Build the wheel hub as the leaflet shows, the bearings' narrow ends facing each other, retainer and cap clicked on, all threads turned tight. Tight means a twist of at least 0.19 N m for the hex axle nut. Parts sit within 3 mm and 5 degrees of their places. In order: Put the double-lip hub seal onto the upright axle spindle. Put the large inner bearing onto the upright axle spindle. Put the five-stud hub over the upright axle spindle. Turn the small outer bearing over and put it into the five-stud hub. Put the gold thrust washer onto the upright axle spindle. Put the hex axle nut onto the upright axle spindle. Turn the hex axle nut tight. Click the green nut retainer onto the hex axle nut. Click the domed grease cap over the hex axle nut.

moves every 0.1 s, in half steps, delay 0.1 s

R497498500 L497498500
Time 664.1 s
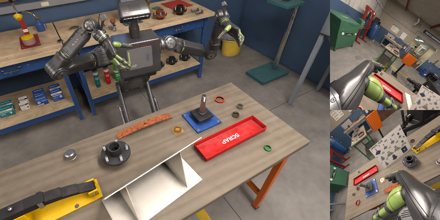C542 R456634500584550521498542409096t515488623i521606624m504606625r487607622l472604602e361651499 L589638543459535416410498543096t515512623i521394624m504394625r487393622l472396602e580693616

R497494500 L497494500
R498482501e500484500 L497482500e500484500
R498468501e500468500 L498466501e500468500
R497456500e502458499 L498452501e501456502
R497450500e504454499 L497448500e503450503
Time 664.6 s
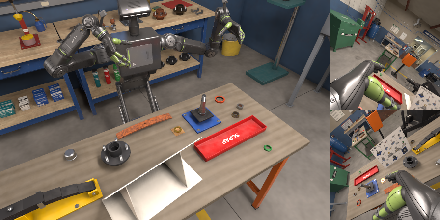C542 R456629500584550521498541409096t515488623i521606624m504606625r487607622l472604602e361647498 L589632543459535416410498543096t515512623i521394624m504394625r487393622l472396602e580689616

R497454500e502458499 L497454500e501456502
R497458500e500460500 L497456500e500458500
R497460500e498460501 L497458500e499462498
R498456501e500458500 L497456500e500458500
R498458501e500460500 L498458501e500460500
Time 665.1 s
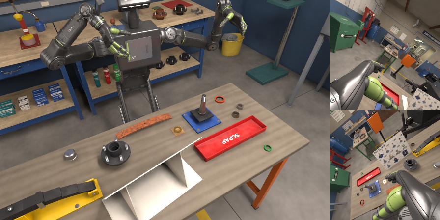C542 R456617500584550521498542409096t515488623i521606624m504606625r487607622l472604602e361635498 L589620542459535416410498543096t515512623i521394624m504394625r487393622l472396602e580677617

R497462503e498462501 L497460503e500464500
R496464501e497466500 L497464503e499466498
R496472501e494470502 L496472501e496476495
Re494482502 L497486500e496488495
hold
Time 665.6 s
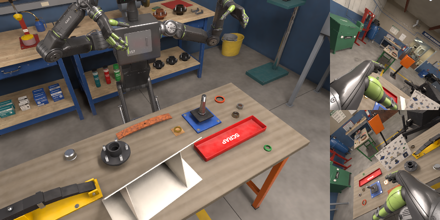C542 R456608500584550521498541409096t515488623i521606624m504606625r487607622l472604602e361624498 L589611542459535416410498543096t515512623i521394624m504394625r487393622l472396602e580667616

hold
R497496503
hold
hold
Li499500500m500505500r500501500
Li497500500m500529496r500518501l500505503
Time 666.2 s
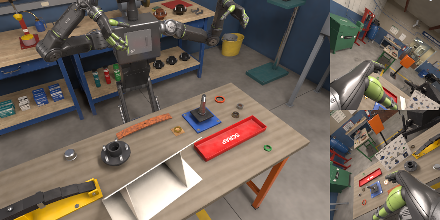C542 R456608500584550521498542409096t515488623i521606624m504606625r487607622l472604602e360624499 L589611542459535416410498543096t515512623i521394624m504394625r487393622l472396602e580667616

Li496500500m501553477r501547490l503533506
Li495500500m502551460r502562461l507560489
Lm502530456r502543450l507556460
Lr501516459l502528455
Lm500501490l501505473
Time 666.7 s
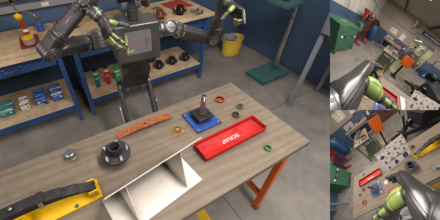C542 R456608500584550521498542409096t515488623i521606624m504606625r487607622l472604602e360624499 L589611542459535416410498543073t515512623i515395624m506455586r489458586l478457590e580667616

Lm500500497r501500494
Lr501500498l501500498
L496512501502498499500t500491502i500510502l500499496
L495552497510494497500t500488502r500500499
L494586492516492494500t500493501i500508501
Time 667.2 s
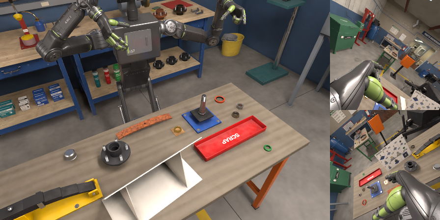C542 R456608500584550521498542409096t515488623i521606624m504606625r487607622l472604602e360624499 L589613542459535416410498543069t515510624i515397624m506456575r490460567l479461562e580668616

L493600488519490495500t500497500i500503500
L494600490519490495500t500491501i500511501m500500499r500500499
L492598491519490495500t500500499i500501500m500501500
L492598491519490495500t500485501i501515501m500500499l501500499
L494598490518490493500t500503499i500495499m500500501l501500500
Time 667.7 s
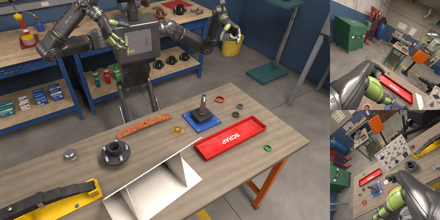C542 R456608500584550521498542409096t515488623i521606624m504606625r487607622l472604602e360624499 L588640540469551420406496534049t515498625i515411626m506456574r490460566l478461560e571685616

L494598490518490493500m500500501r500500501
L494598490519490495500m500500501
L494598490519490495500
L494598490519490495500m500500499e458530528
L494598490517488496500e459526526
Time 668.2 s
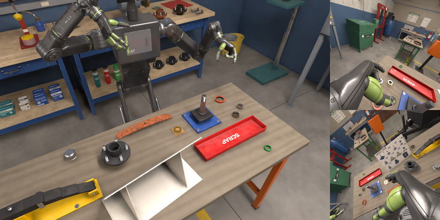C542 R455608500584550521498542409096t515488623i521606624m504606625r487607622l472604602e361624499 L587669537480566427403496524054t515500624i515406625m506456575r490460566l479461560e559698621

L494598490516488494500
L494598490518490493500
L494600490519490495500
L495600488519490495500
L497596490516490494500e471518503
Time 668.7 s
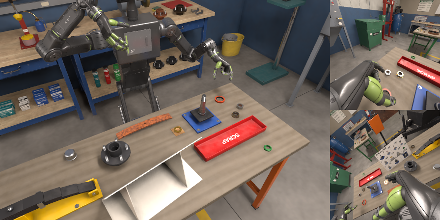C542 R455608500584550521498542409096t515488623i521606624m504606625r487607622l472604602e360624499 L586697534490578438401498514054t515500624i515406625m506457574r490460566l479461560e548705626

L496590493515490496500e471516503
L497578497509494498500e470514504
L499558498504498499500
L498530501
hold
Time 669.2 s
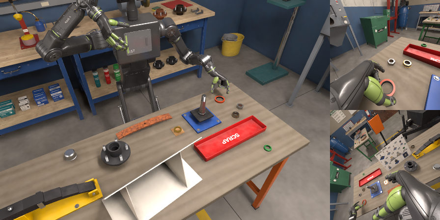C542 R455608500584550521498542409096t515488623i521606624m504606625r487607622l472604602e361624499 L586721532496585447400500507054t515500624i515406625m506457574r490460566l479461560e540709627

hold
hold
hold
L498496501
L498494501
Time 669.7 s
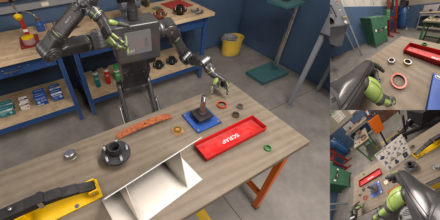C542 R455608500584550521498542409096t515488623i521606624m504606625r487607622l472604602e360624499 L586722532496585447400500507054t515500624i515406625m506457574r490460566l479461560e539710627

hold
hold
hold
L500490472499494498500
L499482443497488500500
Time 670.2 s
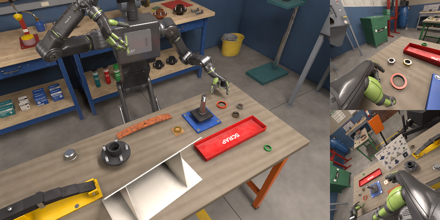C542 R455608500584550521498542409096t515488623i521606624m504606625r487607622l472604602e360624499 L586721532497585447400500507054t515500624i515406625m506457574r490460566l479461560e539709627

L498486439498488501500
L499498452500490500500
L498516473
L499528493e493504501
L500522503e498500510
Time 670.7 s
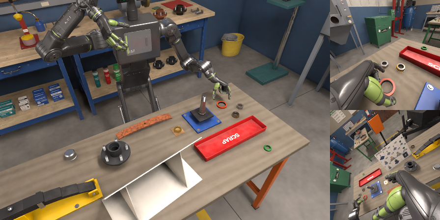C542 R455608499584550522498542409096t515488623i521606624m504606625r487607622l472604602e360624499 L586722519501584446400500498054t515500624i515406625m506457574r490460566l479461560e540713611

hold
hold
hold
L504514502
L510530502
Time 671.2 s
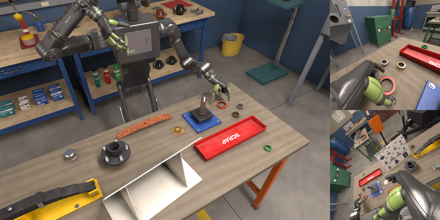C542 R455608500584550521498542409096t515488623i521606624m504606625r487607622l472604602e360624499 L586724519501584446400501499054t515500624i515406625m506457574r490460566l479461560e540713613

L508532504
L505530503t500494500i500506500
L503528503
L501522502i500506500
L500510500t500495500i500506500
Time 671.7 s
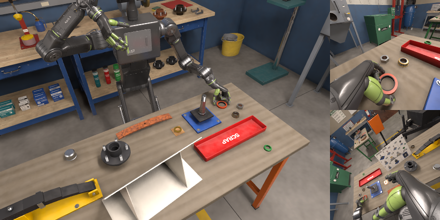C542 R455608500584550521498542409096t515488623i521606624m504606625r487607622l472604602e360624499 L588733519501584446400500499047t516496624i515412625m506457574r490460566l479461560e537714614

Lt498494500i500506500
hold
Lt498494500i500506500
L500506500
Lt498494500i500505500
Lt498499500i500505500
L498504501t498495500
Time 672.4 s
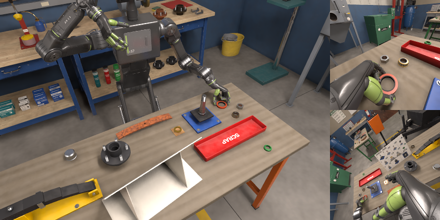C542 R455608500584550521498542409096t515488623i521606624m504606625r487607622l472604602e361624499 L588733519501584446400501499042t517494624i516417625m506457574r490460566l479461560e537714614

Lt498485500i500514499m500500498r500500497l500500498
Lt499475498i501522497m500500497
Lt500473497i502524496m500500497r500500497l500500497
Lt499473496i502525495m500500497r500500497
Lm500500497l501499498
Lm500500497r500500497l501499498
L500500503t499475497i502524496m500500497r500500497l500499498
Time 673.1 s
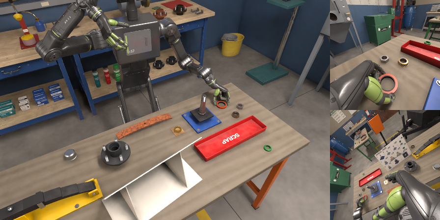C542 R455608500584550521498542409096t515488623i521606624m504606625r487607622l472604602e360624499 L588733519501584446400501499039t517491624i515419625m506456569r491460561l479460556e537714614

L500480503t499477498i502522497m500500497l500500498
L497456500t499479498i502521497m500500497r499499497l500500498
L491430492500504500500t501480498i502520497m500500497l500499498e528488484
L483414489500510500500t502481498i502519497m500499498e539484478
L479406484500512500500m500499498r500499499l500499498e540484467
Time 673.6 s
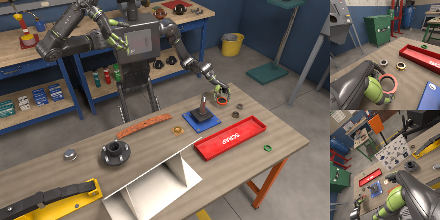C542 R455608500584550522498542409096t515488623i521606624m504606625r487607622l472604602e361624498 L587722518500584446400500501039t515491624i515419625m506456564r490459557l478459552e540713612

L476404481500512500500i502518498m500499499e539482457
L475402479500512500500t501482499r500499499e541476450
L473404481500512500500r500499499
L472408479500514500500r500499499
L471416478500514500500i501517498
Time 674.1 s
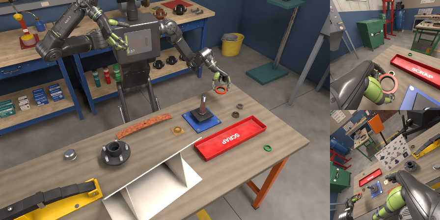C542 R455608500584550521498542409096t515488623i521606624m504606625r487607622l472604602e360624499 L580696512494584447401501512040t516492625i515419625m506455563r490458556l478458551e551707600

L466422471500512500500
L458436465500512500500
L446460454500512500500
L434482443498514501500
L429492437498514501500
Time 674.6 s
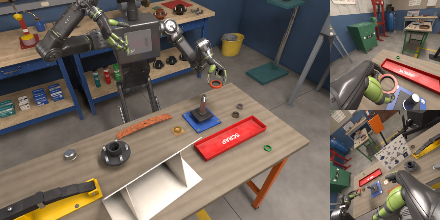C542 R455608500584550521498542409096t515488623i521606624m504606625r487607622l472604602e360624499 L567680501488585448403501524040t516492625i515418625m506455563r490457556l478458551e556700581

L430496439500512500500e479492444
L443508451500508500500e480498464
L460520468498506501500
L481516487498504501500
hold
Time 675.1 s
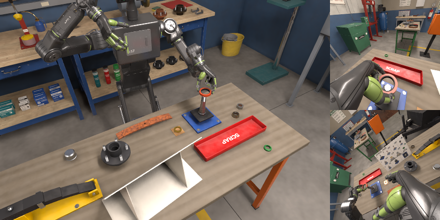C542 R455608500584550521498542409096t515488623i521606624m504606625r487607622l472604602e360624499 L552683488483584449405500532040t516492625i515418625m506455563r490457556l478458551e550699570

hold
L501498502
L498500501
L495506504
L495516507
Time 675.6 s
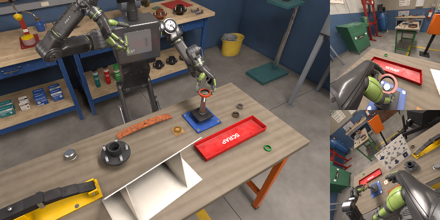C542 R455608500584550521498542409096t515488623i521606624m504606625r487607622l472604602e360624499 L552683488483584449405500533040t516492625i515418625m506455563r490457556l478458551e549700570

L497526505
L498536504
L501552502
L501566502
L500572503e490524545
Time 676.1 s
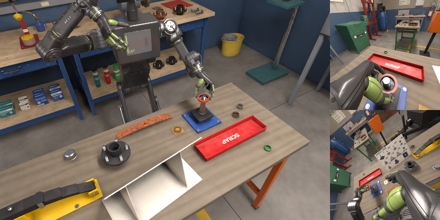C542 R455608500584550521498542409096t515488623i521606624m504606625r487607622l472604602e360624499 L551695488483585449405500533040t516492625i515418625m506455563r490457556l478458551e547704576

L500572503t502483498e490520545
L501572502e488520542
L501568502
L500548503
L500522503
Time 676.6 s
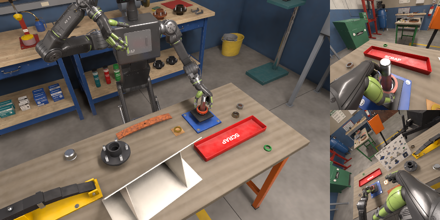C542 R455608500584550521498542409096t515488623i521606624m504606625r487607622l472604602e360624499 L551715488483585450406500533040t517492624i515418625m506455563r490457556l478458551e544710588

L500510503
L500510503t500487500i501513499
Lt500496500i500504500
Lt500501500i500499500
Lt500503500i500497500
Lt500505500i500496500
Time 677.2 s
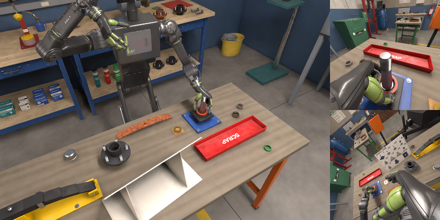C542 R455608500584550521498542409096t515488623i521606624m504606625r487607622l472604602e361624499 L552717488483584449405501533042t517492624i515417625m506455563r490457556l478458551e543711590

Lt499504500i500494500m500501505r500500503l500501504
Lt498501500i500496500m500501506r500501504l500501503
Lm500500506r500502507l501502505
Lm500500506r500501504l500500503
L501496502t500499500m500500505r500500504l500500503
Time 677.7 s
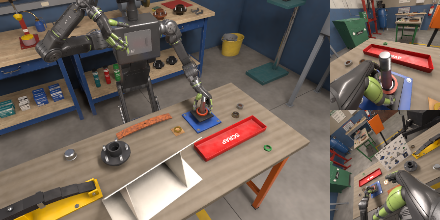C542 R455608500584550522498542409096t515488623i521606624m504606625r487607622l472604602e361624499 L551718488483584449405500533048t516496624i515411625m506456569r490459560l478460554e543711590

Lt500499500r500500502l500500503
L501496502m500500502r500500502l500500502
Lr500500502
Ll501501501
Lr500501501
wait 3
L500500503
hold
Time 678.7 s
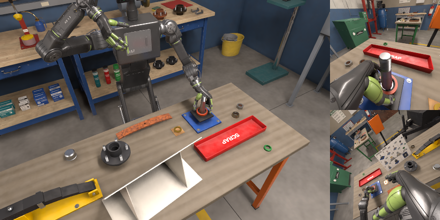C542 R455608500584550521498542409096t515488623i521606624m504606625r487607622l472604602e361624499 L552717488483584449405500533047t515495624i515411625m506456574r490460566l479461559e543711590

hold
hold
L499482508499500498500t500488500i501512500
L502470514499500496500
L502476512t499495500i500511500
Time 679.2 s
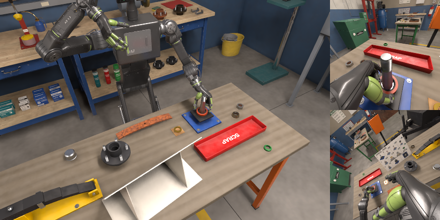C542 R455608500584550522498542409096t515488623i521606624m504606625r487607622l472604602e361624499 L552715489484584449405501533038t515490625i515418626m506456574r490460566l479461559e543711590

L501492504t500498500i500503500
Lt500492499i500507499m500500498r500500498l500500499
Lt500497500i500502500m500501500r499500500l500500501
Lt500501500m500500501r500500501l500500501
Lt500500501m500500501r500500501
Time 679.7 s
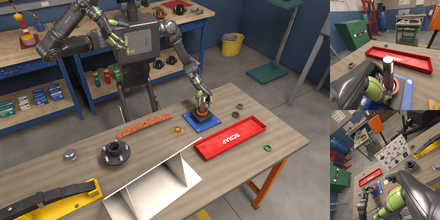C542 R455608500584550522498542409096t515488623i521606624m504606625r487607622l472604602e361624499 L552714490484585449405502533026t515482624i515426625m506457574r490460566l479461560e544711590

Lt500499500
Lt500498500
hold
L500500503
L500508503
L501516502
L501520502
L500528503t500498500
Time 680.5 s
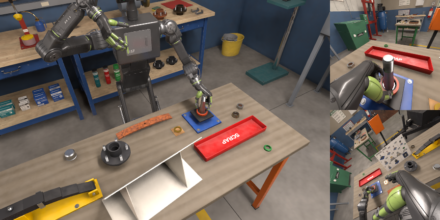C542 R455608500584550521498542409096t515488623i521606624m504606625r487607622l472604602e361624499 L552715490485584448406503533026t515482625i516426625m506457574r490460566l479461560e543711591

L500536500t499498500
L500538500i499500500
L500526500
L499524498t498497499
Lt497497499
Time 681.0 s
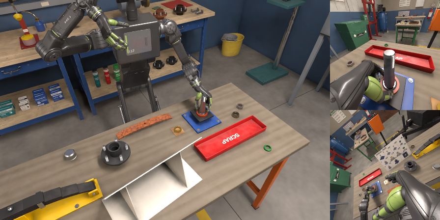C542 R455608500584550521498541409096t515488623i521606624m504606625r487607622l472604602e361624499 L552718490485584447405504532027t516483625i516426625m506457574r490460566l479461560e542712593

Lt497496499
Lt499494500i500504500l500500499
L499528498t499492499i500506499m500500498r500500498l500500498
L499534498m500500497r500500497l500500497
Li500507499m500500497r500500497
L500534497t499490499i500508499m500500497r500500497l501499498
hold
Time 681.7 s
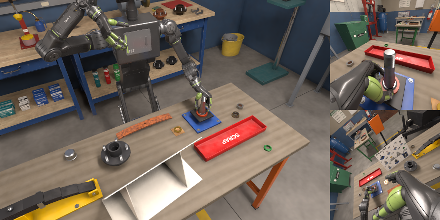C542 R455608501584550521498541409096t515488623i521606624m504606625r487607622l472604602e361624499 L552718490485583447406504532027t517483624i516426625m506456571r490460563l478461557e542712593

Lt499488499i500510499m500500497r500499497l500499498
Lt499486498i500511498m500500497l500500498
Ri499500500m500493500r500499500 Lt499485498i500512498m500500497r500499498l500500498
Ri497500500m500467494r500480501l501492504 Lt499484498i500513498m500500497r500499498l500499498
Ri495500500m501445473r501448487l503463506 Lt499483497i500514498r500499498l500499498
Ri495500500m502450457r502438457l507439486 Lt499483497m500499498r500499498l500499498
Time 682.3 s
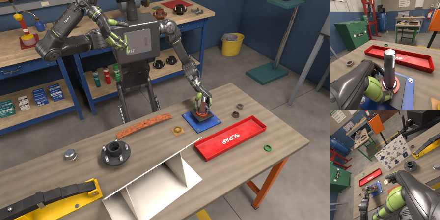C542 R454608501584550521498541409096t515488623i520606624m504593625r487601622l472602603e361624499 L552718490485583447406504533026t517483624i516428625m506456566r490459559l479460554e542712593

Rm502474462r502460447l506448460
Rm501493479l504475456 Lm500499498r499499498l500499499
Rm500498493r501499488l500497471 L500534497
Rm500499495r500500498l500500492
Rm500500496r500500498l501500498
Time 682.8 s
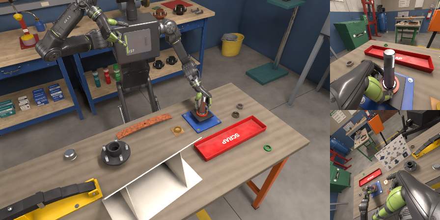C542 R454608501584550521498541409072t515488623i515605624m506544578r490540569l479538563e361624499 L552718490485583447406504533025t517482624i517430625m506455563r490457556l478458551e542712593

Rr500501497l501500498 Lt499488498i500508498
R496508477500502503500t500512502i500484502r500500497 L500522497t499489499i500506499m500500501e500498500
R478522443496508508500 L500504497t499495500i499500500m500501505r500500503l500501501e506496492
R463530419493512511500t500513501i500493501 L503478503t498508500i498488501m500502508r500502508l501502504
R456532417493512511500t500503500i500497500 L506452513t499511500i499485501m500500506r500501506l501502505
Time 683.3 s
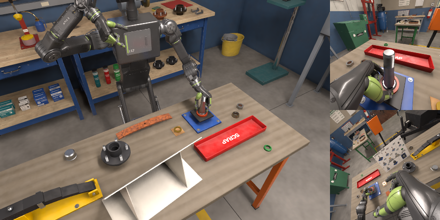C542 R452610495583553518495540409056t515497625i515592626m506544574r490540566l479539560e358626500 L552718490484584448406503533024t516481624i516429625m506456565r490457557l478458551e543711592

R453532422492512512500t500502500 L510434534500500500500t499512500i499487500m500500506
R452530428492514512500t500502500 L515434555500502500500t500506500m500500504r500500502
R455530428492514512500 L515430555502510499500r500500502l500500502
R457532424492514512500 L509422532504520499500e546466493
R459532420493514511500t500504500i500494500 L501414510506526498500r500500501l500500502e551456468
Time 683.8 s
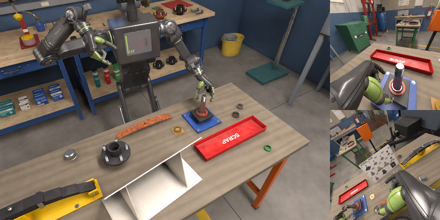C542 R439620471578562505480533408049t515503625i515589626m506544574r490540566l479539559e351633504 L555702499483585450407502536043t515493624i515414625m506457574r490459564l478460557e549708594

R457532418493514511500t501526498i502473497m500500497r500501498l500501498 L496408498506532498500r500501501
R456534419493514514500t500507500i500492500m500500499r500501500l500501500 L494406492507536496500
R456530422492512512500t500493499i500510500m500500501r500500501l500500501 L489406491507536496500r500501501
R455530425493512511500 L477422485507534496500l501501501e543430448
R454532424492514512500 L458446472506536498500e540430461
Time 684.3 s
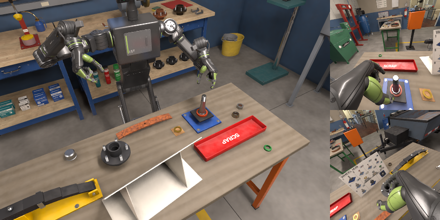C542 R427629448570571492466524409034t515513625i515579626m506544573r490540566l479539559e349637505 L553678499472588462422502562043t515493624i515414625m506457574r490460566l478460559e562694580

R457532424492514512500 L461472472504526499500e524452472
R457530421492514512500 L480488485503512500500e510478487
R459530423492514512500 L496498498e503494497
R459530423492514512500 Le498504501
R459532423493512511500
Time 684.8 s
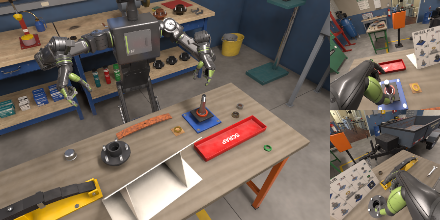C542 R414639424560577479452514413047t515504624i515589626m506544575r490540566l479539560e351639503 L546670494467590472435500576043t515493624i515414625m506457574r490460566l479461560e568683574

R459530423493512511500
R459532423492514512500
R460532421491514511500e529502478
R468522440492510509500
R487508475495506504500
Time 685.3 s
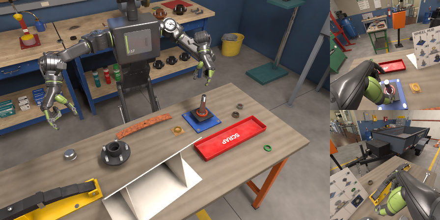C542 R401649402548582468442503419047t515504624i515589626m506544575r490540566l479539560e357641498 L546670494467590472435500576043t515493624i515414625m506457574r490460566l479461560e567683574

hold
hold
R501494504
hold
hold
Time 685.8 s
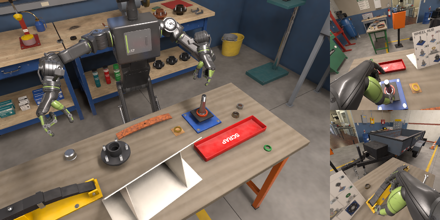C542 R399650398546582465440500420047t515504624i515589626m506544575r490540566l479539560e358641498 L546670495467590472435500576043t515493624i515414625m506457574r490460566l479461560e567683575

R503494503 L503500500
hold
R504494505
hold
hold
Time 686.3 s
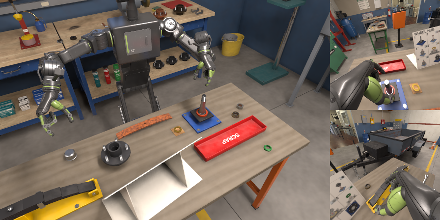C542 R400650398546582465440500420047t515504624i515589626m506544575r490540566l479539560e358641497 L546670494467590472435500576043t515493624i515414625m506457574r490460566l479461560e567683575

hold
R500498503 B505497502
B514490506
B525483510
B534477513
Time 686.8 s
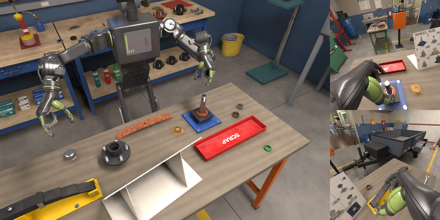C542 R401648394546582465440500420047t515504624i515589626m506544575r490540566l479539560e359641494 L547670492467590471434500575043t515493624i515414625m506457574r490460566l479461560e567683573

B541472516
B547468518
B550466519
B549467519
B547468519
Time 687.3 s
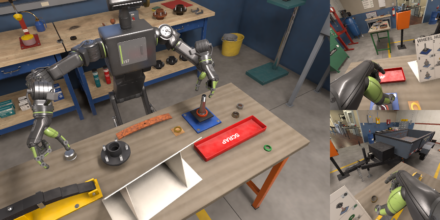C542 R408650360549582469446501416047t515504624i515589626m506544575r490540566l479539560e359641460 L546671467469590469429500570043t515493624i515414625m506457574r490460566l479461560e562683552

B544470518
B537475515
B528481511
B518488507
B508494503
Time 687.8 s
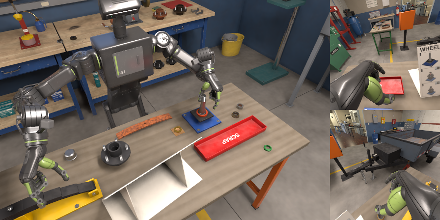C542 R416651333550582472451501413047t515504624i515589626m506544575r490540566l479539560e361641429 L548671448471590468425500566043t515493624i515414625m506457574r490460566l479461560e558683534

hold
hold
hold
hold
hold
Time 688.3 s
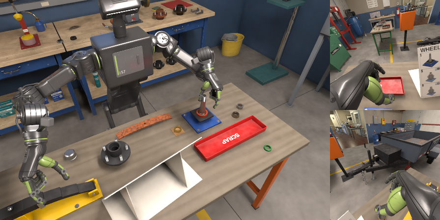C542 R416649334550582472451500413047t515504624i515589626m506544575r490540566l479539560e361641426 L548670450471590467425500566043t515493624i515414625m506457574r490460566l479461560e558683532

hold
hold
hold
hold
R503540503
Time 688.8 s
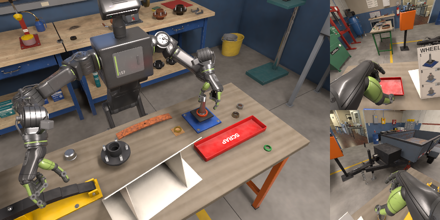C542 R416650333550582472451500413047t515504624i515589626m506544575r490540566l479539560e361641426 L548670449471590467425500566043t515493624i515414625m506457574r490460566l479461560e558683531

R506584500
R506600500
R503598503
R501596504
R504596505e498528504
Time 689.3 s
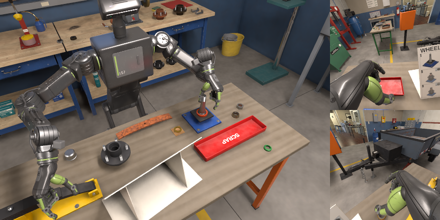C542 R417673333550582472451500413047t515504624i515589626m506544575r490540566l479539560e359648428 L548670448471590468425500566043t515493624i515414625m506457574r490460566l479461560e558683531

R505598503e503526503
R504596502
R504596502500498500500
R504596502
R503592503498500501500
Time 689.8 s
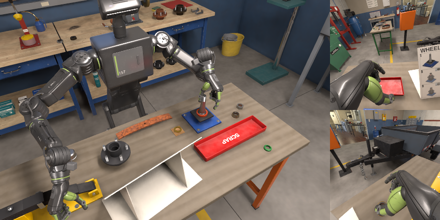C542 R418701333551582473452500412047t515504624i515589626m506544575r490540566l479539560e359657429 L548670448471590467425500566043t515493624i515414625m506457574r490460566l479461560e558683531

R505588503
R503576503
R501562502e520522496
R500532503
R500508503
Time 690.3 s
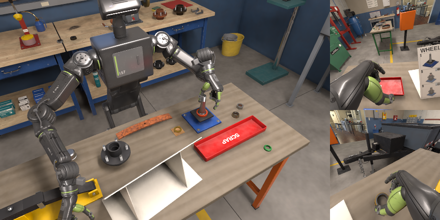C542 R419723332550582472452500412047t515504624i515589626m506544575r490540566l479539560e363666430 L548670448471590467425500566043t515493624i515414625m506457574r490460566l479461560e558683531

hold
hold
R503510510
R506524516
R506528516
R503524510t500506500i500495500
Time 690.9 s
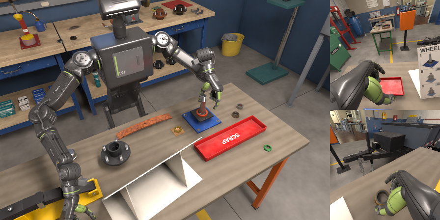C542 R419726334550582472452500412047t515504624i515589626m506544575r490540566l479539560e364668430 L548670449471590467425500566043t515493624i515414625m506457574r490460566l479461560e558683531

R502522506
R501520502t500506500i500495500
R500512503t499505500i499495500
Rt499505500i499495500
hold
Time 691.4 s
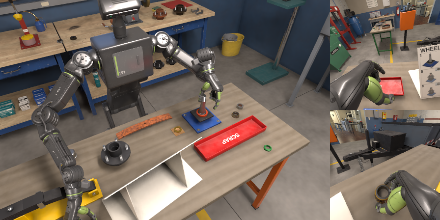C542 R420731335550582472452500412039t516510624i516584625m506544575r490540566l479539560e365670431 L548670449471590467425500566043t515493624i515414625m506457574r490460566l479461560e558683531

Rt499504500i500495500
Rt499504500
Ri500495500
Rt499504500i500495500
Rt499504500
Rt499501500i500499500
Rt499507499i500492499m500500498r500500498l500500499
Rt500514498i501486498m500500497r500500497l501500497
Rt500518497i501482497m500500497r500500497
Rm500500497r500500497l501501497
Rt499518498i501482497m500500497r500500497
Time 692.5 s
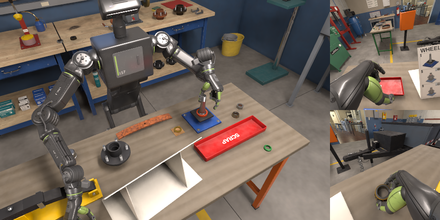C542 R420731335550582472452499412030t517516624i516578625m506544572r490540564l479539557e365671431 L548670449471590467425500566043t515493624i515414625m506457574r490460566l479461560e558683531

R500498503m500500497r500500497l500500498 L504498507500498500500
R498478504m500500497r500500497l500500498 L530496535500490500500e518488543
R497452505500498500500 L558496566500482500500e529478585
R492422515500492500500t501517497i502482497m500500497r500501497l500501498 L571494581500480500500e524480594
R485406526500488500500 L571494584498480501500
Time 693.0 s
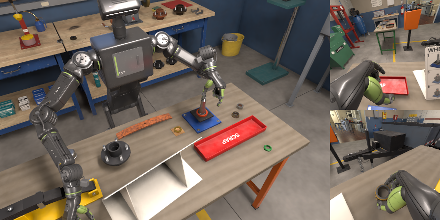C542 R419727335550582472452500412030t515516625i515578625m506544567r490540560l479540554e363668431 L555670455474590466420500560043t515493624i515414625m506457574r490460566l479461560e561681541

R480400530500486500500t502517497m500500497r500501498l500501498 L569496583500478500500
R478398529500484500500 L570496580500478500500
R478398529502484499500m500501498r500501499 L570494577500478500500
R482400531502484499500 L570496577500478500500
R487406534500482500500 L571496579502478499500
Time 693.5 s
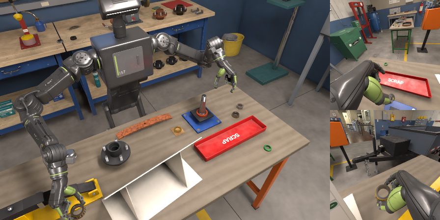C542 R414701343553582479464500407030t515516625i515578625m506544563r490541557l478541552e349655436 L575669477481590460410500543043t515493624i515414625m506457574r490460566l479461560e562678564

R494414539500482500500r499501499l500501499 L571496579502478499500
R503424544500484500500 L571494579500478500500
R510436549500484500500 L567496574500480500500
R518446553500482500500 L541498546502486499500
R528456558500482500500
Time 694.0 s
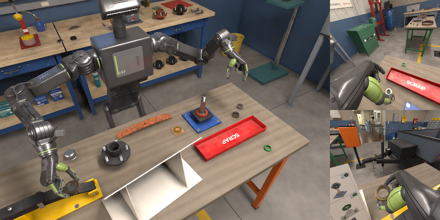C542 R414679354556582488479500402030t515516625i515578625m506545563r490542556l478542551e341648441 L595668498489590457403500524043t515493624i515414625m506457574r490460566l479461560e558681574

R539464562502484499500 L498498501
R545474566502484499500 L497498500500500500500
R553484573500484500500e494488502
R560490578500484500500
R564492579500484500500
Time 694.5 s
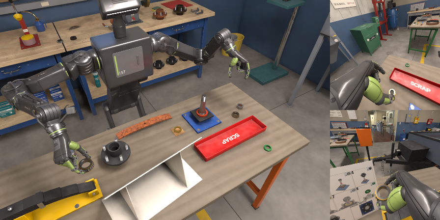C542 R425671372557582497495500400030t515516625i515578625m506545563r490542556l478542551e338644444 L596668500491590457402500521043t515493624i515413625m506457574r490460566l479461560e558681575

R567496580502484499500
R568498578502484499500
R570500580500482500500
R568498581500482500500
R565498581500484500500
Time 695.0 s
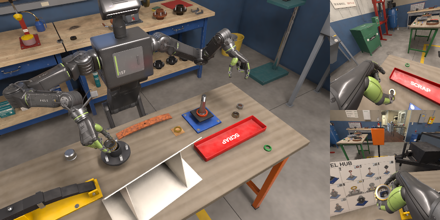C542 R444671394557582506510500401030t515516625i515578625m506545563r490542556l478542551e342646440 L596668500491590457402500521043t515493624i515413625m506457574r490460566l479461560e558681575

R565496581502484499500
R567496580502482499500
R567498580500482500500
R567498580500484500500e567508459
R567498580500484500500t503518497r500501500e576506460
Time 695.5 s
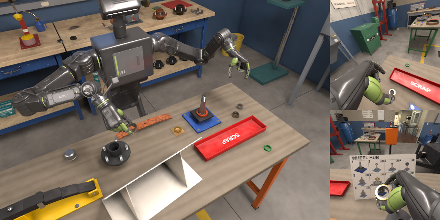C542 R463671416555582515526500403030t515516625i515578625m506545563r490542556l478542551e355650430 L596668500491590457402500521043t515493624i515413625m506457574r490460566l479461560e558681575

R566498578500484500500e581508463
R564498579500484500500e591508468
R565498581500484500500e599508472
R567498580502484499500e601506478
R567498580502482499500t500518496e603504486
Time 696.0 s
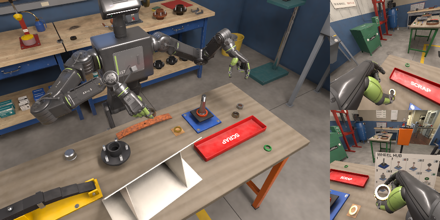C542 R482671438552582523540500408030t517516625i515578625m506545563r490543556l478542551e379652420 L596668500491590457402500521043t515493624i515413625m506457574r490460566l479461560e557681575

R566496578499484498500e602502490 L497496503
R563496578499484498500e601500499
R566498578500484500500e606500508
R567500574500484500500e601500515
R569502570500484500500e596500521
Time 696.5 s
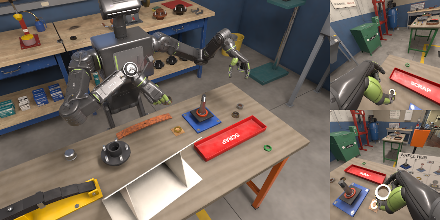C542 R501671461548582531554500416030t516516624i515578625m506545563r490543556l478542551e408652419 L596668500491590457402500521043t515493624i515413625m506457574r490460566l479461560e557681575

R572502567500484497500e590500526
R576506562500484497500
R576510554500484500500
R581512544500484500500
R588518536502484499500e566498538
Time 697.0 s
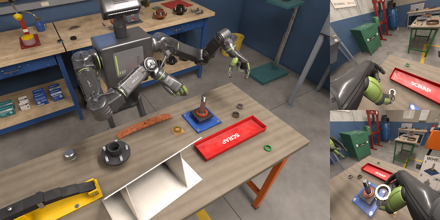C542 R523673479542582538567500425030t516516624i515578625m506545563r490543556l478542551e432653427 L597668500491590457402500521043t515493624i515413625m506457574r490460566l479461560e558681575

R593522529502484499500e561472535
R592524522500484497500e554458533
R573530515500488497500e544476531
R549536509500492497500
R521524503
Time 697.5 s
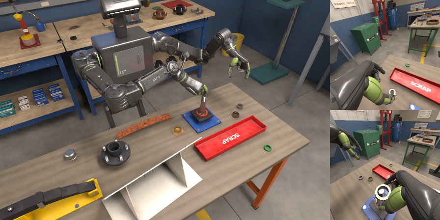C542 R547680487536582544577500436030t516516624i515578625m506545563r490543556l478542551e448647436 L597669500491590457402500521043t515493624i515413625m506457574r490460566l479461560e557680575

hold
hold
hold
hold
hold
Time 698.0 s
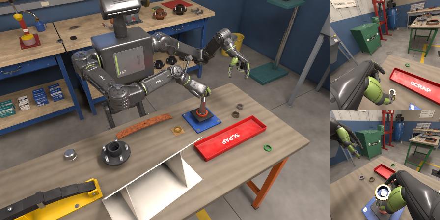C542 R550684487536582545578500437030t516516624i515578625m506545563r490543556l478542551e449649438 L596668500491590457402500521043t515493624i515413625m506457574r490460566l479461560e558681575

R497498500 L496496501
R494498500 L494496500
hold
hold
hold
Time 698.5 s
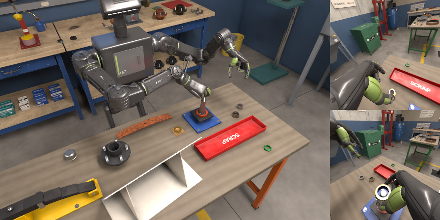C542 R550684487536582545578500437030t516516624i515578625m506545563r490543556l478542551e449649438 L596668500490590457402500521043t515493624i515413625m506457574r490460566l479461560e558680575

R500498497
R502500493
R499510496
R497522500
R496534501
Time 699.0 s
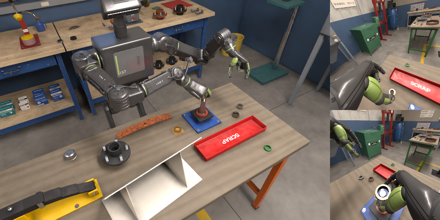C542 R551686486536582545578500437030t516516624i515578625m506545563r490543556l478542551e449650438 L596668500490590457402500521043t515493624i515413625m506457574r490460566l479461560e558680575

R496544501
R497550500e505524509
R498554501e502528509
R497554503e499552514
R496552501e496558517
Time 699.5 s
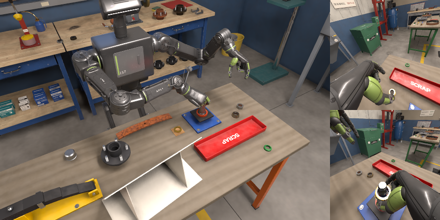C542 R551700486536582545578500437030t516516624i515578625m506545563r490543556l478542551e449658439 L596668500491590457402500521043t515493624i515413625m506457574r490460566l479461560e558681575

R497534500e497536513 L496496501
R497518500
R496512501
R496508501t500513498i502486498
R497504500t500504500i501495500
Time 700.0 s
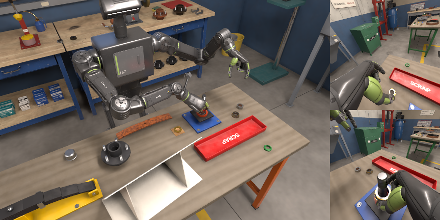C542 R551708486536582545578500437030t516516624i515578625m506545563r490543556l478542551e447667441 L596668500490590457402500521043t515493624i515413625m506457574r490460566l479461560e558680575

Rt500499500i500501500
R497500503498500501500t499497500i499503500
R497500503t499496500i499505500
Rt500497500
Rt500497500i500501500m500499502r500499501l500499501
Rm500499505r500500503
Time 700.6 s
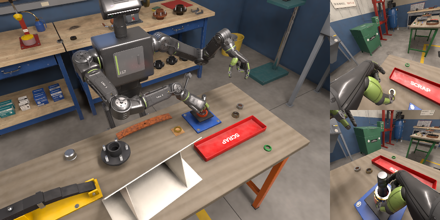C542 R551709486536582544578500437037t516512624i515583626m506545563r490543556l478542551e447667441 L596668500490590457402500521043t515493624i515413625m506457574r490460566l479461560e558680575

Rt499499500m500498507r500499504l500499504
Rt499500500m500499507r500497505l501497505
R497496500m500500506r500498506l501498506
hold
Rr500501503l500501503
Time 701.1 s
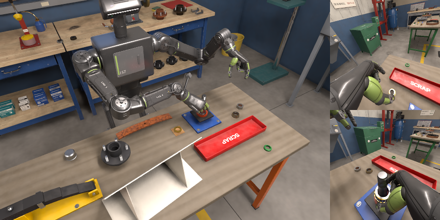C542 R551709486536582544578500437038t515510624i515583626m506543572r490540562l478539556e447667441 L596668500491590457402500521043t515493624i515413625m506457574r490460566l479461560e558680575

Rm500500501r500500502l501500502
hold
R496496501
R496486501497500497500
R496476498496500495500t500506500i500494500
R496472498496500493500t500512500i500488500
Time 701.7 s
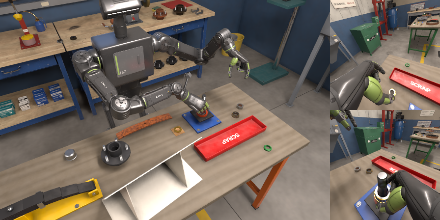C542 R551707486536582544578499437038t515510624i515583626m506543574r490540566l479539560e447667441 L596668500490590457402500521043t515493624i515413625m506457574r490460566l479461560e558680575

R496474498496500493500t500507500i500493500
R494484500t500504499i500495499m500500499r500500499l500500499
R497492500499500498500t500502500i500497500m500501500r500500501l500500499
Rt500503500r500500501l500501500
Rt500499500i500500501m500500501r500500501
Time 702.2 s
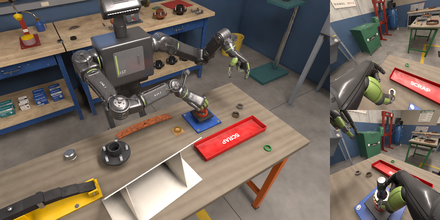C542 R550703485540582541578494437023t515520624i515572625m506543573r490540566l479539559e446666440 L596668500491590457402500521043t515493624i515413625m506457574r490460566l479461560e558680575

Rt500504499i500494499m500500499r500500499l500500499
R496498501t500499500i500499499m500500501r500500499l500499500
Rt500502501
R496500501t500500501m500500501
R497508503t500501500
R498516501i500500501
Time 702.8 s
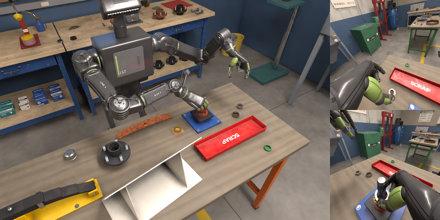C542 R550703485540582541578494437020t515522625i515571625m506544575r490540566l478539559e446666440 L596668500490590457402500521043t515493624i515413625m506457574r490460566l479461560e558680575

R497518500
R497522500
R497530500498500501500t498500500
R498536501
R498528501t496500500i499500499
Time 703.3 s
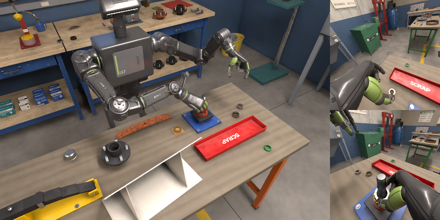C542 R550706485541581542578493438020t518523624i516571626m506544574r490540566l478539559e446668440 L596668500491590457402500521043t515493624i515413625m506457574r490460566l479461560e558680575

Rt495500500
Ri498500500
Rt497502500i499497500
R496514501t498507499i500493499m500500497r500500497l501501498
R497522500
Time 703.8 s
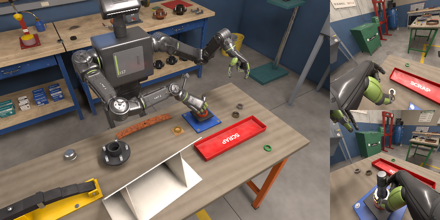C542 R550708486540582542578493438020t517523624i515571625m506543574r490540566l478539559e446669441 L596668500490590457402500521043t515493624i515413625m506457574r490460566l479461560e558681575

R497530500501500504500m500500497r500500497l501501497
R497534500m500500497r500500497e500524513
R497536500501502504500m500500497l500500498e497532515
R496530501m500500497r500500497l500500498
hold
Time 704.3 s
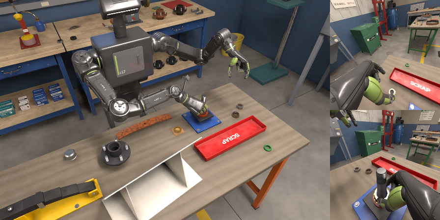C542 R550712485539581543578495437019t519524624i515571625m506544569r490540561l479540556e445673442 L596668500491590457402500521043t515493624i515413625m506457574r490460566l479461560e558681575

Rm500500497r500501498l500501498
hold
hold
Rt497505499m500501498r500501499l500501499 Lt511492501i501490499m500500506r500500501
Lt541472495i504474494m498490531r500502514l500501504
Lt554448480i507459484m497447551r497476546l496492529
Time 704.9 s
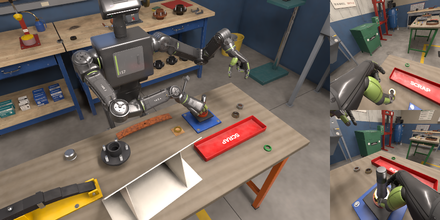C542 R550712486540581543578495437019t519524624i515571625m506544565r490541559l478541553e445674442 L596668500491590457402500521043t518491625i515411625m506457575r490460566l479461560e558680575

Lt540431462i509458477m498403528r493425547l488458544
Lt501429454i508475484m500404493r493396511l479424523
Lt484452467i505489491l485427495
Lt487482488i502495494m501486489r500472484l494464487
Lt494496499i500505502m501504503l499489491
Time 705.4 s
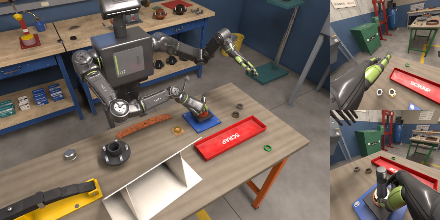C542 R550712486540581543578495437019t519524624i515571625m506545564r490542558l478542552e445674442 L596668500491590457402500521030t565401576i526362603m504352607r483363605l460391597e558680575

Lt501502502i498527512m500523513r501512508l500500499
Lt503503503i497548509m500545512r502532512l503515507
Lt502504504i498546500m500553501r503549506l507536508
Lt505505503i499530492m501540492r503546496l507541500
Lr501525493l505528495
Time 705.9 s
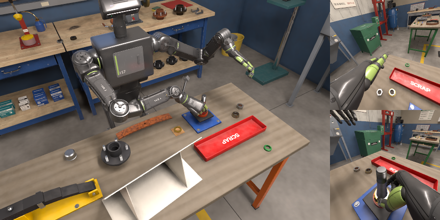C542 R550712486540581543578495437019t519524624i515571625m506545564r490542558l478542552e445674442 L596668500491590457402500521000t563401578i523407611m504397619r485395615l463401598e558680575

Lt501502501m500506497l502512496
Lt496499500r500503498l501506497
R496514501r500501499 L492500496t500501501r500502498
R496494501t496501500i500498500m500499503r500500501l501499501 L459504479504500507500t501501500e508484504
R493470498t496494500i500505500m500499507l500500503 L424510459506500513500e520450520
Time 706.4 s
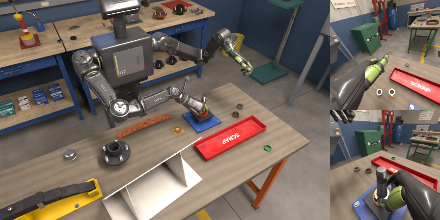C542 R550712486540581542578495437019t519524624i515571625m506545564r490542558l478542552e445674442 L595668500491590457402500521000t563403579i523419605m505416611r487421606l468431591e558681575

R483446483t497488500i500510500m500499509r500498507l500499504 L407514448509500516500e528430518
R469436466m500500506r500500505l500499503 L402514449509500516500e531426503
R456440454501502502500m500500504r500500504l500499502 L405512452509498516500e530440480
R448446450505504503500i500502500r500500502l500500502 L409514454507498518500
R436462452511512507500m500500501 L410516452507498518500e520498428
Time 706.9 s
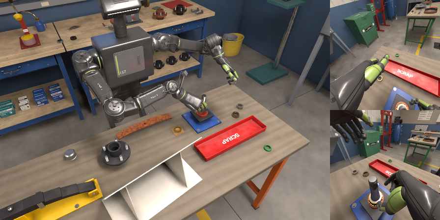C542 R545700479539582542577496436034t515513624i515581625m506543574r490541564l478540557e440666435 L572673487478591464403484520000t565405580i523419605m505416611r487422606l468432591e565664575

R427478457518522509500r500499501 L411516450508498519500e519502416
R420488460521526509500r500500501l501499502 L408514449507500518500e513498413
R416494459522528510500 L406514451509500516500e509496411
R414496457522528513500 L405516452509500516500e505492412
R414498457522526513500 L406516451510500518500e500486413
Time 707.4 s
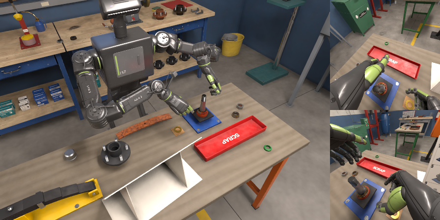C542 R525694466542578547563513423035t515512624i515581625m506543575r490541566l479539560e422665426 L547677473464589470407468516000t565405579i523419605m505416611r487422606l468432591e569663552

R414500457522526510500 L409516451510498518500e496480414
R414500457522528510500 L406516451507498518500e492476418
R413500458520526512500 L408518452507500518500e487474422
R414498457520526512500 L409516454509500516500e484468422
R416500459522526510500 L409516451509498516500e477474420
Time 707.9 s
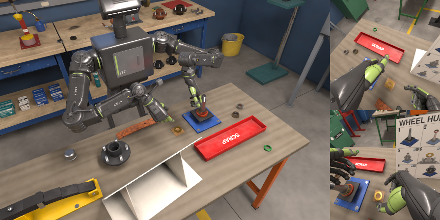C542 R502693454546573551539535415035t515512624i515581625m506543575r490541566l479539560e400665421 L521682459450584477413452512000t565405579i523419605m505416611r487422606l468432591e568658528

R416500459522526510500 L409516451507498518500
R414500457520528512500 L408516452507500518500
R416500459520526512500 L408516452509500516500
R416498459522526510500e415476520 L409518451509498516500
R416498459522526510500 L410518452507498518500
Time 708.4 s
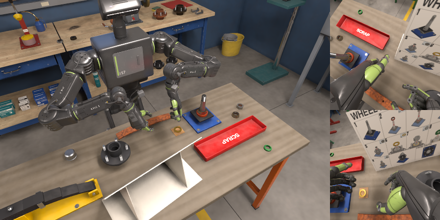C542 R478694442553567552512555417035t515512624i515581625m506543575r490541566l479539560e376663424 L495687446438576483422438506000t565405579i523419605m505416611r487422606l468432591e557657506

R417498457520526512500 L410516452507498518500
R418502459522526513500 L410516452509498516500
R418500459520526512500 L412516454509498516500
R417500460520526512500 L412518454507498518500
R417502460520528512500 L412518454506498516500
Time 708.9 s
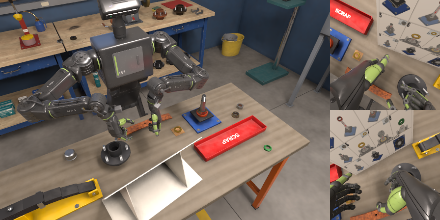C542 R455694430559562551486571431035t515512624i515581625m506543575r490541566l479539560e355656432 L470692432427567489433426499000t565405579i523419605m505416611r487422606l468432591e539662489

R420502460522526510500 L416520456506498516500e428508461
R418502459522526510500 L438528466505498512500e445510475
R417506460520526512500 L463538481502500509500e470508489
R421508462520526512500 L485526494e489502496
R426510465519526510500
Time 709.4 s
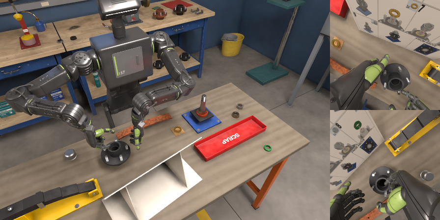C542 R432695417566558547463580453035t515512624i515581625m506543575r490541566l479539560e341650441 L449700421419558492443418494000t565405579i523419605m505416611r487422606l468432591e524665481

R444522474513518510500 L503498503
R464534486508510506500 L503498503
R485526494504506502500
hold
hold
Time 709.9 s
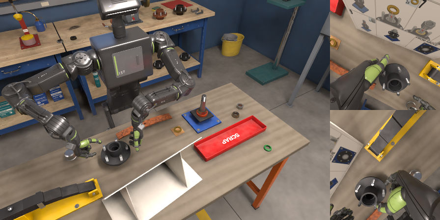C542 R419701411570557544452582470035t515512624i515581625m506543575r490541566l479539560e337648445 L449701421418557491443418494000t565405579i523419605m505416611r487422606l468432591e524666481

hold
hold
hold
R504498505 L503498503
hold
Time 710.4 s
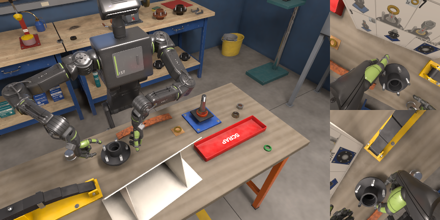C542 R419701411570557543452582470035t515512624i515581625m506543575r490541566l479539560e337648445 L449701421418557491443418494000t565405579i523419605m505416611r487422606l468432591e524666481

hold
R503496503
L501498504
hold
R500498503t508504501i500506500m500500502
Rt536523497i502524497m499503520r500498509l500500502
Rt552545483i506542488m497538548r497512539l498502521
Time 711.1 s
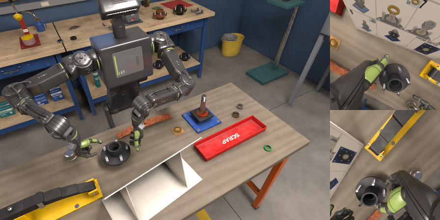C542 R419701411570557543452582469035t517513624i515583625m506543575r490541566l479539560e338648445 L450701421418557491443418494000t565405579i523419605m505416611r487422606l468432591e524666481

Rt543563465i508548477m498592536r493558552l490529542
Rt508568455i509535477m499599506r491600521l483573529
Rt487549466m501565482r495584494l483578502
Rt488524482i503508492r500537487l488550483
Rt493508494i501499501m501503497r501510493l498514490
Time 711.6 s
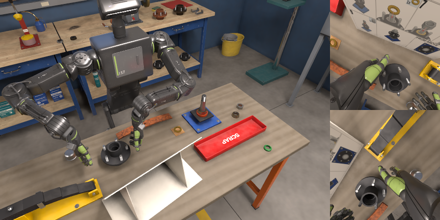C542 R419701411570557543452582470032t566595579i526640601m504644611r482630610l463605599e337648445 L450701421418557491443418494000t565405579i523419605m505416611r487422606l468432591e524666481

Rt499500500i499479512m500487508r501498502l500502498
Rt501497503i497454514m500463512r502478509l502489507
Rt505494505i497451504m500451507r503455508l505469510
Rt505495504i498465495m500455495r503451498l506460505
Rt503496502m500475493r502467491l505465495
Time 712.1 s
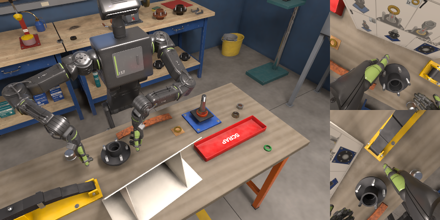C542 R419701411570557543452582470000t561599577i523598612m504611620r485612615l463605597e337648445 L450701421418557491443418494000t565405579i523419605m505416611r487422606l468432591e524666481

Ri500493496l503480493
Rt501499501m500496497
hold
R506510508 L502510506
R513526513 L503530510
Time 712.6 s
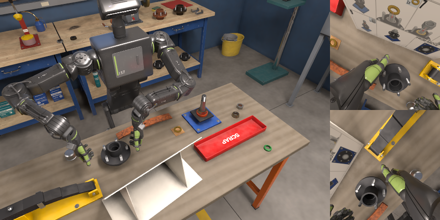C542 R419701411570557543452582470000t565596580i523581605m504584611r487579606l469569592e337648445 L450701421418557491443418494000t565405579i523419605m505416611r487422606l468432591e524666481

R514536514 L503542513
R514538514 L505542512
R512540511 L503542510
R508540506 L501542507
R504540505 L500542503
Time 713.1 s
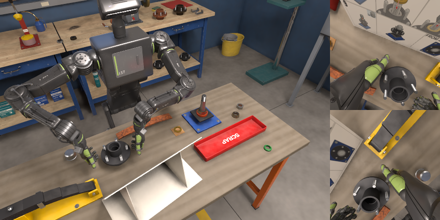C542 R423711413570557544452582470000t565596580i523581605m504584611r487579606l468569592e339651444 L450712423418557491443418494000t565405579i523419605m505416611r487422606l468432591e525672484

R504540505 L498540501
R507532505 L493532501
R511518507 L489518499
R518506509 L482506497e483494489
R522500510 L479500497e484484484
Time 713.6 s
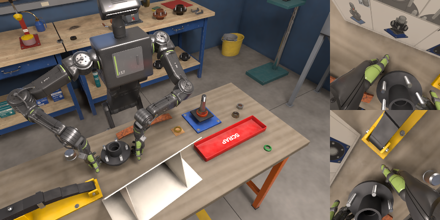C542 R424721414570557544452582470000t565596580i523581605m504584611r487579606l468569592e341655443 L449722423418557492443418494000t565405579i523419605m505416611r487422606l468432591e522676485

R522498510e513502487 L481498495e482484484
R522498510 L481498495e480488485
R516496507 L487496497e485490489
Le492494494
L500498503500498500500
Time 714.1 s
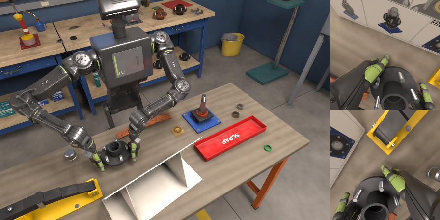C542 R430721416570557543452582470000t565596580i523581605m504584611r487579606l468569592e344656440 L443722421418557492443418494000t565405579i523419605m505416611r487422606l468432591e519673482

hold
L500498503500500500500
hold
hold
hold
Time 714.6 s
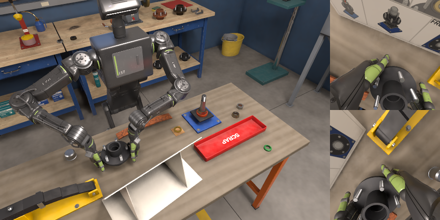C542 R430721416570557543452582470000t565596580i523581605m504584611r487579606l468569592e344656440 L443722421419557491443418494000t565405579i523419605m505416611r487422606l468432591e519673482

R500498503
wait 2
R501490502 L503490503
R501482502 L503482503e504480492
R503478503 L503478503e507472489
R506476508 L505474506e510474494
R523462515500498500500 L521460516500498500500e528468500
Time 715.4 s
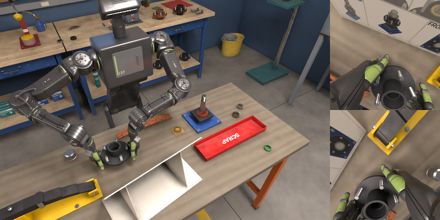C542 R430719416570557543452582470000t565596580i523582605m504584611r487580607l468569592e343655441 L443720421419557491443418494000t565405579i523418605m505416611r486420606l468432591e520670481

R541446523498496501500i500496499r500495498 L539444528i500504499r501505498e546466508
R551436530i500494498r500492498 L551436536499496498500i500506498r501507498e553466513
R551436533498496501500i500493498r500492497 L551434538499496498500i500507498r501508497
R550436531498494501500i500492497r500491497 L548436535502496499500i499508497r500509497
R547440528i500491497r500491497 L547438531i499509497r500509497
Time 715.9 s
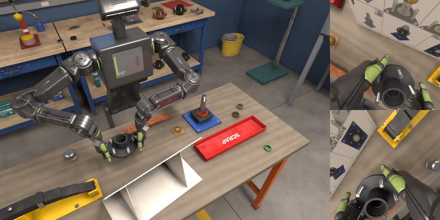C542 R440708422569557546453583469000t565596580i523585606m504584611r486583607l468569592e348655437 L453709427419557488444418492000t565405579i524415606m505416611r487417607l468432591e533663485

R547442528500496503500r501491497 L547440531500498497500r500509497
R550440529500494503500i500492497r501491497 L547438531499496498500i500508497
R550440531498494501500i500492497 L548438533502496499500i500508497r501508497
R550440531498496501500 L550438534502496499500
R550440531498496501500i499493498 L547438534
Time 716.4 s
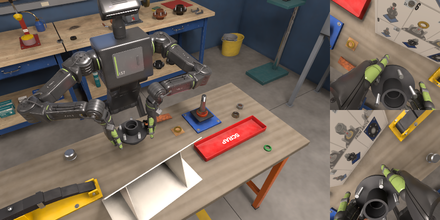C542 R453693429566557549454582466000t565596580i523581605m504584611r487579606l468569592e359655429 L466694435419557485444418490000t565405579i523418605m505416611r487421606l468432591e546657492

R549442530498496501500 L547440534500496497500r500507498e533464527
R549444530498496501500 L548442533500496497500e533456530
R551448530500496503500 L548446533502496499500i499507498e535458536
R553452532500496503500 L551450536502496499500e531472537
R555456535498494501500 L554454536502496499500e528482539
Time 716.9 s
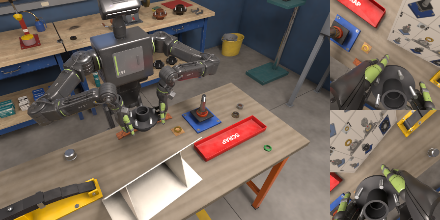C542 R467680437565556551456583465000t565596580i523580604m504584611r487578605l468569592e375652422 L480681444420557482445418488000t565405579i523420604m505416611r487422605l468432591e557648503

R558460535498494501500 L555458537499496498500i500506499e531480547
R558468535497496503500i500495499r500494498e578480487 L555466537499496498500
R558474538500496503500 L556472539502496499500
R559472536498496501500 L558470538502496499500r501505498
R559484536498494501500 L559482539502494499500
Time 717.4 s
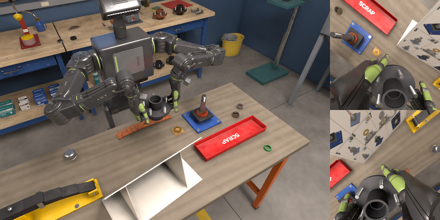C542 R483671446562557554457582463000t565596580i523580605m504584611r487578605l468569592e394648418 L495672453420556478445417486000t565405579i523420605m505416611r487423605l468432591e566644517

R562486537498494501500 L562484539500494497500
R563490538498494501500r500494499 L562490539500494497500
R563494538498496501500 L562492539502494499500r500504499
R563496538498496501500 L562494539502496499500i500506498
R563494538498494501500r501494498 L562494542502496499500i500505498
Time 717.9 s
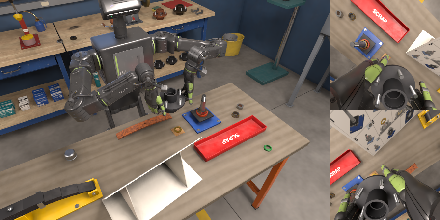C542 R501670456559557557459582460000t565596580i523580605m504584611r486578606l468569592e414646420 L513671464422556474446417482000t565405579i523420605m505416611r487422606l468432591e571644536

R563494538498494501500 L560492541500494497500
R561494538498494501500 L559492539500494497500
R561494538 L562494539502494499500i500506498
R563494538498496501500i501495498 L562494539502494499500
R563494538498494501500e569474539 L562494539500494497500
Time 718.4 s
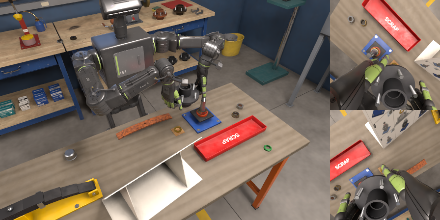C542 R520670466555557561461582458000t565596580i523580605m504584611r487579606l468569592e434644426 L531671475423556470448417480000t565405579i523419605m505416611r487421606l468432591e572644556

R562494539500494500500i500495498e560458541 L562492539500494497500
R561492538499494498500e559448545 L560492541502494499500e489494543
R561492538497494500500e561446554 L560494541503494497500
R562490537498496501500e560448562 L562492539500494497500r500506498
R557496533498496501500e561462566 L558494538500496497500i499507498
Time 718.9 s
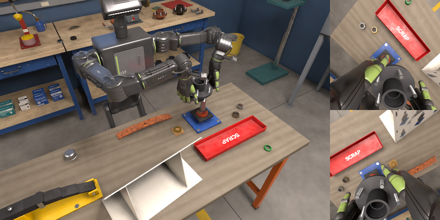C542 R538671477552557564465582456000t565596580i523580605m504584611r487579606l468569592e449634437 L549671486425556465449417476000t565405579i523419605m505416611r487421606l468432591e570642572

R532492520 L532492523
L506492508
hold
R489490496 Li500507498
Ri499495499r500494497
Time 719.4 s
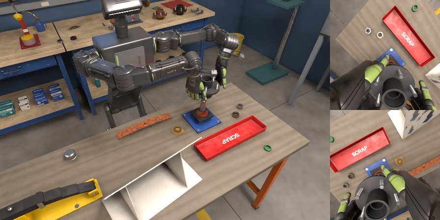C542 R547671482551557565466582455000t565596580i523580605m504584611r487579606l468569592e456629445 L558672491426556464449417476000t565405579i523419605m505416611r486422606l468432591e568641577

L500492503
hold
hold
Lr501505498
Li500507498
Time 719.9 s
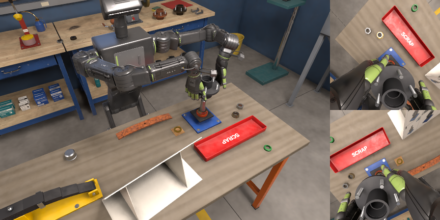C542 R547671482551557565465582455000t565596580i523581605m504584611r487579606l468569592e456629445 L558672491426556464449417476000t565405579i523419605m505416611r486422606l468432591e568641577

hold
R494498502497500503500 L497498503
R497512505 L498514507499500498500
R495528507495500504500i500495499 L499530508r500505498
R494538505 L498538504
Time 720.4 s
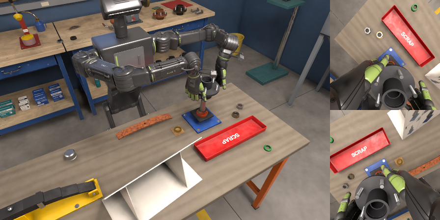C542 R547673482551557565465582455000t565596580i523581605m504584611r487579605l468569592e457630445 L558674491425556463450417477000t565405579i523420605m505416611r487422606l468432591e568641578

R493544501 L496542501
R493544498i500495498r501494498 L496544501
R492544499 L496542501i500506498
R494542502e509516511 L497542503r500504498
R494540502 L497540503
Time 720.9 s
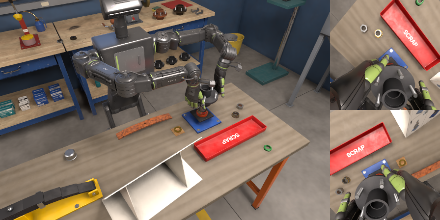C542 R547687482550558564465582454000t565596580i523581605m504584611r487579606l468569592e457638445 L558688491425555463450417477000t565405579i523420605m505416611r487422606l468432591e567642580

R494534502r500493498 L497536503
R493526501 L497526503
R493520501 L496520501
R493518501498500501500e509524511 L496516501r501505498
R493516501e505526509 L497514503
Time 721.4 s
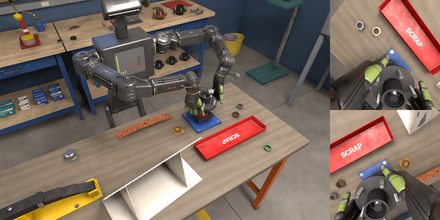C542 R547698482550558564465581454000t565596580i523580605m504584611r487578606l468569592e457643445 L558699492425555463450417477000t565405579i523420605m505416611r487421605l468432591e567644580

R493514501r500494498e506524510 L497514503
R494516502e512516514 L495516504
R496514501i500495499 L497514503r500505499
R494514502 L497516503i499506498
R493510501 L498510501
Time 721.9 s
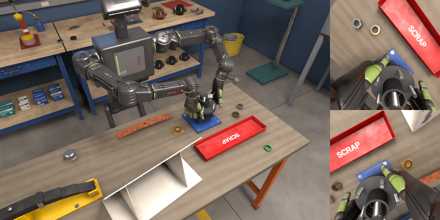C542 R547705482551558564465582454000t565596580i523580604m504584611r486577605l468569592e457649445 L558706492425555463450417477000t565405579i523420605m505416611r487421605l468432591e567644579

R496502501
Li500504499r500503499
Rr501496499 Li500503499
Ri500498499 Lr500502499
R489494496i500499499r501497499 L504494507i500502499
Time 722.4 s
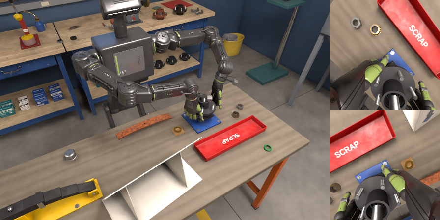C542 R547707482550558564465581454000t565596580i523578604m504584611r486576605l468569592e457651446 L558708492425556463449417477000t565405579i523422604m505416611r487424605l468432591e567645579

R478494487 L514494514r500501499
R471494478i500499500r500498499 L524494522i500501499
R467494476i500499500 L523492525
R469478479i500500499r500499499 L519478523i500501500r500498501
R474456485i500501500r500503501 L515456518i500498501
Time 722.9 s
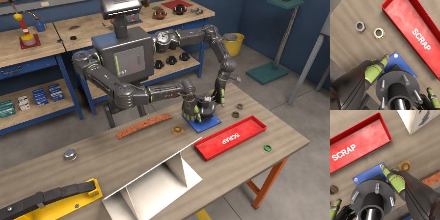C542 R543706479551558564465581454000t565596580i523578605m504584611r487575605l468569592e453650441 L562707495426556463449417477000t565405579i523423604m505416611r487424604l468432591e566644581

R481438487i500502501 L514438514i500497501r500498501
R484430490i500502501 L513430513
R484426490e491458489 L510426512500500500500
R483424489e492456494 L510424512
R485440492e493466495 L506440510
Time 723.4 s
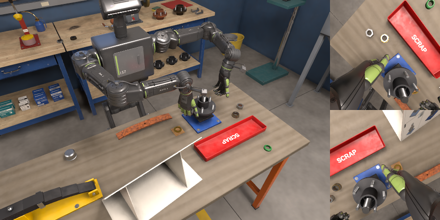C542 R538690475550559563464581453000t565596580i523580605m504584611r487578606l468569592e449641437 L567691499426556463449417476000t565405579i523420605m505416611r487422606l468432591e565641585

R490474498 L501472504
hold
hold
R498498501
hold
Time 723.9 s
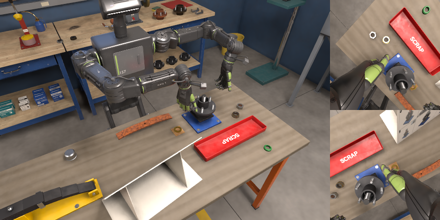C542 R536683474550559564464581453000t565596580i523580605m504584611r487578606l468569592e447637435 L569684500426556463449417476000t565405579i523420605m505416611r487422606l468432591e564640585

hold
R494496500 L493496501
L492496499
hold
R496498501 L497498500
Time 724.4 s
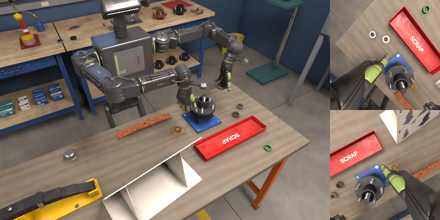C542 R536683473550559564464581453000t565596580i523580605m504584611r487578606l468569592e447637435 L568684500426556463449417476000t565405579i523420605m505416611r487422606l468432591e564640585

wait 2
Lt504504503i500498504m500501499
Lt512528519i498492514m500510495r500507498l500502500
Lt502559536i495483518m500529485r501523489l502511496
Lt469583541i493480513m501534473r502533473l506523486
Lt446577525i495489505m502525473r503527469l509525475
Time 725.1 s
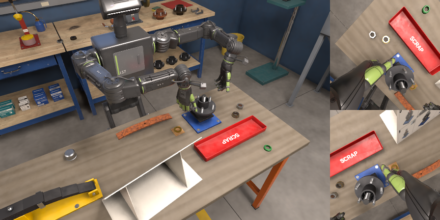C542 R536683473550559564464581453000t565596580i523580605m504584611r487578606l468569592e447637435 L568684500426556463449417476000t575432599i521409620m504430605r487432602l469435590e564640585

Lt449552508i497494500m501511483r502513477l510515477
Lm500503492r501504489l506507486
Lt489509497m500502495r500501494l502501494
Lt496503499r500501496l501500496
R484498490496498498500 L496496498498502494500t498490501i500511502
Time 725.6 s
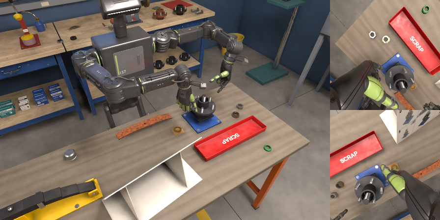C542 R536683473550559564464581453000t565596580i523580605m504584611r487578606l468569592e447637435 L568684500426556463449417476071t517511623i515394624m506455577r490459569l479461563e564640585

R456496464485492497500 L495490494491510484500t499483502m500501499
R431494440476488496500 L494486492488516476500t500485501i500515501
R421492433475486495500 L492486491485516473500t500490500i500511500
R421494433475486495500 L492486491485516473500t500499500i500503500m500500499r500500499l500500499
R422494435473486496500e427476470 L494486492487518472500t500498500i500501500m501500500
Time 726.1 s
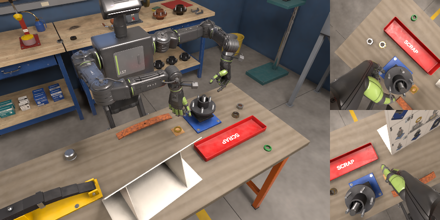C542 R523683462547566558471574439000t565596580i523580605m504584611r487578606l468569592e435634427 L568682498432564465435425489046t515495625i515412626m506457574r490460567l479461560e563639587

R425494435473486496500e427474475 L494488492487518472500t500496500i500503500
R425494435473486496500 L494488492485518473500t500489500i500510500m500500498r500500498l501500498
R425496435473486496500 L494488492485518473500t501484499i501515499m500500497r500500497l501500497
R421496433473486496500 L494488492486518470500t500502500i500498500m499500501r500500501l500500501
R422496435475486498500 L492488491487516472500m500500502l500500502
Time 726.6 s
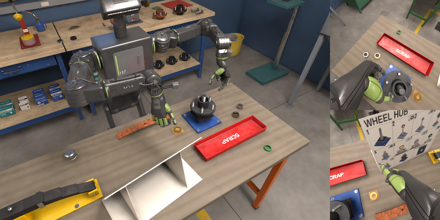C542 R503682443543578545483556419000t565596580i523580605m504584611r487578606l468569592e412629420 L567680496444576467417444511030t515484625i515422626m506456572r490460564l479460558e561637591

R423494437473486496500 L491488492485516473500e491504518
R423494434475486495500 L494488492485518473500e488504520
R422496435475486495500 L495488494485518473500e487496519
R423496437473486496500 L492488494485516473500
R422496435473486496500e407504520 L492488494485516473500
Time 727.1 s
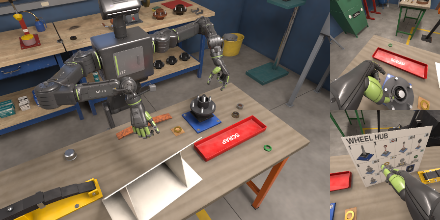C542 R482681424542586531497535406000t565596580i523580605m504584611r487578606l468569592e386629419 L567678493460584464410471531041t515491625i515415626m506456574r490460566l478461560e558637596

R422496435475486495500 L494490492487518472500
R425496435475488495500 L494490492487518472500
R423496434473488496500 L495490494488514476500
R422496435473486496500 L496494498493508488500
R435498447478488495500
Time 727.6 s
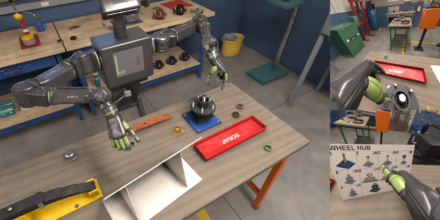C542 R461681405542590514510510401000t565596580i523580605m504584611r487578606l468569592e361633427 L566675491476587458412498547041t515491625i515415626m506456574r490460566l478461560e554635601

R464500473
R489498493497500500500
R501498502
hold
hold
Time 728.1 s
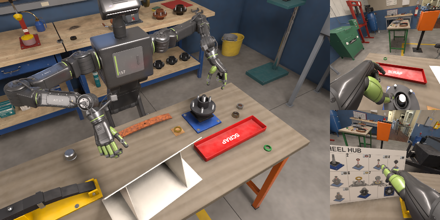C542 R452681397543590507516500401000t565596580i523580605m504584611r487578606l468569592e351636432 L566675491476587457413500549041t515491625i515415626m506456574r490460566l478461560e554635601

hold
R498498501 L498496501
hold
hold
hold
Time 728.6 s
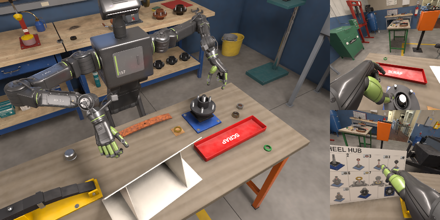C542 R452681397543590507516500401000t565596580i523580605m504584611r487578606l468569592e352636432 L566675491476587457413500549041t515491625i515415626m506456574r490460566l478461560e554635601

B499504497
B496512492
R501498504 B493522485
B491532479
B488541474
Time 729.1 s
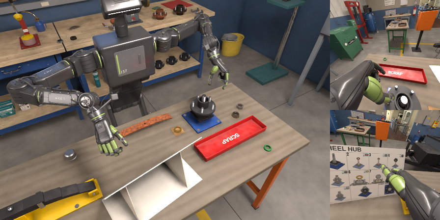C542 R452681401544590506512500401000t565596580i523580605m504584611r487578606l468569592e353636438 L568675491475587458414500552041t515491625i515415626m506456574r490460566l478461560e559635602

B486547469
B485553465
B484556462
B484559461
B484558461
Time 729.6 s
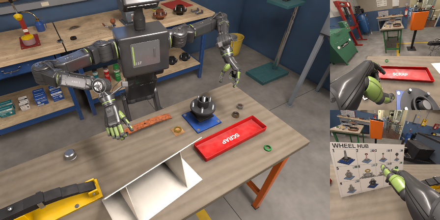C542 R457681421544590500499500400000t565596580i523580605m504584611r487578606l468569592e362636469 L584675495470587462422500562041t515491625i515415626m506456574r490460566l478461560e587635606

B484557462
B484555463
B486550467
B488543472
B490534477
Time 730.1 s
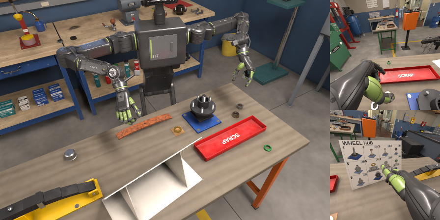C542 R465681442543590494485500401000t565596580i523580605m504584611r487578606l468569592e378636502 L602675497464587466431500572041t515491625i515415626m506456574r490460566l478461560e620635606

B492526482
B495517488
B498507495
hold
hold
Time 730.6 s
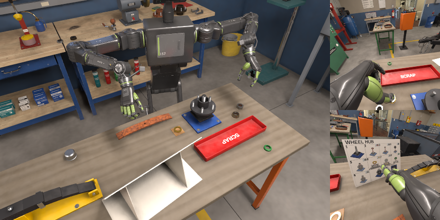C542 R468681448543590492481500402000t565596580i523580605m504584611r487578606l468569592e385636515 L607675497463587468435500576041t515491625i515415626m506456574r490460566l478461560e633635604

L496538498 B500500500
L499580498
L500594500
L497592500
L493592498
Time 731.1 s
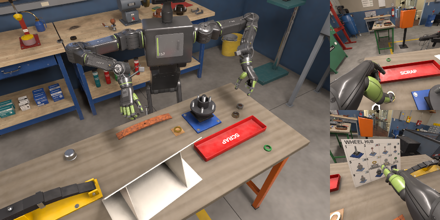C542 R468681448543590492481500402000t565596580i523580605m504584611r487578606l468569592e385636515 L606692496463587468435500576041t515491625i515415626m506456574r490460566l478461560e634635602

L492590496
L493588498
L494582500
L497572500
L498556501
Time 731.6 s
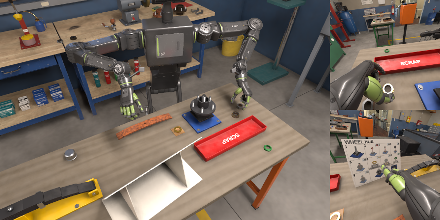C542 R468681447543590492481500402000t565596580i523580605m504584611r487578606l468569592e385636515 L604717495463587468435500576041t515491625i515415626m506456574r490460566l478461560e637640592

L500532503
hold
hold
hold
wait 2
L502498499
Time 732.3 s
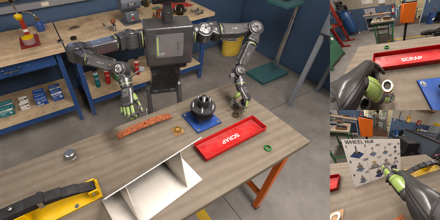C542 R468681448543590492481500402000t565596580i523580605m504584611r487578606l468569592e385636515 L604723495463587468435500576041t515491625i515415626m506456574r490460566l478461560e637643588

hold
hold
hold
L500518500
L503538497t500497500i500503500
L503542497
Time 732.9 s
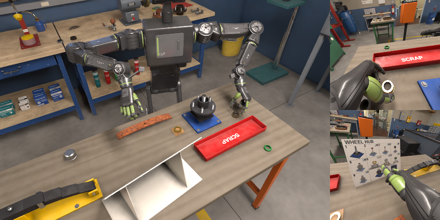C542 R468681448543590492481500402000t565596580i523580605m504584611r487578606l468569592e385636515 L605724495463587468435500576041t515491625i515415626m506456574r490460566l478461560e637644587

L500534500i500503500
L500518503t500497500i500504500
Li500504500
Li500505500
Lt500497500i500505500
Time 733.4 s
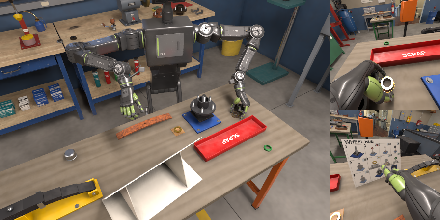C542 R468681447543590492481500402000t565596580i523580605m504584611r487578606l468569592e385636515 L605732494463587468435500576034t515488625i515420626m506456574r490460566l478461560e638647583

Lt500496500i500506500
Li500506500
Lt500496500i500507500
L498498501t500495500i500507500
Lt500498499i500503499
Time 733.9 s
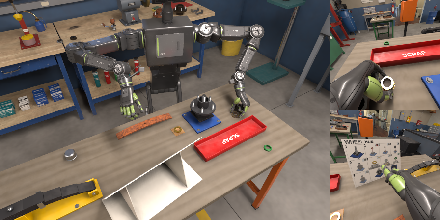C542 R468681447543590492481500402000t565596580i523580605m504584611r487578606l468569592e385636515 L605732494463587468435500576027t515484625i515428626m506456574r490460566l478461560e638647583

Lt500492499i501509498m500500499r500500499l500500499
Lt501485497i502515496m500500497r500500497l500500497
Lt501481496i502518495l501500497
Lm500500497r500500497
Lt501481496i502518495m500500497r500500497l501499498
Lm500500497l501499498
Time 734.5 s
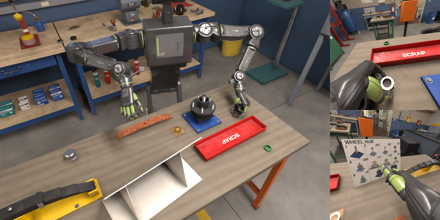C542 R468681447543590492481500402000t565596580i523580605m504584611r487578606l468569592e385636515 L605732494463587468435500576024t515482624i515430625m507456571r490460563l479460556e638647583

Rt507491505i500503506m500501501 Lm500500497r500500497l500500498
Rt511463524i500510516m501506506r500489496l501496498 Lm500500497l500500498
Rt494432539i500519518m501514511r501473484l504484492 Lm500500497r500499497l500500498
Rt457413537i500520511m502518512r502468473l507475481
Rt446432521m501512507r503476467l507477475 Lm500500497r500499498l500499498
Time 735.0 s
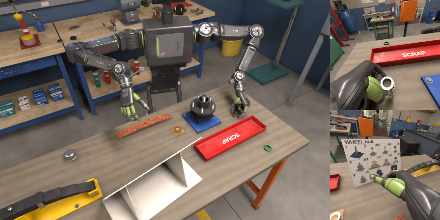C542 R468681447543590492481500402036t569546613i523598624m505595620r488557595l471558586e385636515 L605732494463587468435500576024t515482624i515430625m507456566r490459558l479460553e638647583

Rt460457503i500504500m501508503r502489477l507487479
Rl506495489
Rt490492497l502499494 Lm500499499r500499499l500499499
R501498502499500498500t493507500i500495501m500493500 L498494501
R514494507491500486500t496516501i500488501m500488500r500500499 L497478500501500502500
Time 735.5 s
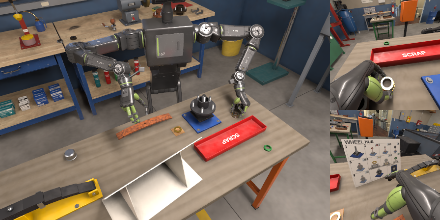C542 R468681447543590492481500402096t518489623i523605624m507606625r490540567l479539560e385636515 L605732494463587468435500576024t515482624i514430625m507456563r490458557l478458551e638647583

R529490512487500475500t499516501i500487501m500488500 L494458492503498503500r499499499
R534490513483500470500t500511500i500489500m500488500 L481454477507498512500
R536490512481500469500i500491500m500494500 L467462460511498522500
R536490512483500467500t500506500i500499500r500500499 L458468447513498528500
R536490512484500469500t500501500i500498500m500496500r500499500 L455470441516498531500
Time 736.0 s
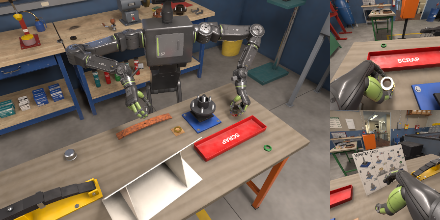C542 R477678449563575480480491403065t515508624i523587626m506589625r490540566l479539559e383640517 L600723488453584473434487574025t515482624i514430625m507455563r490457556l478458551e638646582

R537492513483500470500t500503500i501500500m500498500r500499500 L454470442517498533500e497506434
R538492515481500469500t500507500i500497500m500497500r500500498l500500498 L452472446517496533500e496500436
R537490513481500469500t500499500r500501500l501500500 L451470447516496531500e491508437
R537490513481500469500l500500501 L448470450516496531500e489508437
R539490512481502469500 L446468454517496533500
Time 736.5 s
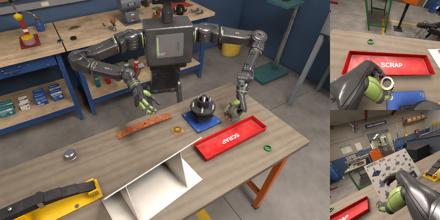C542 R489675452581549470476481405059t515512624i523585626m506586625r490540565l479539559e384649517 L586715472430570484441457568025t515482624i514430625m507455563r490457556l478458551e637648565

R539490509483502470500r500500501 L446468457517496533500
R540492508484500472500t500499500e527562485 L444468458516498531500
R542496504487500475500e532568486 L442466459516498531500
R547502497491500484500e541566481 L439466462517496533500
R546504490495500494500e543554480 L439466465517496533500
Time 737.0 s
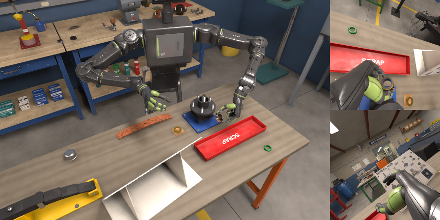C542 R501673453591523464470475408062t515509624i523585626m506586625r490540566l478539560e391665513 L570706460413548491456430557024t515482624i514430625m507455563r490457556l478458551e632650549

R528502492e528530487 L439466468516496531500
L437466469516496531500
R498498504 L434466472516498531500
L434466474516498531500
L435466479517496533500
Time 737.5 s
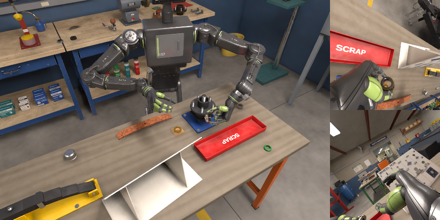C542 R506674452591521464470474408062t515509624i523585626m506586625r490540566l478539560e397672510 L552696450402521494479412543024t515482624i514430625m507455563r490457556l478458551e626654536

L435466482517496533500
L434466487516496531500
L431464493516496531500e473514471
L431464498516498531500e474514475
L429464505516498531500e475520479
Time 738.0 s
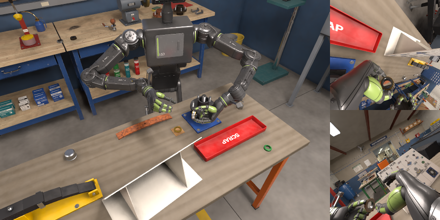C542 R506674452591521464470475408062t515509624i523585626m506586625r490540566l478539560e397672510 L533686446401491491506404528024t515482624i514430625m507455563r490457556l478458551e618658527

L428464508517496533500e476524484
L434466508514496530500e476522484
L460478508508498519500
Lt500481496i503519495
R501498502
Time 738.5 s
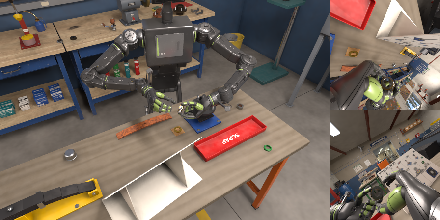C542 R505674452591521464470475408062t515509624i523585626m506586625r490540566l478539560e397672510 L518678447406469486528406517024t515482624i514430625m507455563r490457556l478458551e612663523

hold
hold
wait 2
L501500504
hold
hold
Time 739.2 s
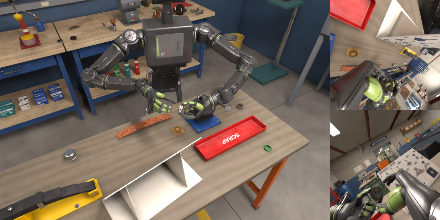C542 R506674451591521464470475408062t515509624i523585626m506586625r490540566l478539560e397672510 L518678447406469486528406517024t514482624i515430625m507455563r490457556l478458551e612664523

hold
R515498496e515516493
R527498488e529530488
R531498487e532532489
R528498490t500505500i500497500m500495500e530530493 L500496503t502482497
R525500492
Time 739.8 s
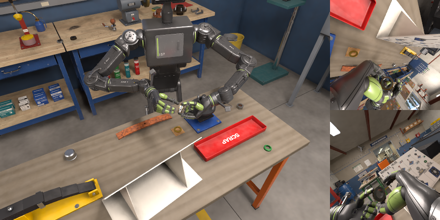C542 R510674449591521464470475408062t515509624i523585626m506586625r490540566l478539560e402677508 L518678447406469486528406517024t514482624i515430625m507455563r490457556l478458551e612664523

R522504495t500505500i500496500m500495500
R512500498t500504500i500496500m500495500
R504498502t500504500i500496500m500495500
Rt500504500i500495500m500495500
Rt500504500i500495500m500495500
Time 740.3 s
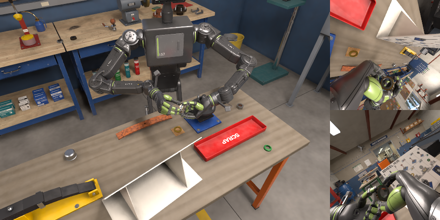C542 R515675447591521464470475408048t515516624i523579626m506577625r490540566l478539560e406680507 L518678447406469486528406517025t514482624i515430625m507455563r490457556l478458551e612664523

Rt500504500i500494500m500495500
Rt500499500i500494500m500495500
Ri500494500m500500499
Rt500511498i500495498m500496498r500500499l501500499
Rt501523495i499492497m500491497r500500497l501500497
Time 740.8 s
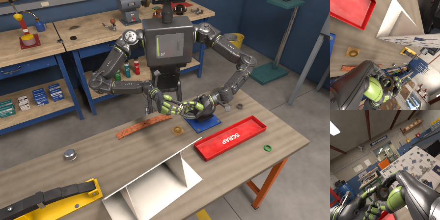C542 R515675447591521464469475408042t515516625i524572626m506573625r490540566l478539560e406680507 L518678447406469486528406517025t514482624i515430625m507455563r490457556l478458551e612664523

Rt502524495i499492498
Rt502520496r500500497l501500497
Ri499490498m499490497r500500497l501500497
Rr500500497
Rt501520496r500500497l500500498
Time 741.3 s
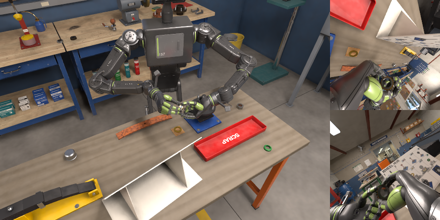C542 R515675447591521464470475408038t515520624i524572625m506572625r490540562l479539556e406680507 L518678447406469486528406517025t514482624i515430625m507455563r490457556l478458551e612664523

Rr500500497l500500498 Lt502486498i502514497
Lt501495499i501505499
Rr500501498l500501498 Lt500501500i500499500
Lt500503500i500497500
Lt500505500i500496500
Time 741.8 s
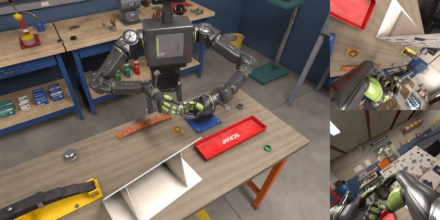C542 R515675447591521464470475408038t515520624i524572625m506572625r491540558l479540553e406680507 L518678447406469486528406517026t515483624i515429626m507455563r490457556l478458551e612664523

Rr499501499l500501499 Lt500510500i500487500m500501505r500501504l501502503
Lt500505500i500490500m500501506l501503505
Lt500501500m500500506r500502507l500501503
Rt502521495i499489498r500501499l500501499 Li501500500m500500506l500501505
Rt502522495m501489497 Lm500500505r500500503
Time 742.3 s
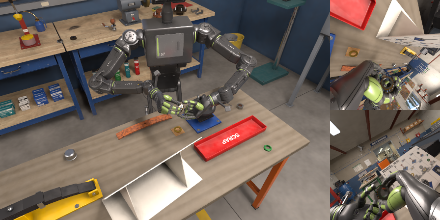C542 R515675447591521464470475408038t515520624i524572625m505572625r490542557l478541551e406680507 L518678447406469486528406517039t514491624i514417626m507456568r490459561l478460555e612664523

Ri498489498r500501499 Lr500500502l501501504
Lm499500502r500500502l501500502
L503500500t501502500i500497500
L515502496m500500501r500500501
Rt502523494i499488497 L529504491t500502500
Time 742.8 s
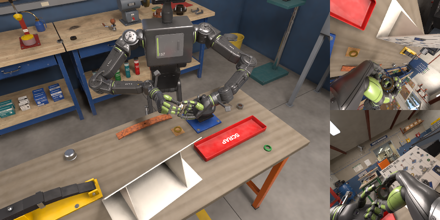C542 R515675447591521464470475408038t515520624i524572625m507572625r490543556l478542550e406680507 L519678447406469486528406517038t515490624i515417626m506456574r490460565l479461559e612664523

L535504489
Rt503524494 L535504489
Rm499488497 L522502495
hold
Ri498488497
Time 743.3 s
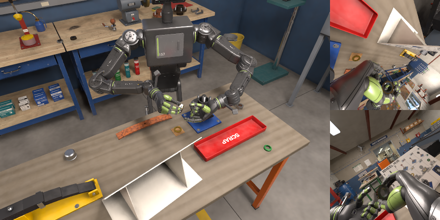C542 R515675447591521464470475408037t515520624i524572625m506572625r490543556l478542550e406680507 L526680444406469486528406517041t515491624i515415626m506456574r490460566l479461560e613665525

hold
R500498506500498500500 L504498502
R497498521496490511500 L527500495498500494500
R495498541494484524500 L552500490494502490500
R493496550495480528500 L557492496490504482500
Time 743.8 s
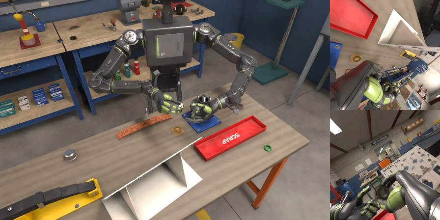C542 R514675449591524467473473408037t516520624i524572625m506572625r490543556l478542550e405679507 L529680443405471487527405517041t515491624i515415626m506456574r490460566l479461560e614665525

R494496552493478529500t502526493 L550484507487504475500
R496496551493480529500t502527493i498487497m500488496e472444495 L544476515484504472500e526454512
R497496552493480529500 L543474516483504470500
R499496548493480529500t502528492i498486497m500487496 L543474516484504469500
R503498547495478528500 L541474518484506469500
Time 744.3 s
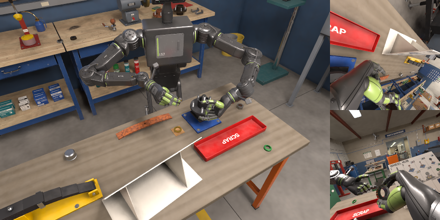C542 R513676463586547481500463407037t516520624i523572625m506572625r490543556l478542550e397665507 L543677445401492493505405529041t515491624i515415626m506456574r490460566l479461560e620655529

R507498546496478529500 L540474516484506469500
R512498545494478531500 L540476516484506469500
R519498544493480529500 L541474518481504469500
R523498543493480529500e527450467 L540474519481504469500
R531498540493478529500e540446461 L540474519484506469500
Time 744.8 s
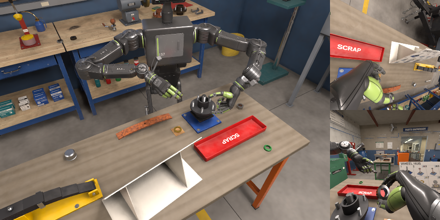C542 R515677476572569494529462412037t516520624i523572626m506572625r490543556l478542550e397653502 L555672449402521496479413544041t515491624i515415626m506456574r490460566l479461560e625645534

R537498534493478529500e548448457 L538474518484506469500
R542500528493480529500e559448455 L538476518483506470500e506488508
R544500521493480529500e567442459 L538476518483504470500e512474524
R547500515493480529500 L538476520484504469500
R547498513493480529500t501528492 L538474520483506467500
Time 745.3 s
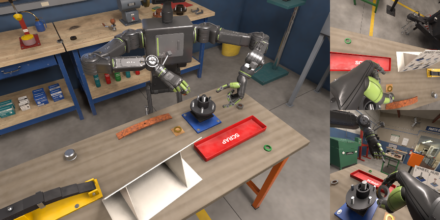C542 R525678485550586501556469423037t516520624i523572626m506572625r490543556l478542550e412638491 L566667453413548495458430558041t515491624i515415626m506456574r490460566l479461560e629638541

R550496510495480528500 L537474519483506467500
R551500504495480528500 L537476519483504470500
R552500503493480529500e588438489 L537476519483504470500
R554498502493480529500e588440496 L534476519484506469500
R552498500493480526500e588454502 L534476519484506469500
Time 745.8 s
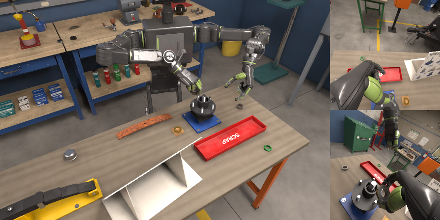C542 R539679486523597503576484437037t515520624i523572626m506572625r490543556l478542550e435621485 L579661458430571489444456570041t515491624i515415626m506456574r490460566l479461560e632633549

R548504501493480526500 L535478520484504469500
R538514502494484521500 L532476520481504469500
R525522502496490514500 L534478519481506469500
R510516502498494507500 L534478519484506469500
L531478518486504470500
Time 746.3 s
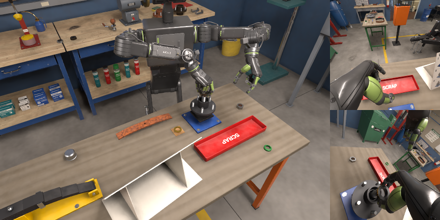C542 R551683486501600500587499451037t515520624i523572626m506572625r490543556l478542550e455614486 L590656462454586479439486578041t515491624i515415626m506456574r490460566l479461560e635632557

L516486513490502482500
R497496503 L502494506
hold
hold
R498498501
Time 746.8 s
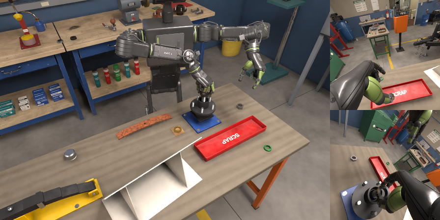C542 R551683486500600500588500452037t515520624i523572626m506572625r490543556l478542550e456615485 L595653464465590473440500580041t515491624i515415626m506456574r490460566l479461560e636632561

hold
hold
L494496502
hold
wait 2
R501496504t500527492i498485496m501486495
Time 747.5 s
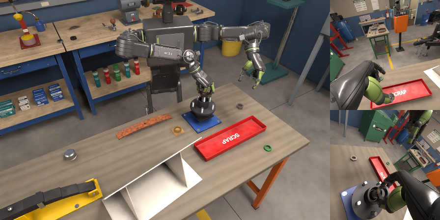C542 R551683486500600500588500452037t515520624i523572626m506572625r490543556l478542550e456615485 L595653464465590473440500580041t515491624i515415626m506456574r490460566l479461560e636632560

R504498507
R502500509
R500504506
R497506503
R497510503t503528492m500487495
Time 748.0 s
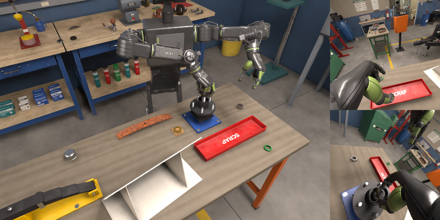C542 R552684487500600500588500452037t513520624i523571625m507572625r490543556l478542550e457615485 L595653464465590473440500580041t515491624i515415626m506456574r490460566l479461560e636632560

R497514503
R497516503
R497516503
R497518503e507506499
R498520501
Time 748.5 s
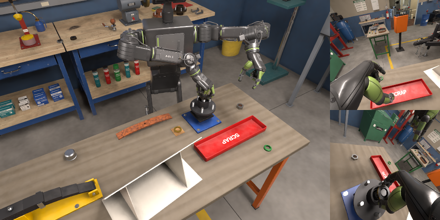C542 R552689487500600500588500452037t514520624i523571625m507572625r490543556l478542550e457618485 L595653464465590473440500580041t515491624i515415626m506456574r490460566l479461560e636632560

R498516501t503521495i499490498m499490497
R497508503t501507499i500496499m500496499
R497500503t500499500i500501500m500501500
Rt499497500i499503500m501503500
Rt499497500i499504500m500504500
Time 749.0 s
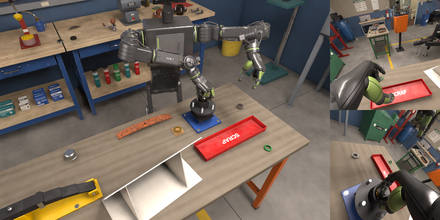C542 R552692487500600500588500452041t514517624i524573625m507573625r490543556l478542550e458619484 L595653464465590473439500580041t515491624i515415626m506456574r490460566l479461560e636633560

Rm500503500
Ri500502500
hold
R497496500t501500500r500497503l500499501
Rt501501500r500498506l501498505
R497496503i501500500r500499505l500498504
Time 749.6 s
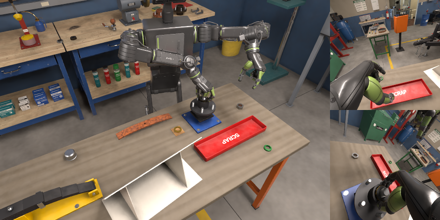C542 R552692487500600500588500452047t514515624i523577625m507577625r490541557l478541551e458619484 L595653464465590473440500580041t515491624i515415626m506456574r490460566l479461560e636633560

Rt501501500r500500503
Rr500500502l500500502
Rt501505500i500495500m499495500r500500505l501499505
R496486501
R496474501t501500500i500495500m500495500
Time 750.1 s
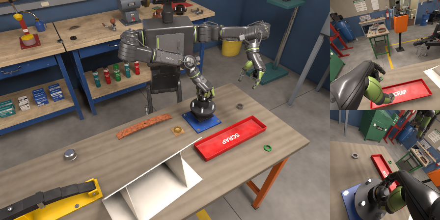C542 R552691487500600500588500452042t515517624i524574625m506575625r490540565l479539558e458619484 L595653464465590473440500580041t515491624i515415626m506456574r490460566l479461560e636633560

R496480501t500502500i500499500m500499500
Rt500507499i500497499m500497499r500500497l500501498
Rt500504500i500496500m500496500r500499500l500501500
Rt500504500r500500501l500500501
R498500501t500501500i500501500m500500501r500500501
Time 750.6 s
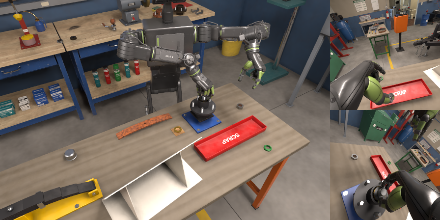C542 R551688487500600500588500452031t515523624i524569625m506569625r490540565l479539559e457617485 L595653464465590473440500580041t515491624i515415626m506456574r490460566l479461560e636633560

R498502501t500506499i500498499m500498499r500501499l500500499
R497502503t500501500i500499500m500499500r500501500l501500500
R497502503t500504499i500496500m500497499r500500499l501500499
Rt500504500m500497500r500500497l501500497
Rt500499500i500501500m500501500r500499501l500500501
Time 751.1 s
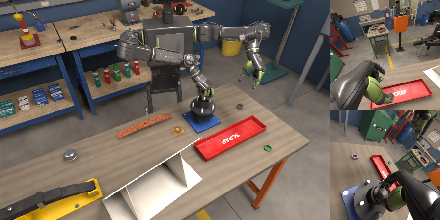C542 R551689487500600500588500452024t515528623i524566625m506566625r490541565l479539559e457618485 L595653464465590473440500580041t515491624i515415626m506456574r490460566l479461560e636633560

Rt500497501i500501501m500501501r500500502
Rt500502500i500499500m500499500r500500501l500500501
Rt500506499i499496499m500496499r500500497l500500497
Rt500507499i499496499m500496499l501500497
R497500503t500501500i500500501m500501500r500500501l500500501
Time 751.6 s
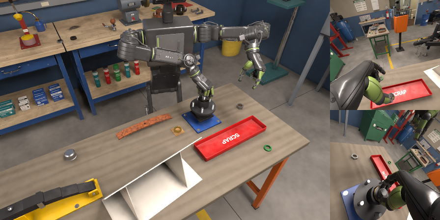C542 R551689487500600500588500452020t515529624i523564625m506564624r490540564l479539558e457618485 L595653464465590473440500580041t515491624i515415626m506456574r490460566l479461560e636633560

R497508503t500504499i500498500m500499500r500500501l500500501
R498520501t500505499r500501498l500501498
R498526501t500506499i500496499m500497500r500500497
R496532501i500498500m500499500r500500497
R496540501i500498500m500499500r500500497l500500498
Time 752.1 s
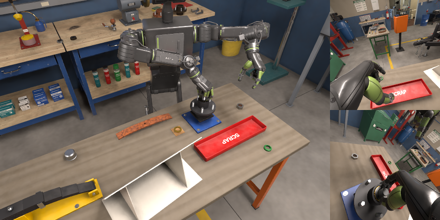C542 R552691487501600500588499452019t515528624i524563625m506562624r490540562l479540556e458620484 L595653465465590473440500580041t515491624i515415626m506456574r490460566l479461560e636632560

R496544501l500500498e509522495
R494540502r500501498l500501498e512514498
Rt501506499e509514498
R494534502r499501499
Ri500499500
R494530502t501505499
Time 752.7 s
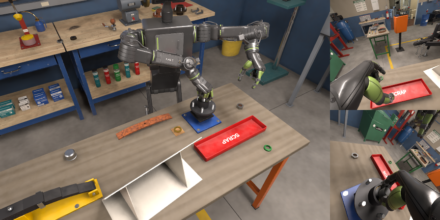C542 R552694487501600500588499452019t514528624i523562625m506562624r490541559l479541553e459621484 L595653465465590473440500580041t515491624i515415626m506456574r490460566l479461560e636633560

R494512502t500502500r501500500
R494490502t500499500i500502500m500502500
R493464501t500496500i500503500m500504500
R489444499499504498500t500499500i500501500m500501500
R474448493502514496500t500499500i500502500m500502500
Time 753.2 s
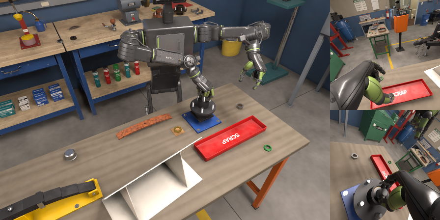C542 R552689486500600500587500451024t514525624i523564625m506565624r491541559l479541553e458619484 L596654464465590474439500580041t515491624i515415626m506456574r490460566l479461560e636633560

R457462484504522492500t500488500i500514500m500514500r500499503l500499502
R446476473505528491500t501484501i500519501m500519501r499499504l500498503e446488504
R440484466507534489500t501487500r499499504l500499502
R439490468505536488500i500507500r499500504l500500502
R440496469505536488500r500500502l500500502
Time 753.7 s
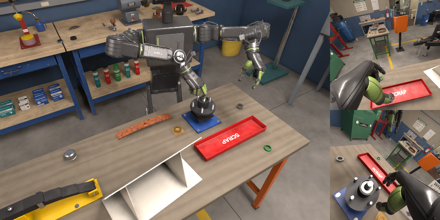C542 R539681480509599503572495431057t515511624i524583626m506583625r490540563l478540556e444614486 L595653464465590473440500580041t515491624i515415626m506456574r490460566l479461560e636632560

R444506474505534491500t500499500m500501500r500500502
R449520477505534491500r500500502l500500502
R458534481507536489500
R465544483507536489500l501500501e482538494
R468550487504534489500l501500501e489542493
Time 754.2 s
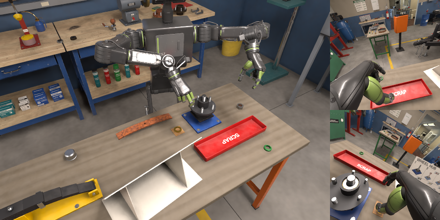C542 R526687473522598504544494410060t515509624i524584625m506584625r490540566l478540559e431621486 L595653464465590473440500580041t515491624i515415626m506456574r490460566l479461560e636633560

R471554490504534489500e489546493
R473560489505534488500
R474560491505534488500
R474562491507536489500
R475562492507536489500e502554496
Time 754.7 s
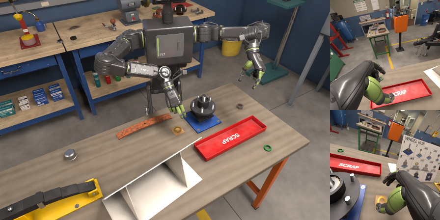C542 R520703469533594500512496401060t515509624i524584625m506584625r490540566l479540559e428635484 L595653464465590473439500580041t515491624i515415626m506456574r490460566l479461560e636633560

R478562492504534489500
R481562493502530490500
R485562494502520493500
R490556498502510496500e504542505
R494534502502504499500e507520502
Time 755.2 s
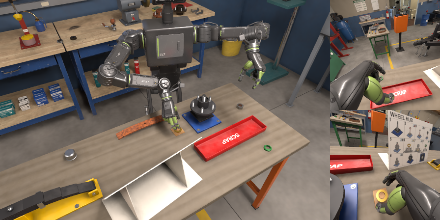C542 R515720466540591494486500401060t515509624i524584625m506584625r490540566l479540559e428651485 L595653464465590473439500580041t515491624i515415626m506456574r490460566l479461560e636633560

Re506506500
hold
hold
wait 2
R497498500
hold
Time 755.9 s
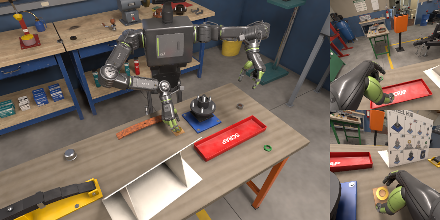C542 R515723466540591494485500401060t515509624i524584625m506584625r490540566l479540559e428654485 L595653464465590473440500580041t515491624i515415626m506456574r490460566l479461560e636633560

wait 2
Rt500499500i500502500
Rt500495501i498507501m499490497
Rt500487501i495514501m499470481
Rt500482499i493517498m500463462
Rt501485498i494513497m501474459
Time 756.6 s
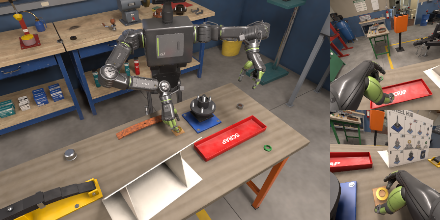C542 R515723466540591494485500401064t515500625i520596627m505561613r490540566l479540559e428654485 L595653464465590473440500580041t515491624i515415626m506456574r490460566l479461560e636633560

Rt500491498
Rt500496499m501497490
Rm500499494
hold
R497506497t500511501i499489501
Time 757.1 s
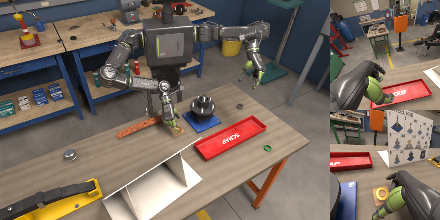C542 R515723466540591494485500401072t515488623i515606624m506543576r490540566l479540559e428654485 L595653464465590473440500580041t515491624i515415626m506456574r490460566l479461560e636633560

R495520491
R496528493t500514501i500487501
R497526497t500512500i500488500
R498518501t500504501i500495501m500500499r500500499e510508499
Rt500510500i500489500m500500498r500500498l500500498
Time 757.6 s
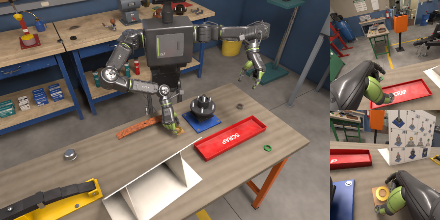C542 R514729465540591494485500401045t515505625i515587625m506543575r490540566l479540559e428657486 L595653464465590473439500580041t515491624i515415626m506456574r490460566l479461560e636633560

Rt500503500i500497500m500501500r500500499l500499500
Rt500510499i501491499m500500499r500500499l500500499
Rt500499500i500501500m500500501r500500501l500500501
R497498500t500498500i500503500
hold
hold
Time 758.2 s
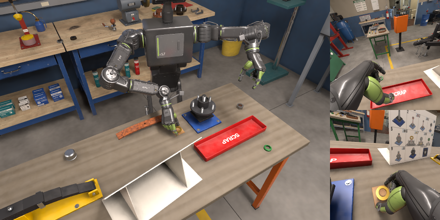C542 R515730464540591494485500401038t515510625i515583625m506543574r490540566l478539559e429657485 L595653464465590473440500580041t515491624i515415626m506456574r490460566l479461560e636633560

Ri500501500
hold
Rt500504500i500495500
Ri500495500
Ri500495500
Rt500503500i500495500
Rt500503500i500495500
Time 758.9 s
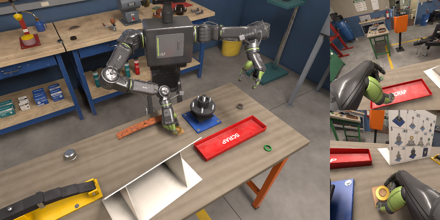C542 R514730464540591494485500401033t515513625i515578625m506543574r490540566l478539559e429657485 L595653464465590473440500580041t515491624i515415626m506456574r490460566l479461560e636633560

Rt500504500i500495500
Rt500504500i500495500
Rt500504500i500495500
Rt500501500i500499500
Rt501507499i501493499m500500499r500500499
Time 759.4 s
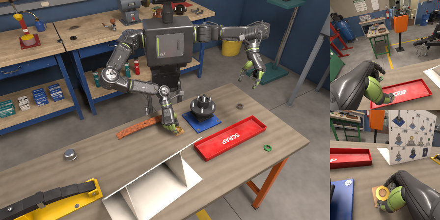C542 R514730464540591494485500401026t515517625i515573626m506543574r490540566l478539559e429657485 L595653464465590473440500580041t515491624i515415626m506456574r490460566l479461560e636633560

Rt501515497i502485496m500500497r500500497l501500497
Rt501521495i502479494
Rm500500497r500500497
Rt501521496i502480495m500500497r500500497l501500498
Ri503480495m500500497l501501498
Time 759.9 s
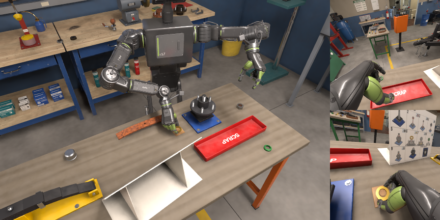C542 R514730464540591494485500401023t515519624i515571625m506543571r490540563l479539556e429657485 L595653464465590473440500580041t515491624i515415626m506456574r490460566l479461560e636633560

Rm500500497r500500497l500500498
Rm500500497l500500498
Rm500500497r500501497l500500498
hold
Rm500501497r500501498l500501498
hold
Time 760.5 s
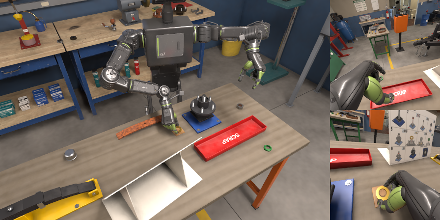C542 R515730464540591494485500401023t515519624i515571625m506543565r490541558l479540553e429657485 L595653464465590473440500580041t515491624i515415626m506456574r490460566l479461560e636633560

hold
Rt502521495m500501499r499501499l500501499
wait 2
R500474503r500502499
R501448504
R508426506500496500500e495456494
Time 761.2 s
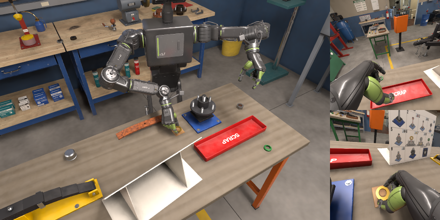C542 R515728465540591494485500401024t515519624i515571625m506545563r490542556l478542551e429656485 L595653464465590474440500580041t515491624i515415626m506456574r490460566l479461560e636633560

R517412511500490500500e499444493
R523402515500486500500e503438495
R524400516500486500500e505434496 Le500498500
R527402517500486500500e509434498
R528404518500486500500e508436501
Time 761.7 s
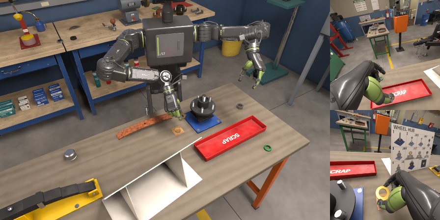C542 R520704467540591497494500400024t515519624i515571625m506545563r490543556l478542551e428641484 L595653464465590473440500580041t515491624i515415626m506456574r490460566l479461560e636632561

R531410521502486499500e513444503
R539420525502484499500e521454500
R553442532500484500500e543466495
R565466540500486500500e562478493
R577486548500486500500e576490491
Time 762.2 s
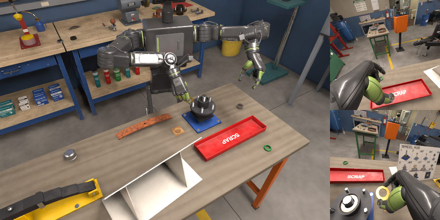C542 R531682474540591503508500400024t515519624i515571625m506545563r490543556l478542551e435627484 L595653464465590473440500580041t515491624i515415626m506456574r490460566l479461560e636632561

R581498550499486498500e583500493
R566514541499490498500
R543526529499494498500
R517518514
R501506504502498499500
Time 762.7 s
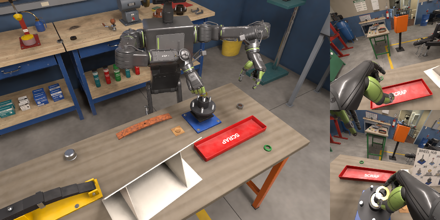C542 R550684485540592507519500402024t515519624i515571625m506545563r490543556l478542551e454627482 L595653464465590473439500580041t515491624i515415626m506456574r490460566l479461560e636632560

hold
hold
R501502507
R503506510
R502508509
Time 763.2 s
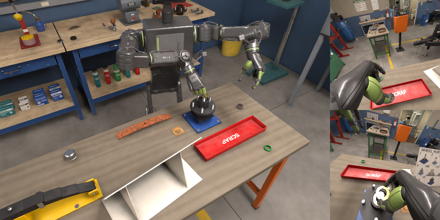C542 R551685486540591508519500402024t515519624i515571625m506545563r490543556l478542551e455628482 L595653464465590473440500580041t515491624i515415626m506456574r490460566l479461560e636632560

R498506504
R497508503
R497508503
R498508501
R498508501
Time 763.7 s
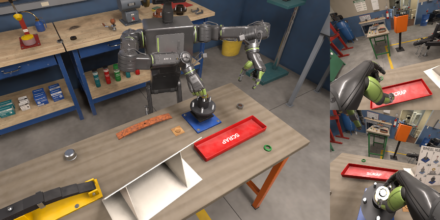C542 R551688487540591508519500402024t515520624i515571625m506545563r490543556l478542551e456630482 L595653464465590473439500580041t515491624i515415626m506456574r490460566l479461560e636632560

hold
hold
hold
R497514503
R497526503t502515497i502484496e504512499
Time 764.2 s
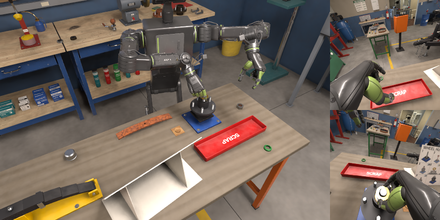C542 R551689487540591508519500402024t514520624i515571625m506545563r490543556l478542551e456631482 L595653464465590473440500580041t515491624i515415626m506456574r490460566l479461560e636632560

R498518501t501505499i501495499
Rt500499500i500501500
Rt499497500i500503500
Rt499496500i500505500
hold
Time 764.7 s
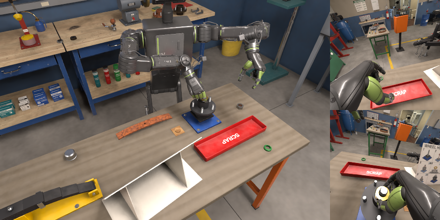C542 R551692487540591508519500402027t515517624i515572625m506545563r490543556l478542551e456633482 L595653464465590473439500580041t515491624i515415626m506456574r490460566l479461560e636632560

Ri500506501
Ri500507501
Ri499508501
Ri499509501
Ri499510501
R497502500i499511501
R497502500
Ri499511501
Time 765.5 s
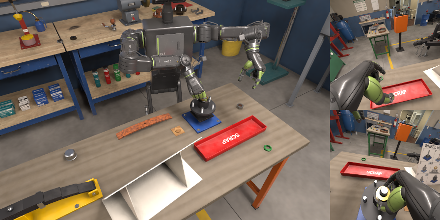C542 R551692487540591508520500402030t515514624i515573625m506545563r490543556l478542551e457633482 L595653464465590473440500580041t515491624i515415626m506456574r490460566l479461560e636632560

Ri499512501
R496500498t500507500i499507501m500498512r500497511l501497509
R494486500t501513500i500503501
R492474499t500509500i500501500r500498508
R493478504t501501500i501492499m500501501r500500501l500500501
Rt500502499i501488498m500500497r500500497l500501498
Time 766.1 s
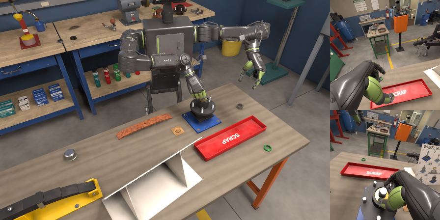C542 R551690487540591508519500402021t515524624i515577626m506543574r490540566l479539559e456631482 L595653464465590474439500580041t515491624i515415626m506456574r490460566l479461560e636632560

R497496503t500503500i500496500m500500501r500500501l500501500
Rt499503501i499498501m500500502r500500501l500500501
Ri499499501
Rt500502500i500496500
R497506503t501505499i501495499m500500499
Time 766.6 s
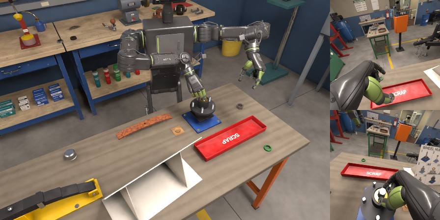C542 R550689487540591508519500402015t515526625i515569626m506543574r490540566l478539559e455631482 L595653464465590473439500580041t515491624i515415626m506456574r490460566l479461560e636632560

R497516503t500501500i500498500m499500500
R497520503
R497520503t500499500
R498520504
R498524504e507510499
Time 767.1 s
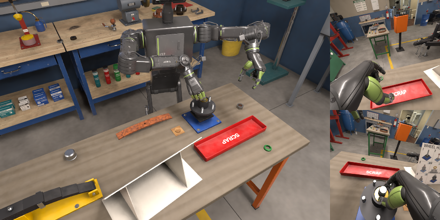C542 R550692487540591508519500402012t515528625i515566625m506543574r490540566l478539559e456633481 L595653464465590473440500580041t515491624i515415626m506456574r490460566l479461560e636632560

R497526505m501500500
hold
Ri498501501
Rt499502500
Ri498502501
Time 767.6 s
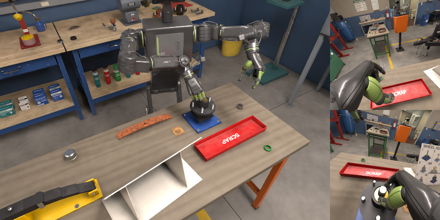C542 R550693487541591506519498402013t515526625i516565625m507543574r490540566l478539559e456633481 L595653465465590473439500580041t515491624i515415626m506456574r490460566l479461560e636632560

R498532507
R498538507
Rt500503499
R497538505i498503501
Rt499504499i498503501
Ri498504501
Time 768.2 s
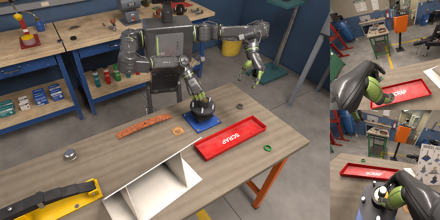C542 R550693486542591506519497402013t515526624i515564625m507543574r490540566l478539559e456634481 L595653465465590473440500580041t515491624i515415626m506456574r490460566l479461560e636632560

hold
Rt499505499i498505501 Lt500503500i501497500m500500504
Rt499506500 Lt500509501i503490501m499495523
Ri498505502 Lt500515500i506484500m498474543
Lt500516498i507485498m498449543
Rt499505499 Lt500512498i505491498m500450526
Lm503466506
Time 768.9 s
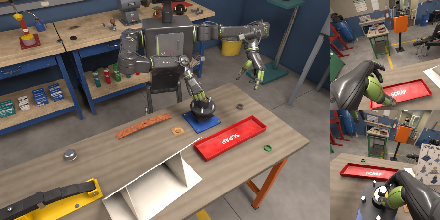C542 R550693487542591506520497402012t515527625i515565625m507543574r490540566l478539559e456634481 L595653465465590473440500580076t515506624i521399626m503431619r490460566l479461560e636632560

Ri498506501 Lm502483500
Rt499506498 Lm501491499
hold
R498528504t499502499i498510502 L506518510502506496500t500483502i500512501m500511500
R498510504t499501499i498511502 L517550536504514489500
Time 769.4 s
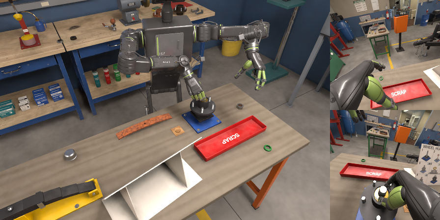C542 R550693487542591505519497402012t515527624i515565625m507543574r490540566l478539559e456634481 L595653465465590473440500580096t515513623i523394624m506394625r490460566l479461560e636632560

R498488504t499492500i498520501 L524572553506522485500t500486501i500512500m500512500
R498464501t500490500i498521500e498470504 L523578562506524485500t500491500i500510500m500512500
R485452494500502500500t501491501 L521576566504524483500t500492500i500511500m500512500
R461458488500504500500i501497499 L518574565504524483500t500496500i500504500m500505500
R438472476502508499500i502491499 L519574563504524483500t500498500i500504500m500504500
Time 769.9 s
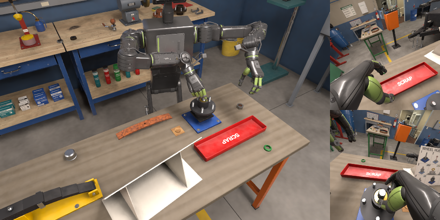C542 R550687486540591507519500402031t515519624i513586626m507543574r490540566l478539559e454629482 L602672479473595483456503590062t515491625i523415626m506414626r490460566l479461560e638639577

R421484465502510499500t500499500 L520576561504522483500t500499500
R413494458500512500500e414494510 L522576560507522484500
R412496457500512500500e411498515 L523576562507524484500t500500499
R410496458499512498500e409502522 L524578563504524483500t500494499i500503499m500504499r500500499l500500499
R408496459499512498500e409500529 L524578563504522483500t500498500i500502500m500502500r500500501l501500500
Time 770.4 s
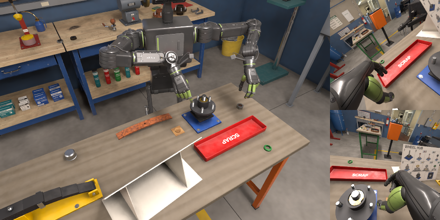C542 R529683476541591504509500400029t515517625i515577625m507543574r490540566l478539559e432627484 L608694496486599493478503598056t515489625i523418626m506418626r490460566l479461560e636642596

R408494459500512500500 L522576560506522485500t500500501i500499500m501500500r500500501l501500500
R410494458502512499500 L520576559506522485500t500502500m500498500e490498532
R409496457502512499500 L516574547505518488500
R410496458500512500500 L509566526502510493500
R412496457499512498500e433504548 L503548513500504497500
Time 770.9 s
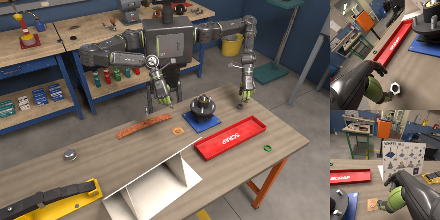C542 R504682464543590499498500400029t515517625i515577625m507543574r490540566l478539559e408629494 L615716512498600500499500600054t515487624i523419625m506419625r490460566l479461559e633641606

R409496457499512498500 L500522506
R409494457500512500500
R408496459500512500500
R410494458499512498500 L498496501
R410494458500512500500e460506546
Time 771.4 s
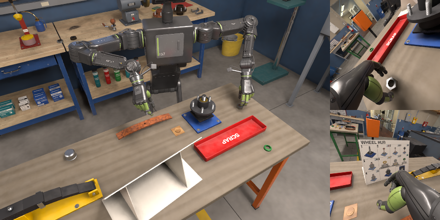C542 R480681452543590494487500401029t515517625i515577625m507543574r490540566l478539559e391632508 L616722513500600500501500600054t515488624i523418625m506418625r490460566l479461559e633641604

R430496470500510500500e477500532 Le501506502
R468498487
hold
R500496500
hold
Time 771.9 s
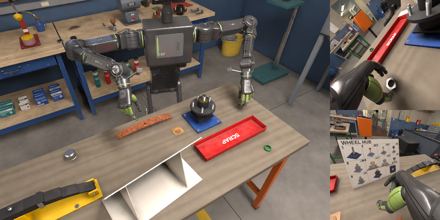C542 R466681445543590491480500402029t515517625i515577625m507543574r490540566l478539559e385633515 L615722513500600500500500600054t515488624i523418625m506418625r490460566l479461559e633641605

hold
hold
R500498503
R501500504 L500498500
hold
L500498500
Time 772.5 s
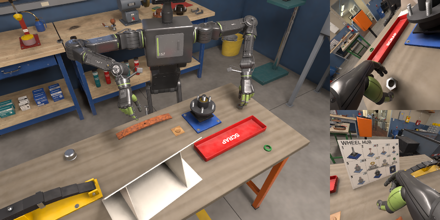C542 R466681445543590491480500402029t515517625i515577625m507543574r490540566l478539559e385633515 L616722513500600500500500600054t515488624i523418625m506418625r490460566l479461559e633641605

hold
hold
L499518498
L499538496502502499500t500494500i500505500m500505500
L500542497
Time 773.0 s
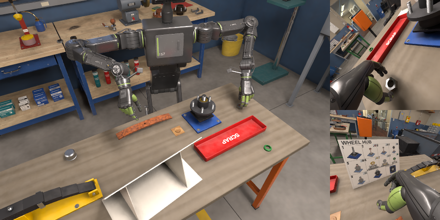C542 R466681445543590491480500402029t515517625i515577625m507543574r490540566l478539559e385633515 L616725513500600500501500600054t515488624i523419625m506419625r490460566l479461559e634642603

L500534500i500505500m500505500
L498518501t500496500i500505500m500505500
Lt500496500i500505500m500505500
Li500505500m500505500
Lt500496500i500505500m500505500
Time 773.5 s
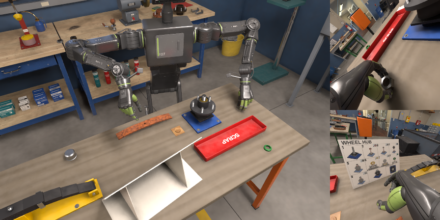C542 R466681445543590491480500402029t515517625i515577625m507543574r490540566l478539559e385633515 L616732512500600501501499600037t515480624i523427625m506427625r490460566l479461559e635643598

Lt500501500i500505500m500505500
Lt500495499i500502499m500502499
Lt501483496i500506498m500506497r500500497l500500498
Lt502471492i499510497m500509496l500500497
Lt503471492i499513497m500512496r500500497
Lt503472492i498514497m500513496r500500497l501500497
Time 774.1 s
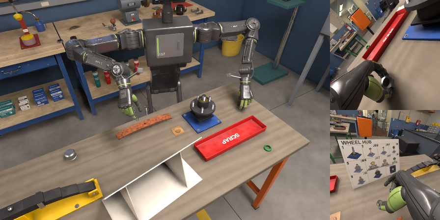C542 R466681445543590491480500402029t515517625i515577625m507543574r490540566l478539559e385633515 L616732512500600501501499600033t515477624i524430625m506430625r490460564l479461557e635643598

Lr500500497
Lm499514495r500500497l501499498
Lr500499497l500500498
hold
L498494501i499514496r500499497l500500498
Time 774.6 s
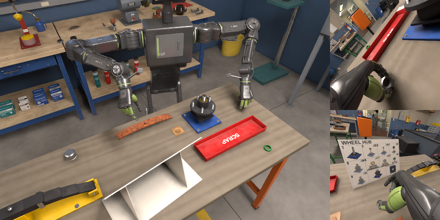C542 R466681445543590491480500402029t515517625i515577625m507543574r490540566l478539559e385633515 L616731512500600501501499600032t515477624i523430625m506430625r490459559l479460554e635643598

L498476501
L496454498497498500500
L486434486499494498500t503472491r500499499l500499499
L477422472500490500500
L472416463500488500500
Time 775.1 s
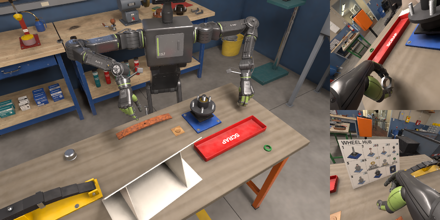C542 R466681445543590491480500402029t515517625i515577625m507543574r490540566l478539559e385633515 L614721510501600500498500600032t515477624i524430625m506430625r490458557l478460552e634642601

L468414459500486500500r499499499l500499499
L467414457500486500500
L467416460501486502500
L464416460500486500500
L461422460500486500500
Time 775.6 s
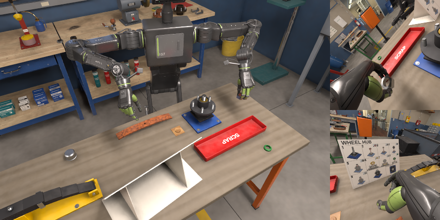C542 R466681445543590491480500402029t515517625i515577625m507543574r490540566l478539559e385633515 L606698498500600500485500599032t515477624i524430625m506430625r490457556l478458551e636642593

L455430462500486500500
Re500502500 L449438462500486500500e502478412
L438452461500486500500e496474402
L429466463500484500500e489470397
L416482471500484500500
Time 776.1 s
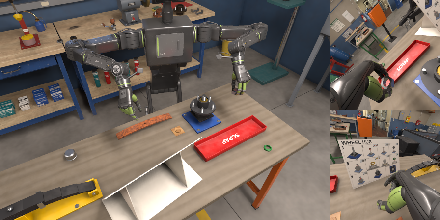C542 R466681445543590491480500402029t515517625i515577625m507543574r490540566l478539559e385633515 L591682487500600500471500596032t515477624i524430625m506430625r490457556l478458551e638638570

L408490481500486500500
L404496492500486500500
L404496504500486500500
L404494516500486500500
L407496520500486500500e433476405
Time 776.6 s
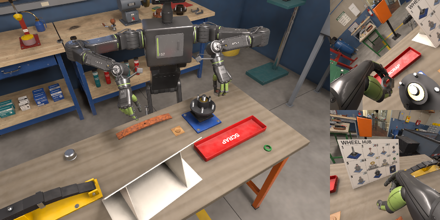C542 R466681445543590491480500402029t515517625i515577625m507543574r490540566l478539559e385633515 L566680484501600500458500591032t515477624i524430625m506430625r490457556l478458551e628632540

L426508518501488502500
L452518511500492500500
L478516508
hold
hold
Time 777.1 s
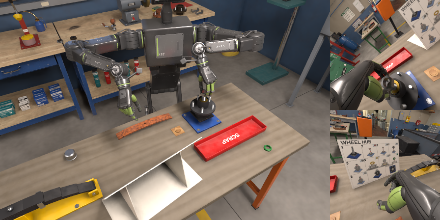C542 R465681445543590491480500402029t515517625i515577625m507543574r490540566l478539559e385633515 L551683486501600500451501587032t515477624i524430625m506430625r490457556l478458551e614629522

hold
L500498503
hold
L501500504
L506506510
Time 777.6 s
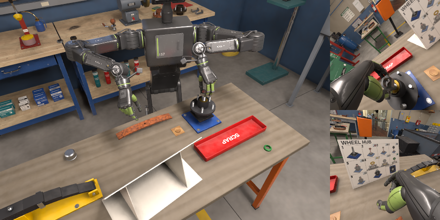C542 R466681445543590491480500402029t515517625i515577625m507543574r490540566l478539559e385633515 L551683487501600500451500587032t515477624i524430625m506430625r490457556l478458551e614630522

L509508511
L505506506
L503506503
L500508503
L501512502
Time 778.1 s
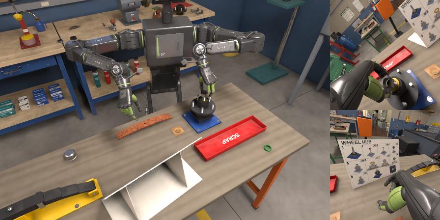C542 R466681445543590491480500402029t515517625i515577625m507543574r490540566l478539559e385633515 L552685488501600500451500587032t515477624i524430625m506430625r490457556l478458551e615631523

L501516502
L503520503
L501520504
L500516503
hold
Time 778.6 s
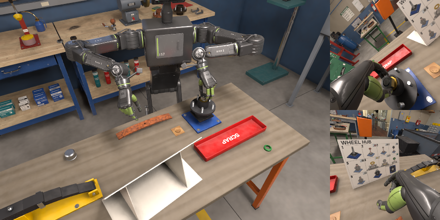C542 R466681445543590491480500402029t515517625i515577625m507543574r490540566l478539559e385633515 L552690488501600500451500587032t516477624i524430625m506430625r490457556l478458551e615634522

hold
hold
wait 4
L501500502500522500500
L501500502500546500500e536496540
L500498503500554500500
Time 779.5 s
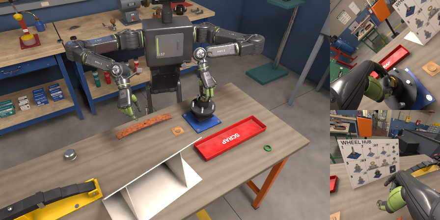C542 R466681445543590491480500402029t515517625i515577625m507543574r490540566l478539559e385633515 L552691487501600500461500592032t516477624i524430625m506430625r490457556l478458551e617635523

L498498501500558500500
L498498501501576502500
L498498501500592503500e547498581
L497498503498592501500
L498498504498584501500
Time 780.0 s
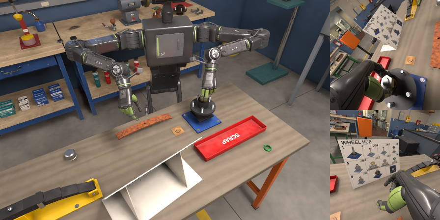C542 R466681445543590491480500402029t515517625i515577625m507543574r490540566l478539559e385633515 L552691487500600501530499595032t516477624i524430625m506430625r490457556l478458551e629634540

L498498504498578501500
L497498503498576501500
L497498503500574500500
L498498501499576498500
L498498501497584500500e487542466
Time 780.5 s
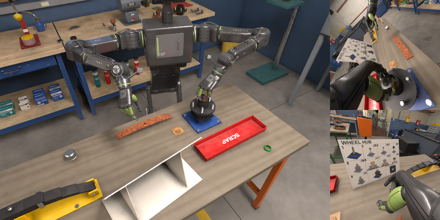C542 R466681445543590491480500402029t515517625i515577625m507543574r490540566l478539559e385633515 L552691487501600501586499551032t516477624i524430625m506430625r490457556l478458551e631635546

L498498504498590501500
L498498504500596500500
L498498504500604500500
L498498504500608500500
L498498504499606498500t501476493i498513497m500511497
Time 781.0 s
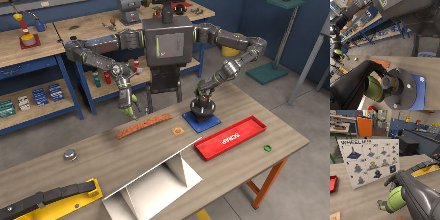C542 R466681445543590491480500402029t515517625i515577625m507543574r490540566l478539559e385633515 L551691487500600500593500464032t516477624i524430625m506430625r490457556l478458551e624643532

L501500504499572498500t500490498i499505499m500505499
L501502504500528500500t500501500i500499500m500499500
L501502507t500503500i500497500m500497500
L499502508t500504500i500495500m500495500
L498502507t499512500i500486500m500486500r500500503l500501503
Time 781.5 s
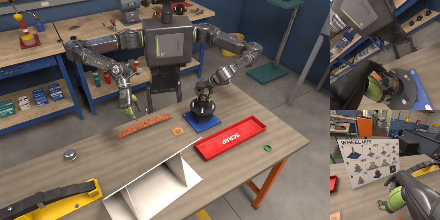C542 R466681445543590491480500402029t515517625i515577625m507543574r490540566l478539559e385633516 L551691488500600500570500428039t516481624i523428625m506428625r490457556l478458551e616645522

L495500507t499518499i500484500m500484500r500501504
L494498508t499514499r500502507l501502506
L491498511t500505500m500494500l501501503e499494498
L482498507r500499503e494490492
L470498499r500500502l500500502e483498483
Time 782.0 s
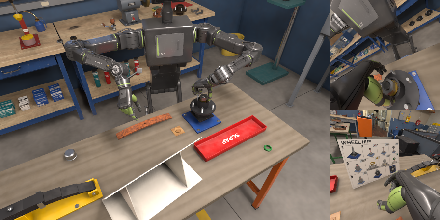C542 R466681445543590491480500402029t515517625i515577625m507543574r490540566l478539559e385633515 L549692490500600500570500428072t515498624i523411625m506411625r490459563l478461556e616645522

L464498504t500499500r500500502
L462496514t499497500r500501503
L468500530t499494500l501500502
L477498541t501492501
L493498545t504492501
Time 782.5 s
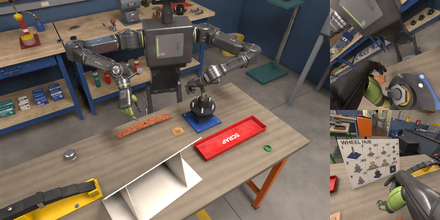C542 R466681445543590491480500402029t515517625i515577625m507543574r490540566l478539559e385633516 L540692492500600500570500428074t510500624i523411625m506411625r490460566l478461559e612645519

L510498543t506493501
L527500532t508496501
L537500519t508501500
L541500505t507505500e522492523
L539500491t505508500
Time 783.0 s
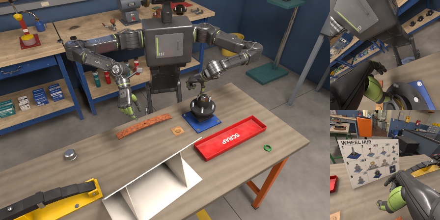C542 R466681445543590491480500402029t515517625i515577625m507543574r490540566l478539559e385633515 L543691501500600500569500428061t516487625i523411625m506411625r490460566l479461559e617645524

L532500479t502510500
L521500469t498511500
L507500465t495510499
L492500465t493507499
L478498474t492504499
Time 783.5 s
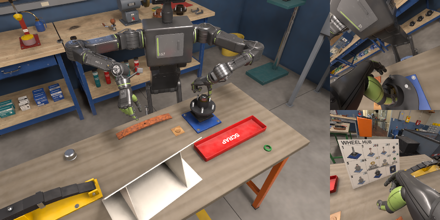C542 R466681445543590491480500402029t515517625i515577625m507543574r490540566l478539559e385633515 L549692494500600501570500429073t522499624i523411625m506411625r490460566l479461559e618645524

L469496484t491500500
L465496498t492497500
L465498511t494495500
L471498524t497493500
L481498534t500492501
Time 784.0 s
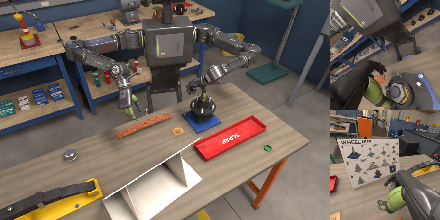C542 R466681445543590491480500402029t515517625i515577625m507543574r490540566l478539559e385633516 L541692491500600500570500429076t510502623i523411625m506411625r490460566l479461559e612645519

L497498539t504493501e512496511
L511498538t506493501
L524498532t508496501
L536500522t509500501
L540500508t509504500
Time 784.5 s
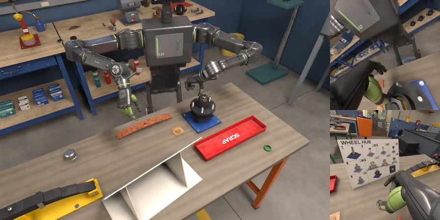C542 R465681445543590491480500402029t515517625i515577625m507543574r490540566l478539559e385633516 L541691500500600500569500428063t510488624i523411625m506411625r490460566l479461559e616645522

L540502492t508508500
L533502477t504510500
L523500468t500511500
L507498465t496510499
L493498467t494508499
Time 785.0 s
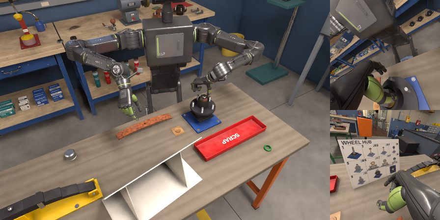C542 R466681445543590491480500402029t515517625i515577625m507543574r490540566l478539559e385633515 L549692496500600501570500429069t523495625i523411625m506411625r490460566l479461559e619645525

L489498478t492505499
Lt492501500
Lt494498500
Lt499495501
Lt501494501
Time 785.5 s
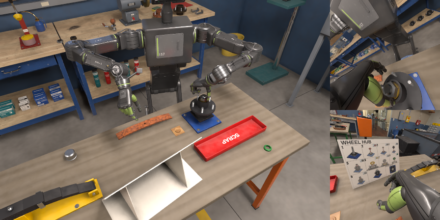C542 R465681445543590491480500402029t515517625i515577625m507543574r490540566l478539559e385633516 L547692491500600500570500428075t513501624i523411625m506411625r490460566l479461559e616645522

Lt502494501
L496498501t502494500e496494495
L480502498t502494500e486496486
L469504500t501493500e483498483
L464502507t501491501e484500484
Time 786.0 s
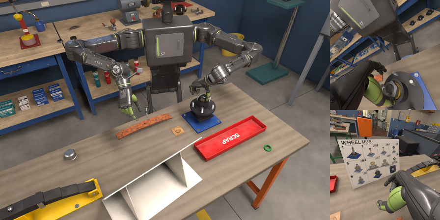C542 R466680445543590491480500402029t515517625i515577625m507543574r490540566l478539559e385633515 L545692490500600500570500428075t516501624i523411625m506411625r490460566l479461559e615645521

L466500521t501490501
L473496533t503489501
L488498542
L505498543t507493501
L520500536t507497500
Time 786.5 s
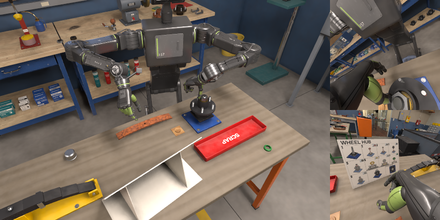C542 R465681445543590491480500402029t515517625i515577625m507543574r490540566l478539559e385633516 L538692496500600500569500428064t511490624i523411625m506411625r490460566l479461559e613645519

L531502524t507501500
L536500512t504505500
L536498499t499506500
L531498487t497508500
L523500475t496510500
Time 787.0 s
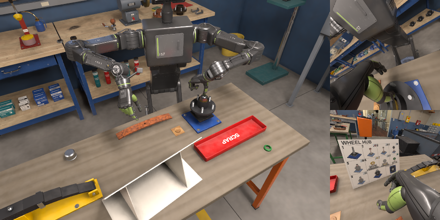C542 R466681445543590491480500402029t515517625i515577625m507543574r490540566l478539559e385633515 L547692500500600500570500428063t519488625i523411625m506411625r490460566l479461559e619645526

L513500466t495510499
L498498463t493509499e483492480
L483498467t492506499
L471496478t492502499
L463496490t493498500
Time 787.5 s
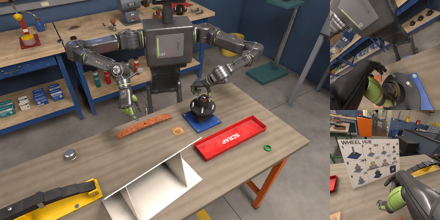C542 R466681445543590491480500402029t515517625i515577625m507543574r490540566l478539559e385633515 L547693492500600501570500429077t516503624i523411625m506411625r490460566l479461559e616645523

L463496505t495495500
L466498518t498493500
L476498531t501492500
L487498537t503492501
L502498540t506494501
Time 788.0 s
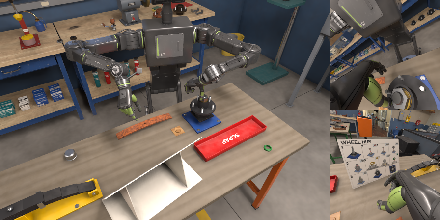C542 R465681445543590491480500402029t515517625i515577625m507543574r490540566l478539559e385633516 L539692494500600500570500428072t508498623i523411625m506411625r490460566l479461559e613645519

L517500538t508495501
L529500528t509498501
L538500515t509502501
L540500498t507506501
L534500485t505508500e508496509
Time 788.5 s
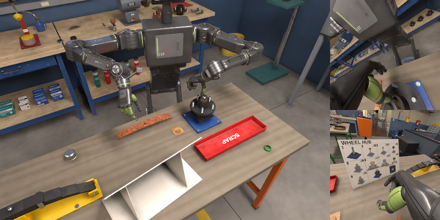C542 R466681445543590491480500402029t515517625i515577625m507543574r490540566l478539559e385633515 L545692501500600500570500428062t516488625i523411625m506411625r490460566l479461559e618646525

L525500474t501510500e499494498
L513500466t498509499e491496489
L497498466t495508499
L490496472t493505499
L490496485t491502499
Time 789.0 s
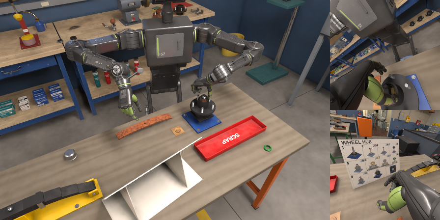C542 R466681445543590491480500402029t515517625i515577625m507543574r490540566l478539559e385633515 L549692493500600501570500429074t522500624i523411625m506411625r490460566l479461559e618645524

Lt494499500
Lt496498500
Lt497497500
Lt497495500
Lt498494501
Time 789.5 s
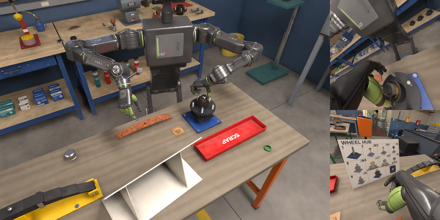C542 R466681445543590491480500402029t515517625i515577625m507543574r490540566l478539559e385633516 L548692492500600500570500429075t514501624i523411625m506411625r490460566l479461559e616645522

Lt498494501
Lt499493501
Lt499493500
L502500499t500498500i500505500m500505500
L514500486t501499500
L522500476500494500500i500505500m500505500
L517500483500476500500t501501500i500505500m500505500
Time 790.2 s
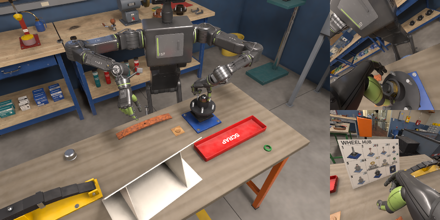C542 R466681445543590491480500402029t515517625i515577625m507543574r490540566l478539559e385633516 L549692490500600500570500428069t514498624i523414625m506414625r490460566l479461559e616645522

L507498496500464500500i500505500m500505500
L503498503500476500500t500491501i500503500m500503500r500500499
Lt500498500
Lt500489500i500501500m500501500
Lt501488500i500507500m500507499r500500499l500500499
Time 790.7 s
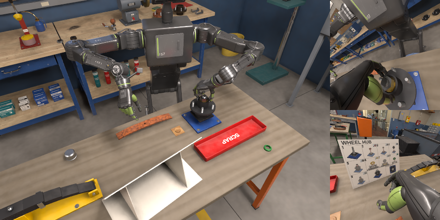C542 R466681445543590491480500402029t515517625i515577625m507543574r490540566l478539559e385633516 L551693488500600501582500443059t515494625i523420625m506420625r490460566l479461559e619645526

Lt500499500i500501500m500501500l501500500
Lt500496500i500505500m500505500r500500501l500500501
Lt499496500i500505500m500504501r500500501l500500501
Lt500495500m500505500
Lt500495500i500505500m500505500
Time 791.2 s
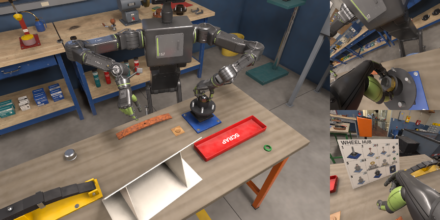C542 R466681445543590491480500402029t515517625i515577625m507543574r490540566l478539559e385633515 L551693488500600501582500443044t515485625i523426625m506426625r490460566l479461560e619646526

Lt500495500i500505500m500506500
Lt500495500i500502500m500505500
Lt500498500i500499500m500500499
Lt501485497i499508498m500507497r500500498l501500499
L501498502t502471492i499515496m500514495r500500497l501500497
Lt504462485i498521493m499520492r500500497
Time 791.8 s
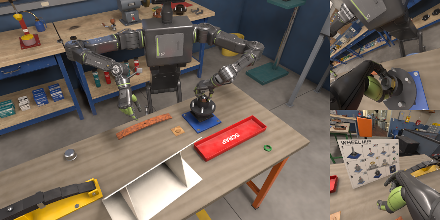C542 R466681445543590491480500402029t515517625i515577625m507543574r490540566l478539559e385633515 L551693488500600501582500443035t515479625i523430626m506430625r490460566l479461560e619646526

Lt504463486r500500497l501500497
Lt503462486i497521494m499520492r500500497
Lr500500497l500500498
Lr500500497l500500498
hold
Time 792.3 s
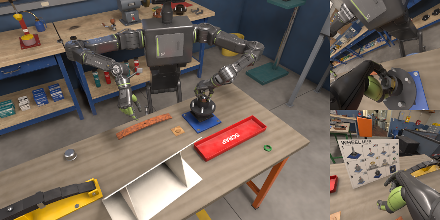C542 R466681445543590491480500402029t515517625i515577625m507543574r490540566l478539559e385633515 L551693488500600501582500443032t515478625i523432626m506431625r490460561l479461555e619646526

Lt504462485r500499497l500499498
hold
L501498502498522501500e487492485
L501498502497554500500i498521493r500499498l500499498
L501498504499572498500
L503498503500578500500
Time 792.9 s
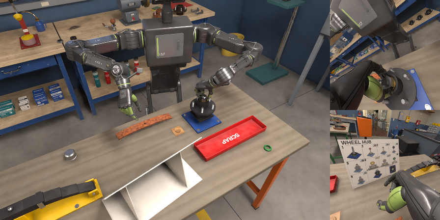C542 R466681445543590491480500402029t515517625i515577625m507543574r490540566l478539559e385633515 L551693488500600500564500423032t518478625i523431626m506432625r490459557l478459552e616645522

L503498503500578500500t499462485r499498499e452490459
L504498505499576498500e454468460
L505498503499554498500t494463485i499523492m500516493e465464474
Lt491463485
Lt490463486
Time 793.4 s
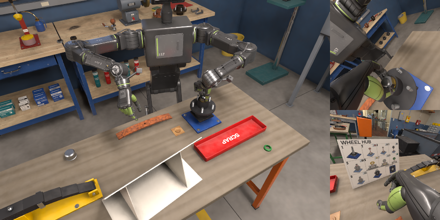C542 R465681445543590491480500402029t515517625i515577625m507543574r490540566l478539559e385633515 L551693488500600500510500401029t524477624i524432625m505434625r490457556l478459551e605640512

Lt490464486i498519494
Lt496468489i498517495m500515494
L498498501500486500500t495485496i499507498m500507497
L498498501500464500500t500501500i499499500m501500500
L497498503498464501500t501503500i499497500m500498500
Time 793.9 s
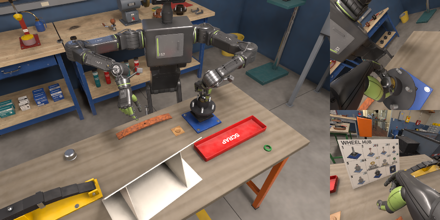C542 R466681445543590491480500402029t515517625i515577625m507543574r490540566l478539559e385633515 L552693488500600501518500402030t521477624i525433625m505432625r490457556l478459551e605640513

L497498503t502504500i499495500m500497500
L498498501500496500500t499511500i499488500m500488500r500501502l501501502
Lt496512500i499484500m500485500r500502506l501502505
Lt495508500i499489500m501490500r500501504l500501504
L500498503500498500500t496502500i500497500r501503504
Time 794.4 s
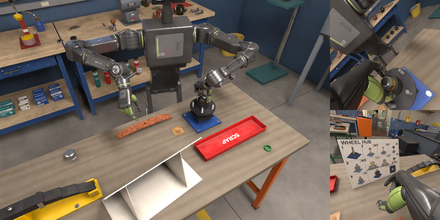C542 R465681445543590491480500402029t515517625i515577625m507543574r490540566l478539559e385633516 L551693488500600500529500404058t519490624i524417626m506418625r490459560l479460554e607640514

L503498503498470501500t497499500r500502504l500500502e516494513
L503498503498428501500
L503498503500404500500r500500502
L503498503500400500500r500500502l501500502e559502560
L501498502500400500500r500499502
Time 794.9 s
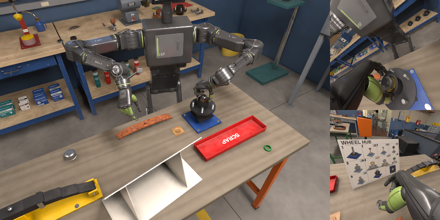C542 R466681445543590491480500402029t515517625i515577625m507543574r490540566l478539559e385633515 L551693488501600500575499434058t515490624i524416626m506417625r490461564l478460557e615641522

Re505498496 L500498500498400501500e554490570
L501498502498400501500l500500501
L501496502500400503500
L500498503500408503500
L500498503501418502500e515478537
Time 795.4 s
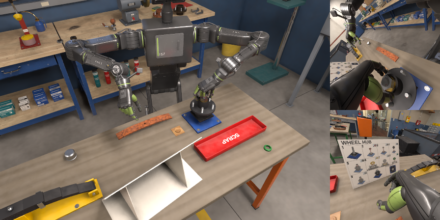C542 R466681445543590491480500402029t515517625i515577625m507543574r490540566l478539559e385633516 L551693487501600500598499522058t515490624i524416626m506417625r490460566l479460559e629638540

L498498501501424502500
L498498501500428500500
L500498503500430500500e500506500
L501498502500438500500e498522491
L502498499498464501500
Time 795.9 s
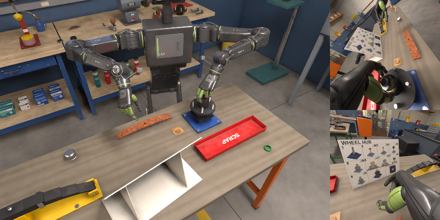C542 R466680445543590491480500402029t515517625i515577625m507543574r490540566l478539559e385633515 L551692488500600500561499579058t515490624i524416626m506417625r490460566l478460559e631635546

L500498500500488500500
L500498503500498500500
L500498503
L501492502
L501468502
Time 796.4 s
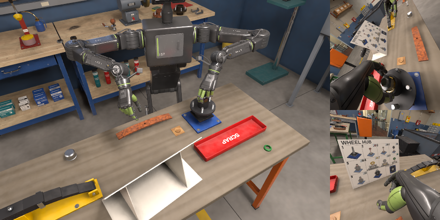C542 R466681445543590491480500402029t515517625i515577625m507543574r490540566l478539559e385633515 L551692487500600500552500585058t515490624i524416626m506417625r490460566l478460559e631637546

L510456497500496500500t500498500m500501500
L530474483500486500500t500487499i499506500m500506499r500500499l500500499
L551498465500478500500t500497500i500501500m500501500r500499500l500501501
L569518452500472500500t500502500i500501500m500500501r500500501
L580530446500466500500m500499500r500500501
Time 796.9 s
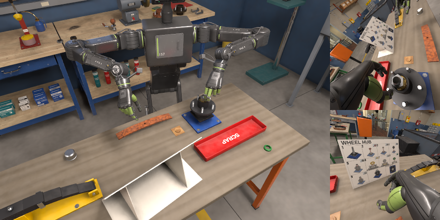C542 R466681445543590491480500402029t515517625i515577625m507543574r490540566l478539559e385633515 L559687481500600500541500591049t515483624i524419626m506419625r490460566l478461559e632636548

L581534445500464500500
L580532446500464500500
L580532446499466498500
L579532444499466498500
L579532444499466498500e493506482
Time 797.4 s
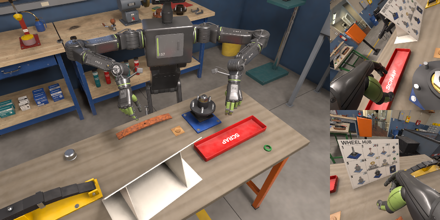C542 R466681445543590491480500402029t515517625i515577625m507543574r490540566l478539559e385633515 L582697466500600501509499600054t515488624i524419626m506419625r490460566l478461560e633640550

L580532443499464498500e492504478
L580532446499464498500
L580532446498466501500
L579530444498466501500
L579532444499466498500
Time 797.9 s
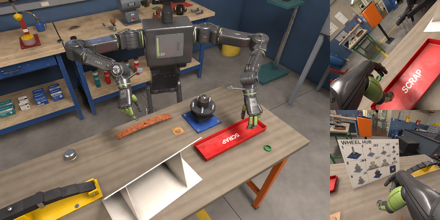C542 R466681445543590491480500402029t515517625i515577625m507543574r490540566l478539559e385633515 L604707450499600501476499597054t515488624i524419626m506419625r490460566l478461560e631643544

L579532444499464498500
L577530446499466498500
L574532448499468498500e462516443
L564536454499472498500
L540542469499482498500
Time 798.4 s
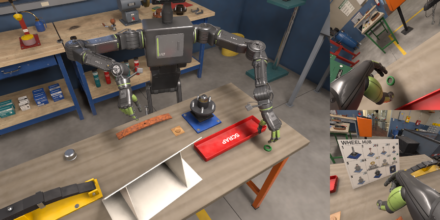C542 R466681445543590491480500402029t515517625i515577625m507543574r490540566l478539559e385633515 L626717435500600501447499585054t515488624i524419626m506419625r490460566l478461560e623647531

L518544487499490498500
L504524499
L500504503
hold
hold
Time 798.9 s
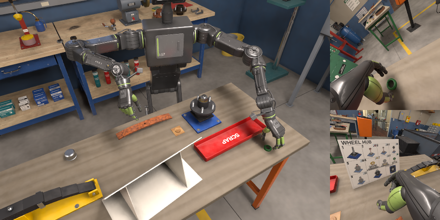C542 R466681445543590491480500402029t515517625i515577625m507543574r490540566l478539559e385633516 L630724432500600500441500581054t515488624i524419626m506419625r490460566l478461560e618652526

L503520500
L507540499t500494500i500505500m500505500
L506544500
L503534500i500505500
L500518503t500496500i500506500m500504501
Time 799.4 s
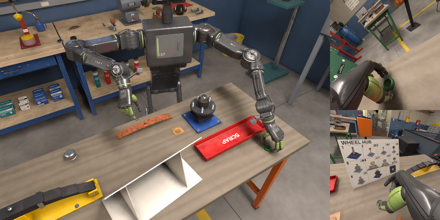C542 R466681445543590491480500402029t515517625i515577625m507543574r490540566l478539559e385633516 L631732431500600500441500581045t515483624i524423626m506424625r490460566l478461560e616656524

Li500505500m500504501
Lt500496500i500506500m500505500
L500506503t500495500i500506500m500506500
Li500506500m500506500
Lt501494500i500506500m500505500
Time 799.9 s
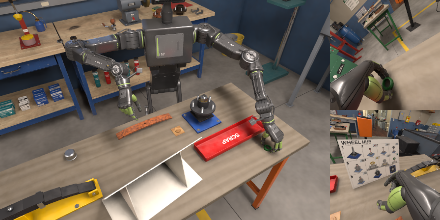C542 R466681445543590491480500402029t515517625i515577625m507543574r490540566l478539559e385633515 L631732431500600500441500581037t514482625i524431626m506430625r490460566l478461560e615657524

Lt501499500i500507500m500506500
Lt501496499i500503499m500501499
L500504506t501491499i499504499m500502499r500500498l501499499
Lt501486498i499505498m500503498r500500497l501500497
Lt502485497i499506498m500505498r500500497l501500497
Li499507498m500506498r500500497l501500497
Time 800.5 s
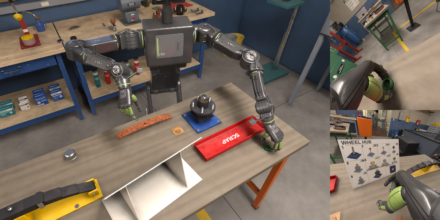C542 R466681445543590491480500402029t515517625i515577625m507543574r490540566l478539559e385633515 L631732431500600500441500581033t514481624i524434626m507433625r490460564l479461558e615657524

Lr500500497l501499497
Lt501486498r500500497
hold
Lr500500497l500500498
L501498504
L500480506
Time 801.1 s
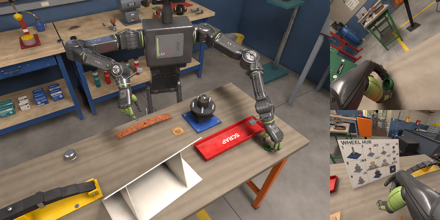C542 R466681445543590491480500402029t515517625i515577625m507543574r490540566l478539559e385633515 L631732431500600500441500581032t514481624i524434625m507433625r490460560l479460554e615657524

L495456507500504500500m499506498r500499498l500499498
L480436517498516501500e530462527
L466428528500526500500e537456534
L457426533500532500500r499499499l500499499
L451428536500534500500
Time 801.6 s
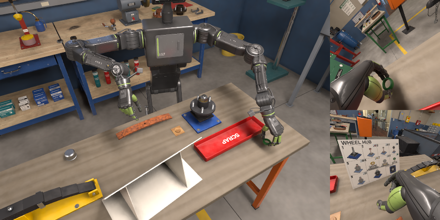C542 R466681445543590491480500402029t515517625i515577625m507543574r490540566l478539559e385633516 L627721434500600500450500587032t514480624i524434626m506433625r490459557l479459551e622650530

L450428537500536500500
L449432535501536502500r500498499
L446438538501536502500
L443444540500538500500
L439452543500536500500
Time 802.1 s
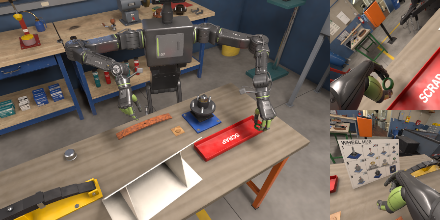C542 R466681445543590491480500402029t515517625i515577625m507543574r490540566l478539559e385633516 L613702444500600500482500598032t514480624i524434626m506433625r490457556l478458551e630642542

L438458544501536502500e509482524
L435462547501536502500
L433466548500536500500
L430472551500536500500
L427476550500536500500
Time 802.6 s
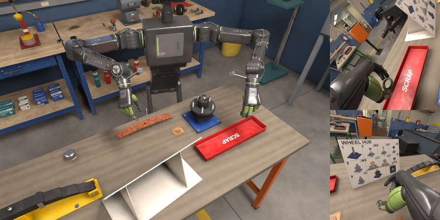C542 R466681445543590491480500402029t515517625i515577625m507543574r490540566l478539559e385633515 L596692456501600500516500599032t514480624i524434626m506433625r490457556l478458551e633639549

L427480550501536502500
L426482552501536502500
L427484553500536500500
L427484553500536500500
L426482552501536502500e495486491
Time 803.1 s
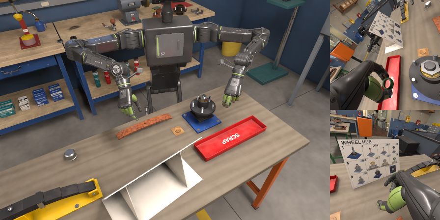C542 R466681445543590491480500402029t515517625i515577625m507543574r490540566l478539559e385633515 L576687470501600499549500587032t514480624i524434626m506433625r490457556l478458551e634638552

L424482553501536502500e494484487
L426480555500536500500e492492481
L430480551500534500500
L447498539501526502500
L464510525501518502500
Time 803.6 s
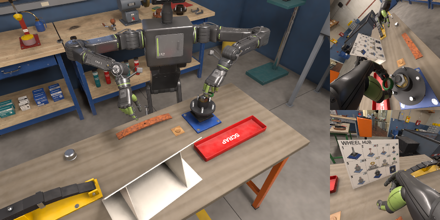C542 R466680445543590491480500402029t515517625i515577625m507543574r490540566l478539559e385633515 L556682484501600499575500566032t514480624i524434626m506433625r490457556l478458551e632635548

L482508515501510502500
hold
hold
hold
hold
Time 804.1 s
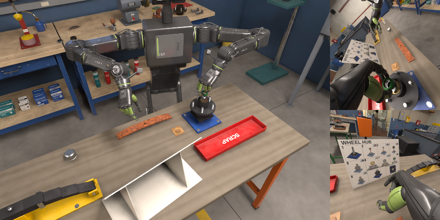C542 R466681445543590491480500402029t515517625i515577625m507543574r490540566l478539559e385633515 L551683487500600500581500559032t514480624i524434626m506433625r490457556l478458551e632636546

hold
L501500502
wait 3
L500504503
L501510504t500486497
L501510504
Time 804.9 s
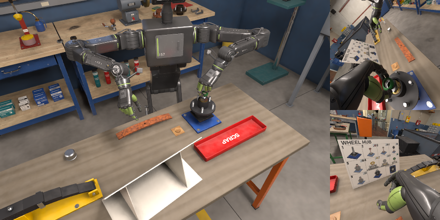C542 R466681445543590491480500402029t515517625i515577625m507543574r490540566l478539559e385633515 L551684487500600500581500559032t514480624i524434626m506433625r490457556l478458551e632636546

L500506503
L500506503
L500510503
L501512502
L501512502t501490499i499505499m500504499
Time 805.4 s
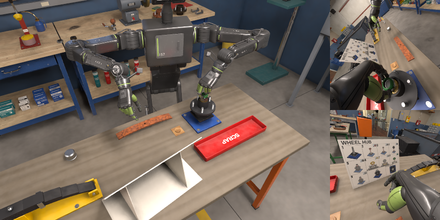C542 R466681445543590491480500402029t515517625i515577625m507543574r490540566l478539559e385633515 L551687487500600500581500559032t513480624i524434626m506433625r490457556l478458551e632637547

Lt500497500i500502500m500501500
Lt500501500i500499500m500499500
Lt500503500i500497500m500497500
Lt500504500i500496500m500496500
hold
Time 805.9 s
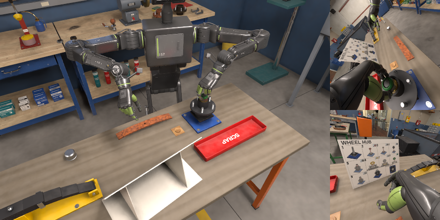C542 R466681445543590491480500402029t515517625i515577625m507543574r490540566l478539559e385633515 L551689487500600500581500559037t513483624i524431626m506430625r490457556l478458551e632638546

Lt501499500i500495500m500496500r500501502l500501501
Lt501497500r500502506l500502505
Lt501497500r500501504l500501504
Lt501498500r500503504l501502504
Lr500502504l501501504
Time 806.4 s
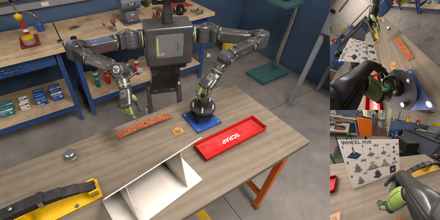C542 R466681445543590491480500402029t515517625i515577625m507543574r490540566l478539559e385633515 L551689487500600500581500559041t514482624i524426626m506426625r490459560l478460555e632638547

L500496503t501499500l501500504
hold
Lr500500502
Lr500499501l500500501
L501496502t500494500i500507500m500506500r500499502
L504484502t500488500i500513500m500512500r500499501
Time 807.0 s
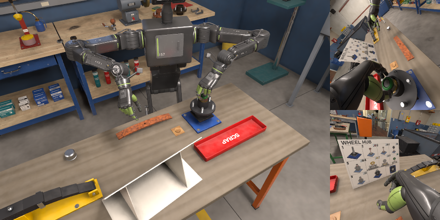C542 R466681445543590491480500402029t515517625i515577625m507543574r490540566l478539559e385633515 L551689487500600500581500559041t515481625i524426626m506426625r490460565l479461559e632638547

L505472503t500496500i500506500m500506500
L504478505t501496499i499499499m500498499r500500499l500500499
Lt501490498i499503499m500503498r500500497l500500497
Lt501489498i500506499m500506499
Lt500498500i501504500m500504500r500500501l500500501
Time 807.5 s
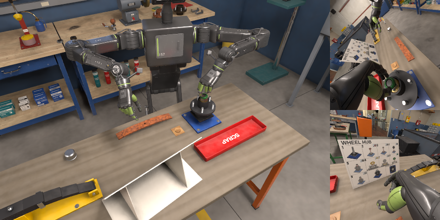C542 R466681445543590491480500402029t515517625i515577625m507543574r490540566l478539559e385633515 L552685488500600500581500559025t515473624i523433625m506432625r490460565l478461558e632637548

Lt499500501i500502500m500503501
Lt499501500m500499500
Lt500499500m500502500
L500500503t500498500i500502500
L500506503t500500501i500500501
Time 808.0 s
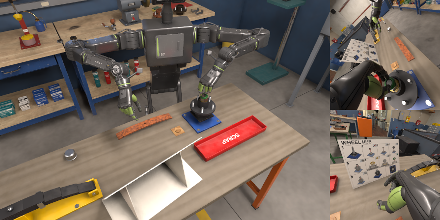C542 R466681445543590491480500402029t515517625i515577625m507543574r490540566l478539559e385633515 L552685488500600500581500559015t515468624i523439625m506438625r490460566l478461559e632637548

L501514502t500498500i500502500
L501516502t500501500i500499500
L503522503t500501500
L503530503
L504536502i501497501m500499501
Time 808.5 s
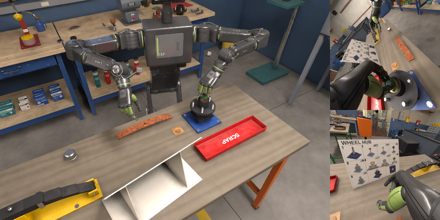C542 R466681445543590491480500402029t515517625i515577625m507543574r490540566l478539559e385633515 L551686487499600499581502559014t515469624i523441625m506440624r490460566l478461559e632638548

L504536502503500497500i501496501
Lm500498501
Lt501498501i501495502
Lt501497500i501494502m501497501
R496502495500502500500t500493500i500506501 L505532503t501502500i501489502m501492502
R460514489500514500500t500488500i500511501 L505514503i501488502m500491502
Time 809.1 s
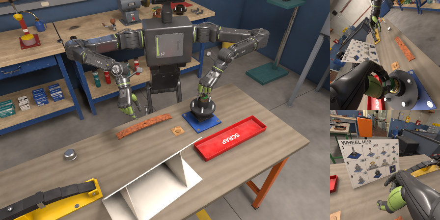C542 R466681446543590491480500402029t515517625i515577625m507543574r490540566l478539559e385633515 L551686487500600498581501559014t515469625i523441624m506440624r490460566l478461559e632638547

R421528480500528500500t500490500 L504494502t501506500i501485502m500488502
R403532477500534500500 L506482495501492502500t500511501i501480502m500484502
R398532481500536500500e477510538 L509474489502482506500t500508500i500490500m500489500e502484509
R401530484500536500500 L515480487502474509500i500501499m500499499e506492513
R403528484497534500500 L521488485502468512500i499506499m500504499e506502516
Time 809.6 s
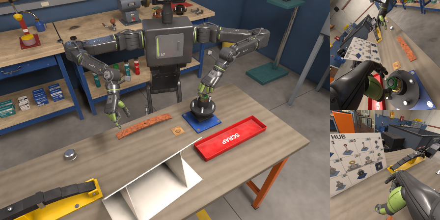C542 R445688440540590481457501410045t515506625i515588626m507543574r490540566l478539559e380637523 L553684486498600501577501564041t515478625i524421626m506423626r490460566l478461559e632636548

R405532483498534501500 L524496482502466512500e507504518
R405534483500536500500 L523498481502466512500m500502500e504502515
R405530480500536500500 L522494479502466512500i500501500
R402534480501536502500 L522496479502466512500
R402530480498534501500 L522496479502466512500
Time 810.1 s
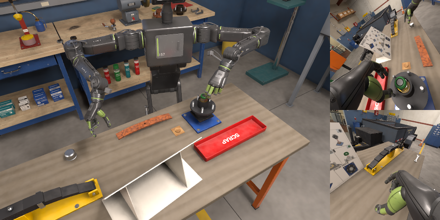C542 R418697434532589469429501429046t515505625i515588626m507543574r490540566l478539559e377640529 L559682480487599501552506585037t515479624i523427625m506427625r490460566l478461559e634637553

R404532482498534501500 L523498481503464513500
R406530482498534501500e506500485 L523498481502464512500
R406530482500536500500 L523498481502466512500
R409532482500534500500 L523498481502466512500
R418536483498530501500 L523498481502466512500
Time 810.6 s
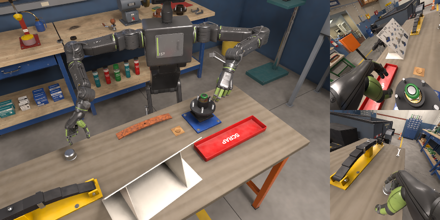C542 R390707428520589460410501456046t515505625i515588626m507543574r490540566l478539559e378641527 L564682474476597496520509598037t515479624i523428625m506427625r490460566l478461559e635637555

R446542488498522501500 L521496482502466512500
R471546496500512500500 L521496482503466513500
R490528501 L521496482503466513500
L523498484503466510500
R503496503 L523498484502466512500
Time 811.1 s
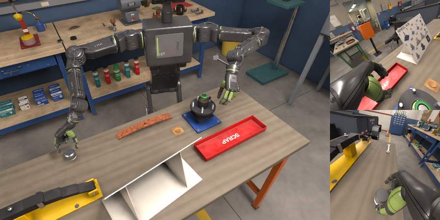C542 R376718425513589457404501472046t515505625i515588626m507543574r490540566l478539559e381645522 L570681468467594489486506599037t515479624i523428625m506427625r490460566l478461559e635639555

L521498482502464512500
L523498481502464512500
L521496482502468512500
L512498490502480506500
L504498499501494502500
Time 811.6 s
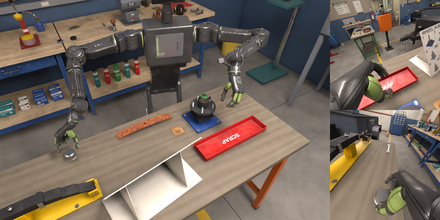C542 R376718425513589457404501472046t515505625i515588626m507543574r490540566l478539559e381645522 L575681462462590480455501589037t515479624i523428625m506427625r490460566l478461559e634640552

hold
hold
hold
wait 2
R504496502
hold
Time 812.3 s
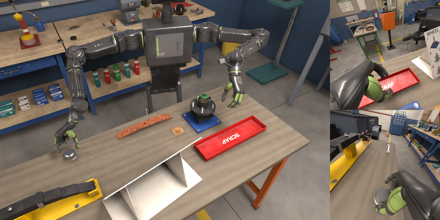C542 R377718425513589457404501472046t515505625i515588626m507543574r490540566l478539559e381645522 L576681461462590479452500588037t515479624i523428625m506427625r490460566l478461559e634639552

hold
hold
R497514503
R494530502
R497534503e510506481
R500530503t500504500i500497500
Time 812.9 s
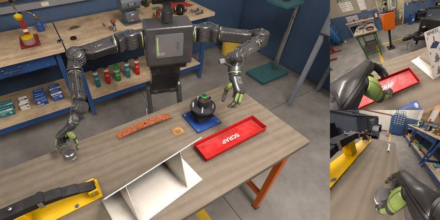C542 R376721425513589457404501472046t515505625i515588626m507543574r490540566l478539559e381646521 L576681461462590479452500588037t515479624i523428625m506427625r490460566l478461559e634639552

R500526503
R500526503
R501514502t500503500i500497500
Rt500503500
Rt500503500i500497500
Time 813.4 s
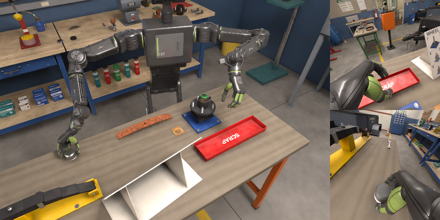C542 R376729425513589457404501472040t515509625i515585626m507543574r490540566l478539559e383647518 L576681461462590479452500588037t515479624i523428625m506427625r490460566l478461559e634640552

Rt500503500i500497500
Rt500503500i500496500
Rt500503500i500496500
Rt500504500i500495500
Ri500495500
Rt500500499i500498500
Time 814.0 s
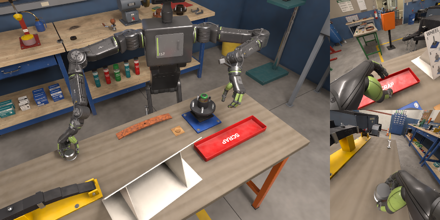C542 R376729425513589457404501472031t515515625i515578626m507543574r490540566l478539559e383647518 L576681461462590479452500588037t515479624i523428625m506427625r490460566l478461559e634640552

Rt501513498i501486497m500500499r500500499l501500499
Rt502527494i503474493m500500497r500500497l501500497
Rt503536490i504466489
Rt503536490m500500497r500500497l501500497
Rt503537489i505466489m500500497r500500497
R503492503m500500497l501501498 L507498505500498500500
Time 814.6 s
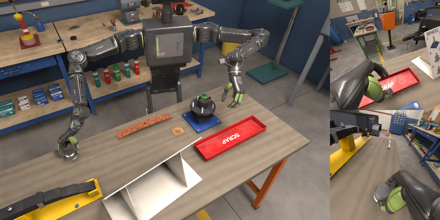C542 R376729425513589457404501472028t515516624i514575625m507543571r490540563l479539556e383647518 L576681461462590479452500588037t515479624i523428625m506427625r490460566l478461559e634640552

R505474503m500500497r500500497l500500498 L538498508500492500500
R512456505498498501500 L571498513500484500500
R540456516500490503500m500500497r500501497l500500498 L591496518498480501500
R570462527500482500500 L585496517498482501500
R588468533500478500500m500500497 L553498510500488500500
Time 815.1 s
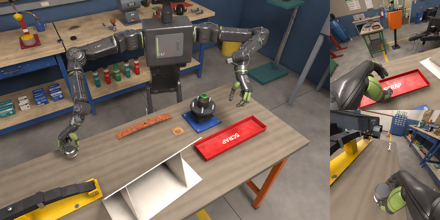C542 R380722426514589457405500469028t515517624i514575625m507543566r490540559l479539553e381645521 L588681463464590475444500583037t515479624i523428625m506427625r490460566l478461559e636640560

R591472533500478500500m500501498r500501499l500501499
R594476534502476499500e492490512
R595476532502476499500e496490508 Le497492500
R595472535499476498500t502536489m500501499r499501499l500501499e498496504 L500496503
R595472538499476498500e500496500
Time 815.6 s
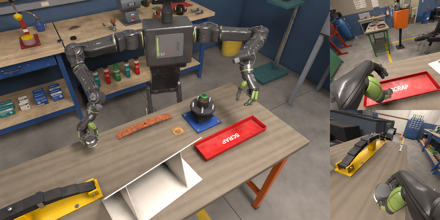C542 R406715435523589461414500449028t515517624i514575625m507544563r490541557l479540552e378643526 L595681464465590474439500579037t515479624i523428625m506427625r490460566l478461559e637640564

R596472537500476500500
R595474532500476500500
R595474532502476499500
R594474534502476499500
R594474534500476500500e514492467
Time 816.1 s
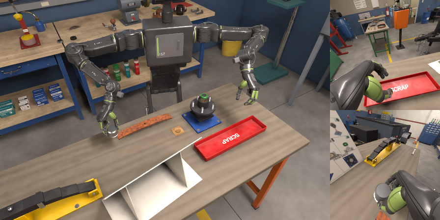C542 R432708445531589467427500431029t514517624i514575625m507545563r490542556l478541551e379642524 L595680464465590474439500579037t515479624i523428625m506427625r490460566l478461559e637639564

R593474537500476500500e520490465
R595472535500476500500e523492459
R595474535502478499500e530490454
R595474535502478499500e534488450
R594472534499476498500e541486450
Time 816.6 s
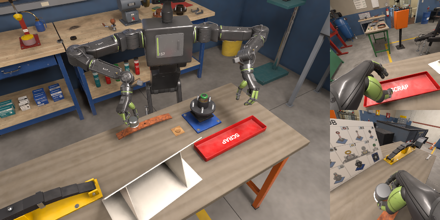C542 R459701455537590475444500417029t514517624i514575625m507545563r490542556l478541551e386640514 L595680464465590474439500579037t515479624i523428625m506427625r490460566l478461559e637639564

R594474534499476498500e547484447
R594474534500476500500
R594472534500476500500
R594472534500476500500
R594472534502476499500e572480452
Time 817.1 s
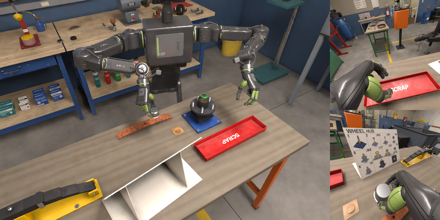C542 R486694464542589484465500406029t514517624i514575625m507545563r490542556l478541551e400636499 L595680464465590474439500579037t515479624i523428625m506427625r490460566l478461559e637639564

R594472534502476499500e573478457
R594474534499476498500e574480461
R594472534499476498500
R594472534500476500500
R592474535500478500500e583484475
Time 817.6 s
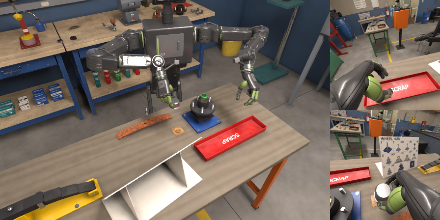C542 R513687473544589494487500401029t514517624i514575625m507545563r490542556l478541551e420631487 L595680464465590474439500579037t515479624i523428625m506427625r490460566l478461559e637640564

R591474533499478498500e577482480
R592472532500476497500e578484487
R594472534502476499500e579486491
R588476533500478500500e577490495
R570494527499482498500e560502497
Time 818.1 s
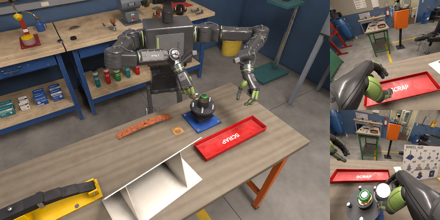C542 R539680483544589505509501400029t514517624i514575625m507545563r490542556l478541551e443627482 L595681464465590474439500579037t515479624i523428625m506427625r490460566l478461559e637639564

R547510518499488498500e543510498
R521510509499494498500
hold
hold
R497498503
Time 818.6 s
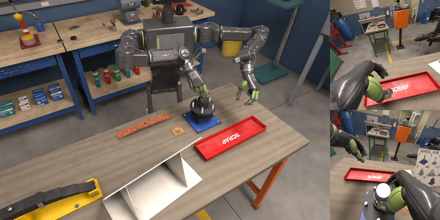C542 R551681487544589508519500402029t514517624i514575625m507545563r490542556l478541551e453627482 L595680464465590474439500579037t515479624i523428625m506427625r490460566l478461559e637639563

hold
hold
R496498501
hold
hold
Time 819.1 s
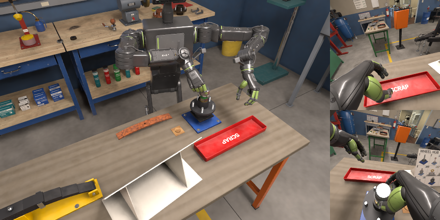C542 R551681487544589508519500402029t514517624i514575625m507545563r490542556l478541551e453628482 L596680464465590474439500580037t515479624i523428625m506427625r490460566l478461559e637639564

hold
hold
R496500501
R496504501
R496510501
R497516503
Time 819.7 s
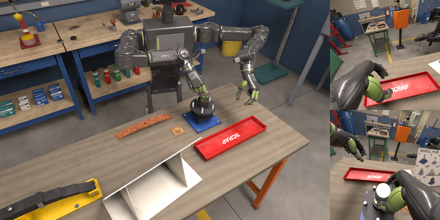C542 R550682487544589508519500402029t514517624i514575625m507545563r490542556l478541551e453628482 L595680464465590474439500580037t515479624i523428625m506427625r490460566l478461559e637639564

R497518503
R497518503
R497518503
R497518503
R498516501
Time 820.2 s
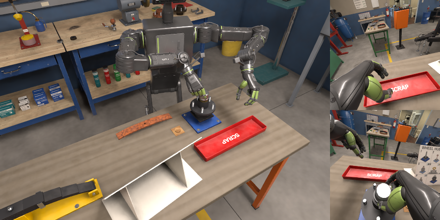C542 R550688487544589508519500402029t514517624i514575625m507545563r490542556l478541551e453632481 L595680464465590474439500579037t515479624i523428625m506427625r490460566l478461559e637639564

R498516501t503528493i504473493r500501499
Rt501510499i501491499r500501500
R496502501t500499500i500501500r500499500
Rt500497500i500503500r500499500
Rt500496500i500505500
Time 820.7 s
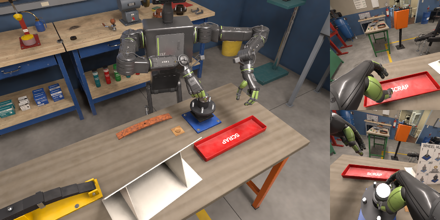C542 R550691487544589508519500402032t514515624i514577625m507545563r490542556l478541551e454634481 L596680464465590474439500579037t515479624i523428625m506427625r490460566l478461559e637639564

Rt500492500i500509500m500499505r500499504l500500503
Rt500495500i500505500m500498507l500499503
Rt501498500m500498507r500499507l501498506
Rt501501500m499500506l500499503
Rm499500505r500500504l500500503
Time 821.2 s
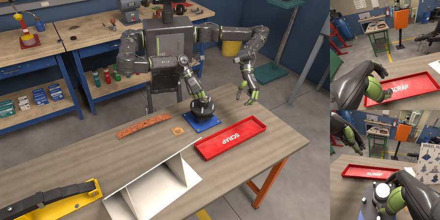C542 R550691487544589508519500402040t515509624i514584625m507543570r490540562l478540556e453634481 L595680464465590474439500580037t515479624i523428625m506427625r490460566l478461559e637639564

R498494501r500500502l500500502
Rr500500502
R497494503l501500501
Rl501500501
hold
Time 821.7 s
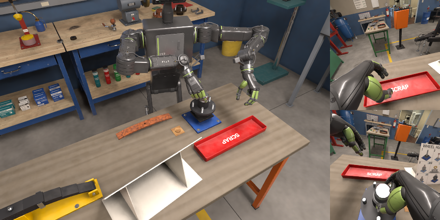C542 R550690487544589508519500402039t515509624i514584625m506543574r490540566l479540558e453634481 L595680464465590474439500579037t515479624i523428625m506427625r490460566l478461559e637639564

hold
R496482501e498484501
R494468502t500506500i501494500e497476503
R494462502t500512500i501488500e491474502
R494466502t500511500i500488500
R497478503t500510500i500488500
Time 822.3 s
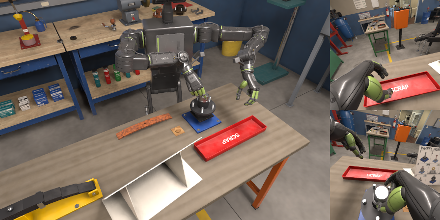C542 R550685487544589508519500402031t515515624i515578625m506543574r490540566l479539559e452630482 L595681464465590474439500579037t515479624i523428625m506427625r490460566l478461559e637639564

Rt500509500i500488500
Rt500509500i500495500
R497498503t500508500i500494500
Rt500506498i501491497m500501500r500500499
Rt500503500i500497500r500500501
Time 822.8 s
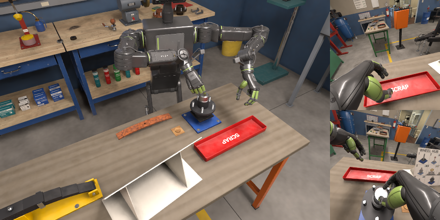C542 R550682487544589508519500402010t515529624i515565626m506543574r490540566l479539559e452628482 L596680464465590474439500579037t515479624i523428625m506427625r490460566l478461559e637639564

Rt501508498i501491498m500500499r500500499
Rt502520493i503482493m500500497r500500497l500500498
Rt500504499i500496499m501500500r500500499l500499500
Rt499493503i499510503m500500502r500500501
Rt499492503m500500502l500500502
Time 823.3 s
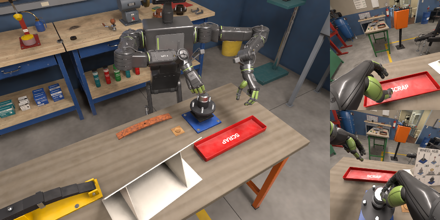C542 R550682487544589508519500402000t516540622i517552623m506544572r490540564l479539558e452628482 L595680464465590474439500580037t515479624i523428625m506427625r490460566l478461559e637639564

hold
Ri499502500
hold
hold
hold
R498506501
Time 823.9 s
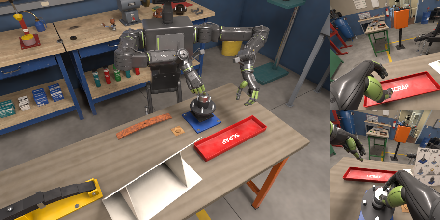C542 R550682487544589508519500402005t515533625i515561625m506544574r490540566l478539560e452628482 L595680464465590474439500580037t515479624i523428625m506427625r490460566l478461559e637639564

R498514501
R497516503
R497522503
R498530501501500502500
R498534501t498500500
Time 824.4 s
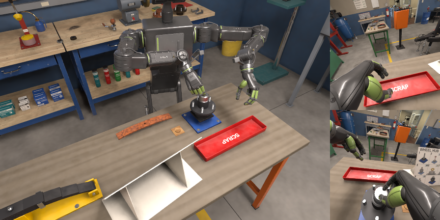C542 R549684487545589508519499402004t517533624i516561625m506544574r490540566l478539560e452630482 L595680465465590473439500580037t515479624i523428625m506427625r490460566l478461559e637639564

R500536500
Rt496499500i499501501
Rt497502499i500499500
Rt498512497i501490497m500500498r500500498l500500498 L500500497
R500532503t499517495i502486495l501500498
R500516503t498513497i501491497
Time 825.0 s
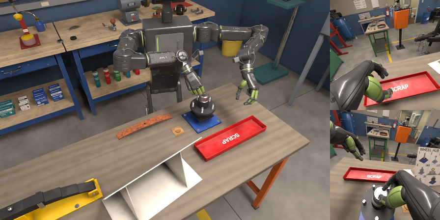C542 R549684487545589508520499402002t518534624i516557624m506544573r490540565l478539559e451631482 L595680465465590473439500580037t515479624i523428625m506427625r490460566l478461559e637639563

R500494494t497498500i499508502m500500501r500500501l500500501e504486502
R487478485498504501500t496477502i498529504m500500502r500500502
R465470480499506498500t498463502i498539503
R433478473499508498500t499463501i499536501
R412490467498510501500i500521499e416494508
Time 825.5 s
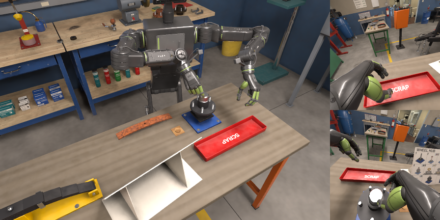C542 R545680483545589508516500401038t515511625i515584626m506544574r490540566l478539559e448628482 L596681464465590474439500579037t515479624i523428625m506427625r490460566l478461559e637639563

R407496461500512500500e413496515
R410498458500512500500e413502521
R412500457500512500500e413506526
R411500460501512502500e416506531
R410498458498512501500e416506537
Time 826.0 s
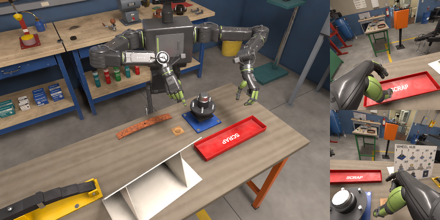C542 R520680472545589503505500400061t515495625i515598625m506544574r490540566l478539559e423628487 L595681464465590474439500580037t515479624i523428625m506427625r490460566l478461559e637639564

R408500459498512501500e420508541
R408500459500512500500e424508546
R410498458500512500500
R412498457501512502500
R410500458501512502500
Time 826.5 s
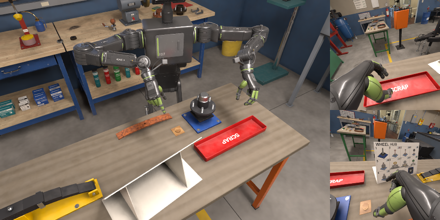C542 R495680459545590497494500400061t515495625i515598625m506544574r490540566l478539559e401630499 L595680464465590473439500580037t515479624i523428625m506427625r490460566l478461559e637639564

R410500458498512501500
R410500458498512501500e456508547
R410500458500512500500e460506546
R417498460500512500500e470506539
R449498477500508500500
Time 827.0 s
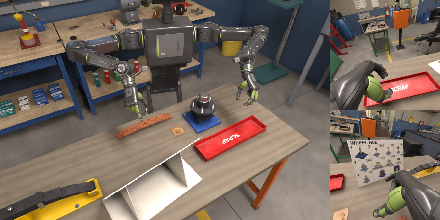C542 R470681447544590492482500402061t515495625i515598625m506544574r490540566l478539559e387633513 L595680464465590474439500580037t515479624i523428625m506427625r490460566l478461559e637639564

hold
hold
hold
R500498503
hold
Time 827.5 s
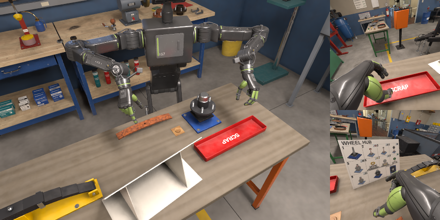C542 R466680445543590491480500402061t515495625i515598625m506544574r490540566l478539559e385633515 L595680464465590474439500579037t515479624i523428625m506427625r490460566l478461559e637639564

hold
hold
hold
hold
hold
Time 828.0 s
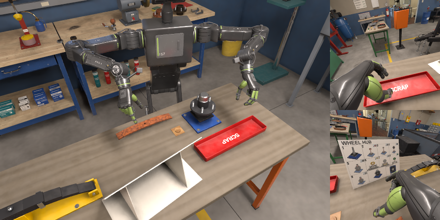C542 R466680445543590491480500402061t515495625i515598625m506544574r490540566l478539559e385633515 L595680464465590474439500580037t515479624i523428625m506427625r490460566l478461559e637639564

hold
hold
hold
hold
hold
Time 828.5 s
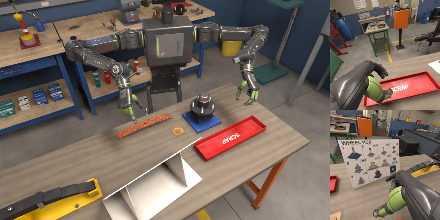C542 R466680445543590491480500402061t515495625i515598625m506544574r490540566l478539559e385633515 L595680464465590474439500580037t515479624i523428625m506427625r490460566l478461559e637639564

done
